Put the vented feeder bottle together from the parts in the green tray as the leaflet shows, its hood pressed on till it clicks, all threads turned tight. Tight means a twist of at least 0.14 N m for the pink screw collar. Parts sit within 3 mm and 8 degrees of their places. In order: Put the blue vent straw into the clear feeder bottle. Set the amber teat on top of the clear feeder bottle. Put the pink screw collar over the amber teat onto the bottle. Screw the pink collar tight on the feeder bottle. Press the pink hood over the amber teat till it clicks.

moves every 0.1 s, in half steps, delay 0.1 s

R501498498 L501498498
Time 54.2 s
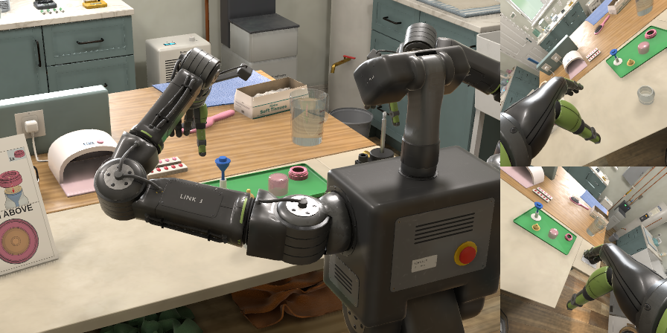C525 R580677701501600500460501592096t515488623i521606624m504606625r487607622l472604602e659661674 L472675656500600500540500408096t515512623i521394624m504394625r487393622l472396602e448664576

B500499503
B500495510
B499490519
B499484529
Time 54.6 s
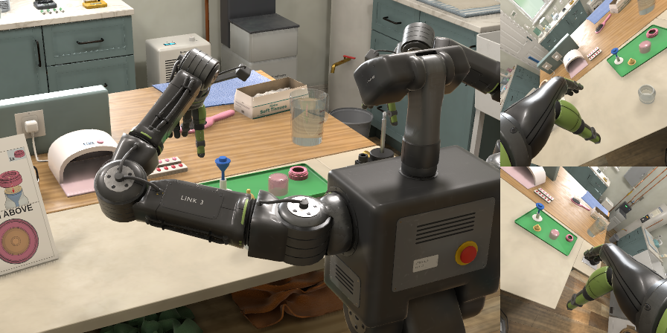C525 R578677702501600500458501591096t515488623i521606624m504606625r487607622l472604602e658661677 L471676654501600500543499410096t515512623i521394624m504394625r487393622l472396602e450664573

B498479539
B498475548
B499471555
B499467562
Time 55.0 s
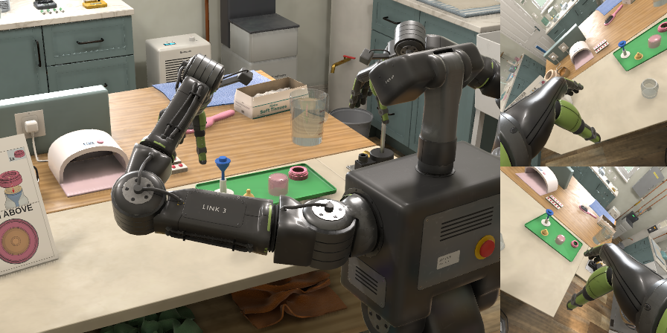C525 R570677704501600500446501584096t515488623i521606624m504606625r487607622l472604602e653661690 L471675642500600500555500416096t515512623i521394624m504394625r487393622l472396602e461664559

B499464568
B499462573
B499460576
B498458579
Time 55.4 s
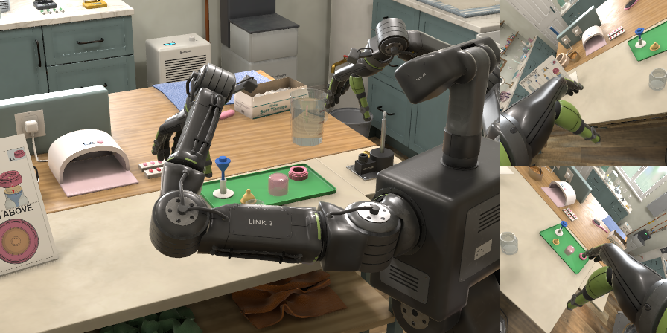C525 R557677706501600500429501570096t515488623i521606624m504606625r487607622l472604602e640661710 L474675623501600500572499430096t515512623i521394624m504394625r487393622l472396602e482664540

B499458580
B499458581
B499458580
B499460577
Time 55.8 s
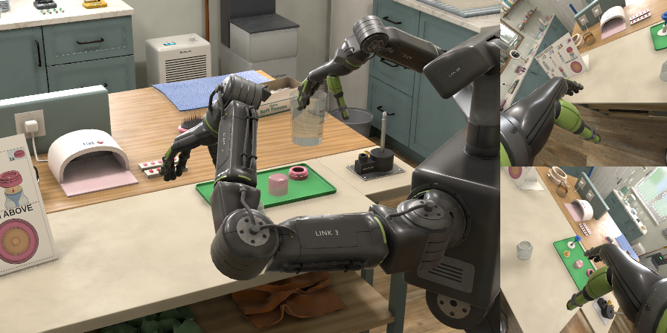C525 R542677704501600500414501551096t515488623i521606624m504606625r487607622l472604602e622661728 L481675604501600500586500449096t515512623i521394624m504394625r487393622l472396602e509664525

B499461573
B499464568
B498467563
B498471556
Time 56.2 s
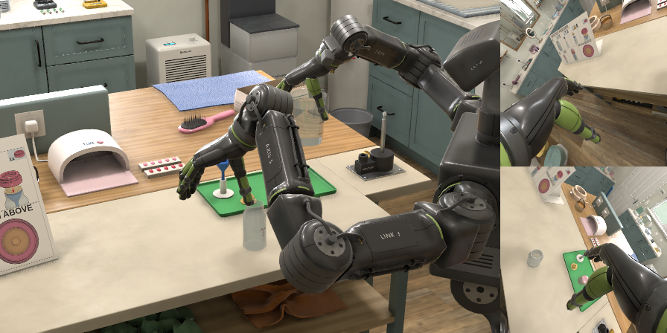C525 R530677700501600500405501532096t515488623i521606624m504606625r487607622l472604602e603661740 L491675590501600500595499469096t515512623i521394624m504394625r487393622l472396602e535664518

B499475548
B499480539
B499484531
B499489521
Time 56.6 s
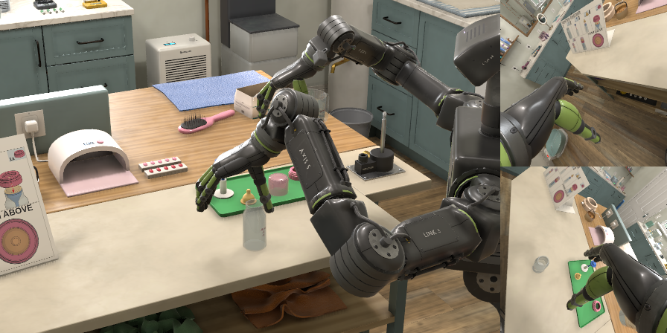C525 R523677696501600500402501520096t515488623i521606624m504606625r487607622l472604602e590661745 L498675582501600500598500481096t515512623i521394624m504394625r487393622l472396602e551664516

B500494511
hold
hold
hold
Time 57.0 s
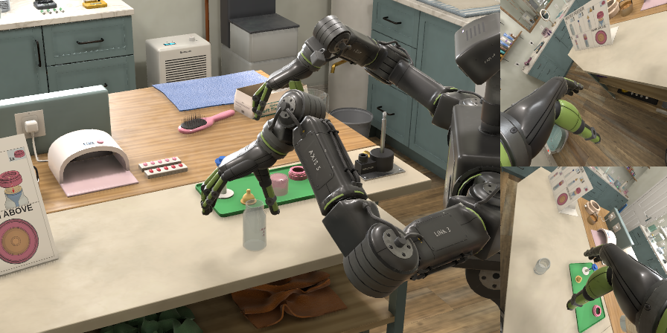C525 R522677695501600500402501518096t515488623i521606624m504606625r487607622l472604602e588661746 L500675580501600500598499483096t515512623i521394624m504394625r487393622l472396602e553664516

hold
hold
hold
hold
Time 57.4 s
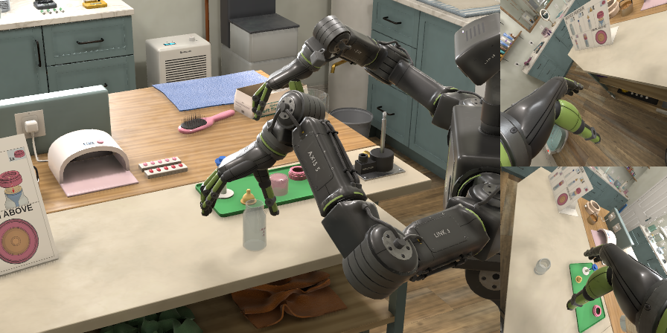C525 R522677695501600500402501518096t515488623i521606624m504606625r487607622l472604602e588661746 L500675580501600500598499483096t515512623i521394624m504394625r487393622l472396602e553664516

Ri501500500r500492501l500499501
Ri502500500m501500500r500462496l502480507
Rm502500500r502437471l505448498
Rm502500500r502447450l507438471
Ri501500500r502475452l505460452
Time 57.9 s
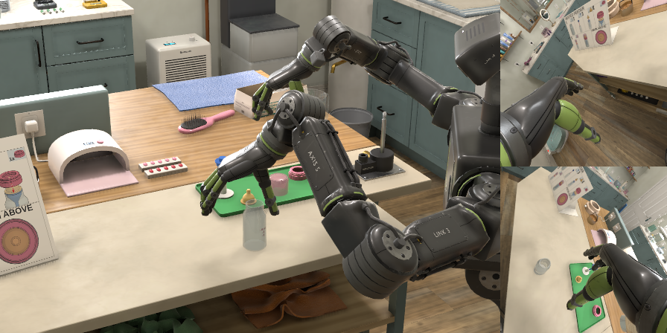C525 R522677695501600500402501518096t515488623i523605624m505606625r488552605l475564607e588661746 L500675580501600500598499483096t515512623i521394624m504394625r487393622l472396602e553664516

Rr501496474l502487464
Rl500500483
Rr500500498
R498504506t500511501i500485501m500488500r500500498l500501497 L505504509504498501500t500496501i500505501m500505500r500505500l500503502
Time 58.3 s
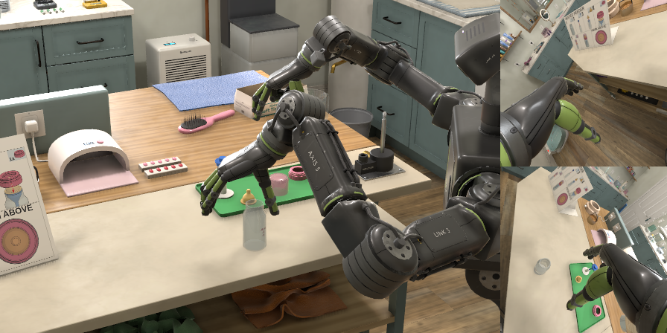C525 R522677695501600500402501518096t515488623i524605624m506606625r490540568l478538562e588661746 L500675580501600500598499483096t515512623i521394624m504394625r487393622l472396602e553664516

R488514519500502500500t500512501 L512516524510496503500
R475528536500506500500t500514501i500488500m500488500 L517530544518494504500t500496501i500507501m500505500r500505500l500503502
R463540554500508500500t500512500i500489500m500488500 L523542561526490505500t500494500i500505500m500505500r500505500l500504502
R455548564499508502500t500512500i500495500m500488500 L526550574532488507500t500497501i500501500m500501500r500505500l500504502
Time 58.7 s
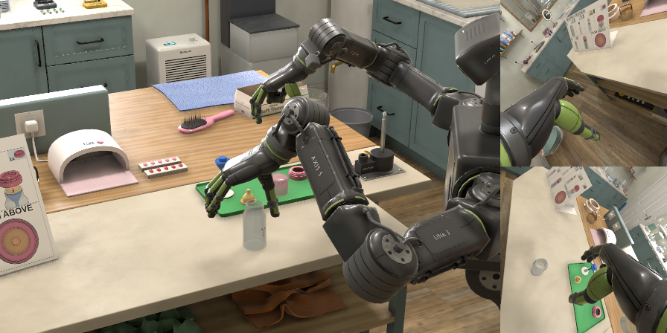C525 R518682700501600500402501520074t515502624i524590625m506593625r490540566l478539560e590665747 L502680587498599510599503487092t515508624i521402626m504399625r488399622l472399604e553668516

R453552567499510502500t500505500i500495500m500494500 L528552575535488507500t500486502i500505501m500504500
R453552567500510503500t500504500i500496500m500495500 L528552575533488506500t500499500i500501500m500501500
R451552566500510503500t500504500i500498500 L528554575533486506500t500485501i500509501m500505500
R451552566502512501500t501521497i499491499m500490498r500501498l501500498 L528554575533486506500t501471498i500516500m500508500e480540522
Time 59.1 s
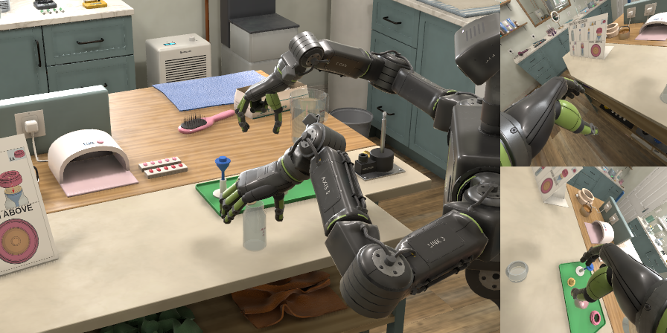C525 R507694715501600500404501527057t515510624i524582626m506583625r490540566l478539560e591670749 L507692605491594533599510498080t515499626i521406626m504403625r488403622l472403606e551676517

R451552566502512501500t500506500i500496500m500497500r500501500l501500500 L528554575535488507500t500505499i500498499m500501500e478544531
R451552566500510503500t500496500i500501500m500501500r500500501 L528554575535488507500i500491499m500497500e476552537
R452552564500510503500l500500501 L526552571533486506500
R452550564500508503500 L523550568533486506500
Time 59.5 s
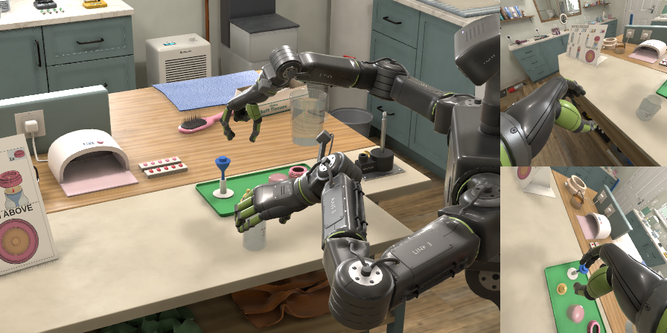C525 R496706730501600500406501535048t515516624i523579625m506579625r490540566l479539560e589675747 L512704622482582554598514511078t515499625i521406626m504404625r488403622l472403606e545687525

R452550562499508502500 L520552566535488507500
R459542552500508503500 L518548562534488509500
R472528536502506501500 L513546558534486509500e499578553
R484514521502504501500 L512548560532486507500
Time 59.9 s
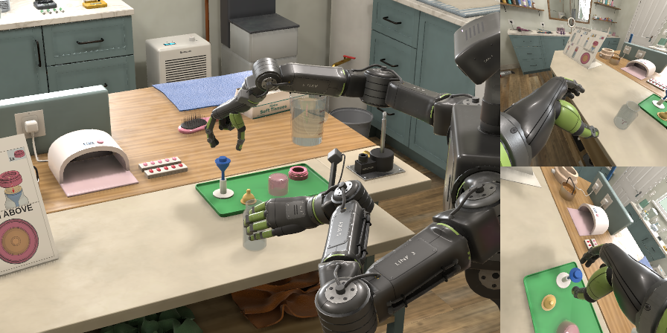C525 R487717743500600500408501540053t515513624i523581625m506581625r490540566l479539560e584678744 L515715638472565571596515524084t515503625i521404626m504403625r488403622l472403606e544704537

R494504505 L509552563529488505500
L503558568529490505500
L494564569529488508500e525572565
R501496498 L490558561527490508500e523556558
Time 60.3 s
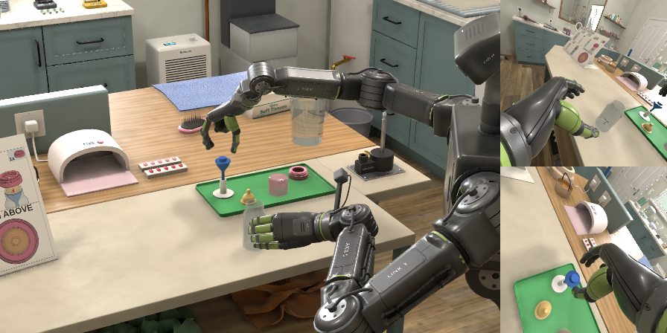C525 R485718745500600500409500541053t515513624i523581625m506581625r490540566l479539560e583678744 L516727653463547580593512535084t515503625i521404626m504403625r488403622l472403606e548721551

L490544545522492504500e526548545
L492526524513494503500e523536526
hold
L500500497
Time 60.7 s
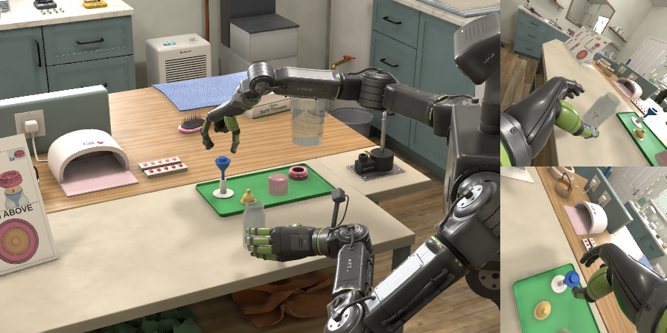C525 R485718745500600500409500541053t515513624i523581625m506581625r490540566l479539560e583678744 L514735662457535584590510542084t515503625i521404626m504403625r488403622l472403606e552729557

hold
hold
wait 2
R502496497
R504494495 L501494496
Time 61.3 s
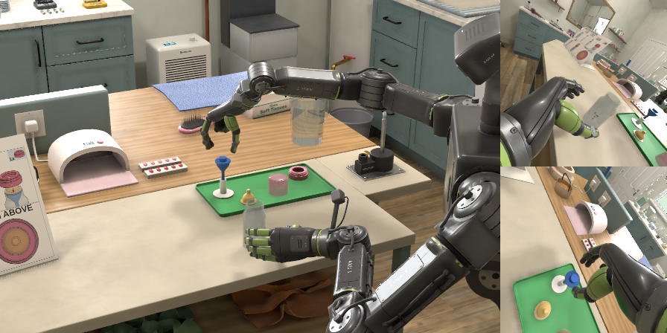C525 R485718745500600500409500541053t515513624i523581625m506581625r490540566l479539560e583678744 L514735662457535583590510542084t515503625i521404626m504403625r488403622l472403606e552729557

R504494495
L501496496
R502496497
hold
R502498497 L501498498t500497500i500503500m500503500r500503500l500502501
R502512497 L494502511i500501500m500501500
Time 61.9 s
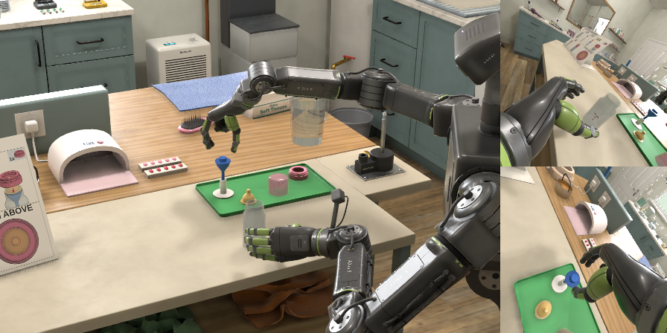C525 R485718744500600500409500541053t515513624i523581625m506581625r490540566l479539560e583678744 L514734661457535583590510542084t515503625i521404626m504403625r488403622l472403606e552729557

R505526496 L488508526i500502500m500503500r500503500l500501500
R505534496 L482510536m500501500r500503500l501503501
R504534498 L480508542t500495500i500503500m500502500
R501532498 L480504542t500499500i500501500e508514545
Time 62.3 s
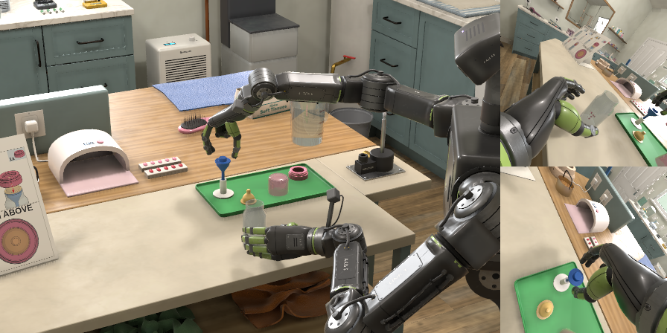C525 R486724744500600500409500541053t515513624i523581625m506581625r490540566l479539560e584681744 L510737668457535583590510542078t515500625i521407626m504406625r488407622l473408608e552729564

R501528496 L480502538t500494500i500503500m500503500r500504500l499501500
R501514496 L484500533t500497500i500504500m500505500r500505500l499505501
L488496529i500504500m500505500r500505500l499504500
L495496516t500497500i500504500m500505500r500505500l499501499
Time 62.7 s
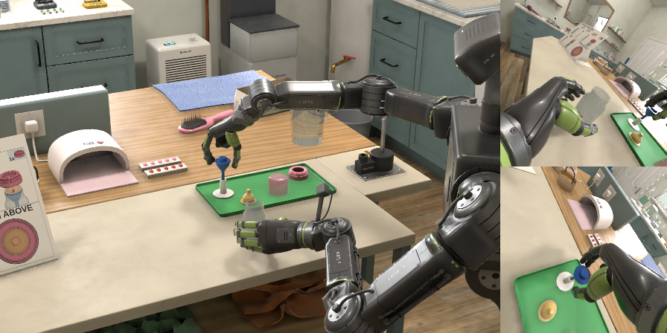C525 R485729744500600500409500541053t515513624i523581625m506581625r490540566l479539560e584683744 L506738676457535583590510542069t515494625i521411626m504410625r488412621l473415610e553731573

L498498503i500504500m500505500r500505500l499497498
Lt500497500i500504500m500505500r500505500l499497498
Rt500506500i500495500m500496500 Lt500497500i500504500m500505500r500505500l499495498
Ri500489500m500490500 Lt500497500i500505500m500505500r500505500l499492498
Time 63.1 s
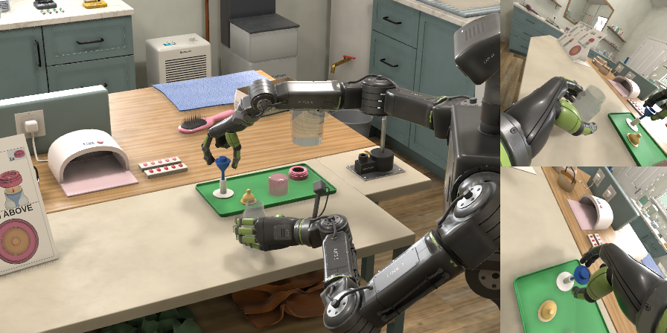C525 R485729744500600500409500541053t515513624i523581625m506580625r490540566l479539560e584683744 L505738678457535583590510542060t515492625i521415626m504416625r488418622l473418611e553731573

Rt500506500i500495500m500495500 Lt500497500i500505500m500505500r500505500
Rt500504500i500495500m500495500 Lt500496500i500505500m500505500r500505500
Rt500503500m500497500 Lt500496500i500505500m500505500r500505500
Rt500503500i500497500 Lt500501500i500505500m499500500r500505500
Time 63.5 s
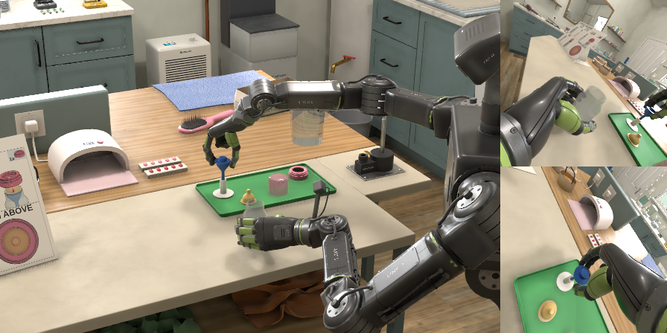C525 R485729744500600500409500541038t515520624i523572625m506573625r490540566l479539560e584683744 L505738678457535583590510542051t516488625i521421626m504422625r488424622l472410609e553731573

Rt500501500i500499500m500499500 Li500505500m500499500r499500500
Rt500505499i500497499m500498499r500500499l500500499 Lt500495500i500501500m500501500r500501500
Rt500511498i500494499m500495499r500500497l501500497 Lt500488499i500502499m500504499
Rt501514497i499493498m500493498 Lt500482498i500505499m500505499r500502500
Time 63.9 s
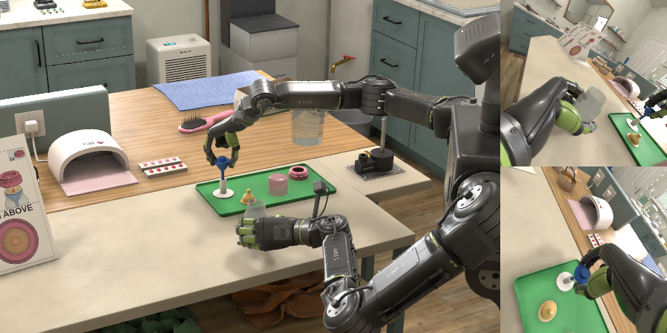C525 R485729744500600500409500541032t515523624i523570625m506570625r490540566l478539559e584683744 L505738678457535583590510542051t516489625i521424626m504423625r487426622l472410609e553731573

Ri499493499r500500497l501501497 Lt500485498i500507499
Ri499493499r500500497l501500497 Lt500485498i500508499m500506499r500503499
Rt501510498r500500497l500500498
Rt501509499i500495499m500495499r500500497l500500498
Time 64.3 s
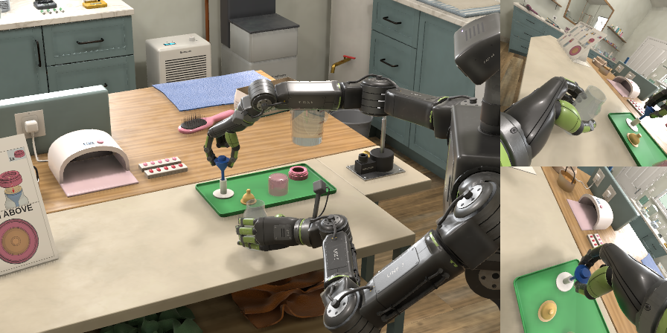C525 R485729744500600500409500541029t515524624i523569625m506569625r490540562l479540555e584683744 L505738678457535583590510542048t516487625i521424625m504423625r487426622l472410609e553731573

Rt501506499i500496499m500497499r500500497l500500498
Rt501504500i500497500m500498500l500501498
Rt501503500i499498500m500499500r500501499
Rt500501500i499499500r500502500l500501500
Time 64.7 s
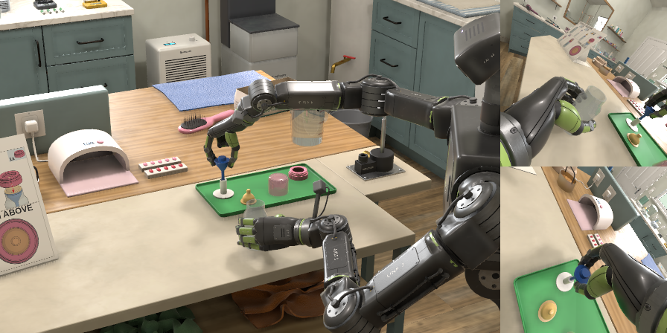C525 R485729744500600500409500541031t515523624i524569626m506569625r490540559l479540553e584683744 L505738678457535583590510542048t516487625i521424625m504424625r487426621l472410609e553731573

R502488497m500499500r500501501l500500502
R502478497t500503499r500500503 L501500498
R502462497t501508499i500496499m500497499
R502448497t501513497i499493498m500494498r499501500 L502502497
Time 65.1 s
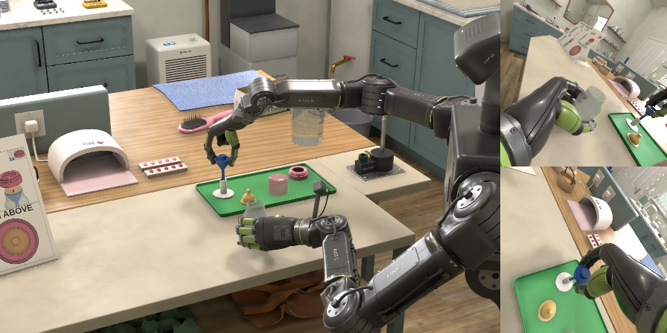C525 R485726744500600500409500541031t515523624i523569626m506569625r490541560l478540554e584681744 L505738678457535583590510542048t516487625i521424625m504424625r487426621l472410609e553731573

R502430497t501513497r500501497l500501498 L502504497
R504418495t501514497i499492498m500493498 Lt498485498r500502500
R507406485500498500500r500501497 L501504498501500498500
R511404466500496500500m500493498l500501498
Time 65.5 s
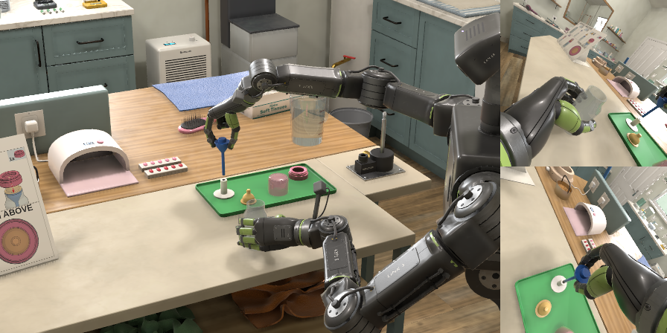C525 R486711744500600500409500541029t515524624i523568625m506568625r490542558l478541553e583675744 L505738678457534584590511542048t516487625i521424625m504424625r487426621l472410609e553731573

R519424436502490501500r499501498
R529450411502482501500 L502504497500500500500
R534470397502480501500
R534480392500480503500
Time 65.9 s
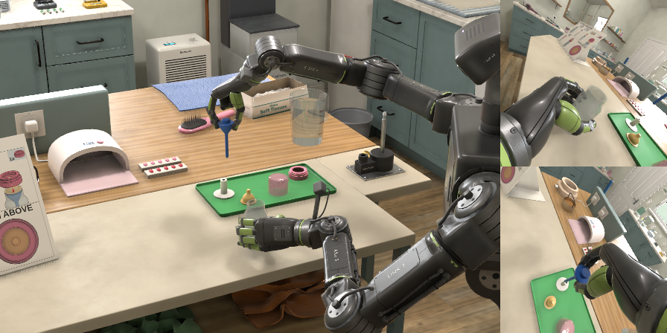C525 R490697729498600501405498532029t515524624i524568625m506568625r490543556l478542551e584670744 L505738678457534584590510542048t516487625i521424625m504424625r487426622l472410609e553731573

R533490389499480502500
R533496389500480500500
R533500389500480500500
R534504392500480503500
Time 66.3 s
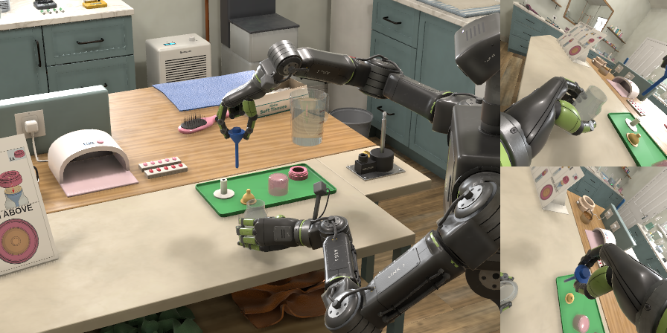C525 R497695706497600501402497518029t515524624i524568625m506568625r490543556l478542551e582670743 L505738678457534584590510542048t516487625i521424625m504424625r487426622l472410609e553731573

R534506392500480503500
R533506396499478502500
R526506414500482500500
R520504439500488500500
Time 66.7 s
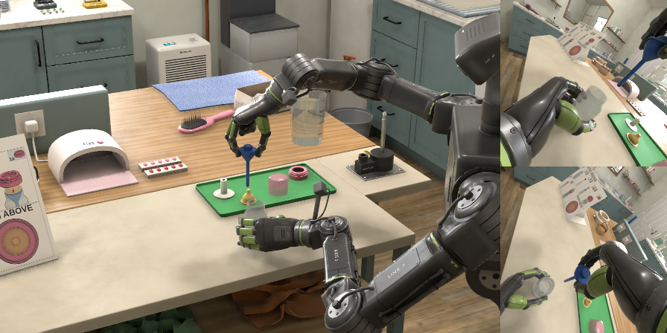C525 R504697683495600500400495503029t515524624i524568625m506568625r490543556l478542551e577671739 L505738678457534584590510542048t516487625i521424625m504424625r487426622l472410609e553731573

R511502466
hold
hold
hold
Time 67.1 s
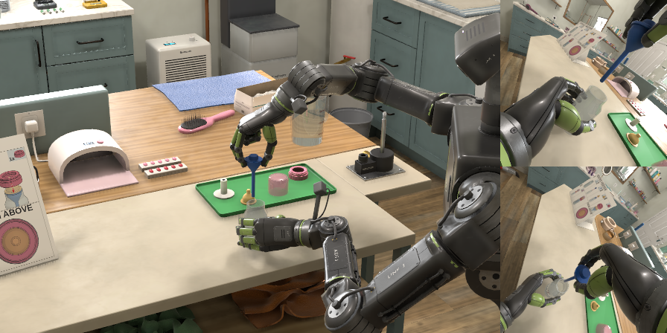C525 R505697677495600500400495499029t515524624i524568625m506568625r490543556l478542551e576671738 L505738678457534584590510542048t516487625i521424625m504424625r487426622l472410609e553731574

hold
R505510504
R507524511
R507544508 Lt497485498m501505499r501503500
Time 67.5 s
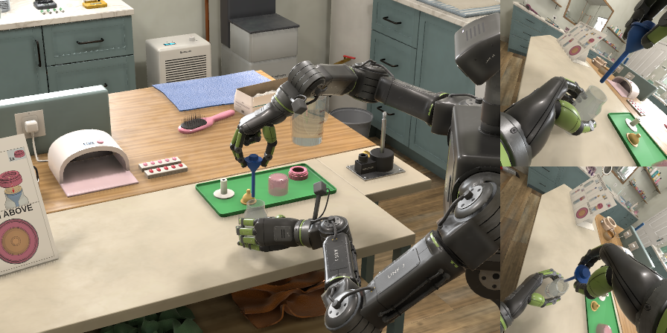C525 R506699678495600500400495499029t515524624i524568625m506568625r490543556l478542551e577672739 L505738678457534584590510542048t516487625i521424625m504424625r487426622l472410609e553731574

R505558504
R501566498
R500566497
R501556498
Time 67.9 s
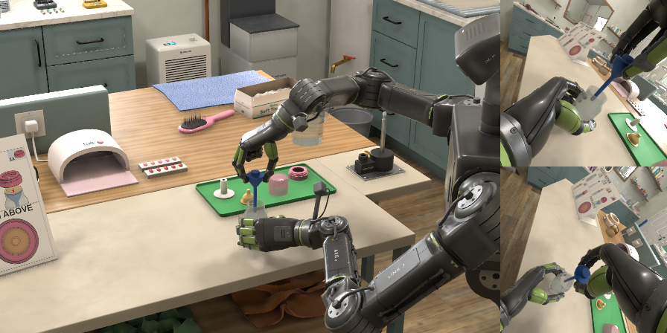C525 R506712679495600500400495499029t515524624i524568625m506568625r490543556l478542551e579679740 L505738678457534584590510542048t516487625i521424625m505423625r488426622l472410609e553731574

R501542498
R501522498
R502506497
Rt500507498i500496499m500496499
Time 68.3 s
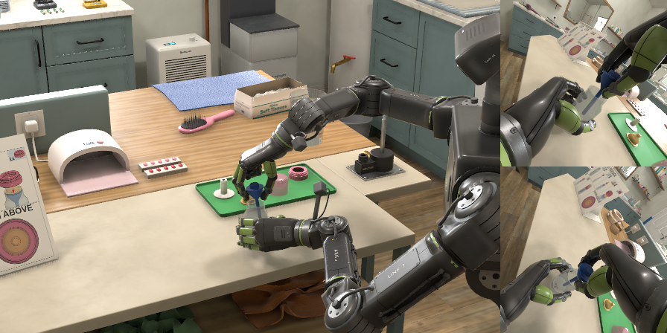C525 R506720679495600500400495499012t516535622i523562624m506563623r490543556l478542551e579682741 L505738678457534584590510542048t516487625i521424625m505423625r488426622l472410609e553731574

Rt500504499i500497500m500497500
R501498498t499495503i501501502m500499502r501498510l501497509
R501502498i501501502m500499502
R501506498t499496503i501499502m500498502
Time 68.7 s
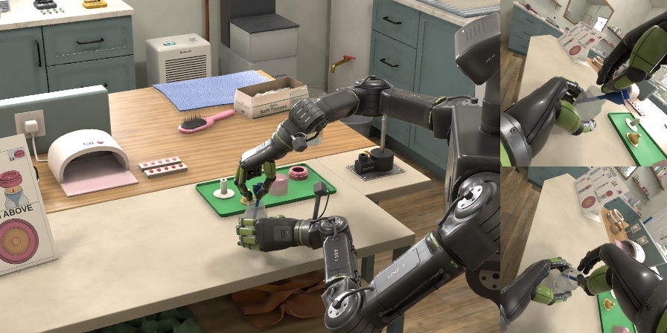C525 R506720679495600500400495499009t516536623i523560625m506560624r490541561l478540556e580682741 L505738678457534584590510542048t516487625i521424625m505423625r488426622l472410609e553731574

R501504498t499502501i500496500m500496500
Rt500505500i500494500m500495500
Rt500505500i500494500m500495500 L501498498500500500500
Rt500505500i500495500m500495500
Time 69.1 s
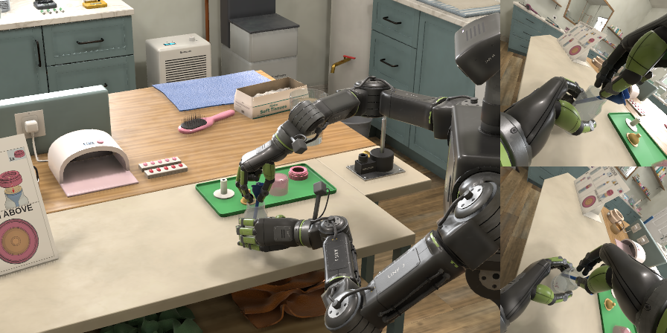C525 R506721679495600500400495499004t515537624i524556626m506556625r491541566l479539560e580682741 L505738678457534584590510542048t516487625i521424625m505423625r488426622l472410609e553731574

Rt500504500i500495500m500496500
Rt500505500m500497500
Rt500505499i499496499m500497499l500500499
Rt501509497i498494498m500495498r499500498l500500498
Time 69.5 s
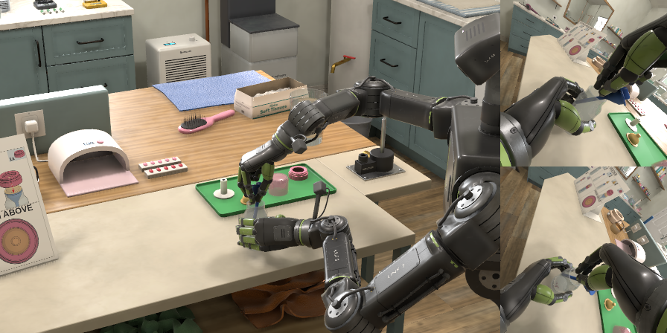C525 R506721679495600500400495499000t515541625i524551626m506551626r491541566l479539560e580682741 L505738678457534584590510542048t516487625i521424625m505423625r488426622l472410609e553731574

Rt500504498i499500499m500500499
R502500497t500488500i501513501m500514500r500500499
R502502497t500475501i501525501m501524501r500500501l500500501
R501504498t500473500i500522500m500526500
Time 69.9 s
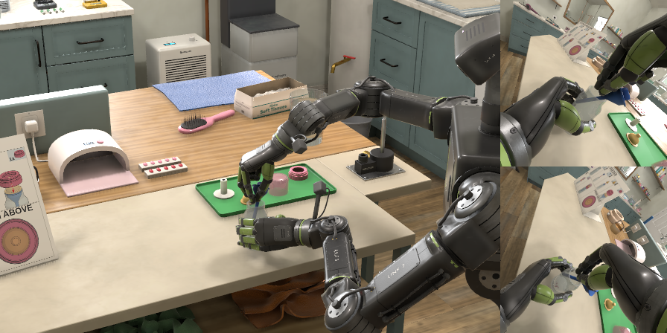C525 R506721679495600500400495499006t515537624i524557626m506558625r490541564l478539558e580683741 L505738678457534584590510542048t516487625i521424625m505423625r488426622l472410609e553731574

R501502498t500482500i500518499
Rt500485500i499509499r500500501
Rt499486500
Rt499485500l501500500 Lt499484498i499504499r500503499
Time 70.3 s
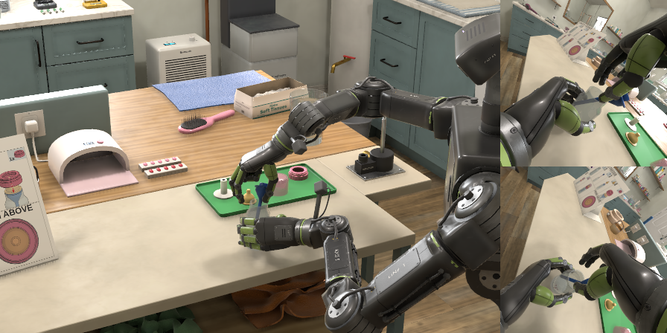C525 R506722679494600500400494499043t516521624i524579626m506580625r490541566l478539559e580683741 L506738678458534584590510542047t515488624i521427625m505425625r488426622l472410609e553731574

Rt499485500 Lt500482498
R504486498 L496502495t501471495i499508499m500506499r500505499l501501500
R504466501t500487500 L496504495t503460489i500513497m500508498r500506499
R500456523500508500500t500496501 L497504498i500515497m500509498l500502500
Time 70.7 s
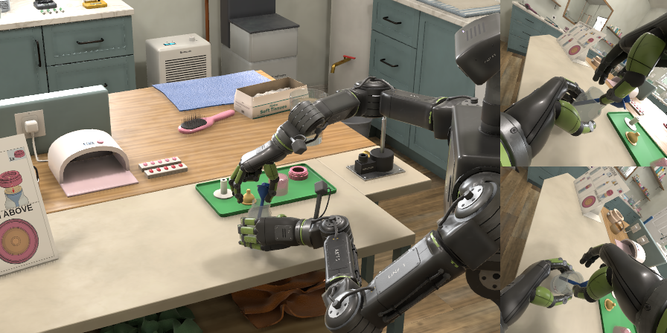C525 R506720680495600500400495499056t515509624i523580626m506580625r490541566l479539559e580681741 L505738678457534584590510542045t517486624i520426625m505425625r488425621l473411609e553731573

R499462553500520497500t500503501i500498500m500498501 L501502498t499462489i500519496m500512497l500502501
R497478579500530497500t500513501i500488500m500488501 L504502498i500520495l500503501
R495496595500536497500t500512500m500488500 L504504498t497464489i500521495m500513496
R494512602500536497500t500511500i500494500m500494500 L503506500t496464489l500499500
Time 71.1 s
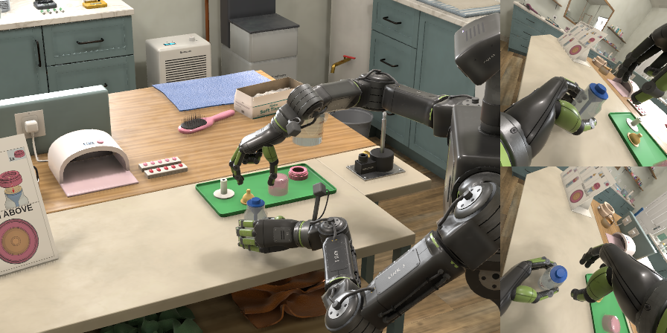C525 R505714693496600500401496516045t515513625i523573626m506573626r490541566l479539559e585679745 L505739678457534584590510542044t519484624i521425625m505424626r488425621l473414610e553732573

R494520602500536497500t500511500i500497500m500497500 L501508498l500499500
R492530601500536497500t501505499i500495499m500495499r500500499
R492540598500534497500t500501500i500498500m500498500r500499500 Ll500499500
R493552591501528498500t500507498i500497499m500497498
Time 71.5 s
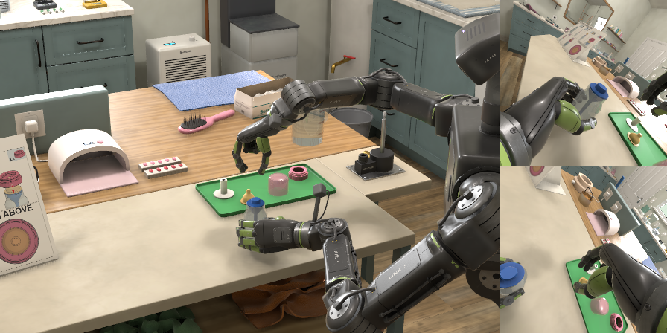C525 R504719716499600500409499542027t515524624i523566625m506566625r490541566l479539559e591681748 L505739678457534584590510542044t519484624i521425625m504425625r488425621l473413610e554732573

R493560583500524500500t501518496i499493498m500493497r500500498l500500498 Lt494464489
R497554566500518500500t500502500i500501500m500502500r500501500l500500501
R498540544500512500500r500500501l500500501
R500522523r500500501 L502506497
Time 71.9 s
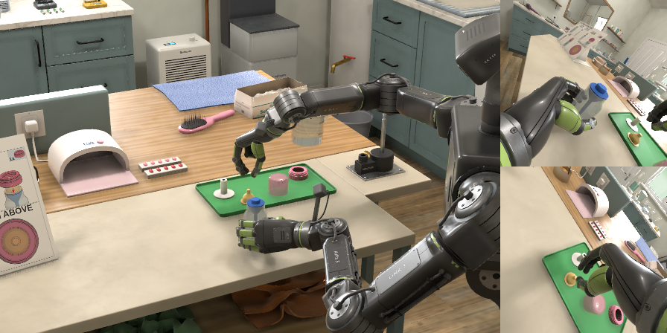C525 R503732732500600500417500556017t515532623i523564625m506564624r490540565l479539559e594684750 L505739678457534584590510542044t519484624i521425625m504425625r488425621l473412610e554732573

R499508507 L502502497t493464489r501507499
L502500497
L502498497
L501498498
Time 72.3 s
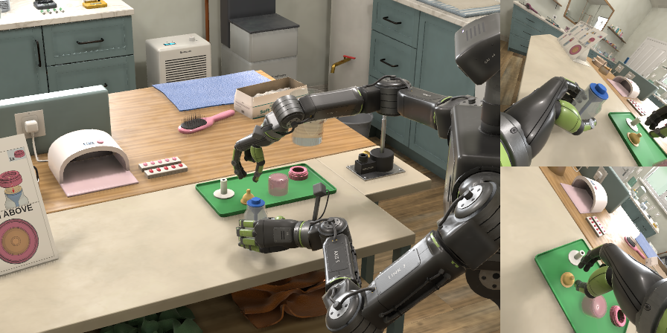C525 R503734734500600500418500557025t515527624i523567625m506568625r490540566l479539560e595685750 L505739678457534584590510542044t518485624i521426625m504425625r488425621l473412610e554732573

L501498498
Lt493463489i500520495
hold
hold
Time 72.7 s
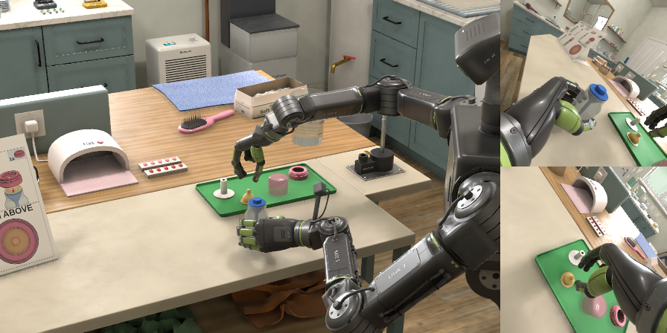C525 R503734734500600500418500557026t515527624i523567625m506568625r490540566l479539560e595685750 L505738678457534584590510542044t517485624i521426625m504425625r488425621l473412610e553732574

R502506497
R501518496t500502500i500499500m500498500
R500526497t500503500m500499500
R500530497t500501500
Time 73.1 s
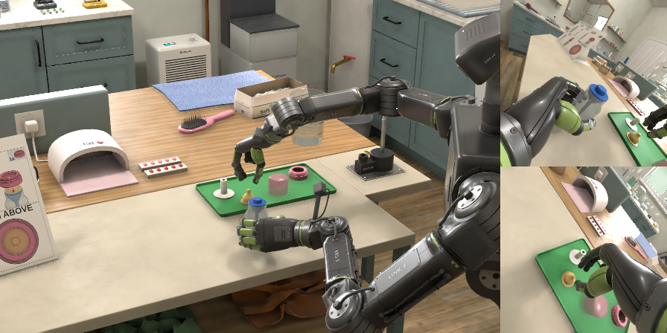C525 R503737734500600500418500557024t515527624i523566625m506567625r490540566l479539560e594686750 L505738678457534584590510542044t517485624i521426625m504425625r488425622l473412610e554732574

R501528496t500503500i500499500m500499500
R500524497t500499500
R501514498500502500500t500499500
Rt500499500
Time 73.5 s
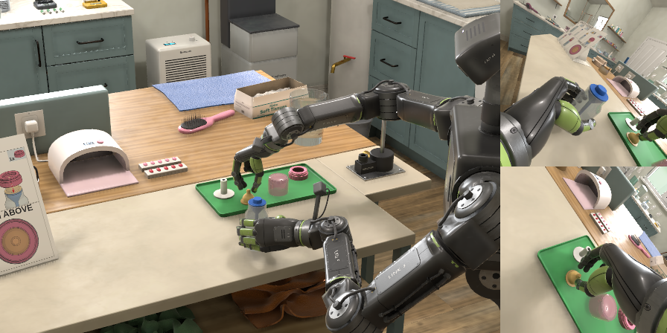C525 R502743734500600500418500557021t515529624i523565625m506566625r490540566l479539560e594688749 L505738678457534584590510542044t517485624i521426625m504425625r488425622l473412610e554732574

R502498497
Rt500502500i500499500m500498500
Rt500504500i500496500m500496500
Rt500504500m500496500
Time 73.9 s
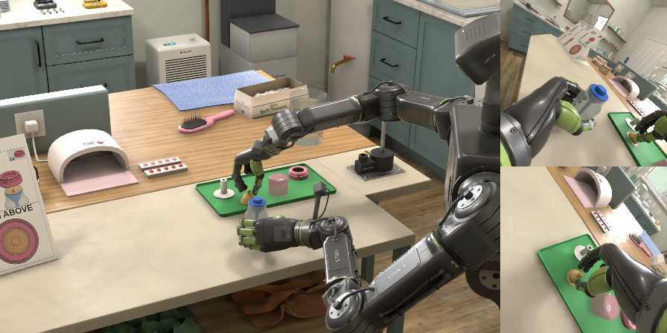C525 R503743734500600500418500558020t515529624i523565625m506564625r490540566l479539560e594688749 L505738678457534584590510542044t516485624i521426625m504425625r488425622l473412610e554732574

Rt500504500i500496500m500495500
Rt500504500i500496500m500495500
Rt500504500i500496500m500495500
Rt500504500i500495500m500495500
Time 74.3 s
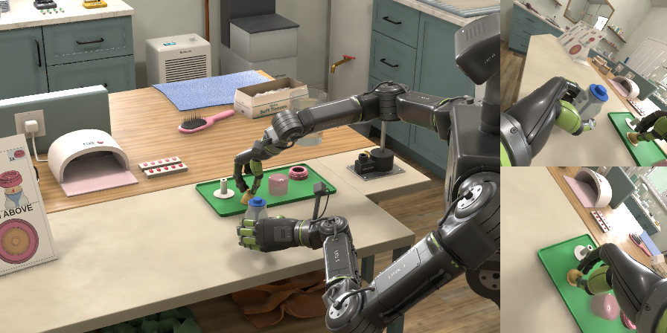C525 R503743734500600500418500558009t515534624i523559625m506558625r490540566l479539560e594688749 L505738678457534584590510542044t516485624i521426625m504425625r488425622l473412610e554732574

Rt500504500i500495500m500495500
Rt500502500i500495500m500495500
Rt500502499i500499499m500499499
Rt501507497i499498498m500498498r500500498l500500498
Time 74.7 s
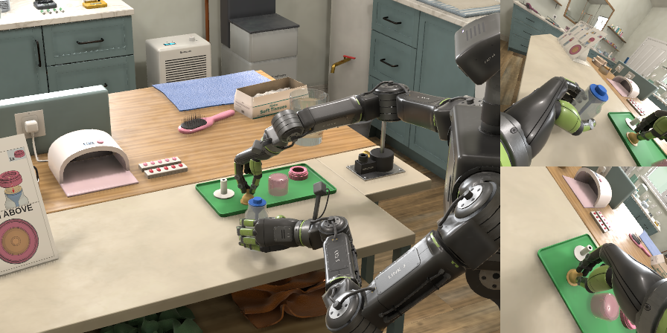C525 R503743734500600500418500558004t515536625i524555626m506554626r490540566l479539560e594688749 L505738678457534584590510542044t516485624i521426625m504425625r488425622l473412610e554732574

Rt501512496i499497498m499497498r500500497
Rt501512496i499495498m499496498r500500497l501500497
Rt501510497r500500497
Ri499493498r500500497l501501497
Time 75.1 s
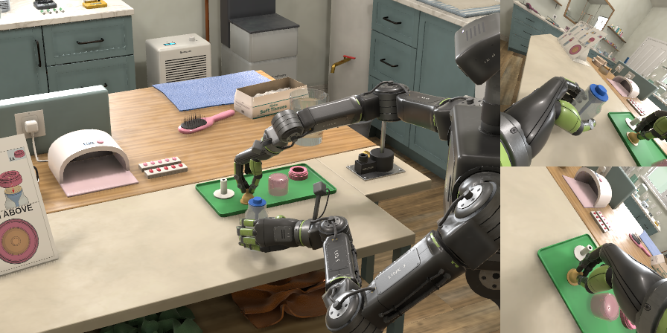C525 R503743734500600500418500558001t515539623i524556625m506553625r490540563l479539557e594688749 L505738678457534584590510542044t516485624i521426625m504425625r488425622l473412610e554732574

Rr500500497
Ri498493498r500500497l500500498 Lt493463489i500519495
Rr500501497l500500498
R501480498
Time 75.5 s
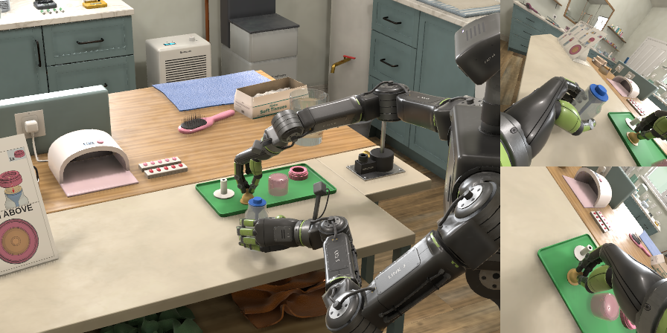C525 R503743734500600500418500558001t515539624i524556625m506553624r490540560l479540554e594688749 L505738678457534584590510542044t516485624i521426625m504425625r488425622l473412610e554732574

R501458498r500501498l500501498 L501502496
R502430491 L501504496
R502406484
R503394470502502501500i498492497r499501499l500501499 L500506497
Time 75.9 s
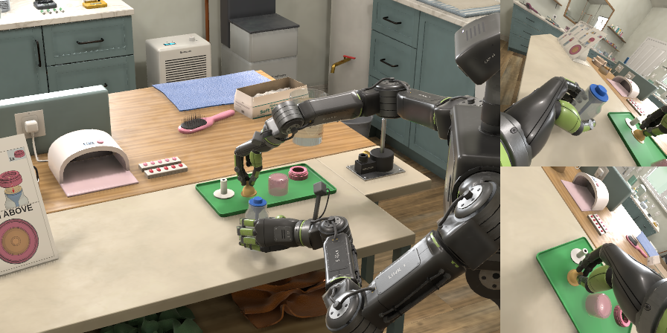C525 R503733733500600500418500558001t515539624i524556626m506553624r490541557l478541552e594684750 L505738678457534584590510542044t516485624i522426625m504425625r488425622l473412610e554732573

R506396457
R505408438503504500500 L501506496
R506424421503504500500r500501499
R508442405502504501500
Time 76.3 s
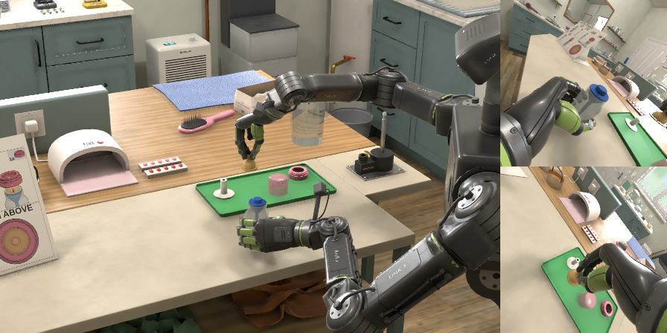C525 R503712723499600501420498560001t515539624i523556625m506553624r490542556l478542551e587677746 L505738678457534584590510542044t516485624i522426625m505425625r488425622l473412610e554732573

R510460396502504501500
R511478389503504502500
R511492389
R509500391502504501500e445474447
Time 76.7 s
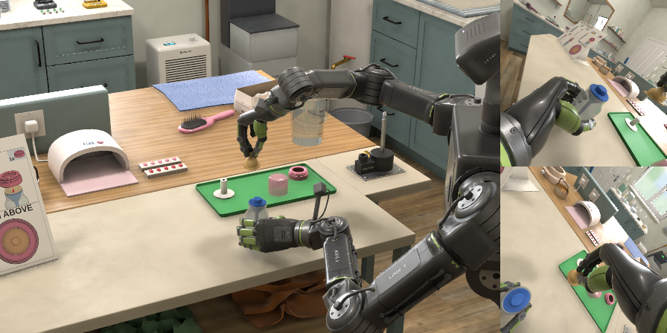C525 R505705700497600503422496562001t515539624i523556625m506553624r490543556l478542551e575674737 L505738678457534584590509542044t516485624i522426625m505425625r488425622l473412610e554732574

R510504393502504501500e449452442 L500506497
R510508416502504501500e463454453
R506514447e477468467
R504512472e488482480
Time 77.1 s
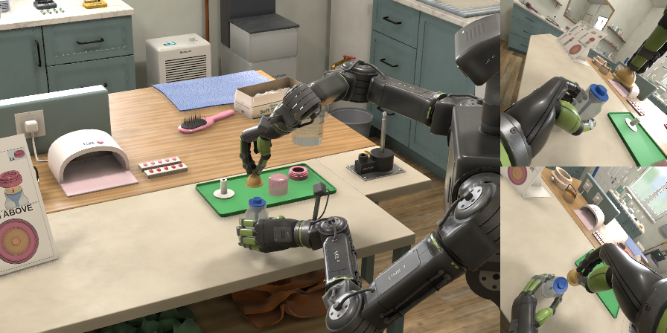C525 R507706681496600504423494564001t515539624i523556625m506553624r490543556l478542551e567665727 L505738678458534584590509542044t516485624i522426625m504425625r488425622l473412610e554732574

R502506491500500500500
hold
hold
hold
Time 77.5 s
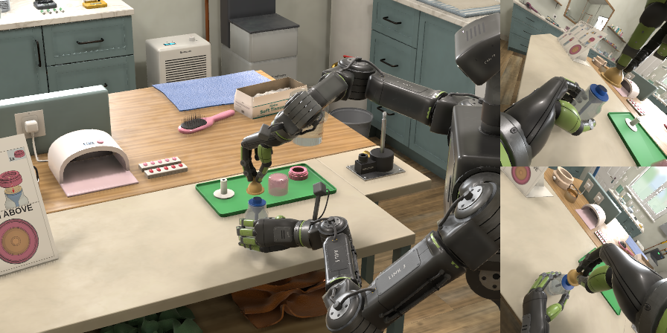C525 R507708679496600504424494564001t515539624i523556625m506553624r490543556l478542551e566665727 L505738678458534584590509542044t516485624i522426625m504425625r488425622l473412610e554732574

R505504496498500503500i499491497m501498500r500501500
R508510496494500505500
R510514497492500507500
R508512499494500508500
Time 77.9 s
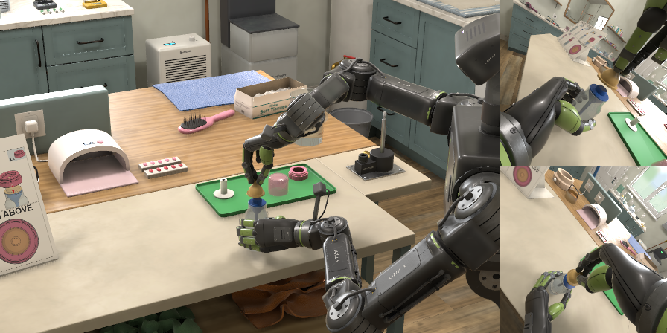C525 R508710678492600501424494564000t515539624i524555625m507553625r490543556l478542551e568667729 L505738678458534584590509542044t516485624i522426625m504425625r488425622l473412610e554732574

R507506498
R504500498499500502500
hold
hold
hold
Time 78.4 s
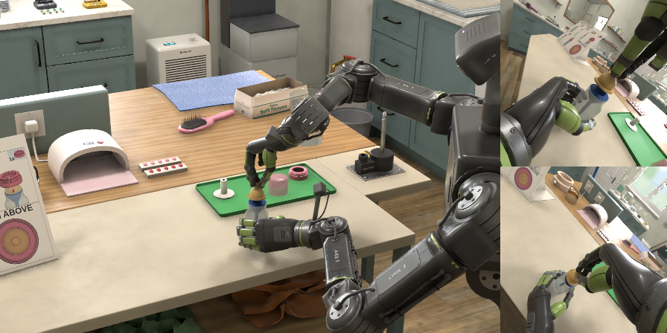C525 R508711678490599499424493564000t515539624i525555625m507553625r490543556l478542551e568667730 L505738678458534584590509542044t516485624i522426625m504425625r488425622l473412610e554732574

hold
R500500500
Rt503509497
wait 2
R501500498
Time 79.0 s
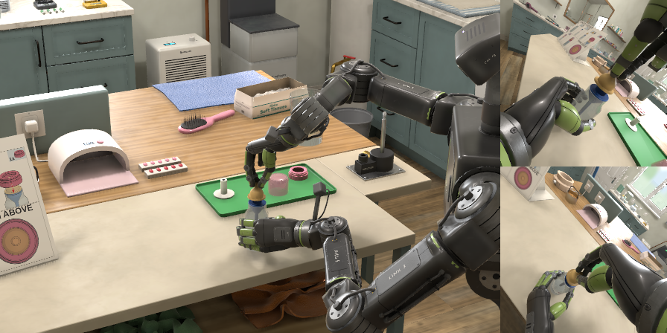C525 R508711678490600499424493564001t515538624i525555625m507553625r490543556l478542551e569668730 L505738678458534584590509542044t516485624i522426625m504425625r488425622l473412610e554732574

R502504501
R502506501
R502508501
R501508498
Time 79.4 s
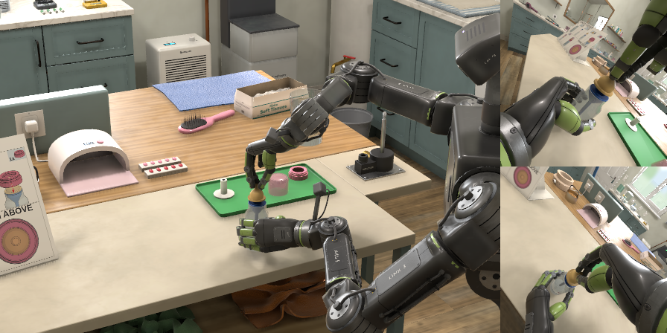C525 R508713679490600499424493564001t515538624i525555625m507553625r490543556l478542551e569668730 L505738678458534584590509542044t516485624i522426625m504425625r488425622l473412610e554732574

R501508498
R501506498
R501506498
R501506498
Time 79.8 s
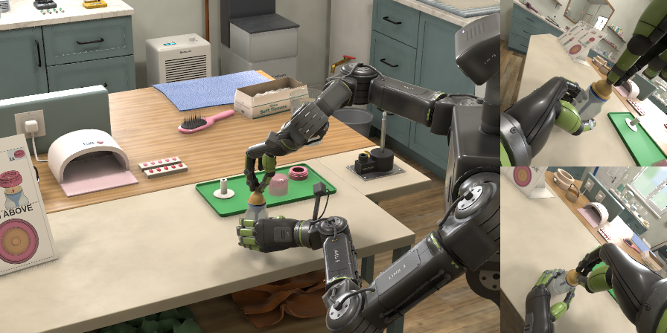C525 R508715679490599499424493564001t515538624i525555625m507553625r490543556l478542551e569669731 L505738678458534584590509542044t516485624i522426625m504425625r488425622l473412610e554732574

hold
R501498498 L501498498500500500500
hold
R501498498
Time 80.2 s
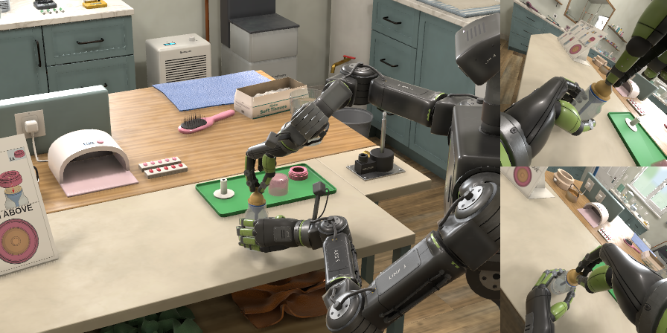C525 R508715679490599499424493564001t516538624i525555625m507552625r490543556l478542551e569669731 L505738678458534584590508542044t516485624i522426625m504425625r488424622l473412610e554732574

hold
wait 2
Rt501505499i498496499m500499500
Rt500501500i500499500m500499500
Rt500498500i500502500m500502500
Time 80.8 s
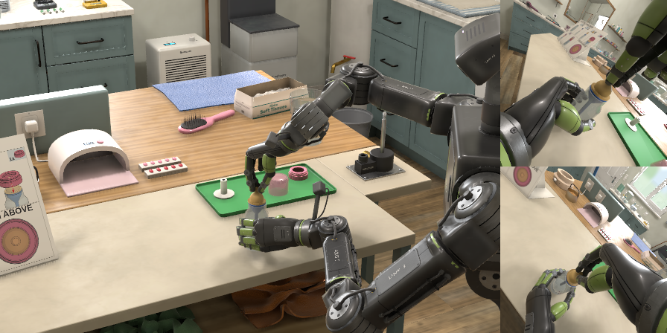C525 R508715679490599499424493564001t515538624i524555626m507552625r490543556l478542551e569669731 L505738678458534584590509542044t515485624i522427625m504425625r488424622l473412610e554732574

Rt500496500i500504500m500505500
Rt500492500i500509500m500512500r500499502l500499501
Rt500491500i500509499m500513500r500500504l500500503
Rt500496500i500505499m500507500r500499504l500499503
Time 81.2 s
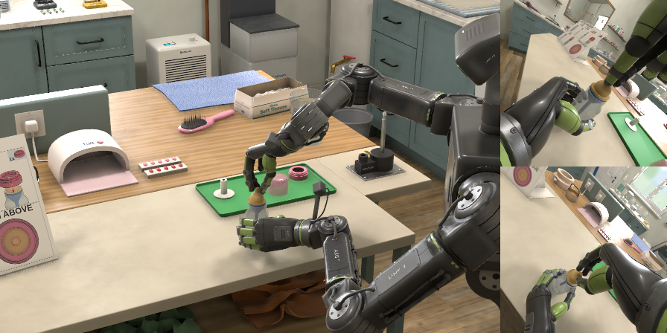C525 R508715679490600499424493564015t515532624i524562626m507561625r490543557l478541552e569669731 L505738678458534584590509542044t515485624i522427625m504425625r488424622l473412610e554732574

Ri499501500l501497504
Rm500499500r500497504l501498504
Rr500498504l501499503 Lt496463489i499518495m501513496
Rr500499504
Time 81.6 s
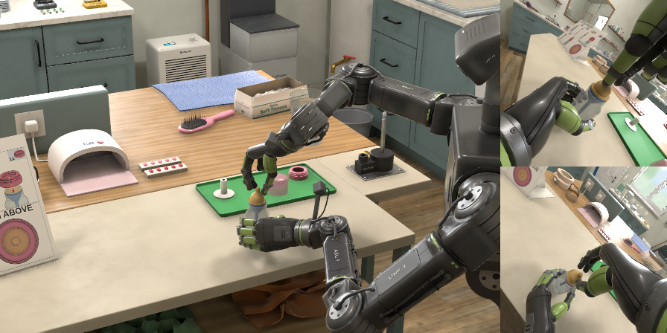C525 R508715679490600499424493564021t515529624i524565625m507565625r490541562l479539557e569669731 L505738678458534584590509542044t515485624i522427625m504425625r488424622l473412610e554732574

Rl500500502
Rr500500502
R503486500t500488500i500512500m500512500
R503464502t500477500i500523500m500523500 L500502497
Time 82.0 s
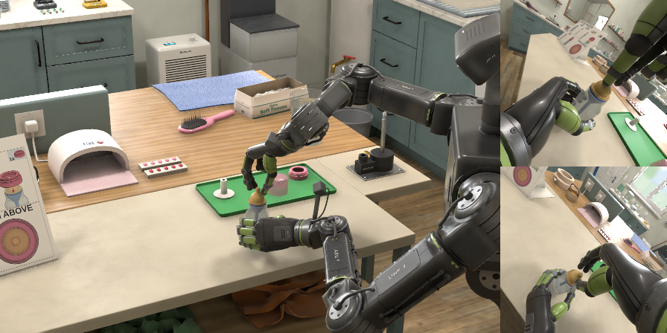C525 R508714679490600499424493564025t515527624i524567626m507567625r490540566l478539559e569669731 L505738678458534584590509542044t515485624i521427625m505425625r488424622l473412610e554732574

R510456526
R521468564500500497500 L500504497
R530484595501500496500 L501506498
R533494607501500496500
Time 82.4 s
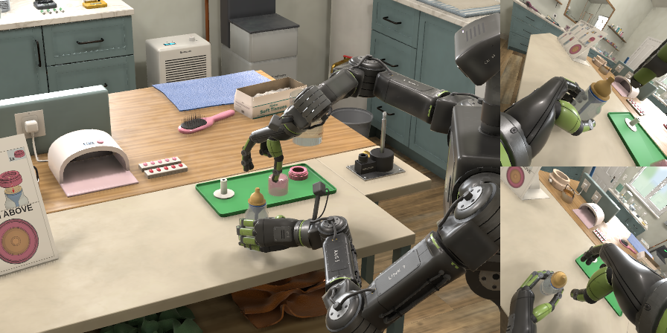C525 R512707691492600499424494564066t515507624i524587626m507587625r490540566l478539559e578666739 L505738678458533584590509542044t515485624i521427625m505425625r488424622l473412610e554732574

R533500607501498496500
R533504604 L500506497
R532508601500500497500
R532510601501500496500 Lt497463489r500507498
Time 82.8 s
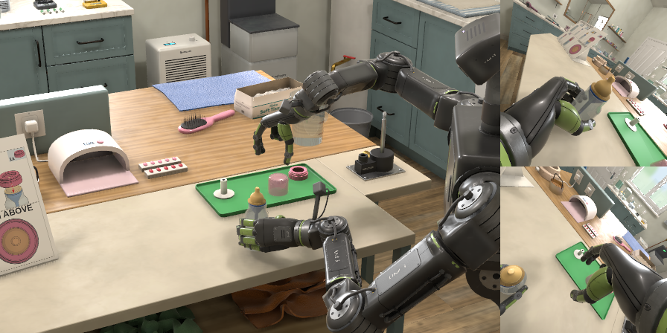C525 R519708715494600499423496564066t515506624i524587625m507587625r490540566l478539559e597669752 L505738678458534584590509542044t516485624i521427625m505425625r488424621l473412610e554732574

R531514603501500496500
R531518603501500496500
R531524603
R532528599501500498500
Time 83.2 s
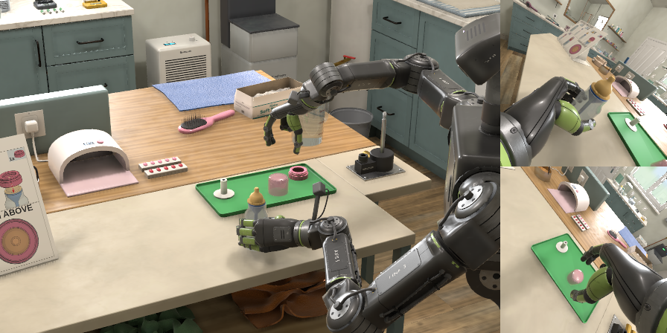C525 R526713738497600499423498564066t515506624i524587625m507587625r490540566l478539559e615673757 L505738678458534584590509542044t516485624i521427625m505425625r488424621l473412610e554732574

R532536596501500498500
R530548592501500498500
R526560587501500498500
R524566580501500498500
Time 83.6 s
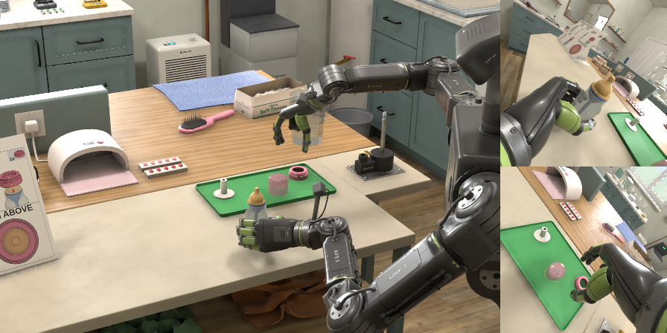C525 R533724758499600500423500563066t515506624i524587625m507587625r490540566l478539559e628675758 L505738678458533584590509542044t516485624i521427625m505425625r488424621l473412610e554732574

R521560564501500498500
R517546546
R509528527
hold
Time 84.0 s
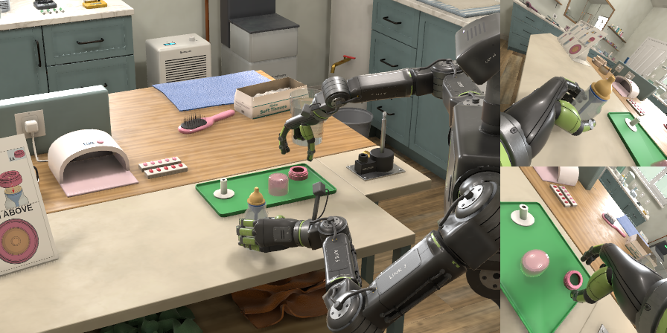C525 R536735770500600500422500563066t515506624i524587625m507587625r490540566l478539559e631676758 L505738678458533584590509542044t516485624i521427625m505425625r488424621l473412610e554732573

hold
hold
hold
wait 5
R503516502
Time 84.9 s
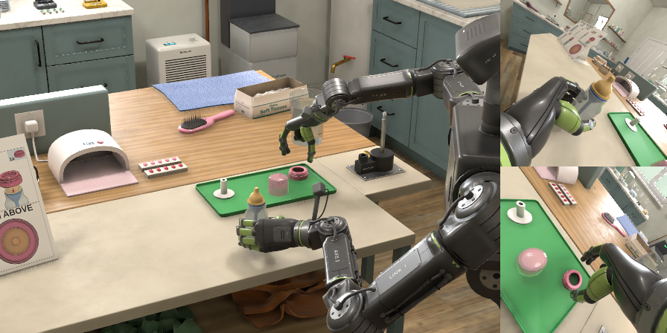C525 R536735770500600500422500563066t515506624i524587625m507587625r490540566l478539559e631676758 L505738678458533584590509542044t516485624i521427625m505425625r488424621l473412610e554732574

R505536506t500502500
R504548508t500507500i500498500m500497500r500500499
R502546507t500502500i501500500m499500500r500500501
R503542502t500507500i500496500m500496500r500500499 Lm499513496r500506500
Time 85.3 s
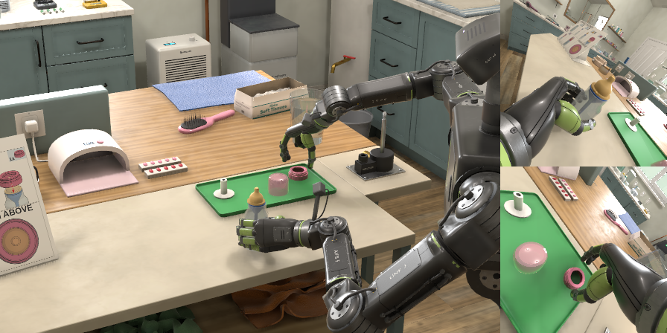C525 R537743772500600500422500563061t515510624i524586625m507586625r490540566l478539559e630678758 L505738678458533584590509542044t516485624i521427625m505425625r488424621l473412610e554732574

R501534498t500498500i500499500m500499500r500500501
R501518498
hold
hold
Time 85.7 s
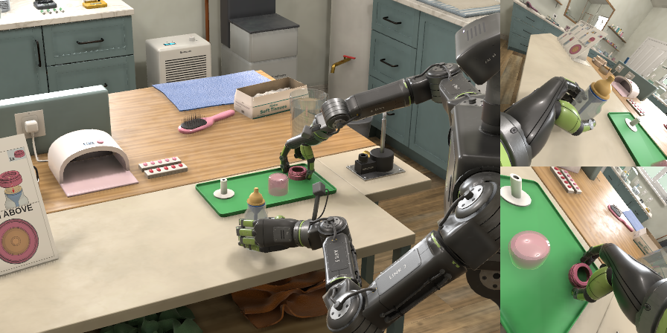C525 R537749772500600500422500563061t515509624i524585625m506585625r490540566l478539559e630679758 L505738678458533584590509542044t516485624i521426625m504425625r487424621l473412610e554732573

Rt500505500i500495500m500495500
hold
Ri500495500
Rt500505500i500495500m500495500
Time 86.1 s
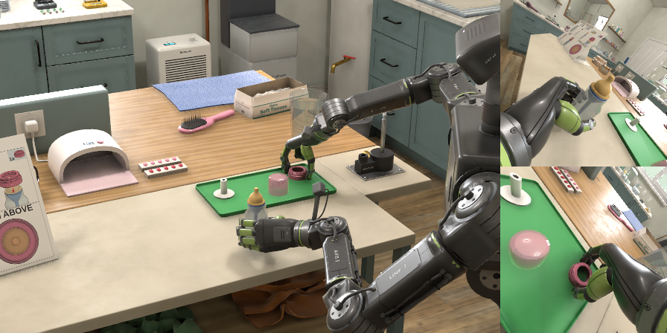C525 R537749772500600500422500563052t515513624i524580626m506580625r490540566l478539559e630679758 L505738678458533584590509542044t516485624i521426625m504425625r487424621l473412610e554732573

Ri500495500m500495500
Rt500499500i500499500
Rt500506500i500498500m500499500r500500499
Rt500514499i499495499m500497499r500500497l501501498
Rt501520497i499492498m500494498
Rt501518497i499492499m500493498r500500497l501501497
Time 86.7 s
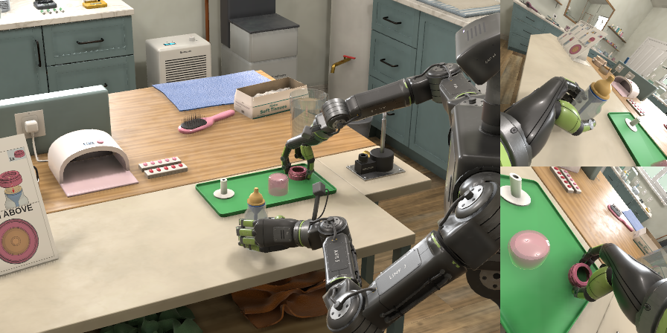C525 R537749772500600500422500563048t515515624i524578625m506578625r490540564l479540558e630679758 L505738678458533584590509542044t516485624i521426625m504425625r487424621l473412610e554732574

Rt501518497i499490499m500491498r500500497
Rr500500497l500500498
Rr500500497l500500498
R501494498r500500497l500500498
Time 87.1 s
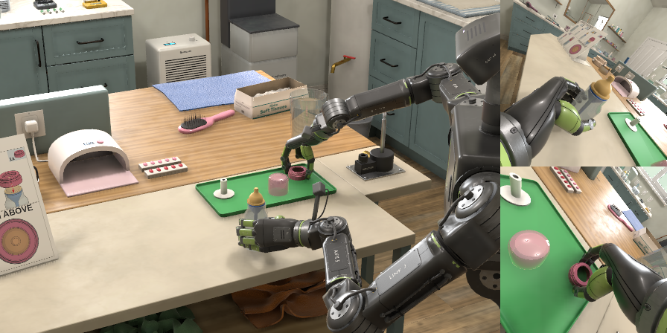C525 R537749772500600500422500563048t515515624i524578625m506578625r490540561l479540555e630679758 L505738678458533584590509542044t516485624i521426625m504425625r487424621l473412610e554732574

R501476498
R500452497r500501497l500501498
R497424488 Lt495463489i500519495r501507499
R494404478500498500500
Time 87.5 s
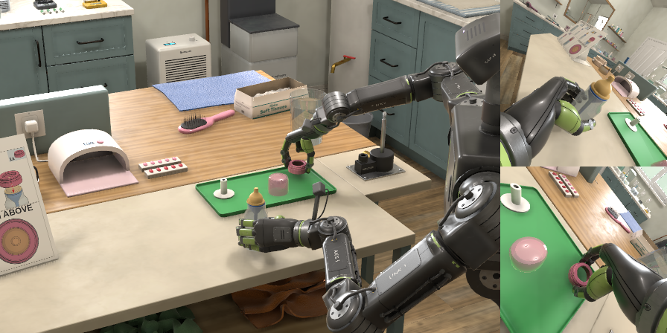C525 R536740771500600500423500563048t515515624i524578625m506578625r490541558l478541552e631677758 L505738678458534584590509542044t516485624i521426625m504425625r488424621l473412610e554732573

R493396467r499501499l500501498
R490400457498498499500
R483412441500496497500e474484500 Le502502501
R478424424t502518497r500502499
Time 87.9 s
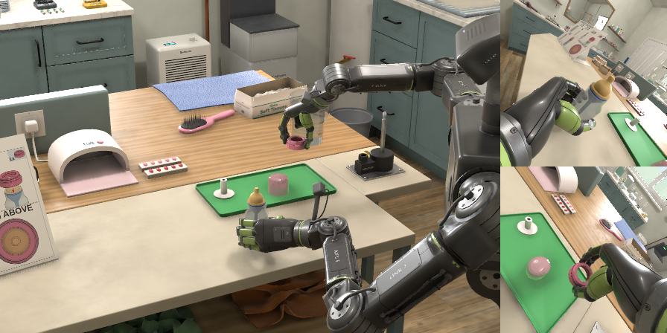C525 R534719762500600500421500562048t515515624i524578625m506578625r490542557l478542551e629675758 L505738678458533584590509542044t516485624i521426625m504425625r488424621l473412610e554732573

R475438412500498500500
R473454405500498500500
R471464401500496500500
R470472398
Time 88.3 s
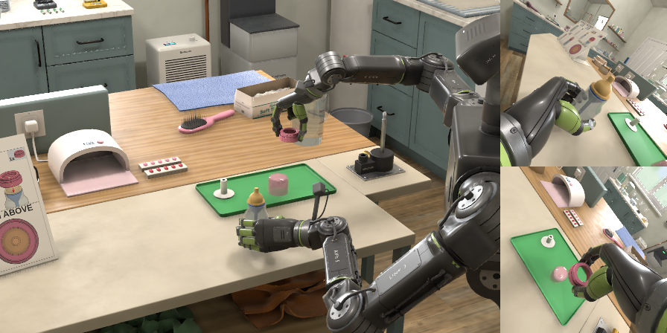C525 R527709743500600500420500560048t516515624i524578625m506578625r490543556l478542550e617672757 L505738678458533584590509542044t516485624i521427625m504425625r488424621l473412610e554732574

R469480397500498500500
R468486394500498500500e422478477
R468492394e423478473
R470494395500498500500e417488466
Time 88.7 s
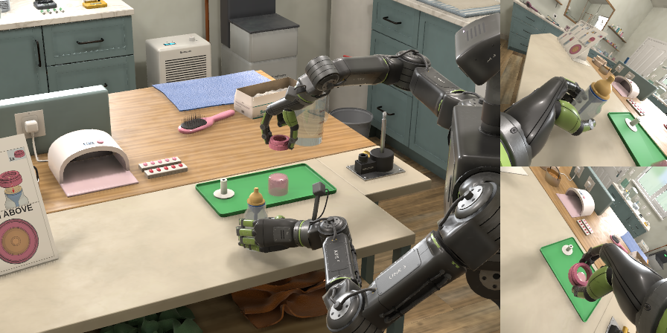C525 R520706720500600500419500559048t516515624i524578625m506578625r490543556l478542550e600668753 L505738678458533584590509542044t516485624i521426625m504425625r488424621l473412610e554732574

R470498395498496499500e418494462
R470500395e419486452
R470502395501498498500e417488443
R470500395500498500500
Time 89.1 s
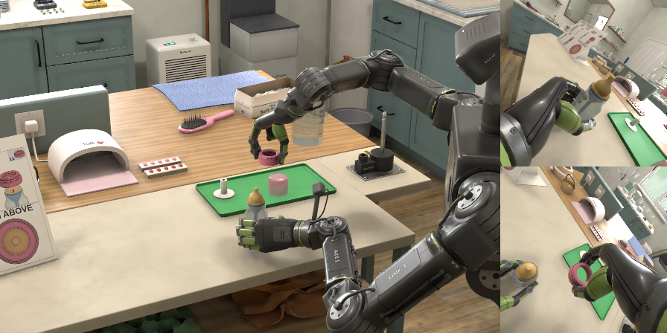C525 R513706698501600500418501558048t516515624i524578625m506578625r490543556l478542550e582665742 L505738678458533584590509542044t516485624i521426625m504425625r488424621l473412610e554732574

R472502402
R475506415500498500500
R483514441
R492522468500498503500
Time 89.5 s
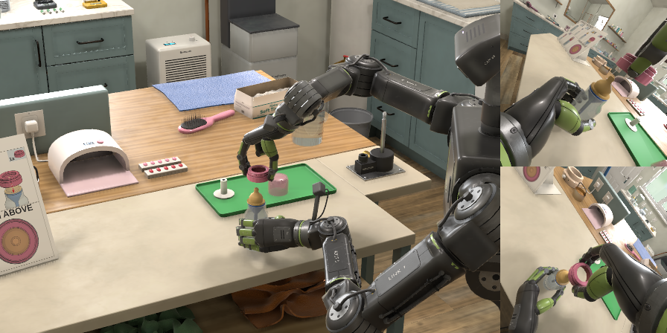C525 R508708680501600500418501557048t516515624i524578625m506578625r490543556l478542550e569665730 L505738678458533584590509542044t516485624i521427625m504425625r488425621l473412610e554732574

R499516489
R502504497500498500500
hold
hold
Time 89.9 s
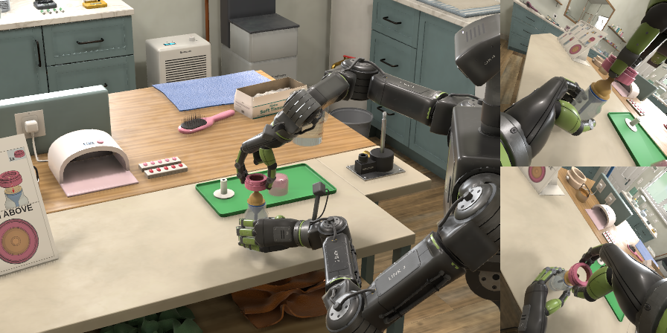C525 R507710678500600500417500556048t516515624i524578625m506578625r490543556l478542550e569666730 L505738678458533584590509542044t516485624i521427625m504425625r488424621l473412610e554732574

hold
R501506498
R500516500
R500522500t500518497
R501520498
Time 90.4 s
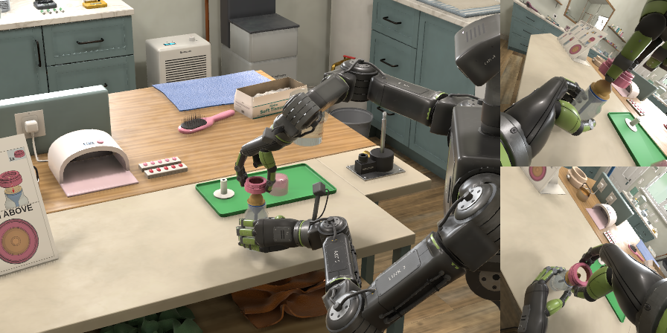C525 R507714679500600500417500556048t516515624i524578625m506578625r490543556l478542550e568668730 L505738678458533584590509542044t516485624i521427625m504425625r488424621l473412610e554732574

hold
hold
R501498498
hold
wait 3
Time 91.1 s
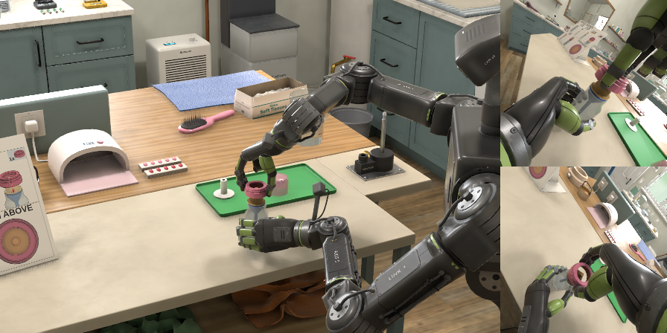C525 R507715678500600500417500556048t515515624i524578625m506578625r490543556l478542550e568668730 L505738678458533584590509542044t516485624i521427625m504425625r488424621l473412610e554732574

R501502498
R501506498
R501508498
R501510498
R501510498
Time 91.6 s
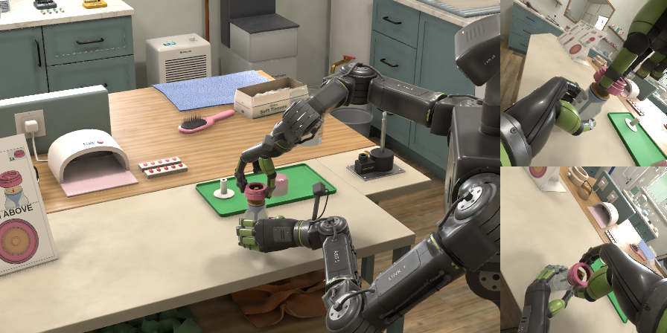C525 R507717678500600500417500556048t515515624i524578625m506578625r490543556l478542550e568669730 L505738678458533584590509542044t516485624i521427625m504425625r488424621l473412610e554732574

R501508498
R501508498
R501508498
R501508498
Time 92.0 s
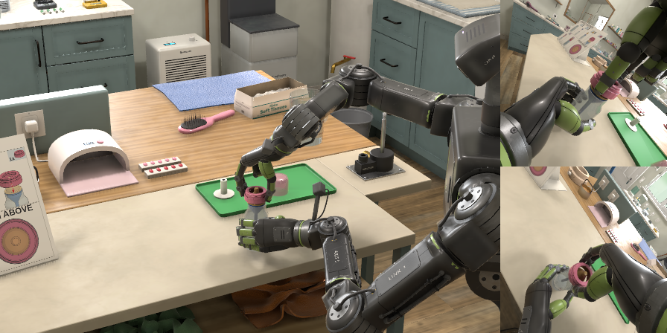C525 R507719678500600500417500556048t515515624i524578625m506578625r490543556l478542550e568671730 L505738678458533584590509542044t516485624i521427625m504425625r488424621l473412610e554732574

R501508498
R502508497
R502508497
R501508498t502518497
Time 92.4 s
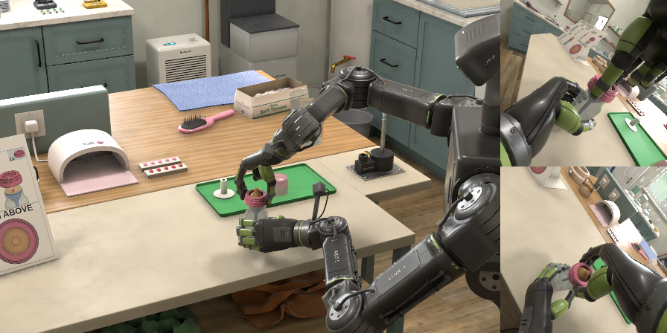C525 R507721678500600500417500556048t515515624i524578625m506578625r490543556l478542550e568672730 L505738678458533584590509542044t516485624i521427625m504425625r488424621l473412610e554732574

R501510498
R501498498 L501498498500500500500t494463489i499519495m501513496
hold
hold
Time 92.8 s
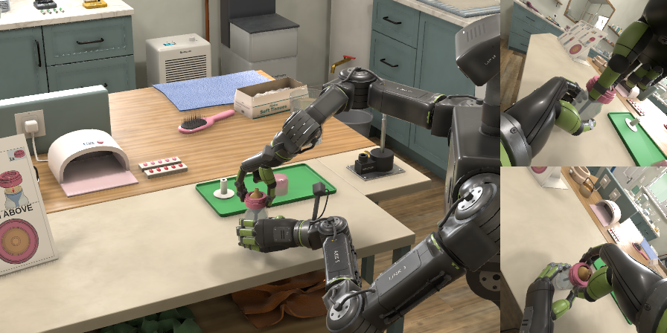C525 R507722678501600500417501556048t515515624i524578625m506578625r490543556l478542550e568672730 L505738678458534584590508542044t515485624i521427625m505425625r488424621l473412610e554732574

hold
hold
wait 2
R503498500
R503496500
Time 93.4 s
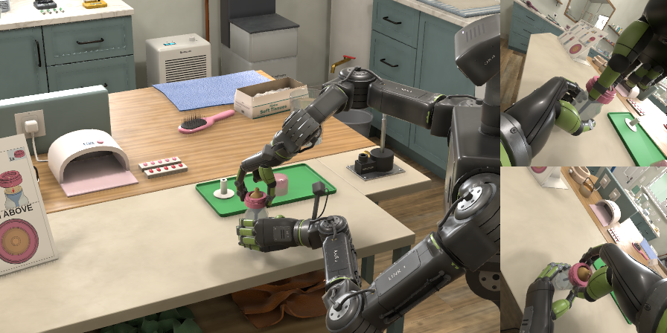C525 R507722678500600500417500556048t515515624i524578625m506578625r490543556l478542550e568672730 L505738678458534584590508542044t515485624i521427625m505425625r488424621l473412610e554732574

hold
R502498497
R502500497
R502504497
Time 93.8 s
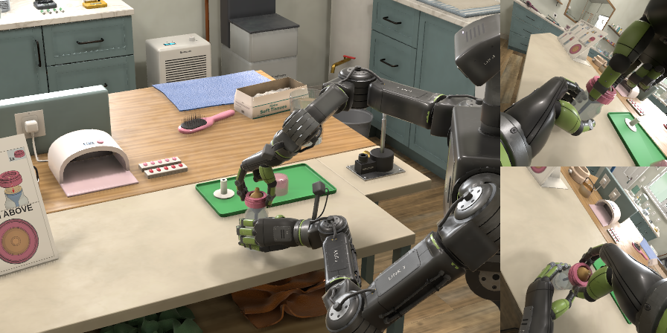C525 R507722678500600500417500556048t516515624i524578625m506578625r490543556l478542550e568672730 L505738678458534584590508542044t515485624i521427625m505425625r488424621l473412610e554732574

R502508497
R504510498
R501498498 L501498498500500500500
Lt497463489r500507499
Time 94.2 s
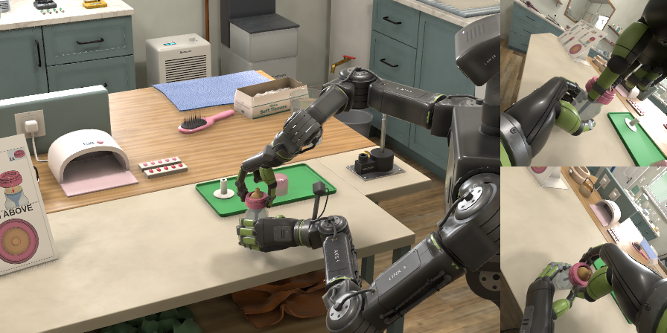C525 R508722678500600500417500556048t516515624i524578625m506578625r490543556l478542550e568672730 L505738678458534584590508542044t515485624i521427625m505425625r488424621l473412610e554732574

hold
hold
R504498498
hold
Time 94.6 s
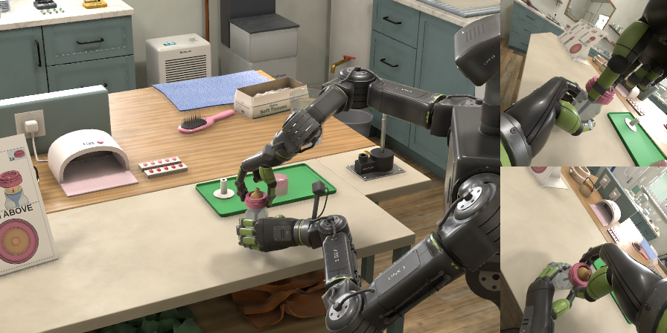C525 R508722678500600500417500556048t516515624i524578625m506578625r490543556l478542550e568672730 L505738678458534584590508542044t515485624i521427625m505425625r487424621l473412610e554732574

hold
R501502498
hold
hold
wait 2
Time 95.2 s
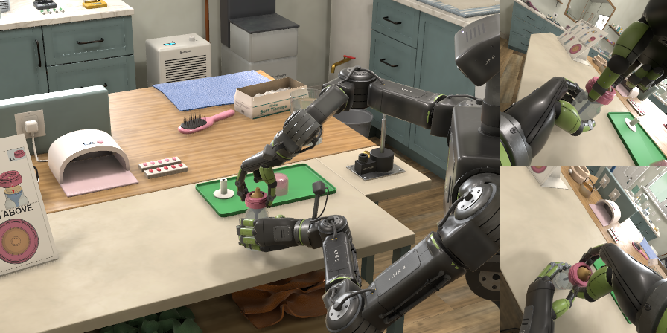C525 R508722678500600500417500556048t516515624i524578625m506578625r490543556l478542550e568672730 L505738678458534584590508542044t515485624i521427625m505425625r487424621l473412610e554732574

R503498500
Lt498463489
R501498498
R501496496
R504498495
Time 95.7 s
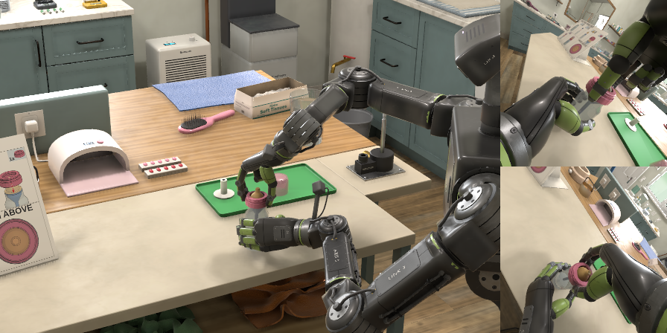C525 R508722678500600500417500556048t516515624i524578625m506578625r490543556l478542550e568672730 L505738678458534584590508542044t515485624i521427625m505425625r487424621l473412610e554732574

hold
R502500497 Lt499463489m500513496
R500502497
R501504498
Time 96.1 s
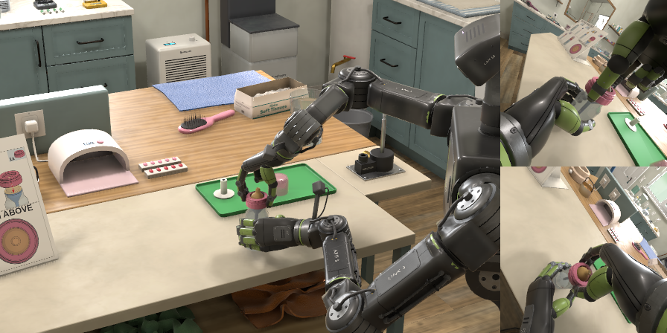C525 R508722678500600500417500556048t516515624i524578625m506578625r490543556l478542550e568672730 L505738678458534584590508542044t515485624i521427625m505425625r487424621l473412610e554732574

R502504497
hold
R502504497
hold
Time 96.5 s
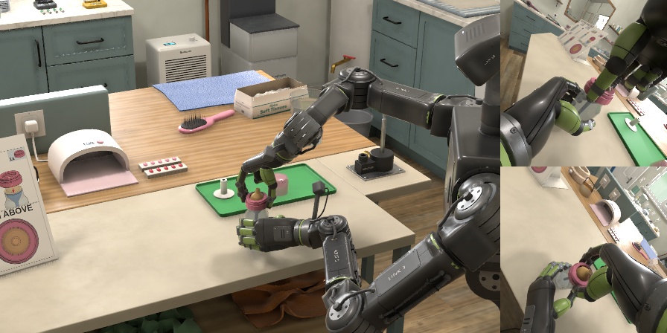C525 R508722678500600500417500556048t516515624i524578625m506578625r490543556l478542550e568672730 L505738678458534584590508542044t515485624i521427625m505425625r487424621l473412610e554732574

hold
R501504498502500501500
hold
R504502498
R504500498501500498500
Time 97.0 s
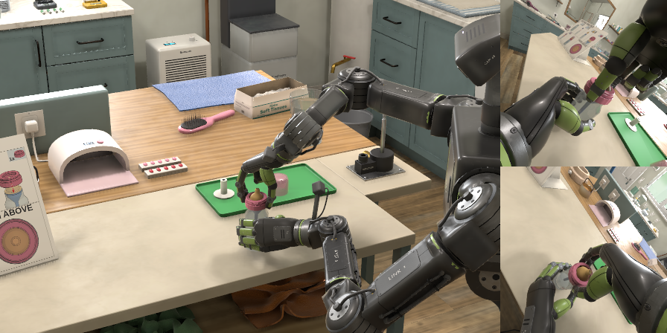C525 R508722678499600501417499556048t516515624i524578625m506577625r490543556l478542550e568672730 L505738678458534584590508542044t515485624i521427625m505425625r487424621l473412610e554732574

R504500498
R502498497 Lt500463490
R501496496
R500498497
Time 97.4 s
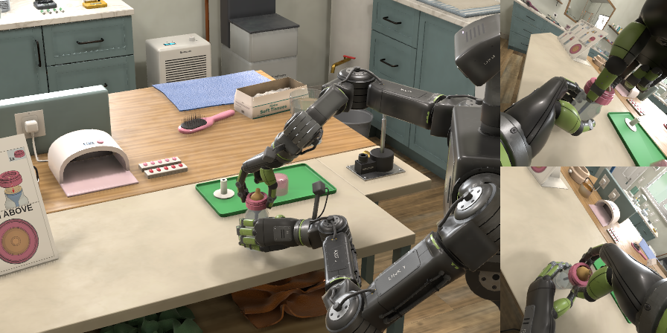C525 R508722678500600501417500556048t516515624i524578625m506578625r490543556l478542550e568672729 L505738678458534584590508542044t515485624i521427625m505425625r487424621l473412610e554732574

R498498499
R500496500
R502496501
R503500500
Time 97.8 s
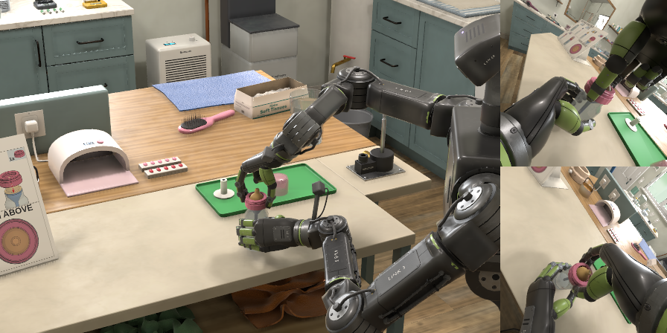C525 R507722678500600501417500556048t516515624i524578625m506578625r490543556l478542550e568671729 L505738678458534584590508542044t516485624i521427625m505425625r487424621l473412610e554732574

R501502498t500518497
R501502498
R501502498
R501504498
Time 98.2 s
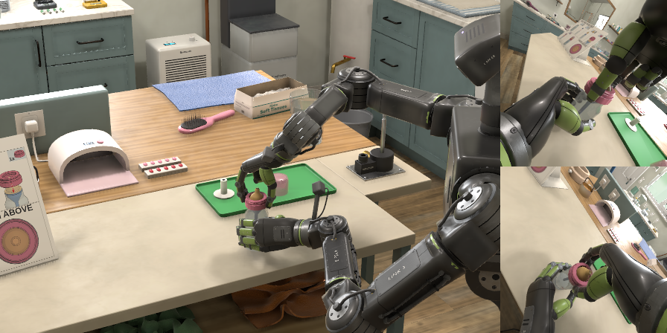C525 R507722678500600501417500556048t515515624i524578625m506577625r490543556l478542550e568672729 L505738678458534584590508542044t516485624i521427625m505425625r487424621l473412610e554732574

hold
R504500501
R506498499
R502500497
hold
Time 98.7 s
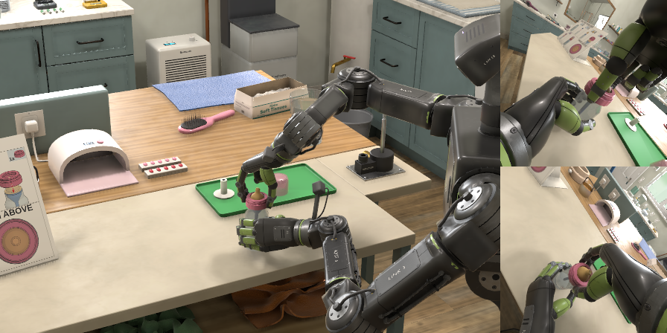C525 R508723678500600501417500556048t514515624i524578625m506578625r490543556l478542550e568672729 L505738678458534584590508542044t516485624i521427625m505425625r487424621l473412610e554732574

R501500498
R501502498
hold
R502502497502500501500
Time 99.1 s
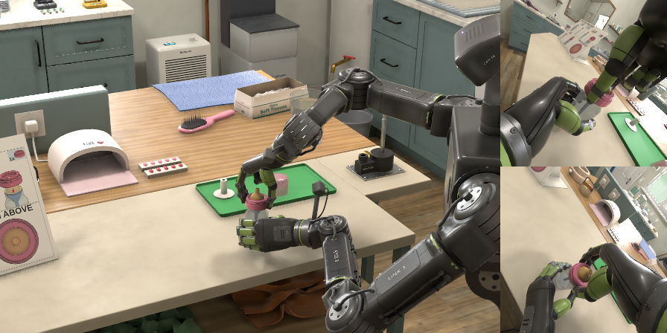C525 R507723678500600501417499556048t514515624i524578625m506578625r490543556l478542550e568672730 L505738678458534584590508542044t516485624i521427625m505425625r487424621l473412610e554732574

R504504498502500504500
R504504498502500504500
R504504498502502504500t503518497
R501504498502502504500
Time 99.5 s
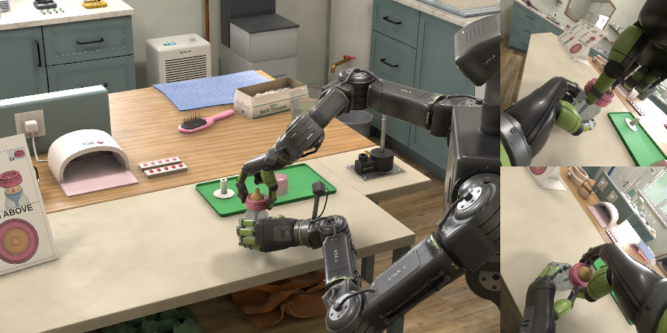C525 R508723678496600502417496556048t514515624i524578625m506578625r490543556l478542550e568672730 L505738678458534584590508542044t516485624i521427625m505425625r487424621l473412610e554732574

R501504498
R503504500502500501500
hold
R503502500
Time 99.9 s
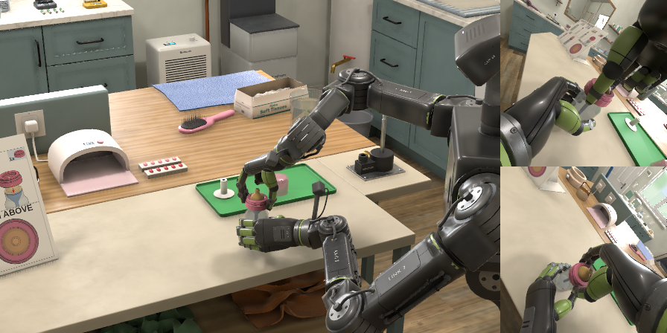C525 R508723678495600503417494556048t515515624i524578625m506578625r490543556l478542550e568672730 L505738678458534584591508542044t516485624i521427625m505425625r487424621l473412610e554732574

R501502498
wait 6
R501500498
hold
R501498498 L501498498500500500500
hold
hold
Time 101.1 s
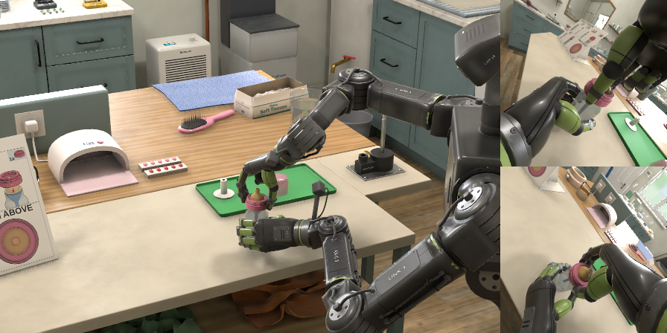C525 R508723678495600503417494556048t515515624i524578625m506578625r490543556l478542550e568672730 L505738678458534584591507542044t516485624i521427625m505425625r487424621l473412610e554732574

hold
hold
R501500498499532502500t504518497 L501500498
R501500498496566502500e464480449 L501502498
R501500496496584502500e459448432 L501504498
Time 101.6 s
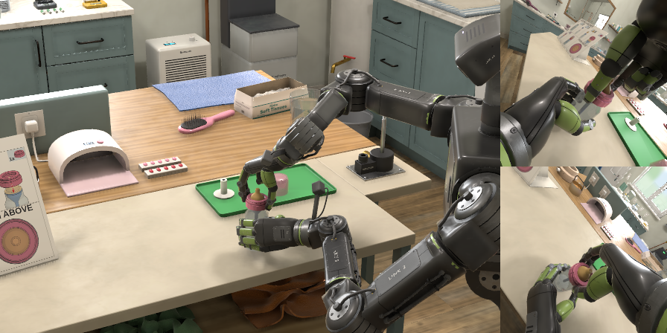C525 R508723678496600502433495574048t516515624i524578625m506577625r490543556l478542550e564671725 L505738678458534584591508542044t516485624i521427625m505425625r487424621l473412610e554732574

R501500496498592503500e462434422 L501506498
R501500498498596503500e467434416
R502498501496598505500e474444416 L503508500
R502498501496590505500t501518497e481460427 Lt497463489m499513496r501507498
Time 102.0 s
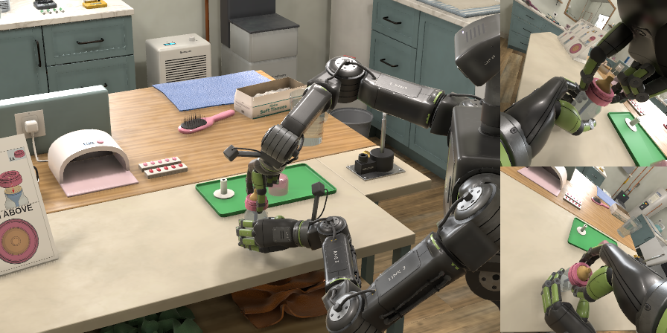C525 R508723678495600503496497600048t517515624i524578626m506577625r490543556l478542550e557657708 L505739678458533585591508542044t517485624i521427625m505425625r487425621l473412610e554732574

R501496498496576502500
R503496500497546500500e489502471
hold
R503496500t500518497
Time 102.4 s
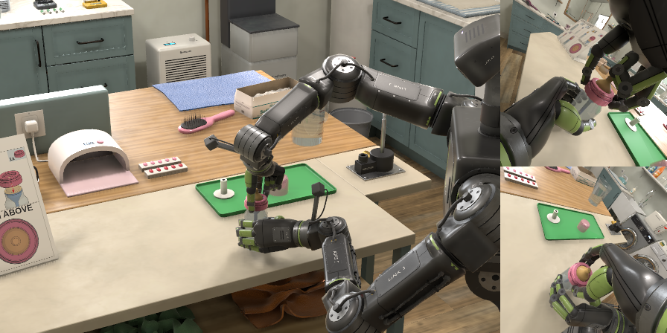C525 R508723678495600503533499594048t517515624i524578626m506577625r490543556l478542550e555655701 L505739678458533585591508542044t517485624i521427625m504425625r488425621l473412610e554732574

Lt496463489r500506499
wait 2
Rt500509499i499495499m500496499
R503496500502498501500t501500500i500499500m500499500 Lt495463489m501513496
R503496500502496501500t500498500i500502500m500502500
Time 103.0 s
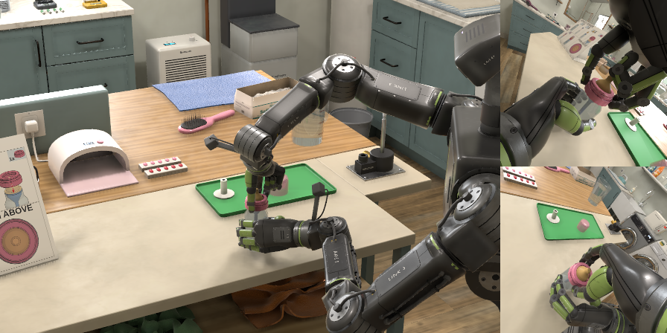C525 R508723678495600503532498595049t517514624i524579625m506578625r490543556l478542550e555655701 L505739678458533585591508542044t517485624i521427625m504425625r487425621l473412610e554732574

R502496501500490500500t500496500i500504500m500504500
R500498500501462498500t499493500i500508500m500508500r500499502l500499501
R500498500504430498500t499494500m500507500r500497504l501498505
R503498500505408496500t499497500i500504500r500499505l500499504
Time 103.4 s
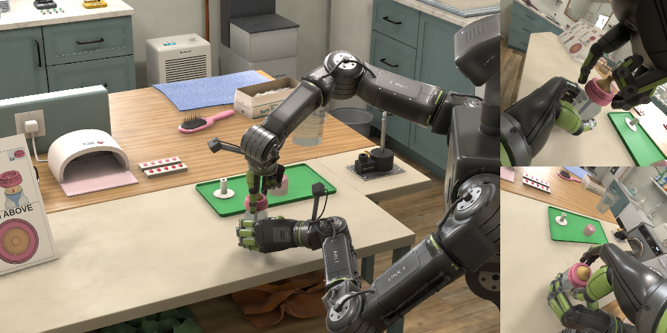C525 R507723678495600503504497600063t516508624i524586626m506585625r490542558l478541552e557653705 L505739678458533585591508542044t517485624i521427625m504425625r487425621l473412610e554732574

R504498501505398496500m500501500r500499503l501498504 Lt494463489i500519495
R502500501505396496500t499500500i500499500r500500502l500499504
R503500500505396496500r500500502l501499504
R503500500505394496500r500500502e552490573
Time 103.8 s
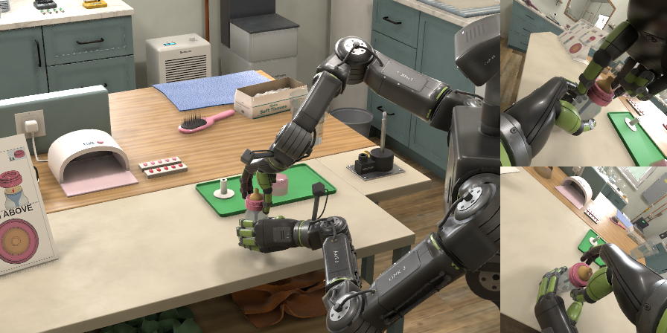C525 R508723678496600503432495574064t515507624i524586626m506586625r490541562l478539558e565649718 L505739678458533585591508542044t517485624i521427625m504425625r487425621l473412610e554732574

R503498500505394496500r500500502
R501498498505394496500r500500502l500500501
R500498500504396498500t500506500i499496500m500495500r500499503e557512567
R500498500504408498500
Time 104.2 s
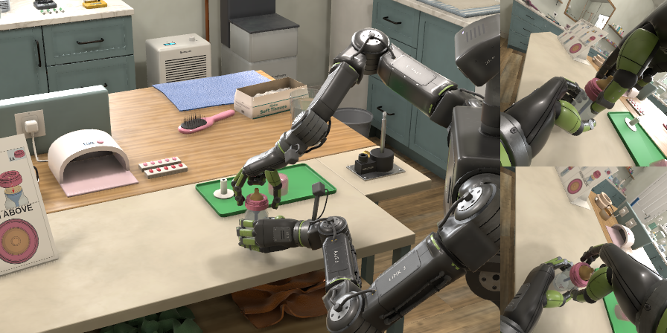C525 R508724678496600504400496502062t515508624i524585626m506585625r490541565l479539559e578649734 L505739678458533585591508542044t517485624i521427625m504425625r487425621l473412610e554732574

R500498500502420497500i500496500m500495500
R500498500501448498500t500505500i500495500m500495500
R498496499499478502500m500500501
R500496497499496502500t500504500i500495500m500501500 Lt493463489
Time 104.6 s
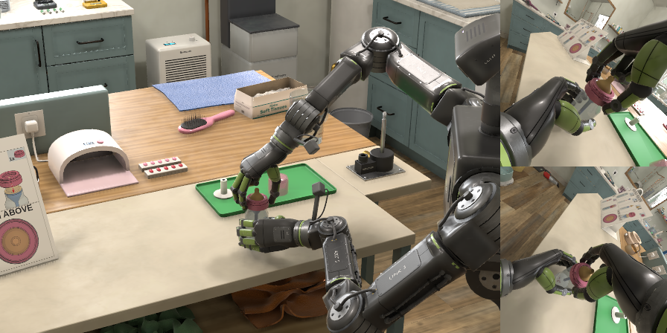C525 R508723678495600504407497463051t515514624i524580626m506580626r490540566l478539559e582650738 L505739678458533585591508542044t517485624i521427625m504425625r487425621l473412610e554732574

R501498498500506500500t500502500i500499500m500498500
R503500500498534499500t500509499i500496499m500494498r500501498l500501498e491514498
R501500498496566502500t501516498i499493499m500491498r500500497l501500497
R501500498495590504500t502517497i499492499r500500497l501501497
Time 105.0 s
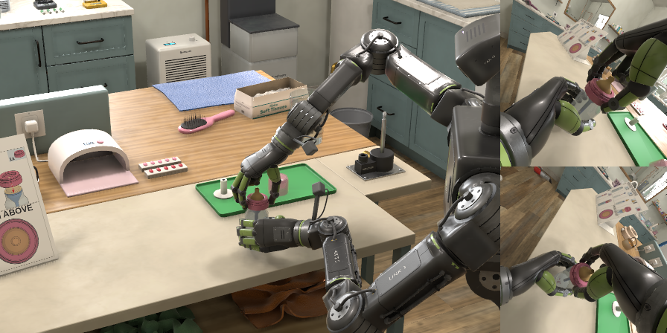C525 R508724678496600503401496487049t515515624i524579625m506579625r490540564l479539558e580652737 L505738678458533585591508542044t516485624i521427625m504425625r487425621l473412610e554732574

R500498497495602504500t502518497i499490499m500491498r500500497l501501497
R500498497495606504500r500500497
R500498497498608503500r500500497l500500498
R501498498498608503500r500500497l500500498e440496415
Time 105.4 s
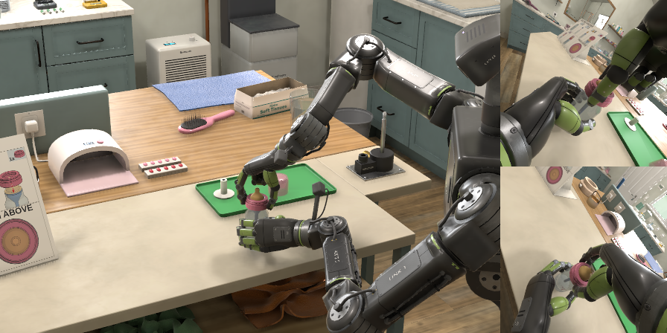C525 R508724678495600502420495560048t515516624i524578625m506579625r490540561l479540555e568652724 L505738678458533585591508542044t516485624i521427625m504425625r487424621l473412610e554732574

R501496498498608503500e448494411
R500496500495608504500r500501497l500501498
R501496498495606504500
R501496498498600503500
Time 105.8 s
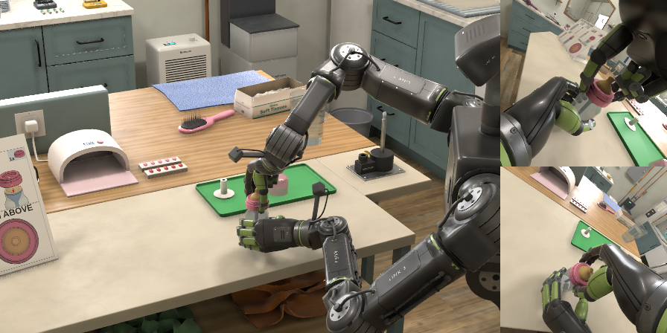C525 R508724678495600502489497599048t515516624i524578626m506579625r490541557l478541552e558653708 L505738678459533585591507541044t516485624i521427625m504425625r487424621l473412610e554732574

R501496498498590503500r499501499l500501499e477518449
R503496500498558503500
hold
R503496500500504500500r500502499
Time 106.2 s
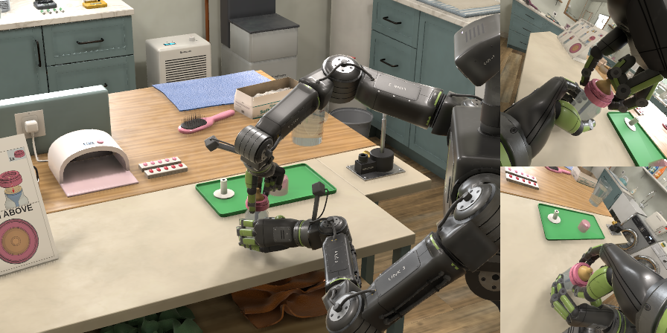C525 R508724678495600503532499595048t515516624i524578626m506579625r490542557l478542551e555656701 L505738678459533585591507541044t516485624i521427625m504425625r487425621l473412610e554732574

R503496500500500500500
R501496498
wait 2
R502494501
hold
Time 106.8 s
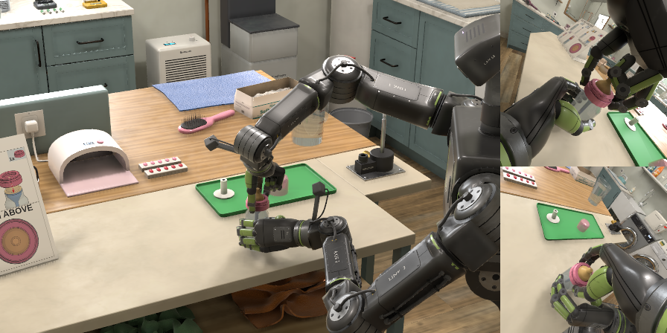C525 R508724678495600503532499595048t515516624i524578626m506579625r490543556l478542551e555656701 L505738678458533585591507542044t516485624i521427625m504425625r487424621l473412610e554732574

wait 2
Rt501511499i499494499m500495499
R501494498500498500500t500502500i500499500m500499500
R501494498500496500500t500498500i500502500m500502500
R503496500502490501500t500497500i500504500m500504500
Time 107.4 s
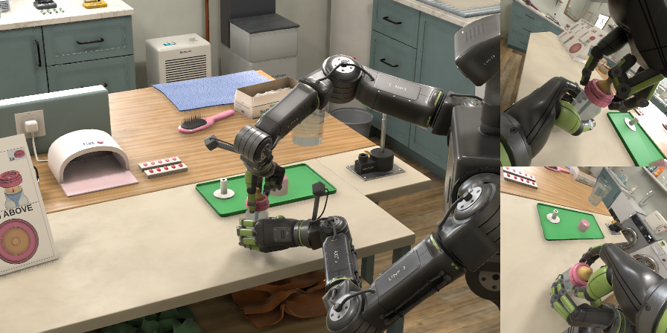C525 R508724678495600503531499595050t515515624i524579626m506580625r490543556l478542551e555656702 L505738678458533585591507542044t516485624i521427625m504425625r487424621l473412610e554732574

R503498500503462500500t500493500i500508500m500507500r500499501l500499501
R503500500505430496500t500493500r500500503l500500503
R503500500505408496500t500495500i499503500m500503500r500499504l500499504e525470540
R502498501505398496500r500497505l501497504
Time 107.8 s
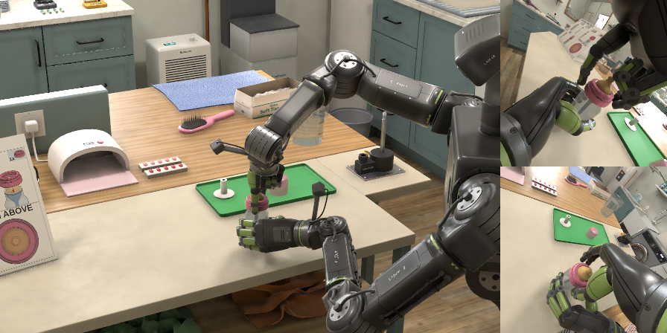C525 R508723678495600503495496600064t515508624i524587626m506587625r490543558l478542553e559651707 L505738678458533585591507542044t516485624i521427625m504425625r487425621l473412610e554732574

R502498501505394496500r500498506l501497504
R501500498505394496500r500500503
R503500500505396496500t500501500r500500503l500500503 Lt495463489r501506500
R503500500505396496500r500500502e555498573
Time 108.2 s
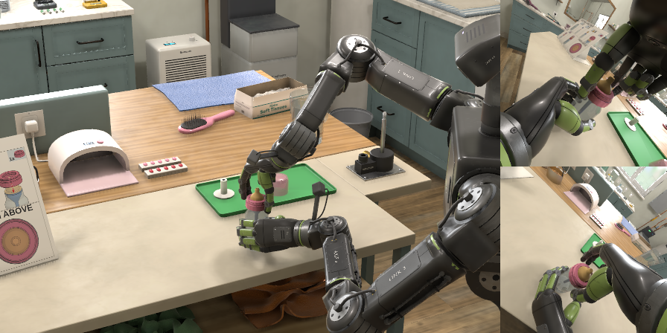C525 R508724678495600503425494566065t515507624i523586626m506587625r490541564l479538558e568648723 L505738678458533585591507542044t516485624i521427625m504425625r487424621l473412610e554733574

R503500500505394496500
R501498498505396496500t500505500i500496500m500495500r500500501
R500498500504406498500
R498496499501420498500t500505500i500496500m500495500
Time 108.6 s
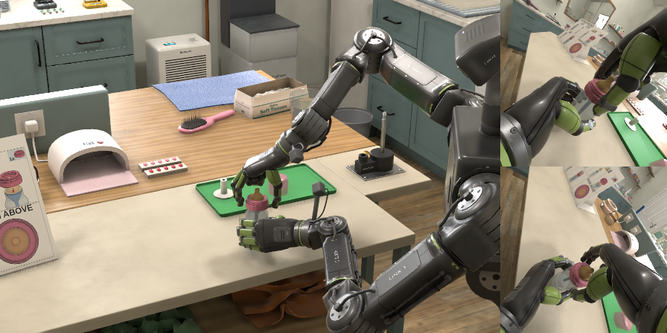C525 R508724678496600504400496494060t515510624i523584626m506584625r490541566l478539559e580650736 L505738678458533585591507542044t516485624i521427625m504425625r488424621l473412610e554732574

R498496499501448498500t500504500i500495500m500495500
R498496499500478500500t500504500m500495500e506496502
Rt499504500i500495500m500495500
R501498498500506500500t499499500i500498500m500501500
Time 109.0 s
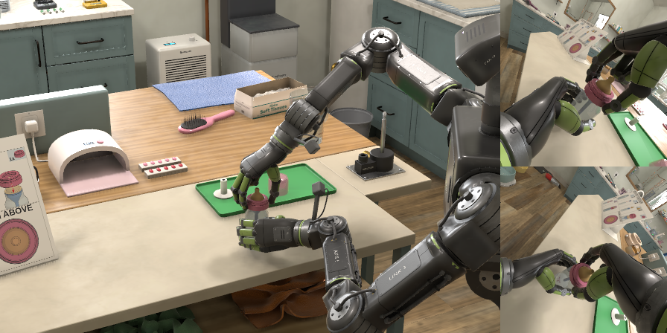C525 R508723678495600504407497462051t516513625i523579626m506579625r490541566l478539559e582650738 L505739678458533585591507542044t516485624i521427625m504425625r488424621l473412610e554733574

R501500498497534500500t500506499i500497499m500498499e490518500
R501500498496566502500t501513498i500495499m500494498r500500497l501501498
R500500500496590502500t502518497i499492499m500491498
R501498498495602504500t501516498r500500497l501501497
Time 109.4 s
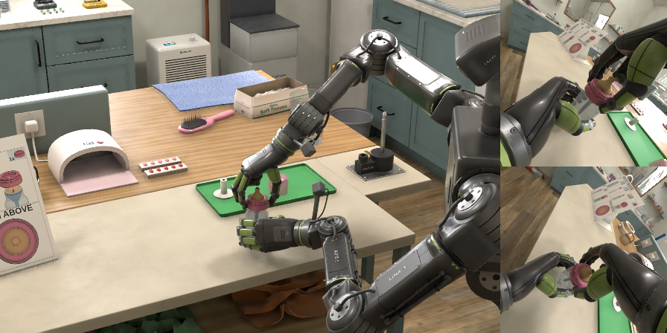C525 R508724678496600503400496495049t515515624i524578625m506579625r490541564l479539558e578651735 L505738679458533585591508542044t516485624i521427625m504425625r488424621l473412610e554732574

R500498497496608505500t501517498i499490499m499489498r500500497
R500498497496608505500l501500498
R501498498495608504500i499491499r500500497l500500498e442500419
R503498500495608504500e450498418
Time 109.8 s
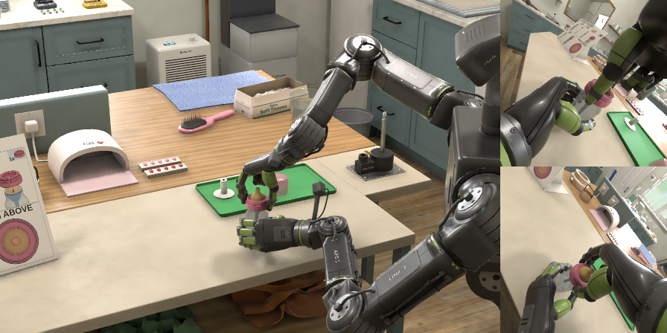C525 R508724678495600503427495568048t515515624i524577625m506578625r490541561l479540556e565651719 L505738678458533585591508541044t516485624i521427625m504425625r488424621l473412610e554732574

R502496501496608502500t501518497i499492499m500491498r500501497l500500498
R501496498496606502500
R501496498496598505500r500501498l500501498
R503496500498588503500e477518452
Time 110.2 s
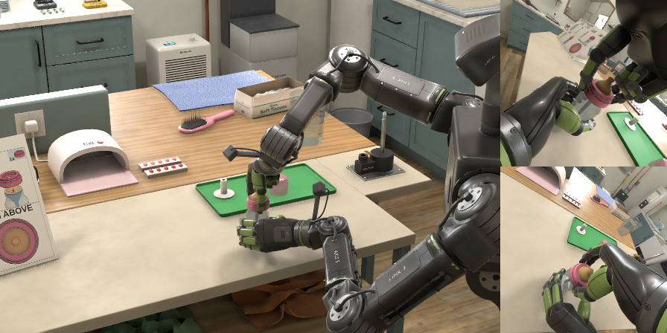C525 R508724678496600503498497600048t515515624i524577626m506578625r490541558l479540553e557655705 L505738678458533585591508541044t516485624i521427625m504425625r488424621l473412610e554732574

R503496500499558502500r499501498l500501498
R501496498499522502500
hold
hold
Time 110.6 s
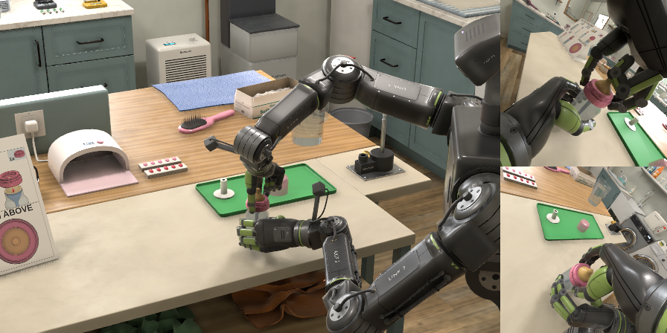C525 R508724678496600503533499594048t515515624i524577626m506578625r490542556l478541551e555656701 L505738678459533585591507541044t516485624i521427625m504425625r488424621l473412610e554732574

Rt501511499i499495499m500494499
R501496498502498501500t500502500i500499500m500499500
R501496498502496501500t500498500i500502500m500502500
R503496500500488500500t500496500i500504500m500504500
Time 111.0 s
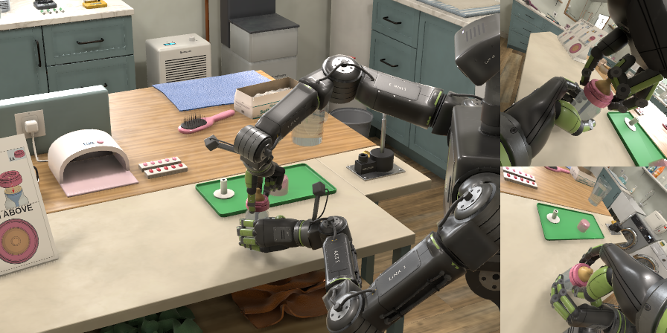C525 R508724678495600504532498595050t516514624i524578626m506579625r490542556l478541551e555656701 L505738678458533585591507542044t516485624i521427625m504425625r488424621l473412610e554732574

R503498500501462498500t500493500i500508500m500507500r500499502l500499501
R502498501504432498500t499493500i500508500m500506500r501497503l501498503
R502500501505408496500t499496500i500504500r500499506l501498505e525470540
R503498500505398496500t500499500r500500504
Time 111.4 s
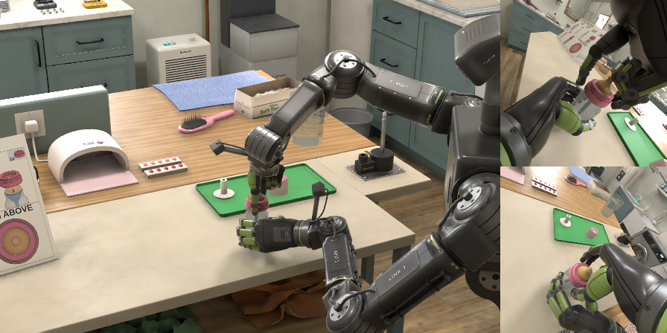C525 R508724678495600503495497600064t515507624i524587626m506586625r490540558l478540553e559651707 L505739678458533585591507542044t516485624i521427625m504425625r488424621l473412610e554732574

R503500500505396496500r500500503
R503500500505394496500t500501500r500500502l500500502
R502500501505394496500r500500502
R500498500505394496500r500500502l500500502e557498577
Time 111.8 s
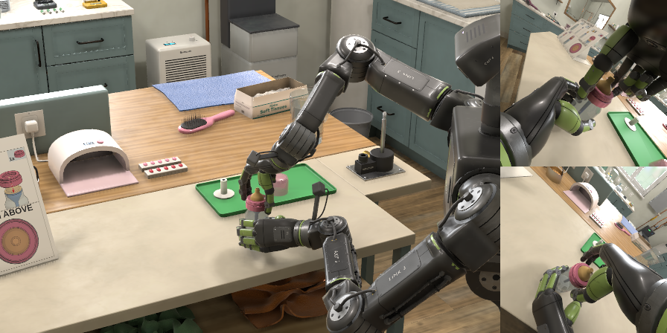C525 R508724678496600503425495566065t515507624i524587626m506586625r490540563l479539557e568648723 L505738678458533585591507542044t516485624i521427625m504425625r488424621l473412610e554732574

R501498498505394496500r500500502
R501498498504398498500t500505500i500496500m500495500r500500502l501500502
R500498500504408498500r500500502
R500498500502420497500t500505500i500496500m500495500e533502529
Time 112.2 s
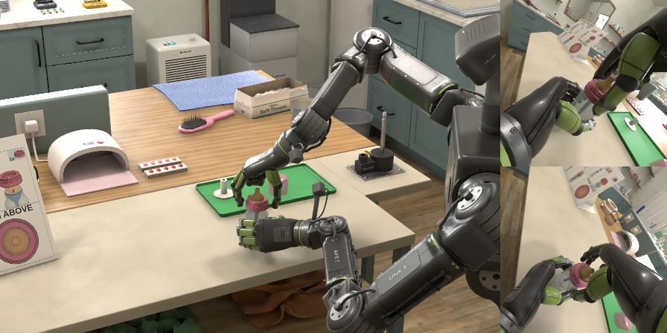C525 R508724678496600504400496494060t515509624i524584626m506584625r490540565l479539559e580650736 L505738678458533585591507542044t516485624i521427625m504425625r488424621l473412610e554732574

R498498499501448498500t500504500i500495500m500495500 Lt496463489r500507499
R498496499499478502500t500504500m500495500
Rt500504500i500495500m500495500
R501498498500506500500t500499500i500495500m500500499
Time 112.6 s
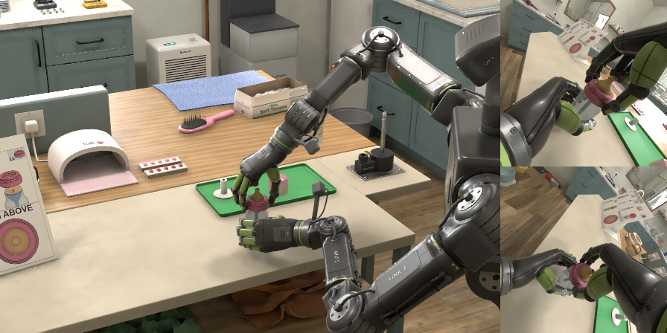C525 R508724678495600503407497463051t515513625i524579626m506579626r490540566l479539560e582650738 L505738678458533585591507542044t516485624i521427625m504425625r488425621l473412610e554733574

R501500498498534499500t500501500i500499500m500498500e488516499
R501500498497566500500t500509499i499497499m500495499r500500499l500500499
R500498500495590504500t501516498i499494499m500492498r500500497l500500497
R501498498496602505500t501518498i499492499m500490498
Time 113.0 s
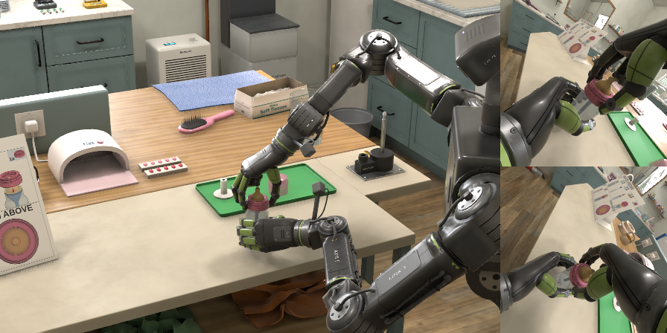C525 R508724678496600503400496495049t515514624i524578625m506579626r490540566l479539559e578651735 L505738679458533585591508542044t516485624i521427625m504425625r488424621l473412610e554732574

R500498497496606505500r500500497l501500497
R500496497495608504500t501518497i499490498m500489497r500500497l501501497
R500496500495608504500r500500497e443498417
R500496500496608505500i499491499r500500497l500500498e448496414
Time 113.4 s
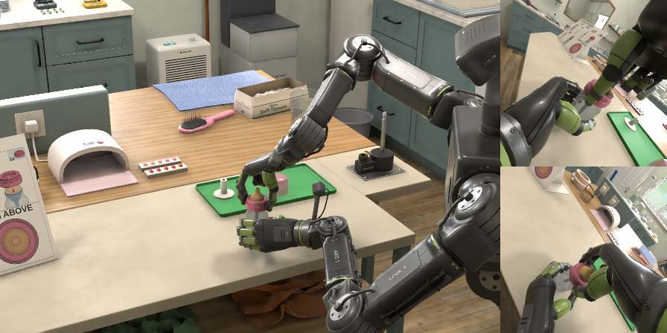C525 R508724678496600502427495568048t515515624i524577625m506578625r490540561l479540555e565651719 L505738678458533585591508541044t516485624i521427625m504425625r488424621l473412610e554732574

R501496498498608503500m500490498r500500497l500500498
R501496498496608505500
R501496498496600505500
R503496500496588502500t502518497r500501498l500501499
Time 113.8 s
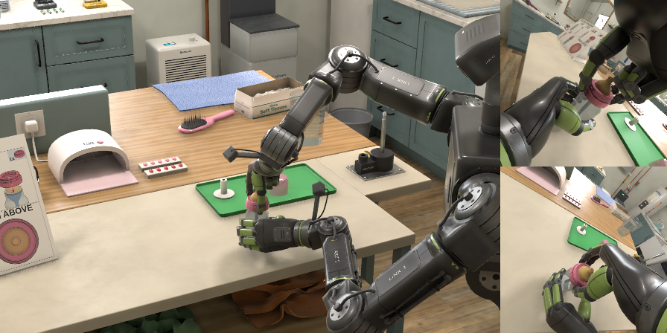C525 R508724678495600503499497600048t515515624i524577626m506578626r490540558l479540553e557655705 L505738678458533585591508541044t516485624i521427625m504425625r488425621l473412610e554732574

R503494500497558500500
R503494500499522502500
Rr499501499l500501499
hold
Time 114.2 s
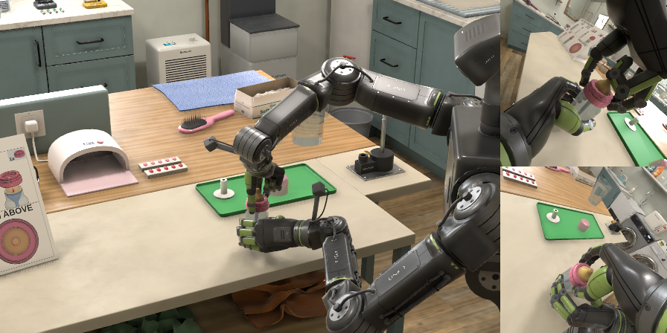C525 R508724678495600503533499594048t515515624i525577626m506578626r490541557l479541552e555658702 L505738678459533585591507541044t516485624i521427625m504425625r488424621l473412610e554732574

hold
Rr500502499
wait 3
Rt501511499i499495499m500494499
R503494500500498500500t500502500i500499500m500499500
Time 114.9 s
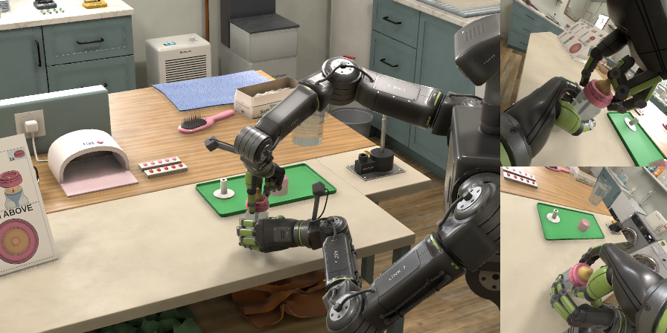C525 R508724678495600503532499595048t516515624i524577626m506578626r490543556l478541551e555658702 L505738678458533585591508542044t516485624i521427625m504425625r488425621l473412610e554732574

R503494500500496500500t500498500i500502500m500502500
R501494498502490501500t500497500i500504500m500504500
R501496498503462500500t500493500i500509500m500508500r500499501l500499501
R503500500505430496500t500493500r500499502l501498503
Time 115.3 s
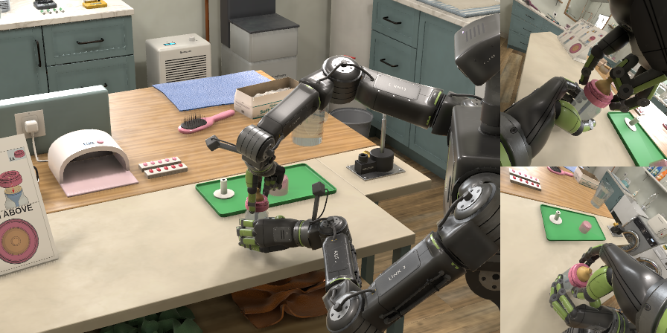C525 R508723678495600503519498598057t516511625i525582626m506583626r490543556l478541551e556656704 L505739678458533585591507542044t516485624i521427625m504425625r488425621l473412610e554732574

R502500501505408496500t500496500i499505500r500498506l501498505e525472542
R502500501505398496500i499501500m500501500r500499504l500500504
R503500500505396496500r500499506l500500503
R503500500505396496500r500499505
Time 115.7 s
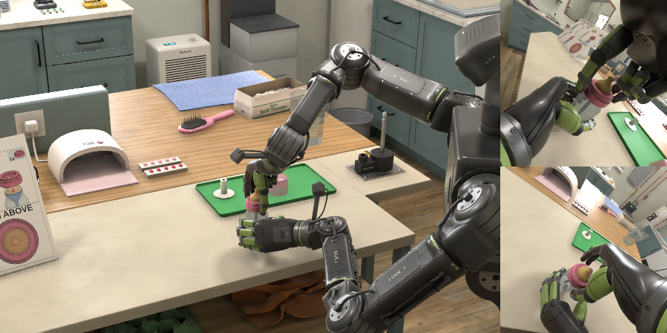C525 R508724678495600503448495585065t516507625i524587626m506587626r490541562l478540556e563651715 L505738678458533585591507542044t516485624i521427625m504425625r488425621l473412610e554732574

R503500500505394496500l500500502
R503498500505394496500e558496576
R501498498505396496500t499501500r500500501l500500502
R501498498505396496500t499504500i500497500m500495500l501499502
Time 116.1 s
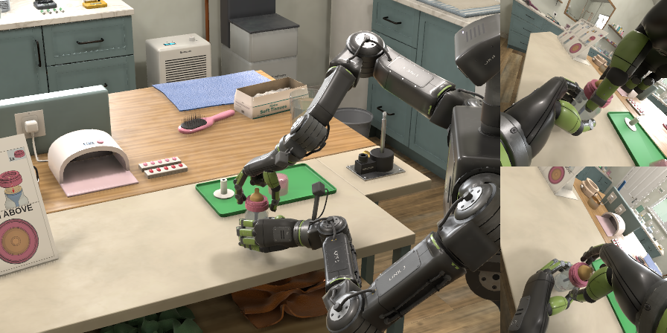C525 R508724678496600504403495522065t515507625i524587626m506587626r490540566l478540558e575650731 L505739678458533585591508542044t516485624i521427625m504425625r488425621l473412610e554732574

R500498500502406497500
R500498500501420498500t500504500i500497500m500495500
R498496499501448498500t500504500i500496500m500494500e517498514
R498496499500478500500m500494500
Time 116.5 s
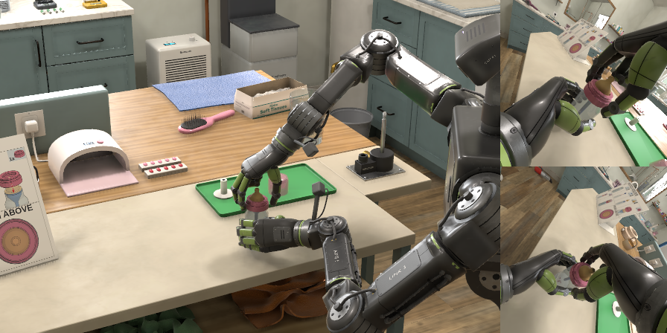C525 R508724678495600504406497465055t515511625i524583626m506581626r490540566l479539560e582651738 L505739678458533585591508542044t516485624i521427625m504425625r488425621l473412610e554732574

R500498497500498500500t500504500i500496500m500494500
R501500498500506500500t500504500i500495500m500500499
R503500500497532500500t500499500i500495500e493514499
R503500500496566502500t500501500i500499500m500497499
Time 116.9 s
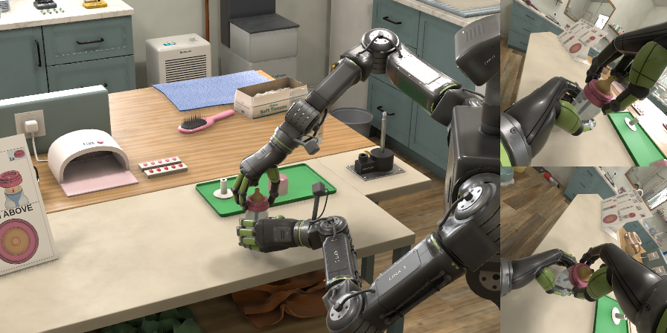C525 R508724678495600503404496472051t514513625i524579626m506580626r490540566l479539560e582652738 L505738678458533585591508542044t516485624i521427625m504425625r488425621l473412610e554732574

R501500498496590502500t501507499i499497499m500493499r500500499l500500499
R500498497495602504500t501515498i499493499m500490498r500500497l500500497
R500498497495606504500t502518497i499491498m500489497l501500497
R501496498496608505500r500500497
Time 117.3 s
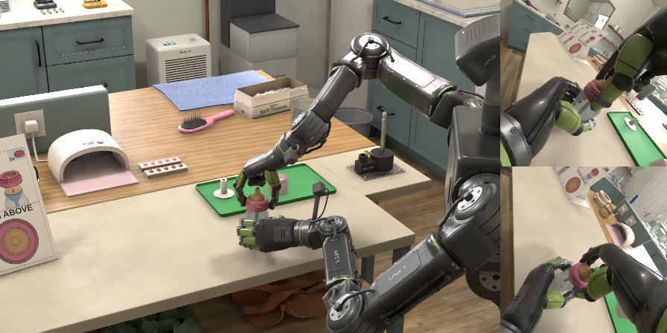C525 R508724678495600502410495543049t515514624i524578625m506578625r490540564l479539557e571652728 L505738678458533585591508542044t516485624i521427625m504425625r488425621l473412610e554732574

R501496498498610503500t501518498i499491499m500489498r500500497l501501497e440498415
R501496498496608502500t501518497r500500497
R501494498495608504500r500500497l500500498e453510420
R501496498496606505500r500500497l500500498e462508425
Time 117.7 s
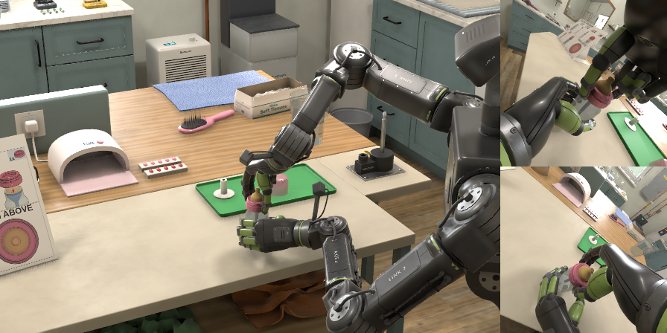C525 R508724678496600502469497595048t515514624i524577626m507577626r490540560l479540554e560653712 L505738678458533585591508541044t516485624i521427625m504425625r488425621l473412610e554732574

R501496498498600503500
R501494498496588502500
R501494498498558503500r500501498l500501498
hold
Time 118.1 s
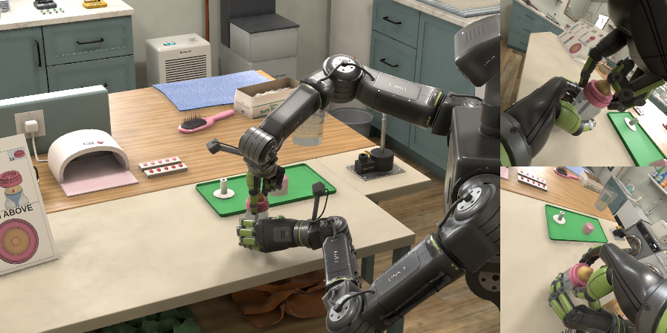C525 R508724678496600503531498595048t514514624i524577626m507578626r491540558l479540552e555657702 L505739678458533585591508542044t516485624i521427625m504425625r488425621l473412610e554733574

hold
R503494500500500500500r499501499l500501499
hold
Rt501511499i500495499m500493498r500501500
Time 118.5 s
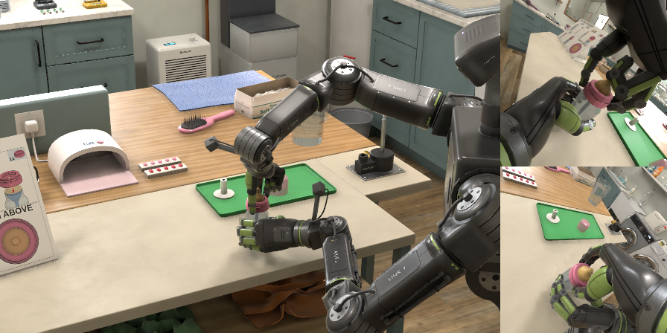C525 R508724678496600503533498595048t514514624i524577626m507578626r490541556l478541551e555657702 L505738678458533585591508542044t516485624i521427625m504425625r488425621l473412610e554733574

R501494498500498500500t500502500i500499500m500499500r501500500l500499500
R501494498500496500500t500498500i500502500m500502500
R503496500500496500500t500497500i500504500m500504500r500499500
R503498500500482500500t500493500i500508500m500508500r500499502l501500501
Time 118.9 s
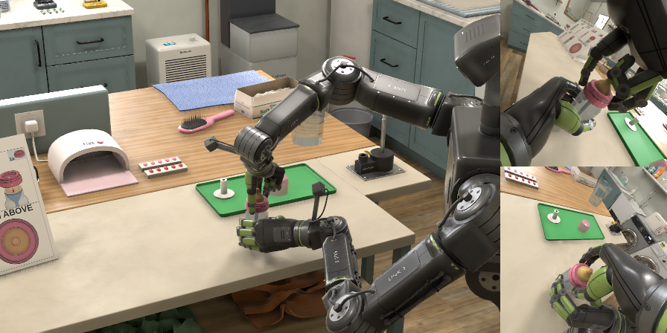C525 R508724678496600503531498595053t514512624i524580626m507580626r491541557l478540551e555657702 L505739678458533585591508542044t516485624i521427625m504425625r488425621l473412610e554733574

R503498500503452500500t500493500i500508500r500498503l501499505
R502498501504424498500t501497500i499505500r499500505
R502500501505406496500i499501500m500501499r499500504l500499503
R503500500505396496500l500500502
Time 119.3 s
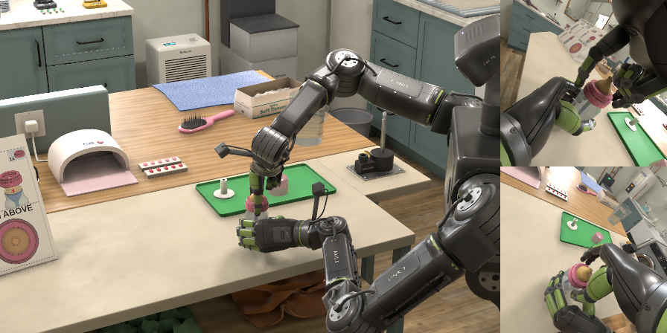C525 R508724678495600503480496598065t515507624i523587626m507587626r490540561l479539556e559653709 L505739678458533585591507542044t516485624i521427625m504425625r487425621l473412610e554733574

R503500500505394496500r500500502l500500502e541476565
R503500500505394496500r500500502
R501500498505394496500r500500502l500500502
R501500498505396496500r500500502
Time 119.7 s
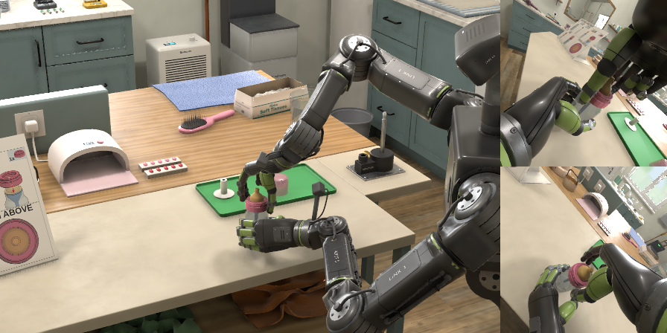C525 R508724678496600503416495553064t515507624i523587626m507586625r490540564l478539558e569649724 L505739678458533585591507542044t516485624i521427625m504425625r488425621l473412610e554732574

R501498498504396498500r500500502l500500502e560506570
R503498500504398498500t500505500i500496500m500495500
R502496501504410498500
R500496500502426497500t500505500i500496500m500495500
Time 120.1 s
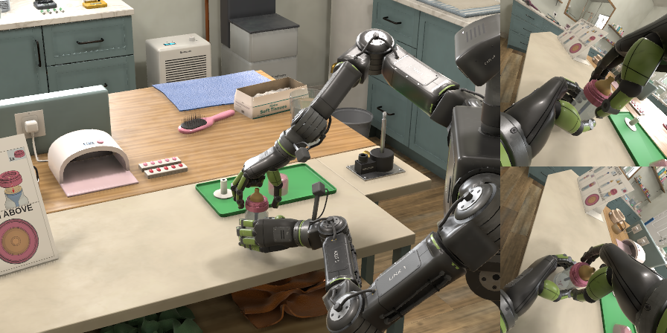C525 R508724678495600504402496481058t515510624i523584626m507583625r490540566l478539560e581651737 L505739678458533585591508542044t516485624i521427625m504425625r487425621l473412610e554732574

R498498499501458498500t500504500i500496500m500495500
R498498499500486500500t500504500i500496500m499500500
Rt500504500i500495500m500501500
Rt500499500i500495500
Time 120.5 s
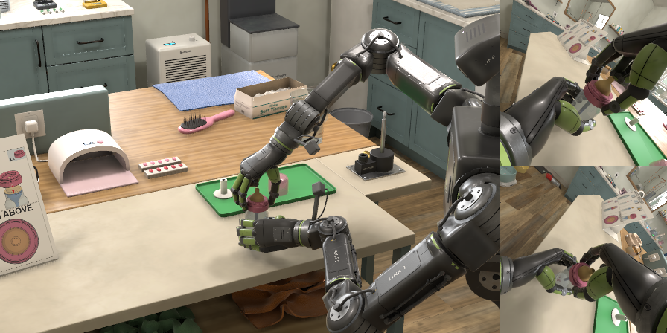C525 R508724678495600504407497463052t515514625i523580626m506582625r490540566l478539560e582651738 L505739678458533585591508542044t516485624i521427625m504425625r488425621l473412610e554732574

Rt500504500i500498500m500497500
Rt500511499i500495499m500493499r500501498l501500498
Rt501518497i499492498m500491498r500500497
Rr500500497l501500497
R501500498t501518497i499490499m500490498r500500497
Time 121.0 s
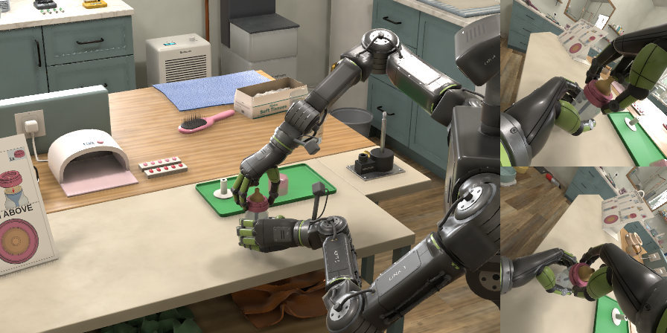C525 R508724678495600504407497463048t515516624i524579625m506580625r490540564l479539558e582651738 L505739678458533585591508542044t516485624i521427625m504425625r488425621l473412610e554732574

R501500496t501517497r500500497l501500498
Rr500500497l501500498
R501500498r500500497l500500498
hold
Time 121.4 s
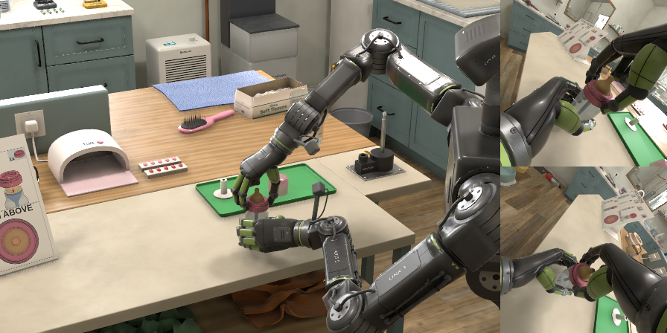C525 R508724678495600504407497463048t515516624i524578625m506579625r490540559l479539554e582651738 L505739678458533585591508542044t516485624i521427625m504425625r487425621l473412610e554732574

Rr500501497l500500498
R502500497499520502500
R502500497496550502500
R502500497496574502500r499501499l500501499
R501500498496586502500e456490456
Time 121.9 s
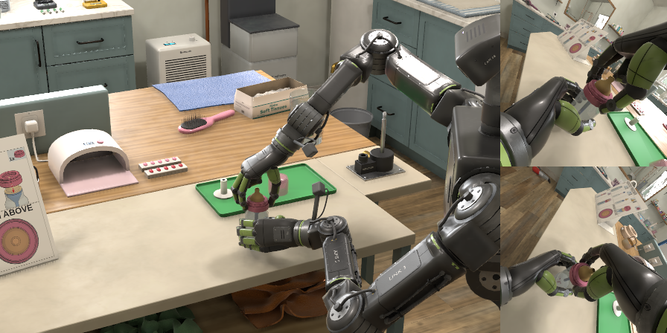C525 R508724678495600503401496487048t515516624i524578625m506579625r490541557l479539553e579651736 L505738678458533585591508542044t516485624i521427625m504425625r488425621l473412610e554732574

R500500497498590503500
R500500497498592503500r500502499l500501499 Lt495463489r501507498
R501500498496592505500
R501500498496592505500
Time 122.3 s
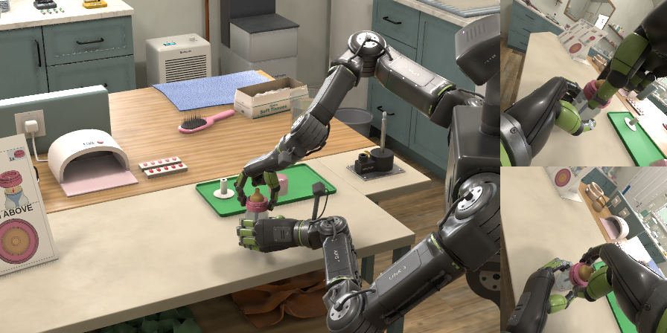C525 R508724678496600503414495551048t515516624i524578625m506579625r490542556l478541551e568650723 L505739678458533585591508542044t516485624i521427625m504425625r488425621l473412610e554732574

R501500498498586503500
R501500498498578503500e464508442
R501498498499562502500
R503498500499546502500
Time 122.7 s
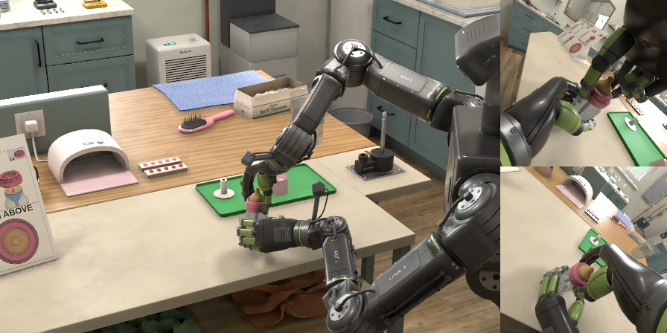C525 R508725678495600503459496591048t515516624i524578626m506579625r490543556l478541551e561652712 L505739678458533585591507542044t516485624i521427625m504425625r488425621l473412610e554732574

R503498500499536502500
R502498501499532502500
R500498500499530502500t503518497m500491498l500501500
R501498498499530502500
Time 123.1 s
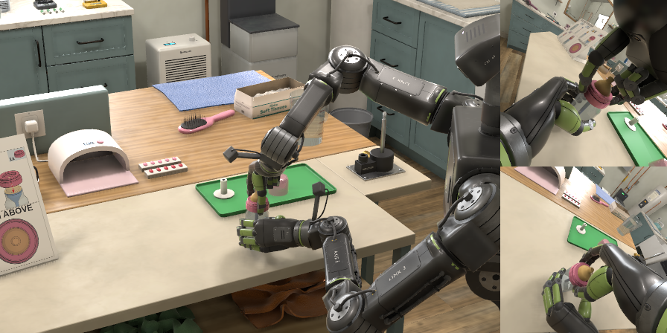C525 R508725678495600502486497599048t515515624i524578626m506579625r490543556l478541551e558654708 L505738678458533585591508542044t516485624i521427625m504425625r488425621l473412610e554732574

R501498498500532500500
R501498498502532501500
R501498498500532503500
R503498500499532502500
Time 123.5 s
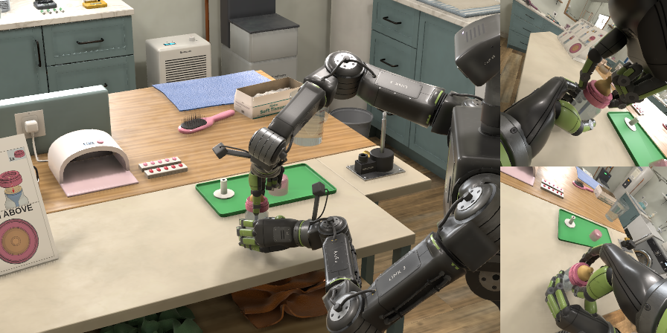C525 R508725678495600503510497600048t516516624i524578626m507579625r490543556l478542551e556656704 L505739678459533585591507542044t516485624i521427625m504425625r488425621l473412610e554732574

R503498500499532502500
R500498500499530502500e494502482
R501498498499526502500
R503498500499518502500e499494489
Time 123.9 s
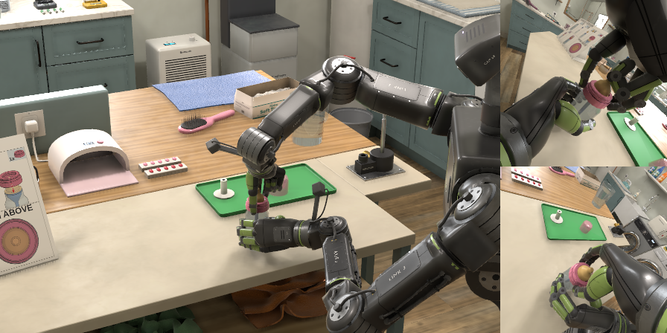C525 R508725678495600503532499595048t514516624i524578626m507579625r490543556l478542551e555657701 L505738678459533585591507541044t516485624i521427625m504425625r488425621l473412610e554732574

R503498500500512500500
R501498498500512500500
R501498498500512500500t506518497 Lr500506499
R503498500500512500500
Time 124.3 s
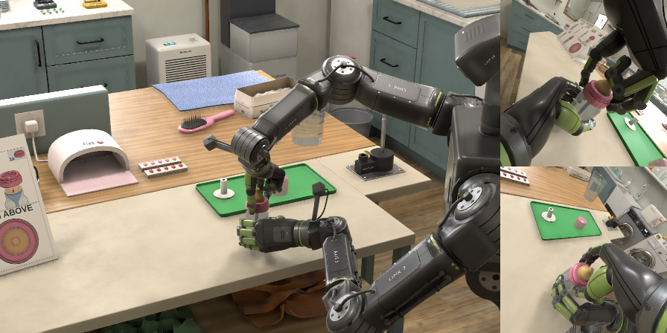C525 R508725678495600503541499591048t514516624i524578626m507579625r490543556l478542551e555657700 L505738678459533585591507541044t516485624i521427625m504425625r488425621l473412610e554732574

R503498500499512502500
R501498498499510502500
R501498498500512500500
R503498500500512500500
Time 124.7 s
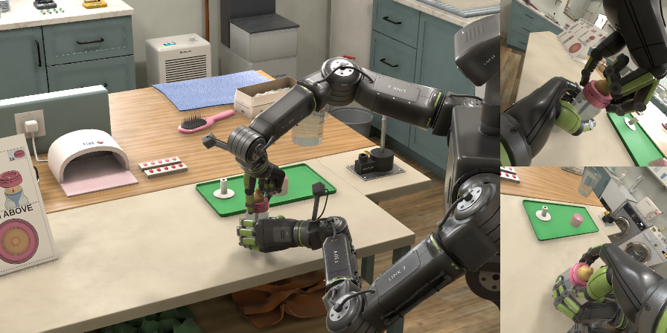C525 R508725678495600503548500588048t514516624i524578626m507579625r490543556l478542551e554657699 L505738678459533585591507541044t516485624i521427625m504425625r488424621l473412610e554732574

R501498498500496500500 L501498498500500500500
hold
Rt506518497
hold
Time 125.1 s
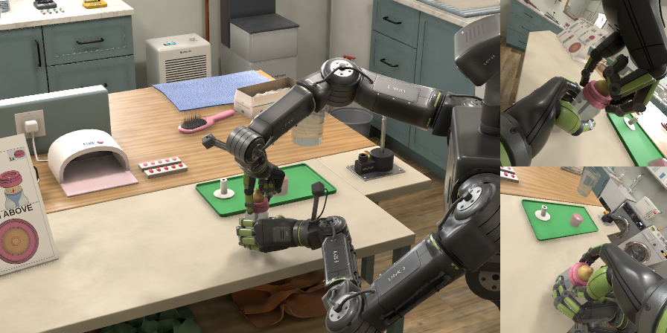C525 R508725678495600503547499588048t516516624i524578626m507579625r490543556l478542551e554657699 L505738678459533585591507541044t515485624i521427625m504425625r487424621l473412610e554732573

hold
Rt503512499i498493499m500494499
Rt501503500i500498500m500499500
Rt500498500i500502500m500502500
Rt500497500i500504500m500504500
Rt500493500i500507500m500506500r500500501l500500501
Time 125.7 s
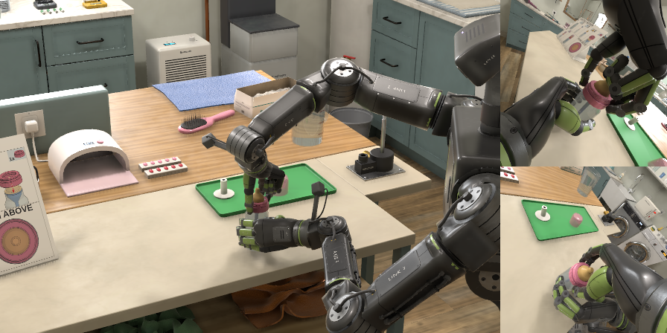C525 R508725678495600503547500588053t515514624i524581626m506582625r490543556l478542551e554657699 L505738678459533585591507541044t515485624i521427625m504425625r487424621l473412610e554732573

Rm500506500r500498504l501498503
Rt500496500i500503500m500502500r500499503l501497504
R503498500t500499500r500498506l500499504
Rr500500504l500500502
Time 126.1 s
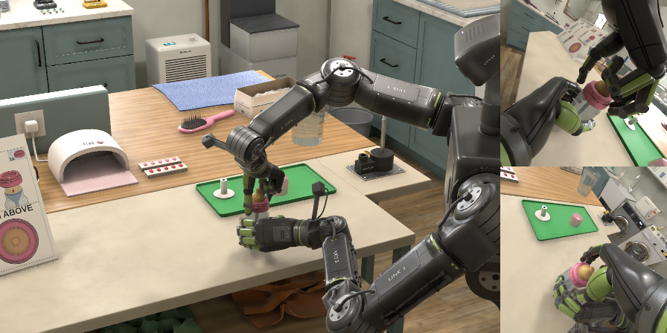C525 R508725678495600503547499588063t515508624i524586626m507586625r490541560l478540555e554657699 L505738678459533585591507541044t515485624i521427625m504425625r487424621l473412610e554732574

Rr500500504l500500502
Rr500500502 Lt497463490
Rr500500502l500500502
Rl501500502
R503492500t500498500i499502500m500502500r500500502
R503470500500498500500r500499501 L501502498
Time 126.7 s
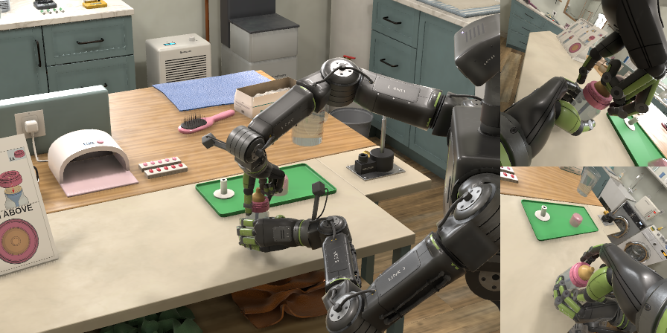C525 R508725678495600503547499588063t515508624i524586626m507586625r490541565l478540558e554657699 L505738678459533585591507541044t515486624i521427625m504425625r487424621l473412610e554732574

R503444502500494500500i500501500r500499501l500499501e512456497
R504420508500488500500e522438502 L501504498
R509416525500478500500e528440522 L501506498t498462489
R516446564498464499500e544444557
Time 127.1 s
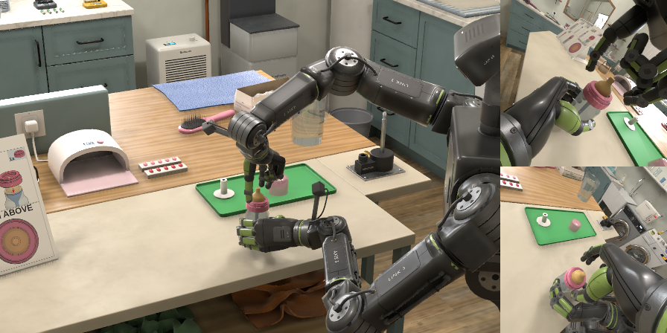C525 R508712679495600503541499591066t515506624i524587626m507587625r490540566l478539559e559646701 L505738678459533585591507541044t515486624i521427625m504425625r488424621l473412610e554732574

R519480599500450497500e559454584
R521500613500444497500e565474599 L502506501
R522506611500442497500e570498608
R523512607501442498500e578516609
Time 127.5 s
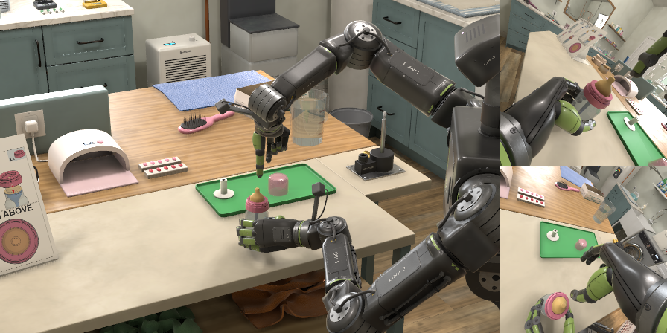C525 R512708700496600500505500600066t515506624i524587626m507587625r490540566l478539560e573639723 L505738678459533585591507541044t516485624i521427625m504425625r488424621l473412610e554732574

R523520607502442497500
R521526603502442497500
R521532600501444498500e590558590
R520544594501450498500e588574582
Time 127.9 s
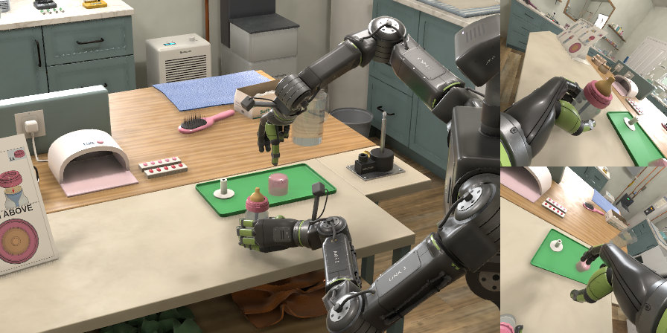C525 R516713723498600499461500592066t515506624i524587626m507587625r490540566l478539560e592648744 L505738678459533585591507541044t516485624i521427625m504425625r488424621l473412610e554732574

R518556590503456500500e583572562
R517566582503462500500e571572545
R514568569501470498500
R511556551500480500500
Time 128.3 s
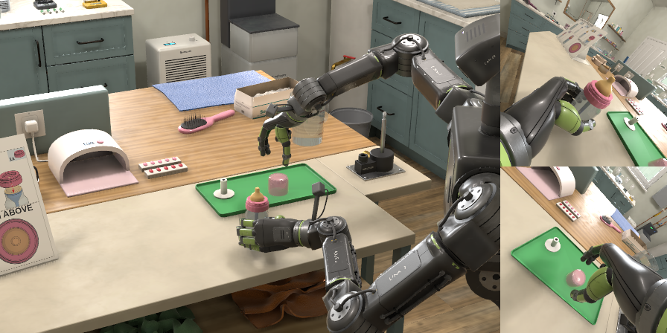C525 R521726742500600500435500576066t515506624i524587626m507587625r490540566l478539560e608663754 L505738679459533585591507541044t516485624i521427625m504425625r488424621l473412610e554733573

R507538531502488501500
R503516512
hold
hold
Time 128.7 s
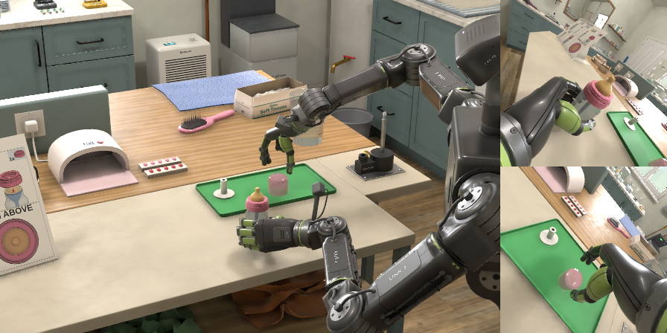C525 R522733749500600500429500570066t515506624i524587626m507587625r490540566l478539560e610665755 L505738679459533585591507541044t516485624i521427625m504425625r488424621l473412610e554733573

hold
hold
R503512500t500502500i500501500m500499500
R504526501t500510500i499497500m500495500r500500499l501500499e500520503
R504534501t500502500i500498500m500498500r499500500l501500500
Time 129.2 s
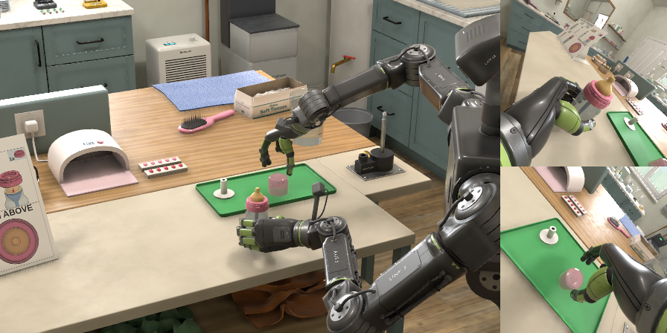C525 R522736749500600500429500570062t515509624i524587626m507586625r490540566l478539559e610667756 L505738678459533585591507541044t516485624i521427625m504425625r488424621l473412610e554732573

R503536500t501512499i500494499m500494499r500500499l500500499
R500532497t500496500i500500499m500501500r500500501l500500501
R500526497i500501500
R501514498
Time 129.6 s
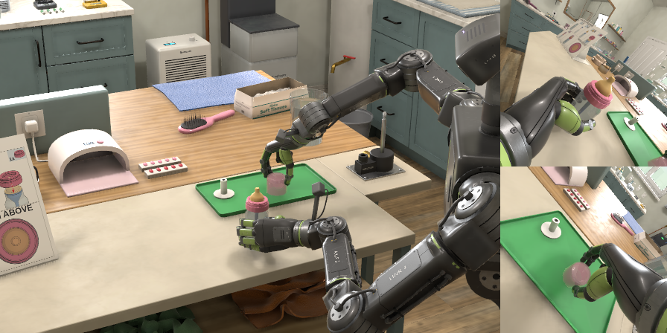C525 R522743749500600500429500570059t515511624i524585625m507584625r490540566l479539560e609670756 L505738679459533585591507541044t516485624i521427625m504425625r488424621l473412610e554732573

hold
Rr500500499
Rt500505500i500495500m500495500
hold
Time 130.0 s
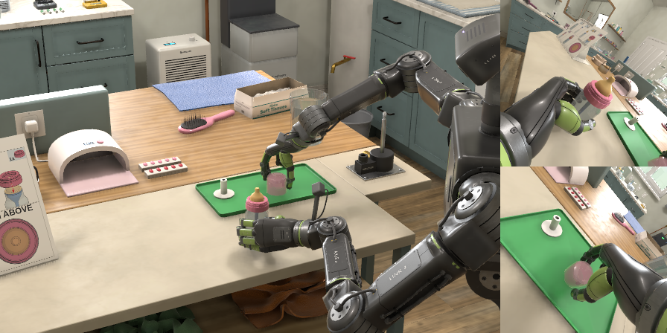C525 R522744749500600500429499570060t515509625i524584625m507584625r490540566l479539560e609670756 L505738679459533585591507541044t516485624i521427625m504425625r488424621l473412610e554732573

Ri500495500m500495500
Rt500504500i500495500m500495500
Rt500504500i500495500m500495500
Rt500499500i500501500m500495500
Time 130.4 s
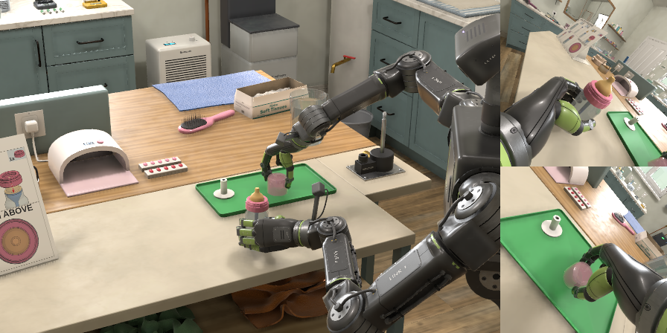C525 R522744749500600500429499570051t515513625i524579626m506578625r490540566l479539560e609670756 L505738679459533585591507541044t516485624i521427625m504425625r488424621l473412610e554732573

Rt500507499i500497499m500498499l500500499
Rt501521497i499491499m500493498r500501498l501500498
Rt503534492i499484497m499487496r500500497l501500497
Rt503534491i498483497m499485495r500500497
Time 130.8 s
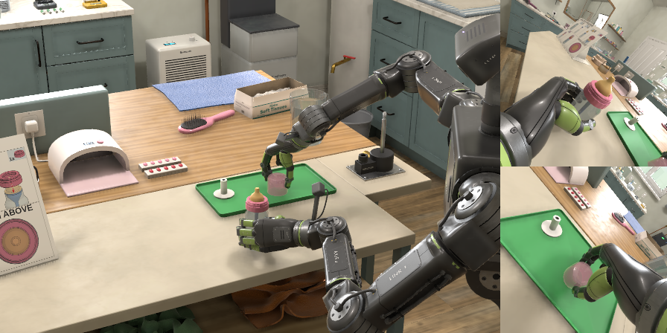C525 R522744749500600500429499570048t515515624i524579625m506577625r490540564l479539558e609670756 L505738679459533585591507541044t516485624i521427625m504425625r488424621l473412610e554732573

Rt503535490i498480496m499482495r500500497l501500497
Rt503534491r500500497
Rr500500497l501501498
Rr500500497l500500498
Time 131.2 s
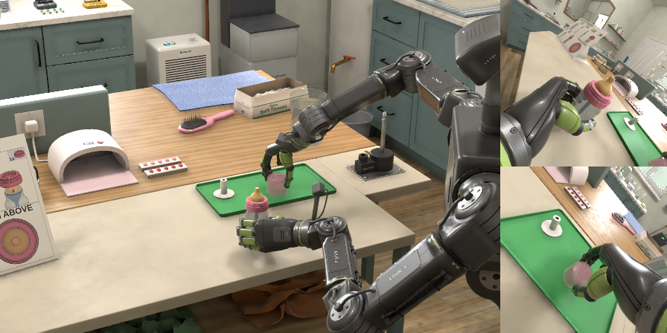C525 R522744749500600500429499570047t515515624i524578625m506576625r490540560l479539554e609670756 L505738679459533585591507541044t516485624i521427625m504425625r488424621l473412610e554732573

hold
R501494498t503535490r500501497l500500498
R501476498
R501452496
R500424490500498500500r499501499l500501499 Lt498462489r501505500
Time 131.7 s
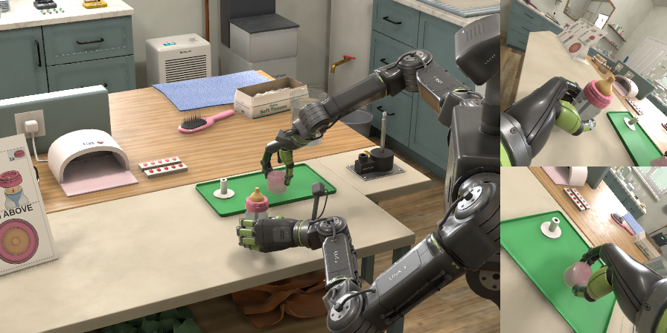C525 R522739749499600500429499570047t515515624i524578625m506576625r490541557l479539552e610669756 L505738679459533585591507541044t516485624i521427625m504425625r488424621l473412610e554732573

R498402483
R497394475500498500500
R495396464r500501499l500501499e495464494
R491406447500498500500
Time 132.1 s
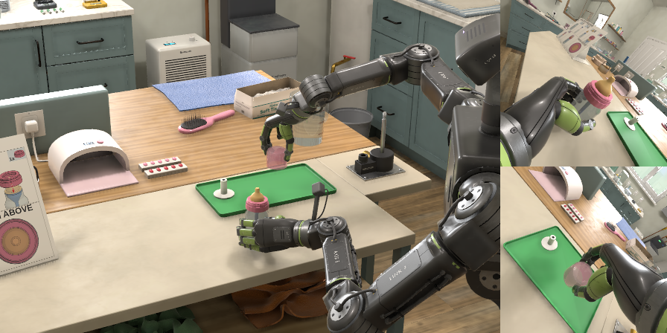C525 R521718744499600500428499570047t515515624i524578625m506576625r490542556l478541551e611663755 L505739679459533585591507541044t516485624i521427625m504425625r488424621l473412610e554732573

R487418429500496497500
R485434415500496497500
R483450405500496500500
R480464398
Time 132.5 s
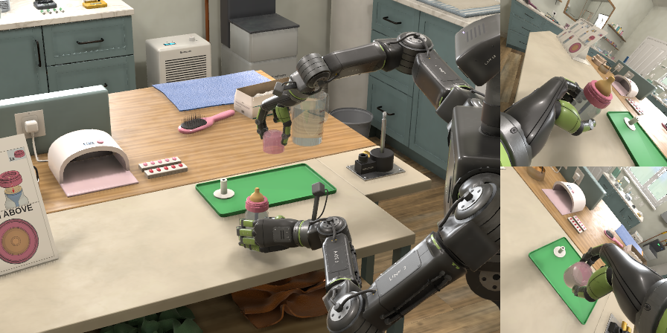C525 R517703727500600500426500568047t515515624i524578625m506576625r490542556l478541551e602655751 L505739678459533585591507541044t516485624i521427625m504425625r488424621l473412610e554733573

R480476396500498500500e436460458
R480488393500496500500
R480494393
R480498393498496499500
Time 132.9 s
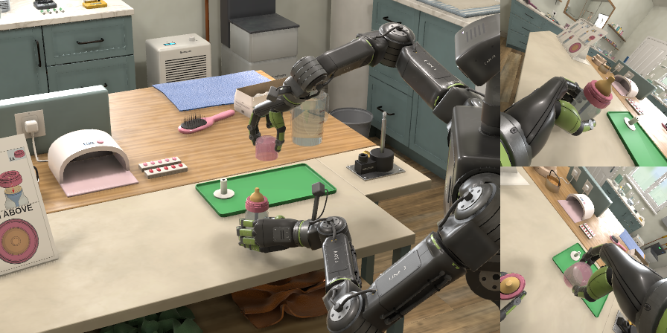C525 R513700704499600500425499566047t515515624i524578625m506576625r490542556l478541551e588648741 L505739678459533585591507541044t516485624i521427625m504425625r488424621l473412610e554732574

R480500393
R480504398500496500500
R483508411
R490514439t502535490m500483495r500501500l500501500
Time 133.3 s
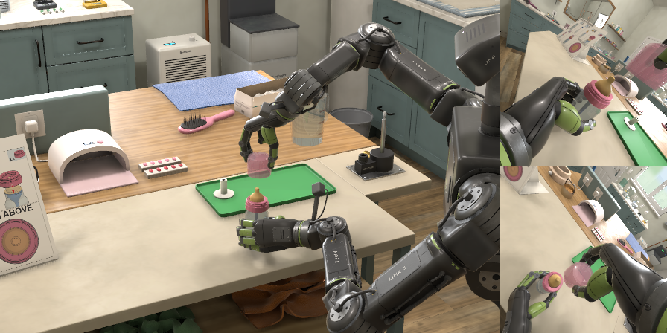C525 R508702682500600500423500564047t515515624i524578625m506576625r490542556l478541551e574645727 L505739678459533585591507541044t516485624i521427625m504425625r488424621l473412610e554733574

R496522469499498502500
R500516490e493500492
Re498496496
hold
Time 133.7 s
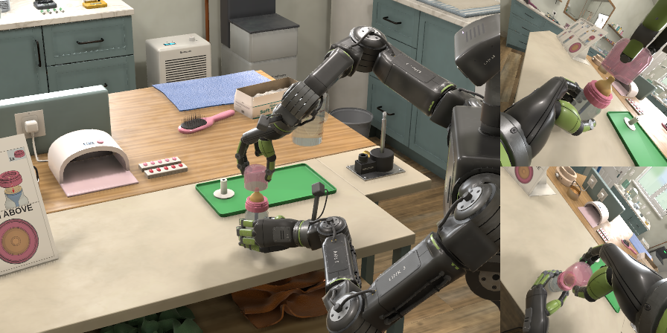C525 R507705678500600500423500563047t514515624i524578625m506577625r490543556l478542551e572645725 L505739679459533585591507541044t516485624i521427625m504425625r488424621l473412610e554732574

hold
hold
R503508500
R504518501
R504522501
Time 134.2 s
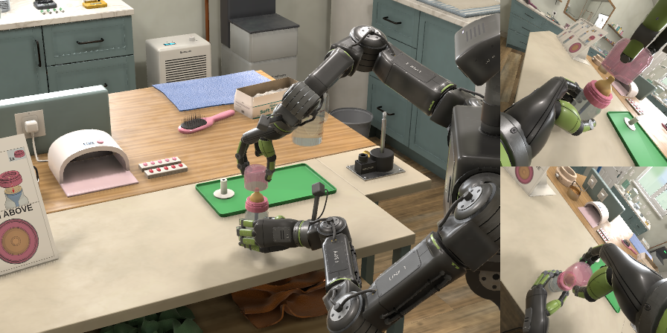C525 R508706678499600500423500563047t514515624i524578625m506577625r490543556l478542551e571646725 L505739678459533585591507541044t516485624i521427625m504425625r488424621l473412610e554732574

R503520500
R503512500
hold
hold
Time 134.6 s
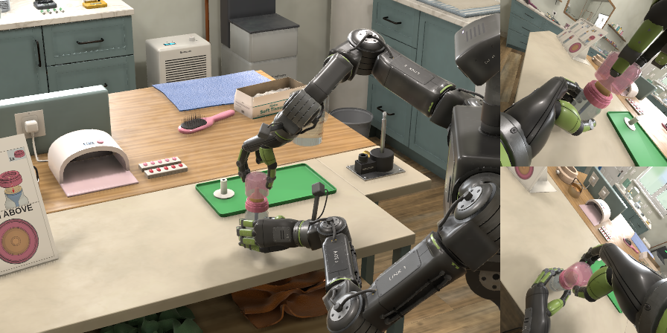C525 R508710679499600500423500563047t514515624i524578625m506577625r490543556l478542551e571647725 L505739678459533585591507541044t516485624i521427625m504425625r488424621l473412610e554732574

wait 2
R501500498
R501504498
R501508498
R501510498
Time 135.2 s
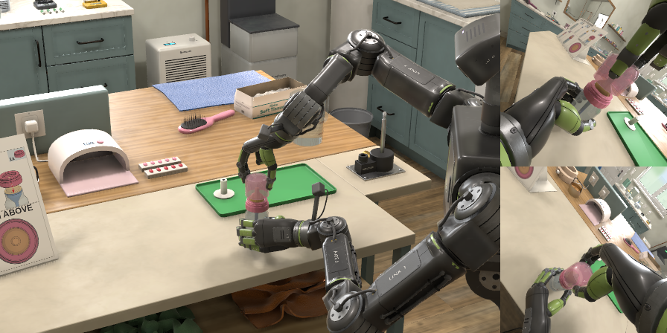C525 R508711679499600499423500563047t514515624i524578625m506577625r490543556l478542551e571648725 L505739678459533585591507541044t516485624i521427625m504425625r488424621l473412610e554732574

R501510498
R501510498
R501510498
R503510500
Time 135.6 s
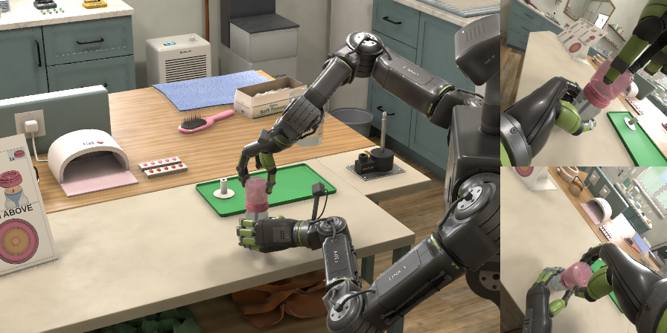C525 R508714678499600500423500563047t514515624i524578625m506577625r490543556l478542551e570649725 L505739678459533585591507541044t516485624i521427625m504425625r488424621l473412610e554732574

R503508500
R501508498
R501508498
hold
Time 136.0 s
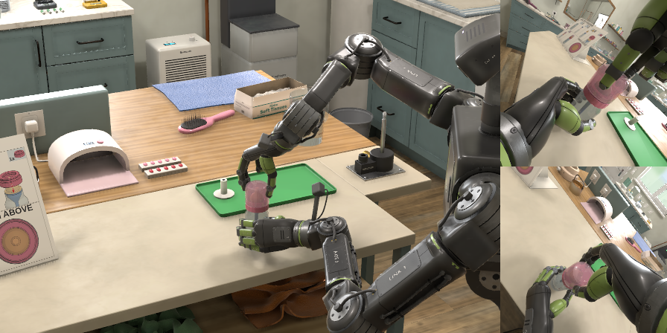C525 R508716679499600500423500563047t514515624i524578625m506577625r490543556l478542551e570650725 L505739678459533585591507541044t517485624i521427625m504425625r488424621l473412610e554732574

hold
Rt504539488i498478495m500481494
R503506500t504541487i497477495m500480494
R501510498t504542486
R503514500 Lt496463489r500506499
R503518500t505542486
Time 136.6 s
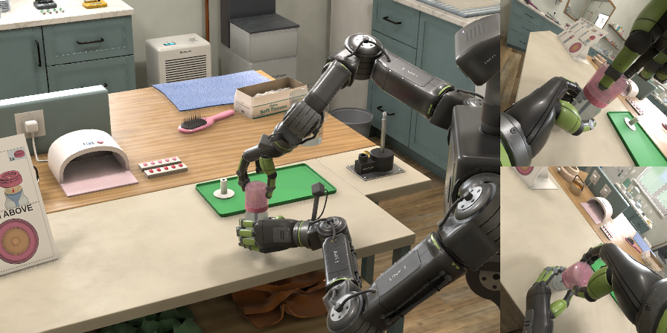C525 R508716678499600500423499563047t514516624i523578625m506577625r490543556l478542551e569650725 L505739678459533585591507541044t517485624i521427625m504425625r488424621l473412610e554732574

R504522501
R504526501
R504530501501500496500
R503532500
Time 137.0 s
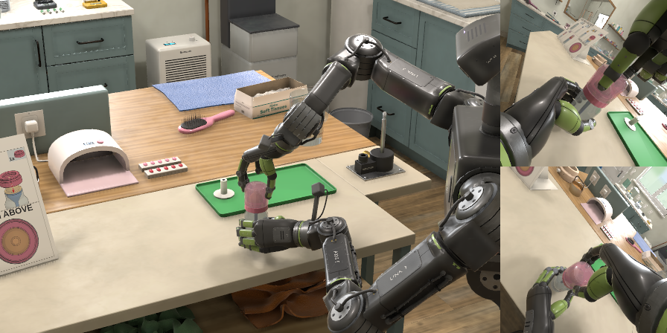C525 R507717678498600499423499563047t514516624i523578625m506577625r490543556l478542551e569651725 L505739678459533585591507541044t517485624i521426625m504425625r488425621l473412610e554732574

R500498500500500500500 L500500500500500500500
R503498500500500497500
hold
hold
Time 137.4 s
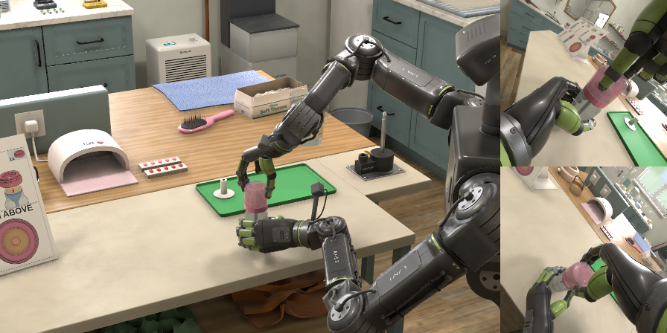C525 R507716679499600499423500563047t514515624i523578625m506577625r490543556l478542551e569651725 L505739678459533585591506541044t517485624i521427625m504425625r488425621l473412610e554732574

hold
R504502498500500500500 L501500498
hold
R506496499500500497500
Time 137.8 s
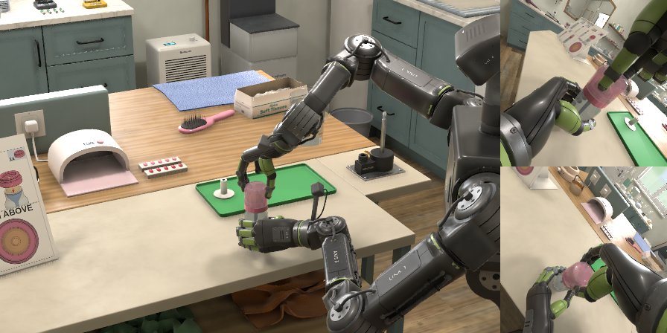C525 R507716678499600500423499563047t514516624i523578625m506577625r490543556l478542551e569651725 L505739678459533585591506541044t517485624i521427625m504425625r488425621l473412610e554732574

R506490499
R504488498i499477495m499479493
hold
hold
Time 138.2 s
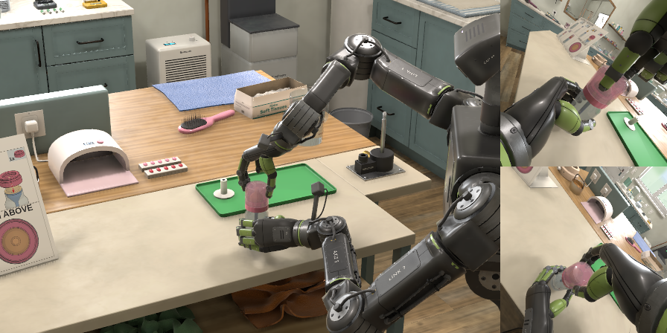C525 R508716679500600500423500563047t514515624i524578625m505576625r490543556l478542551e570650725 L505738679459533585591507541044t516485624i521427625m504425625r488424621l473412610e554732574

hold
R502498497t502525495i499487498m500488497 L500502497t495463489m501513496
R501504498t500502500i500499500m500499500 L500500497
R501504498500502500500t500498500i500502500m500502500
Rt500497500i500504500m500504500
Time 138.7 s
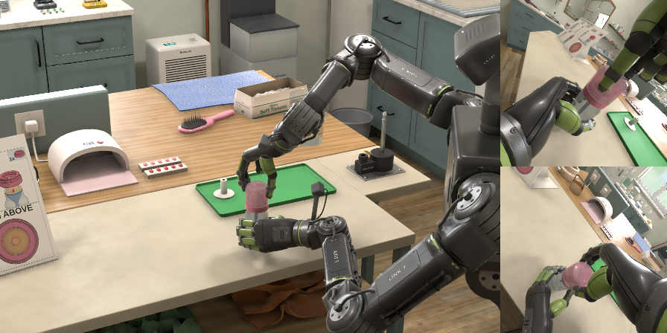C525 R508716679499600500423500563049t514513625i524578625m505577625r490543556l478542551e569650725 L505738678459533585591507541044t516485624i521427625m505425625r488424621l473412610e554732574

R502502497500502497500t501491499i500509500m500509500r500499502l500499501
R501498498t501486499i500515500m500515500r500497503l501498503 Lt497471494i499515497m500510498r500504500
R501480498500500500500t501491500i500508500m501510500r500498506l501498506 Lt499490499i500505499m500503499r500502500
R503460500500498500500t500497500m501504500r500499504l500499504 Lt500501500i500499500m500499500r500499500
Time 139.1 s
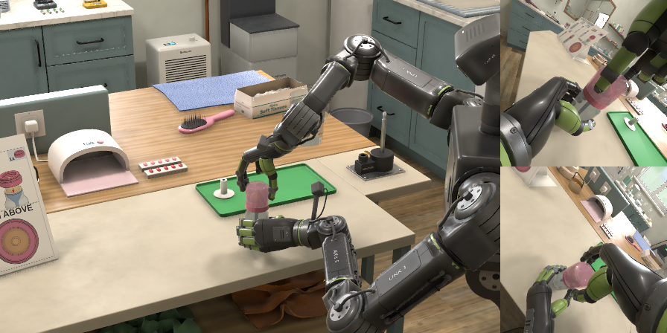C525 R508716679500600500423501564073t515502624i524591626m505589625r490541558l478540553e569650725 L505738678459533585591506541045t515486624i521427625m505425625r488424621l473412610e554732574

R509436505500498500500t500502500r500500503l500500502 Lt500503500i500497500m500497500r500497500l500497499
R517418514t500502500r500500502l500500502 Lt499504500i500495500m500495500r500495500l500495498
R537426531r500500502 Lt499514499i500482500m500483500r500484500l499486494
R555444550r500500502 Lt499516500i500479500m500482500r500482500l500487494
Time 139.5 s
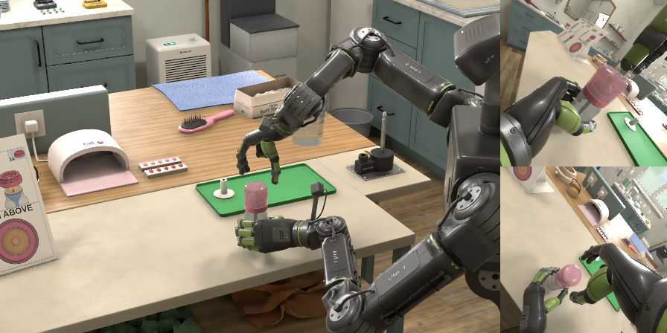C525 R510702681500600499423500564073t515503624i524591625m506591625r490540563l478540557e576644729 L505739678459533585591507541054t515490624i521422625m505420625r488420621l473410609e554732574

R563456559r500500502l501500501 Lt500511500i500485500m499486500l500491496
R560462557r500500502l501500501 L504498498m499495500l500496498
R547470544 L508496486l499500500
R532480527l500499501 L512496471t500499500l499503502
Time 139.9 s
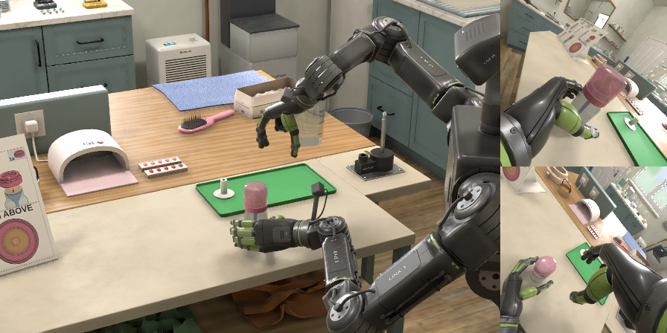C525 R523693694499600499423500564073t515503624i524591625m506591625r490540565l479540559e590644740 L506739678459533585591507541085t515504624i521403626m504404625r487403621l473399604e554733572

R515488509 L515494461
L518494454l500502501
L527490443e505500448
L533482435e505496438
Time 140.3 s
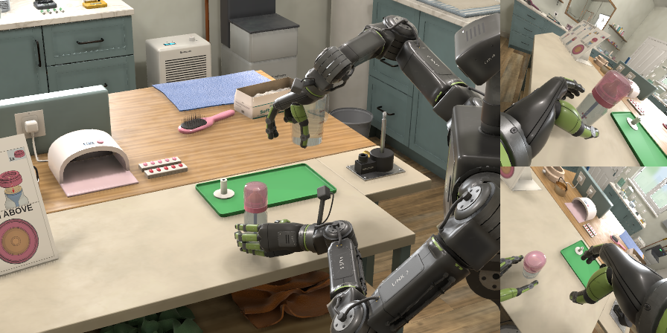C525 R525691696500600500423500564073t515503624i524591625m506591625r490540566l478539559e592644742 L509738670459533585591507541084t515503624i521403626m504404625r487403621l472403606e556734563

L534472430e508492435
L533466435e508490438
L525470448e506490454
L517478465
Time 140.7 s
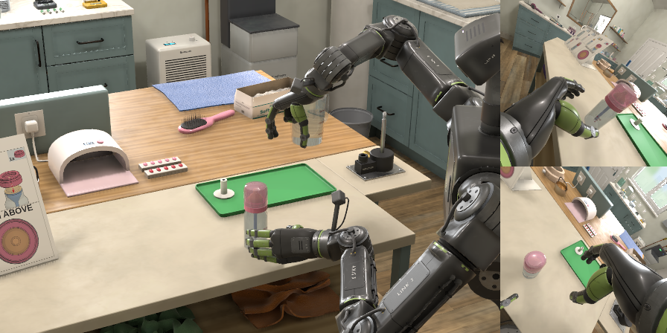C525 R525691696500600500423500564073t515503624i524591625m506591625r490540566l478539559e592644742 L516732656459533585591507541084t515503624i521403626m504404625r487403621l472403606e557732550

L509486482
hold
hold
hold
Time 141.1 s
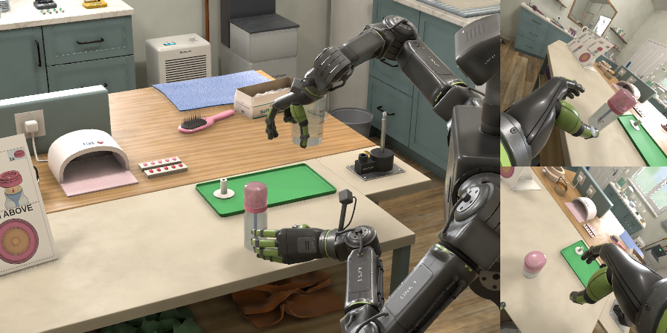C525 R525691696500600500423500564073t515503624i524591625m506591625r490540566l478539559e592644742 L517730652459533585591507541084t515503624i521403626m504404625r487403621l472403606e558731548

hold
hold
L503498500
hold
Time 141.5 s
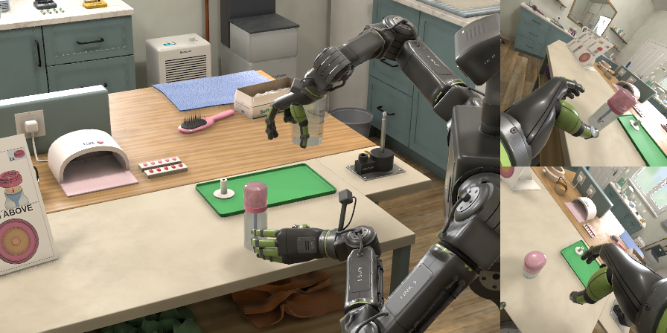C525 R525691696500600500423500564073t515503624i524591625m506591625r490540566l478539559e592644742 L517730652459533585591507541084t515503624i521403626m504404625r487403621l472403606e558731549

hold
hold
hold
hold
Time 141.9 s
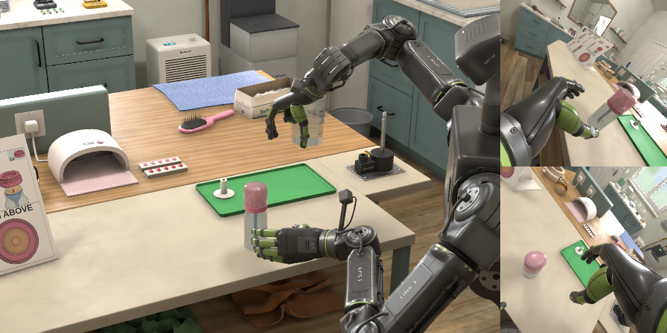C525 R525691696500600500423500564073t515503624i524591625m506591625r490540566l478539559e592644742 L517730653459533585591507541084t515503624i521403626m504404625r487403621l472403606e558731549

done
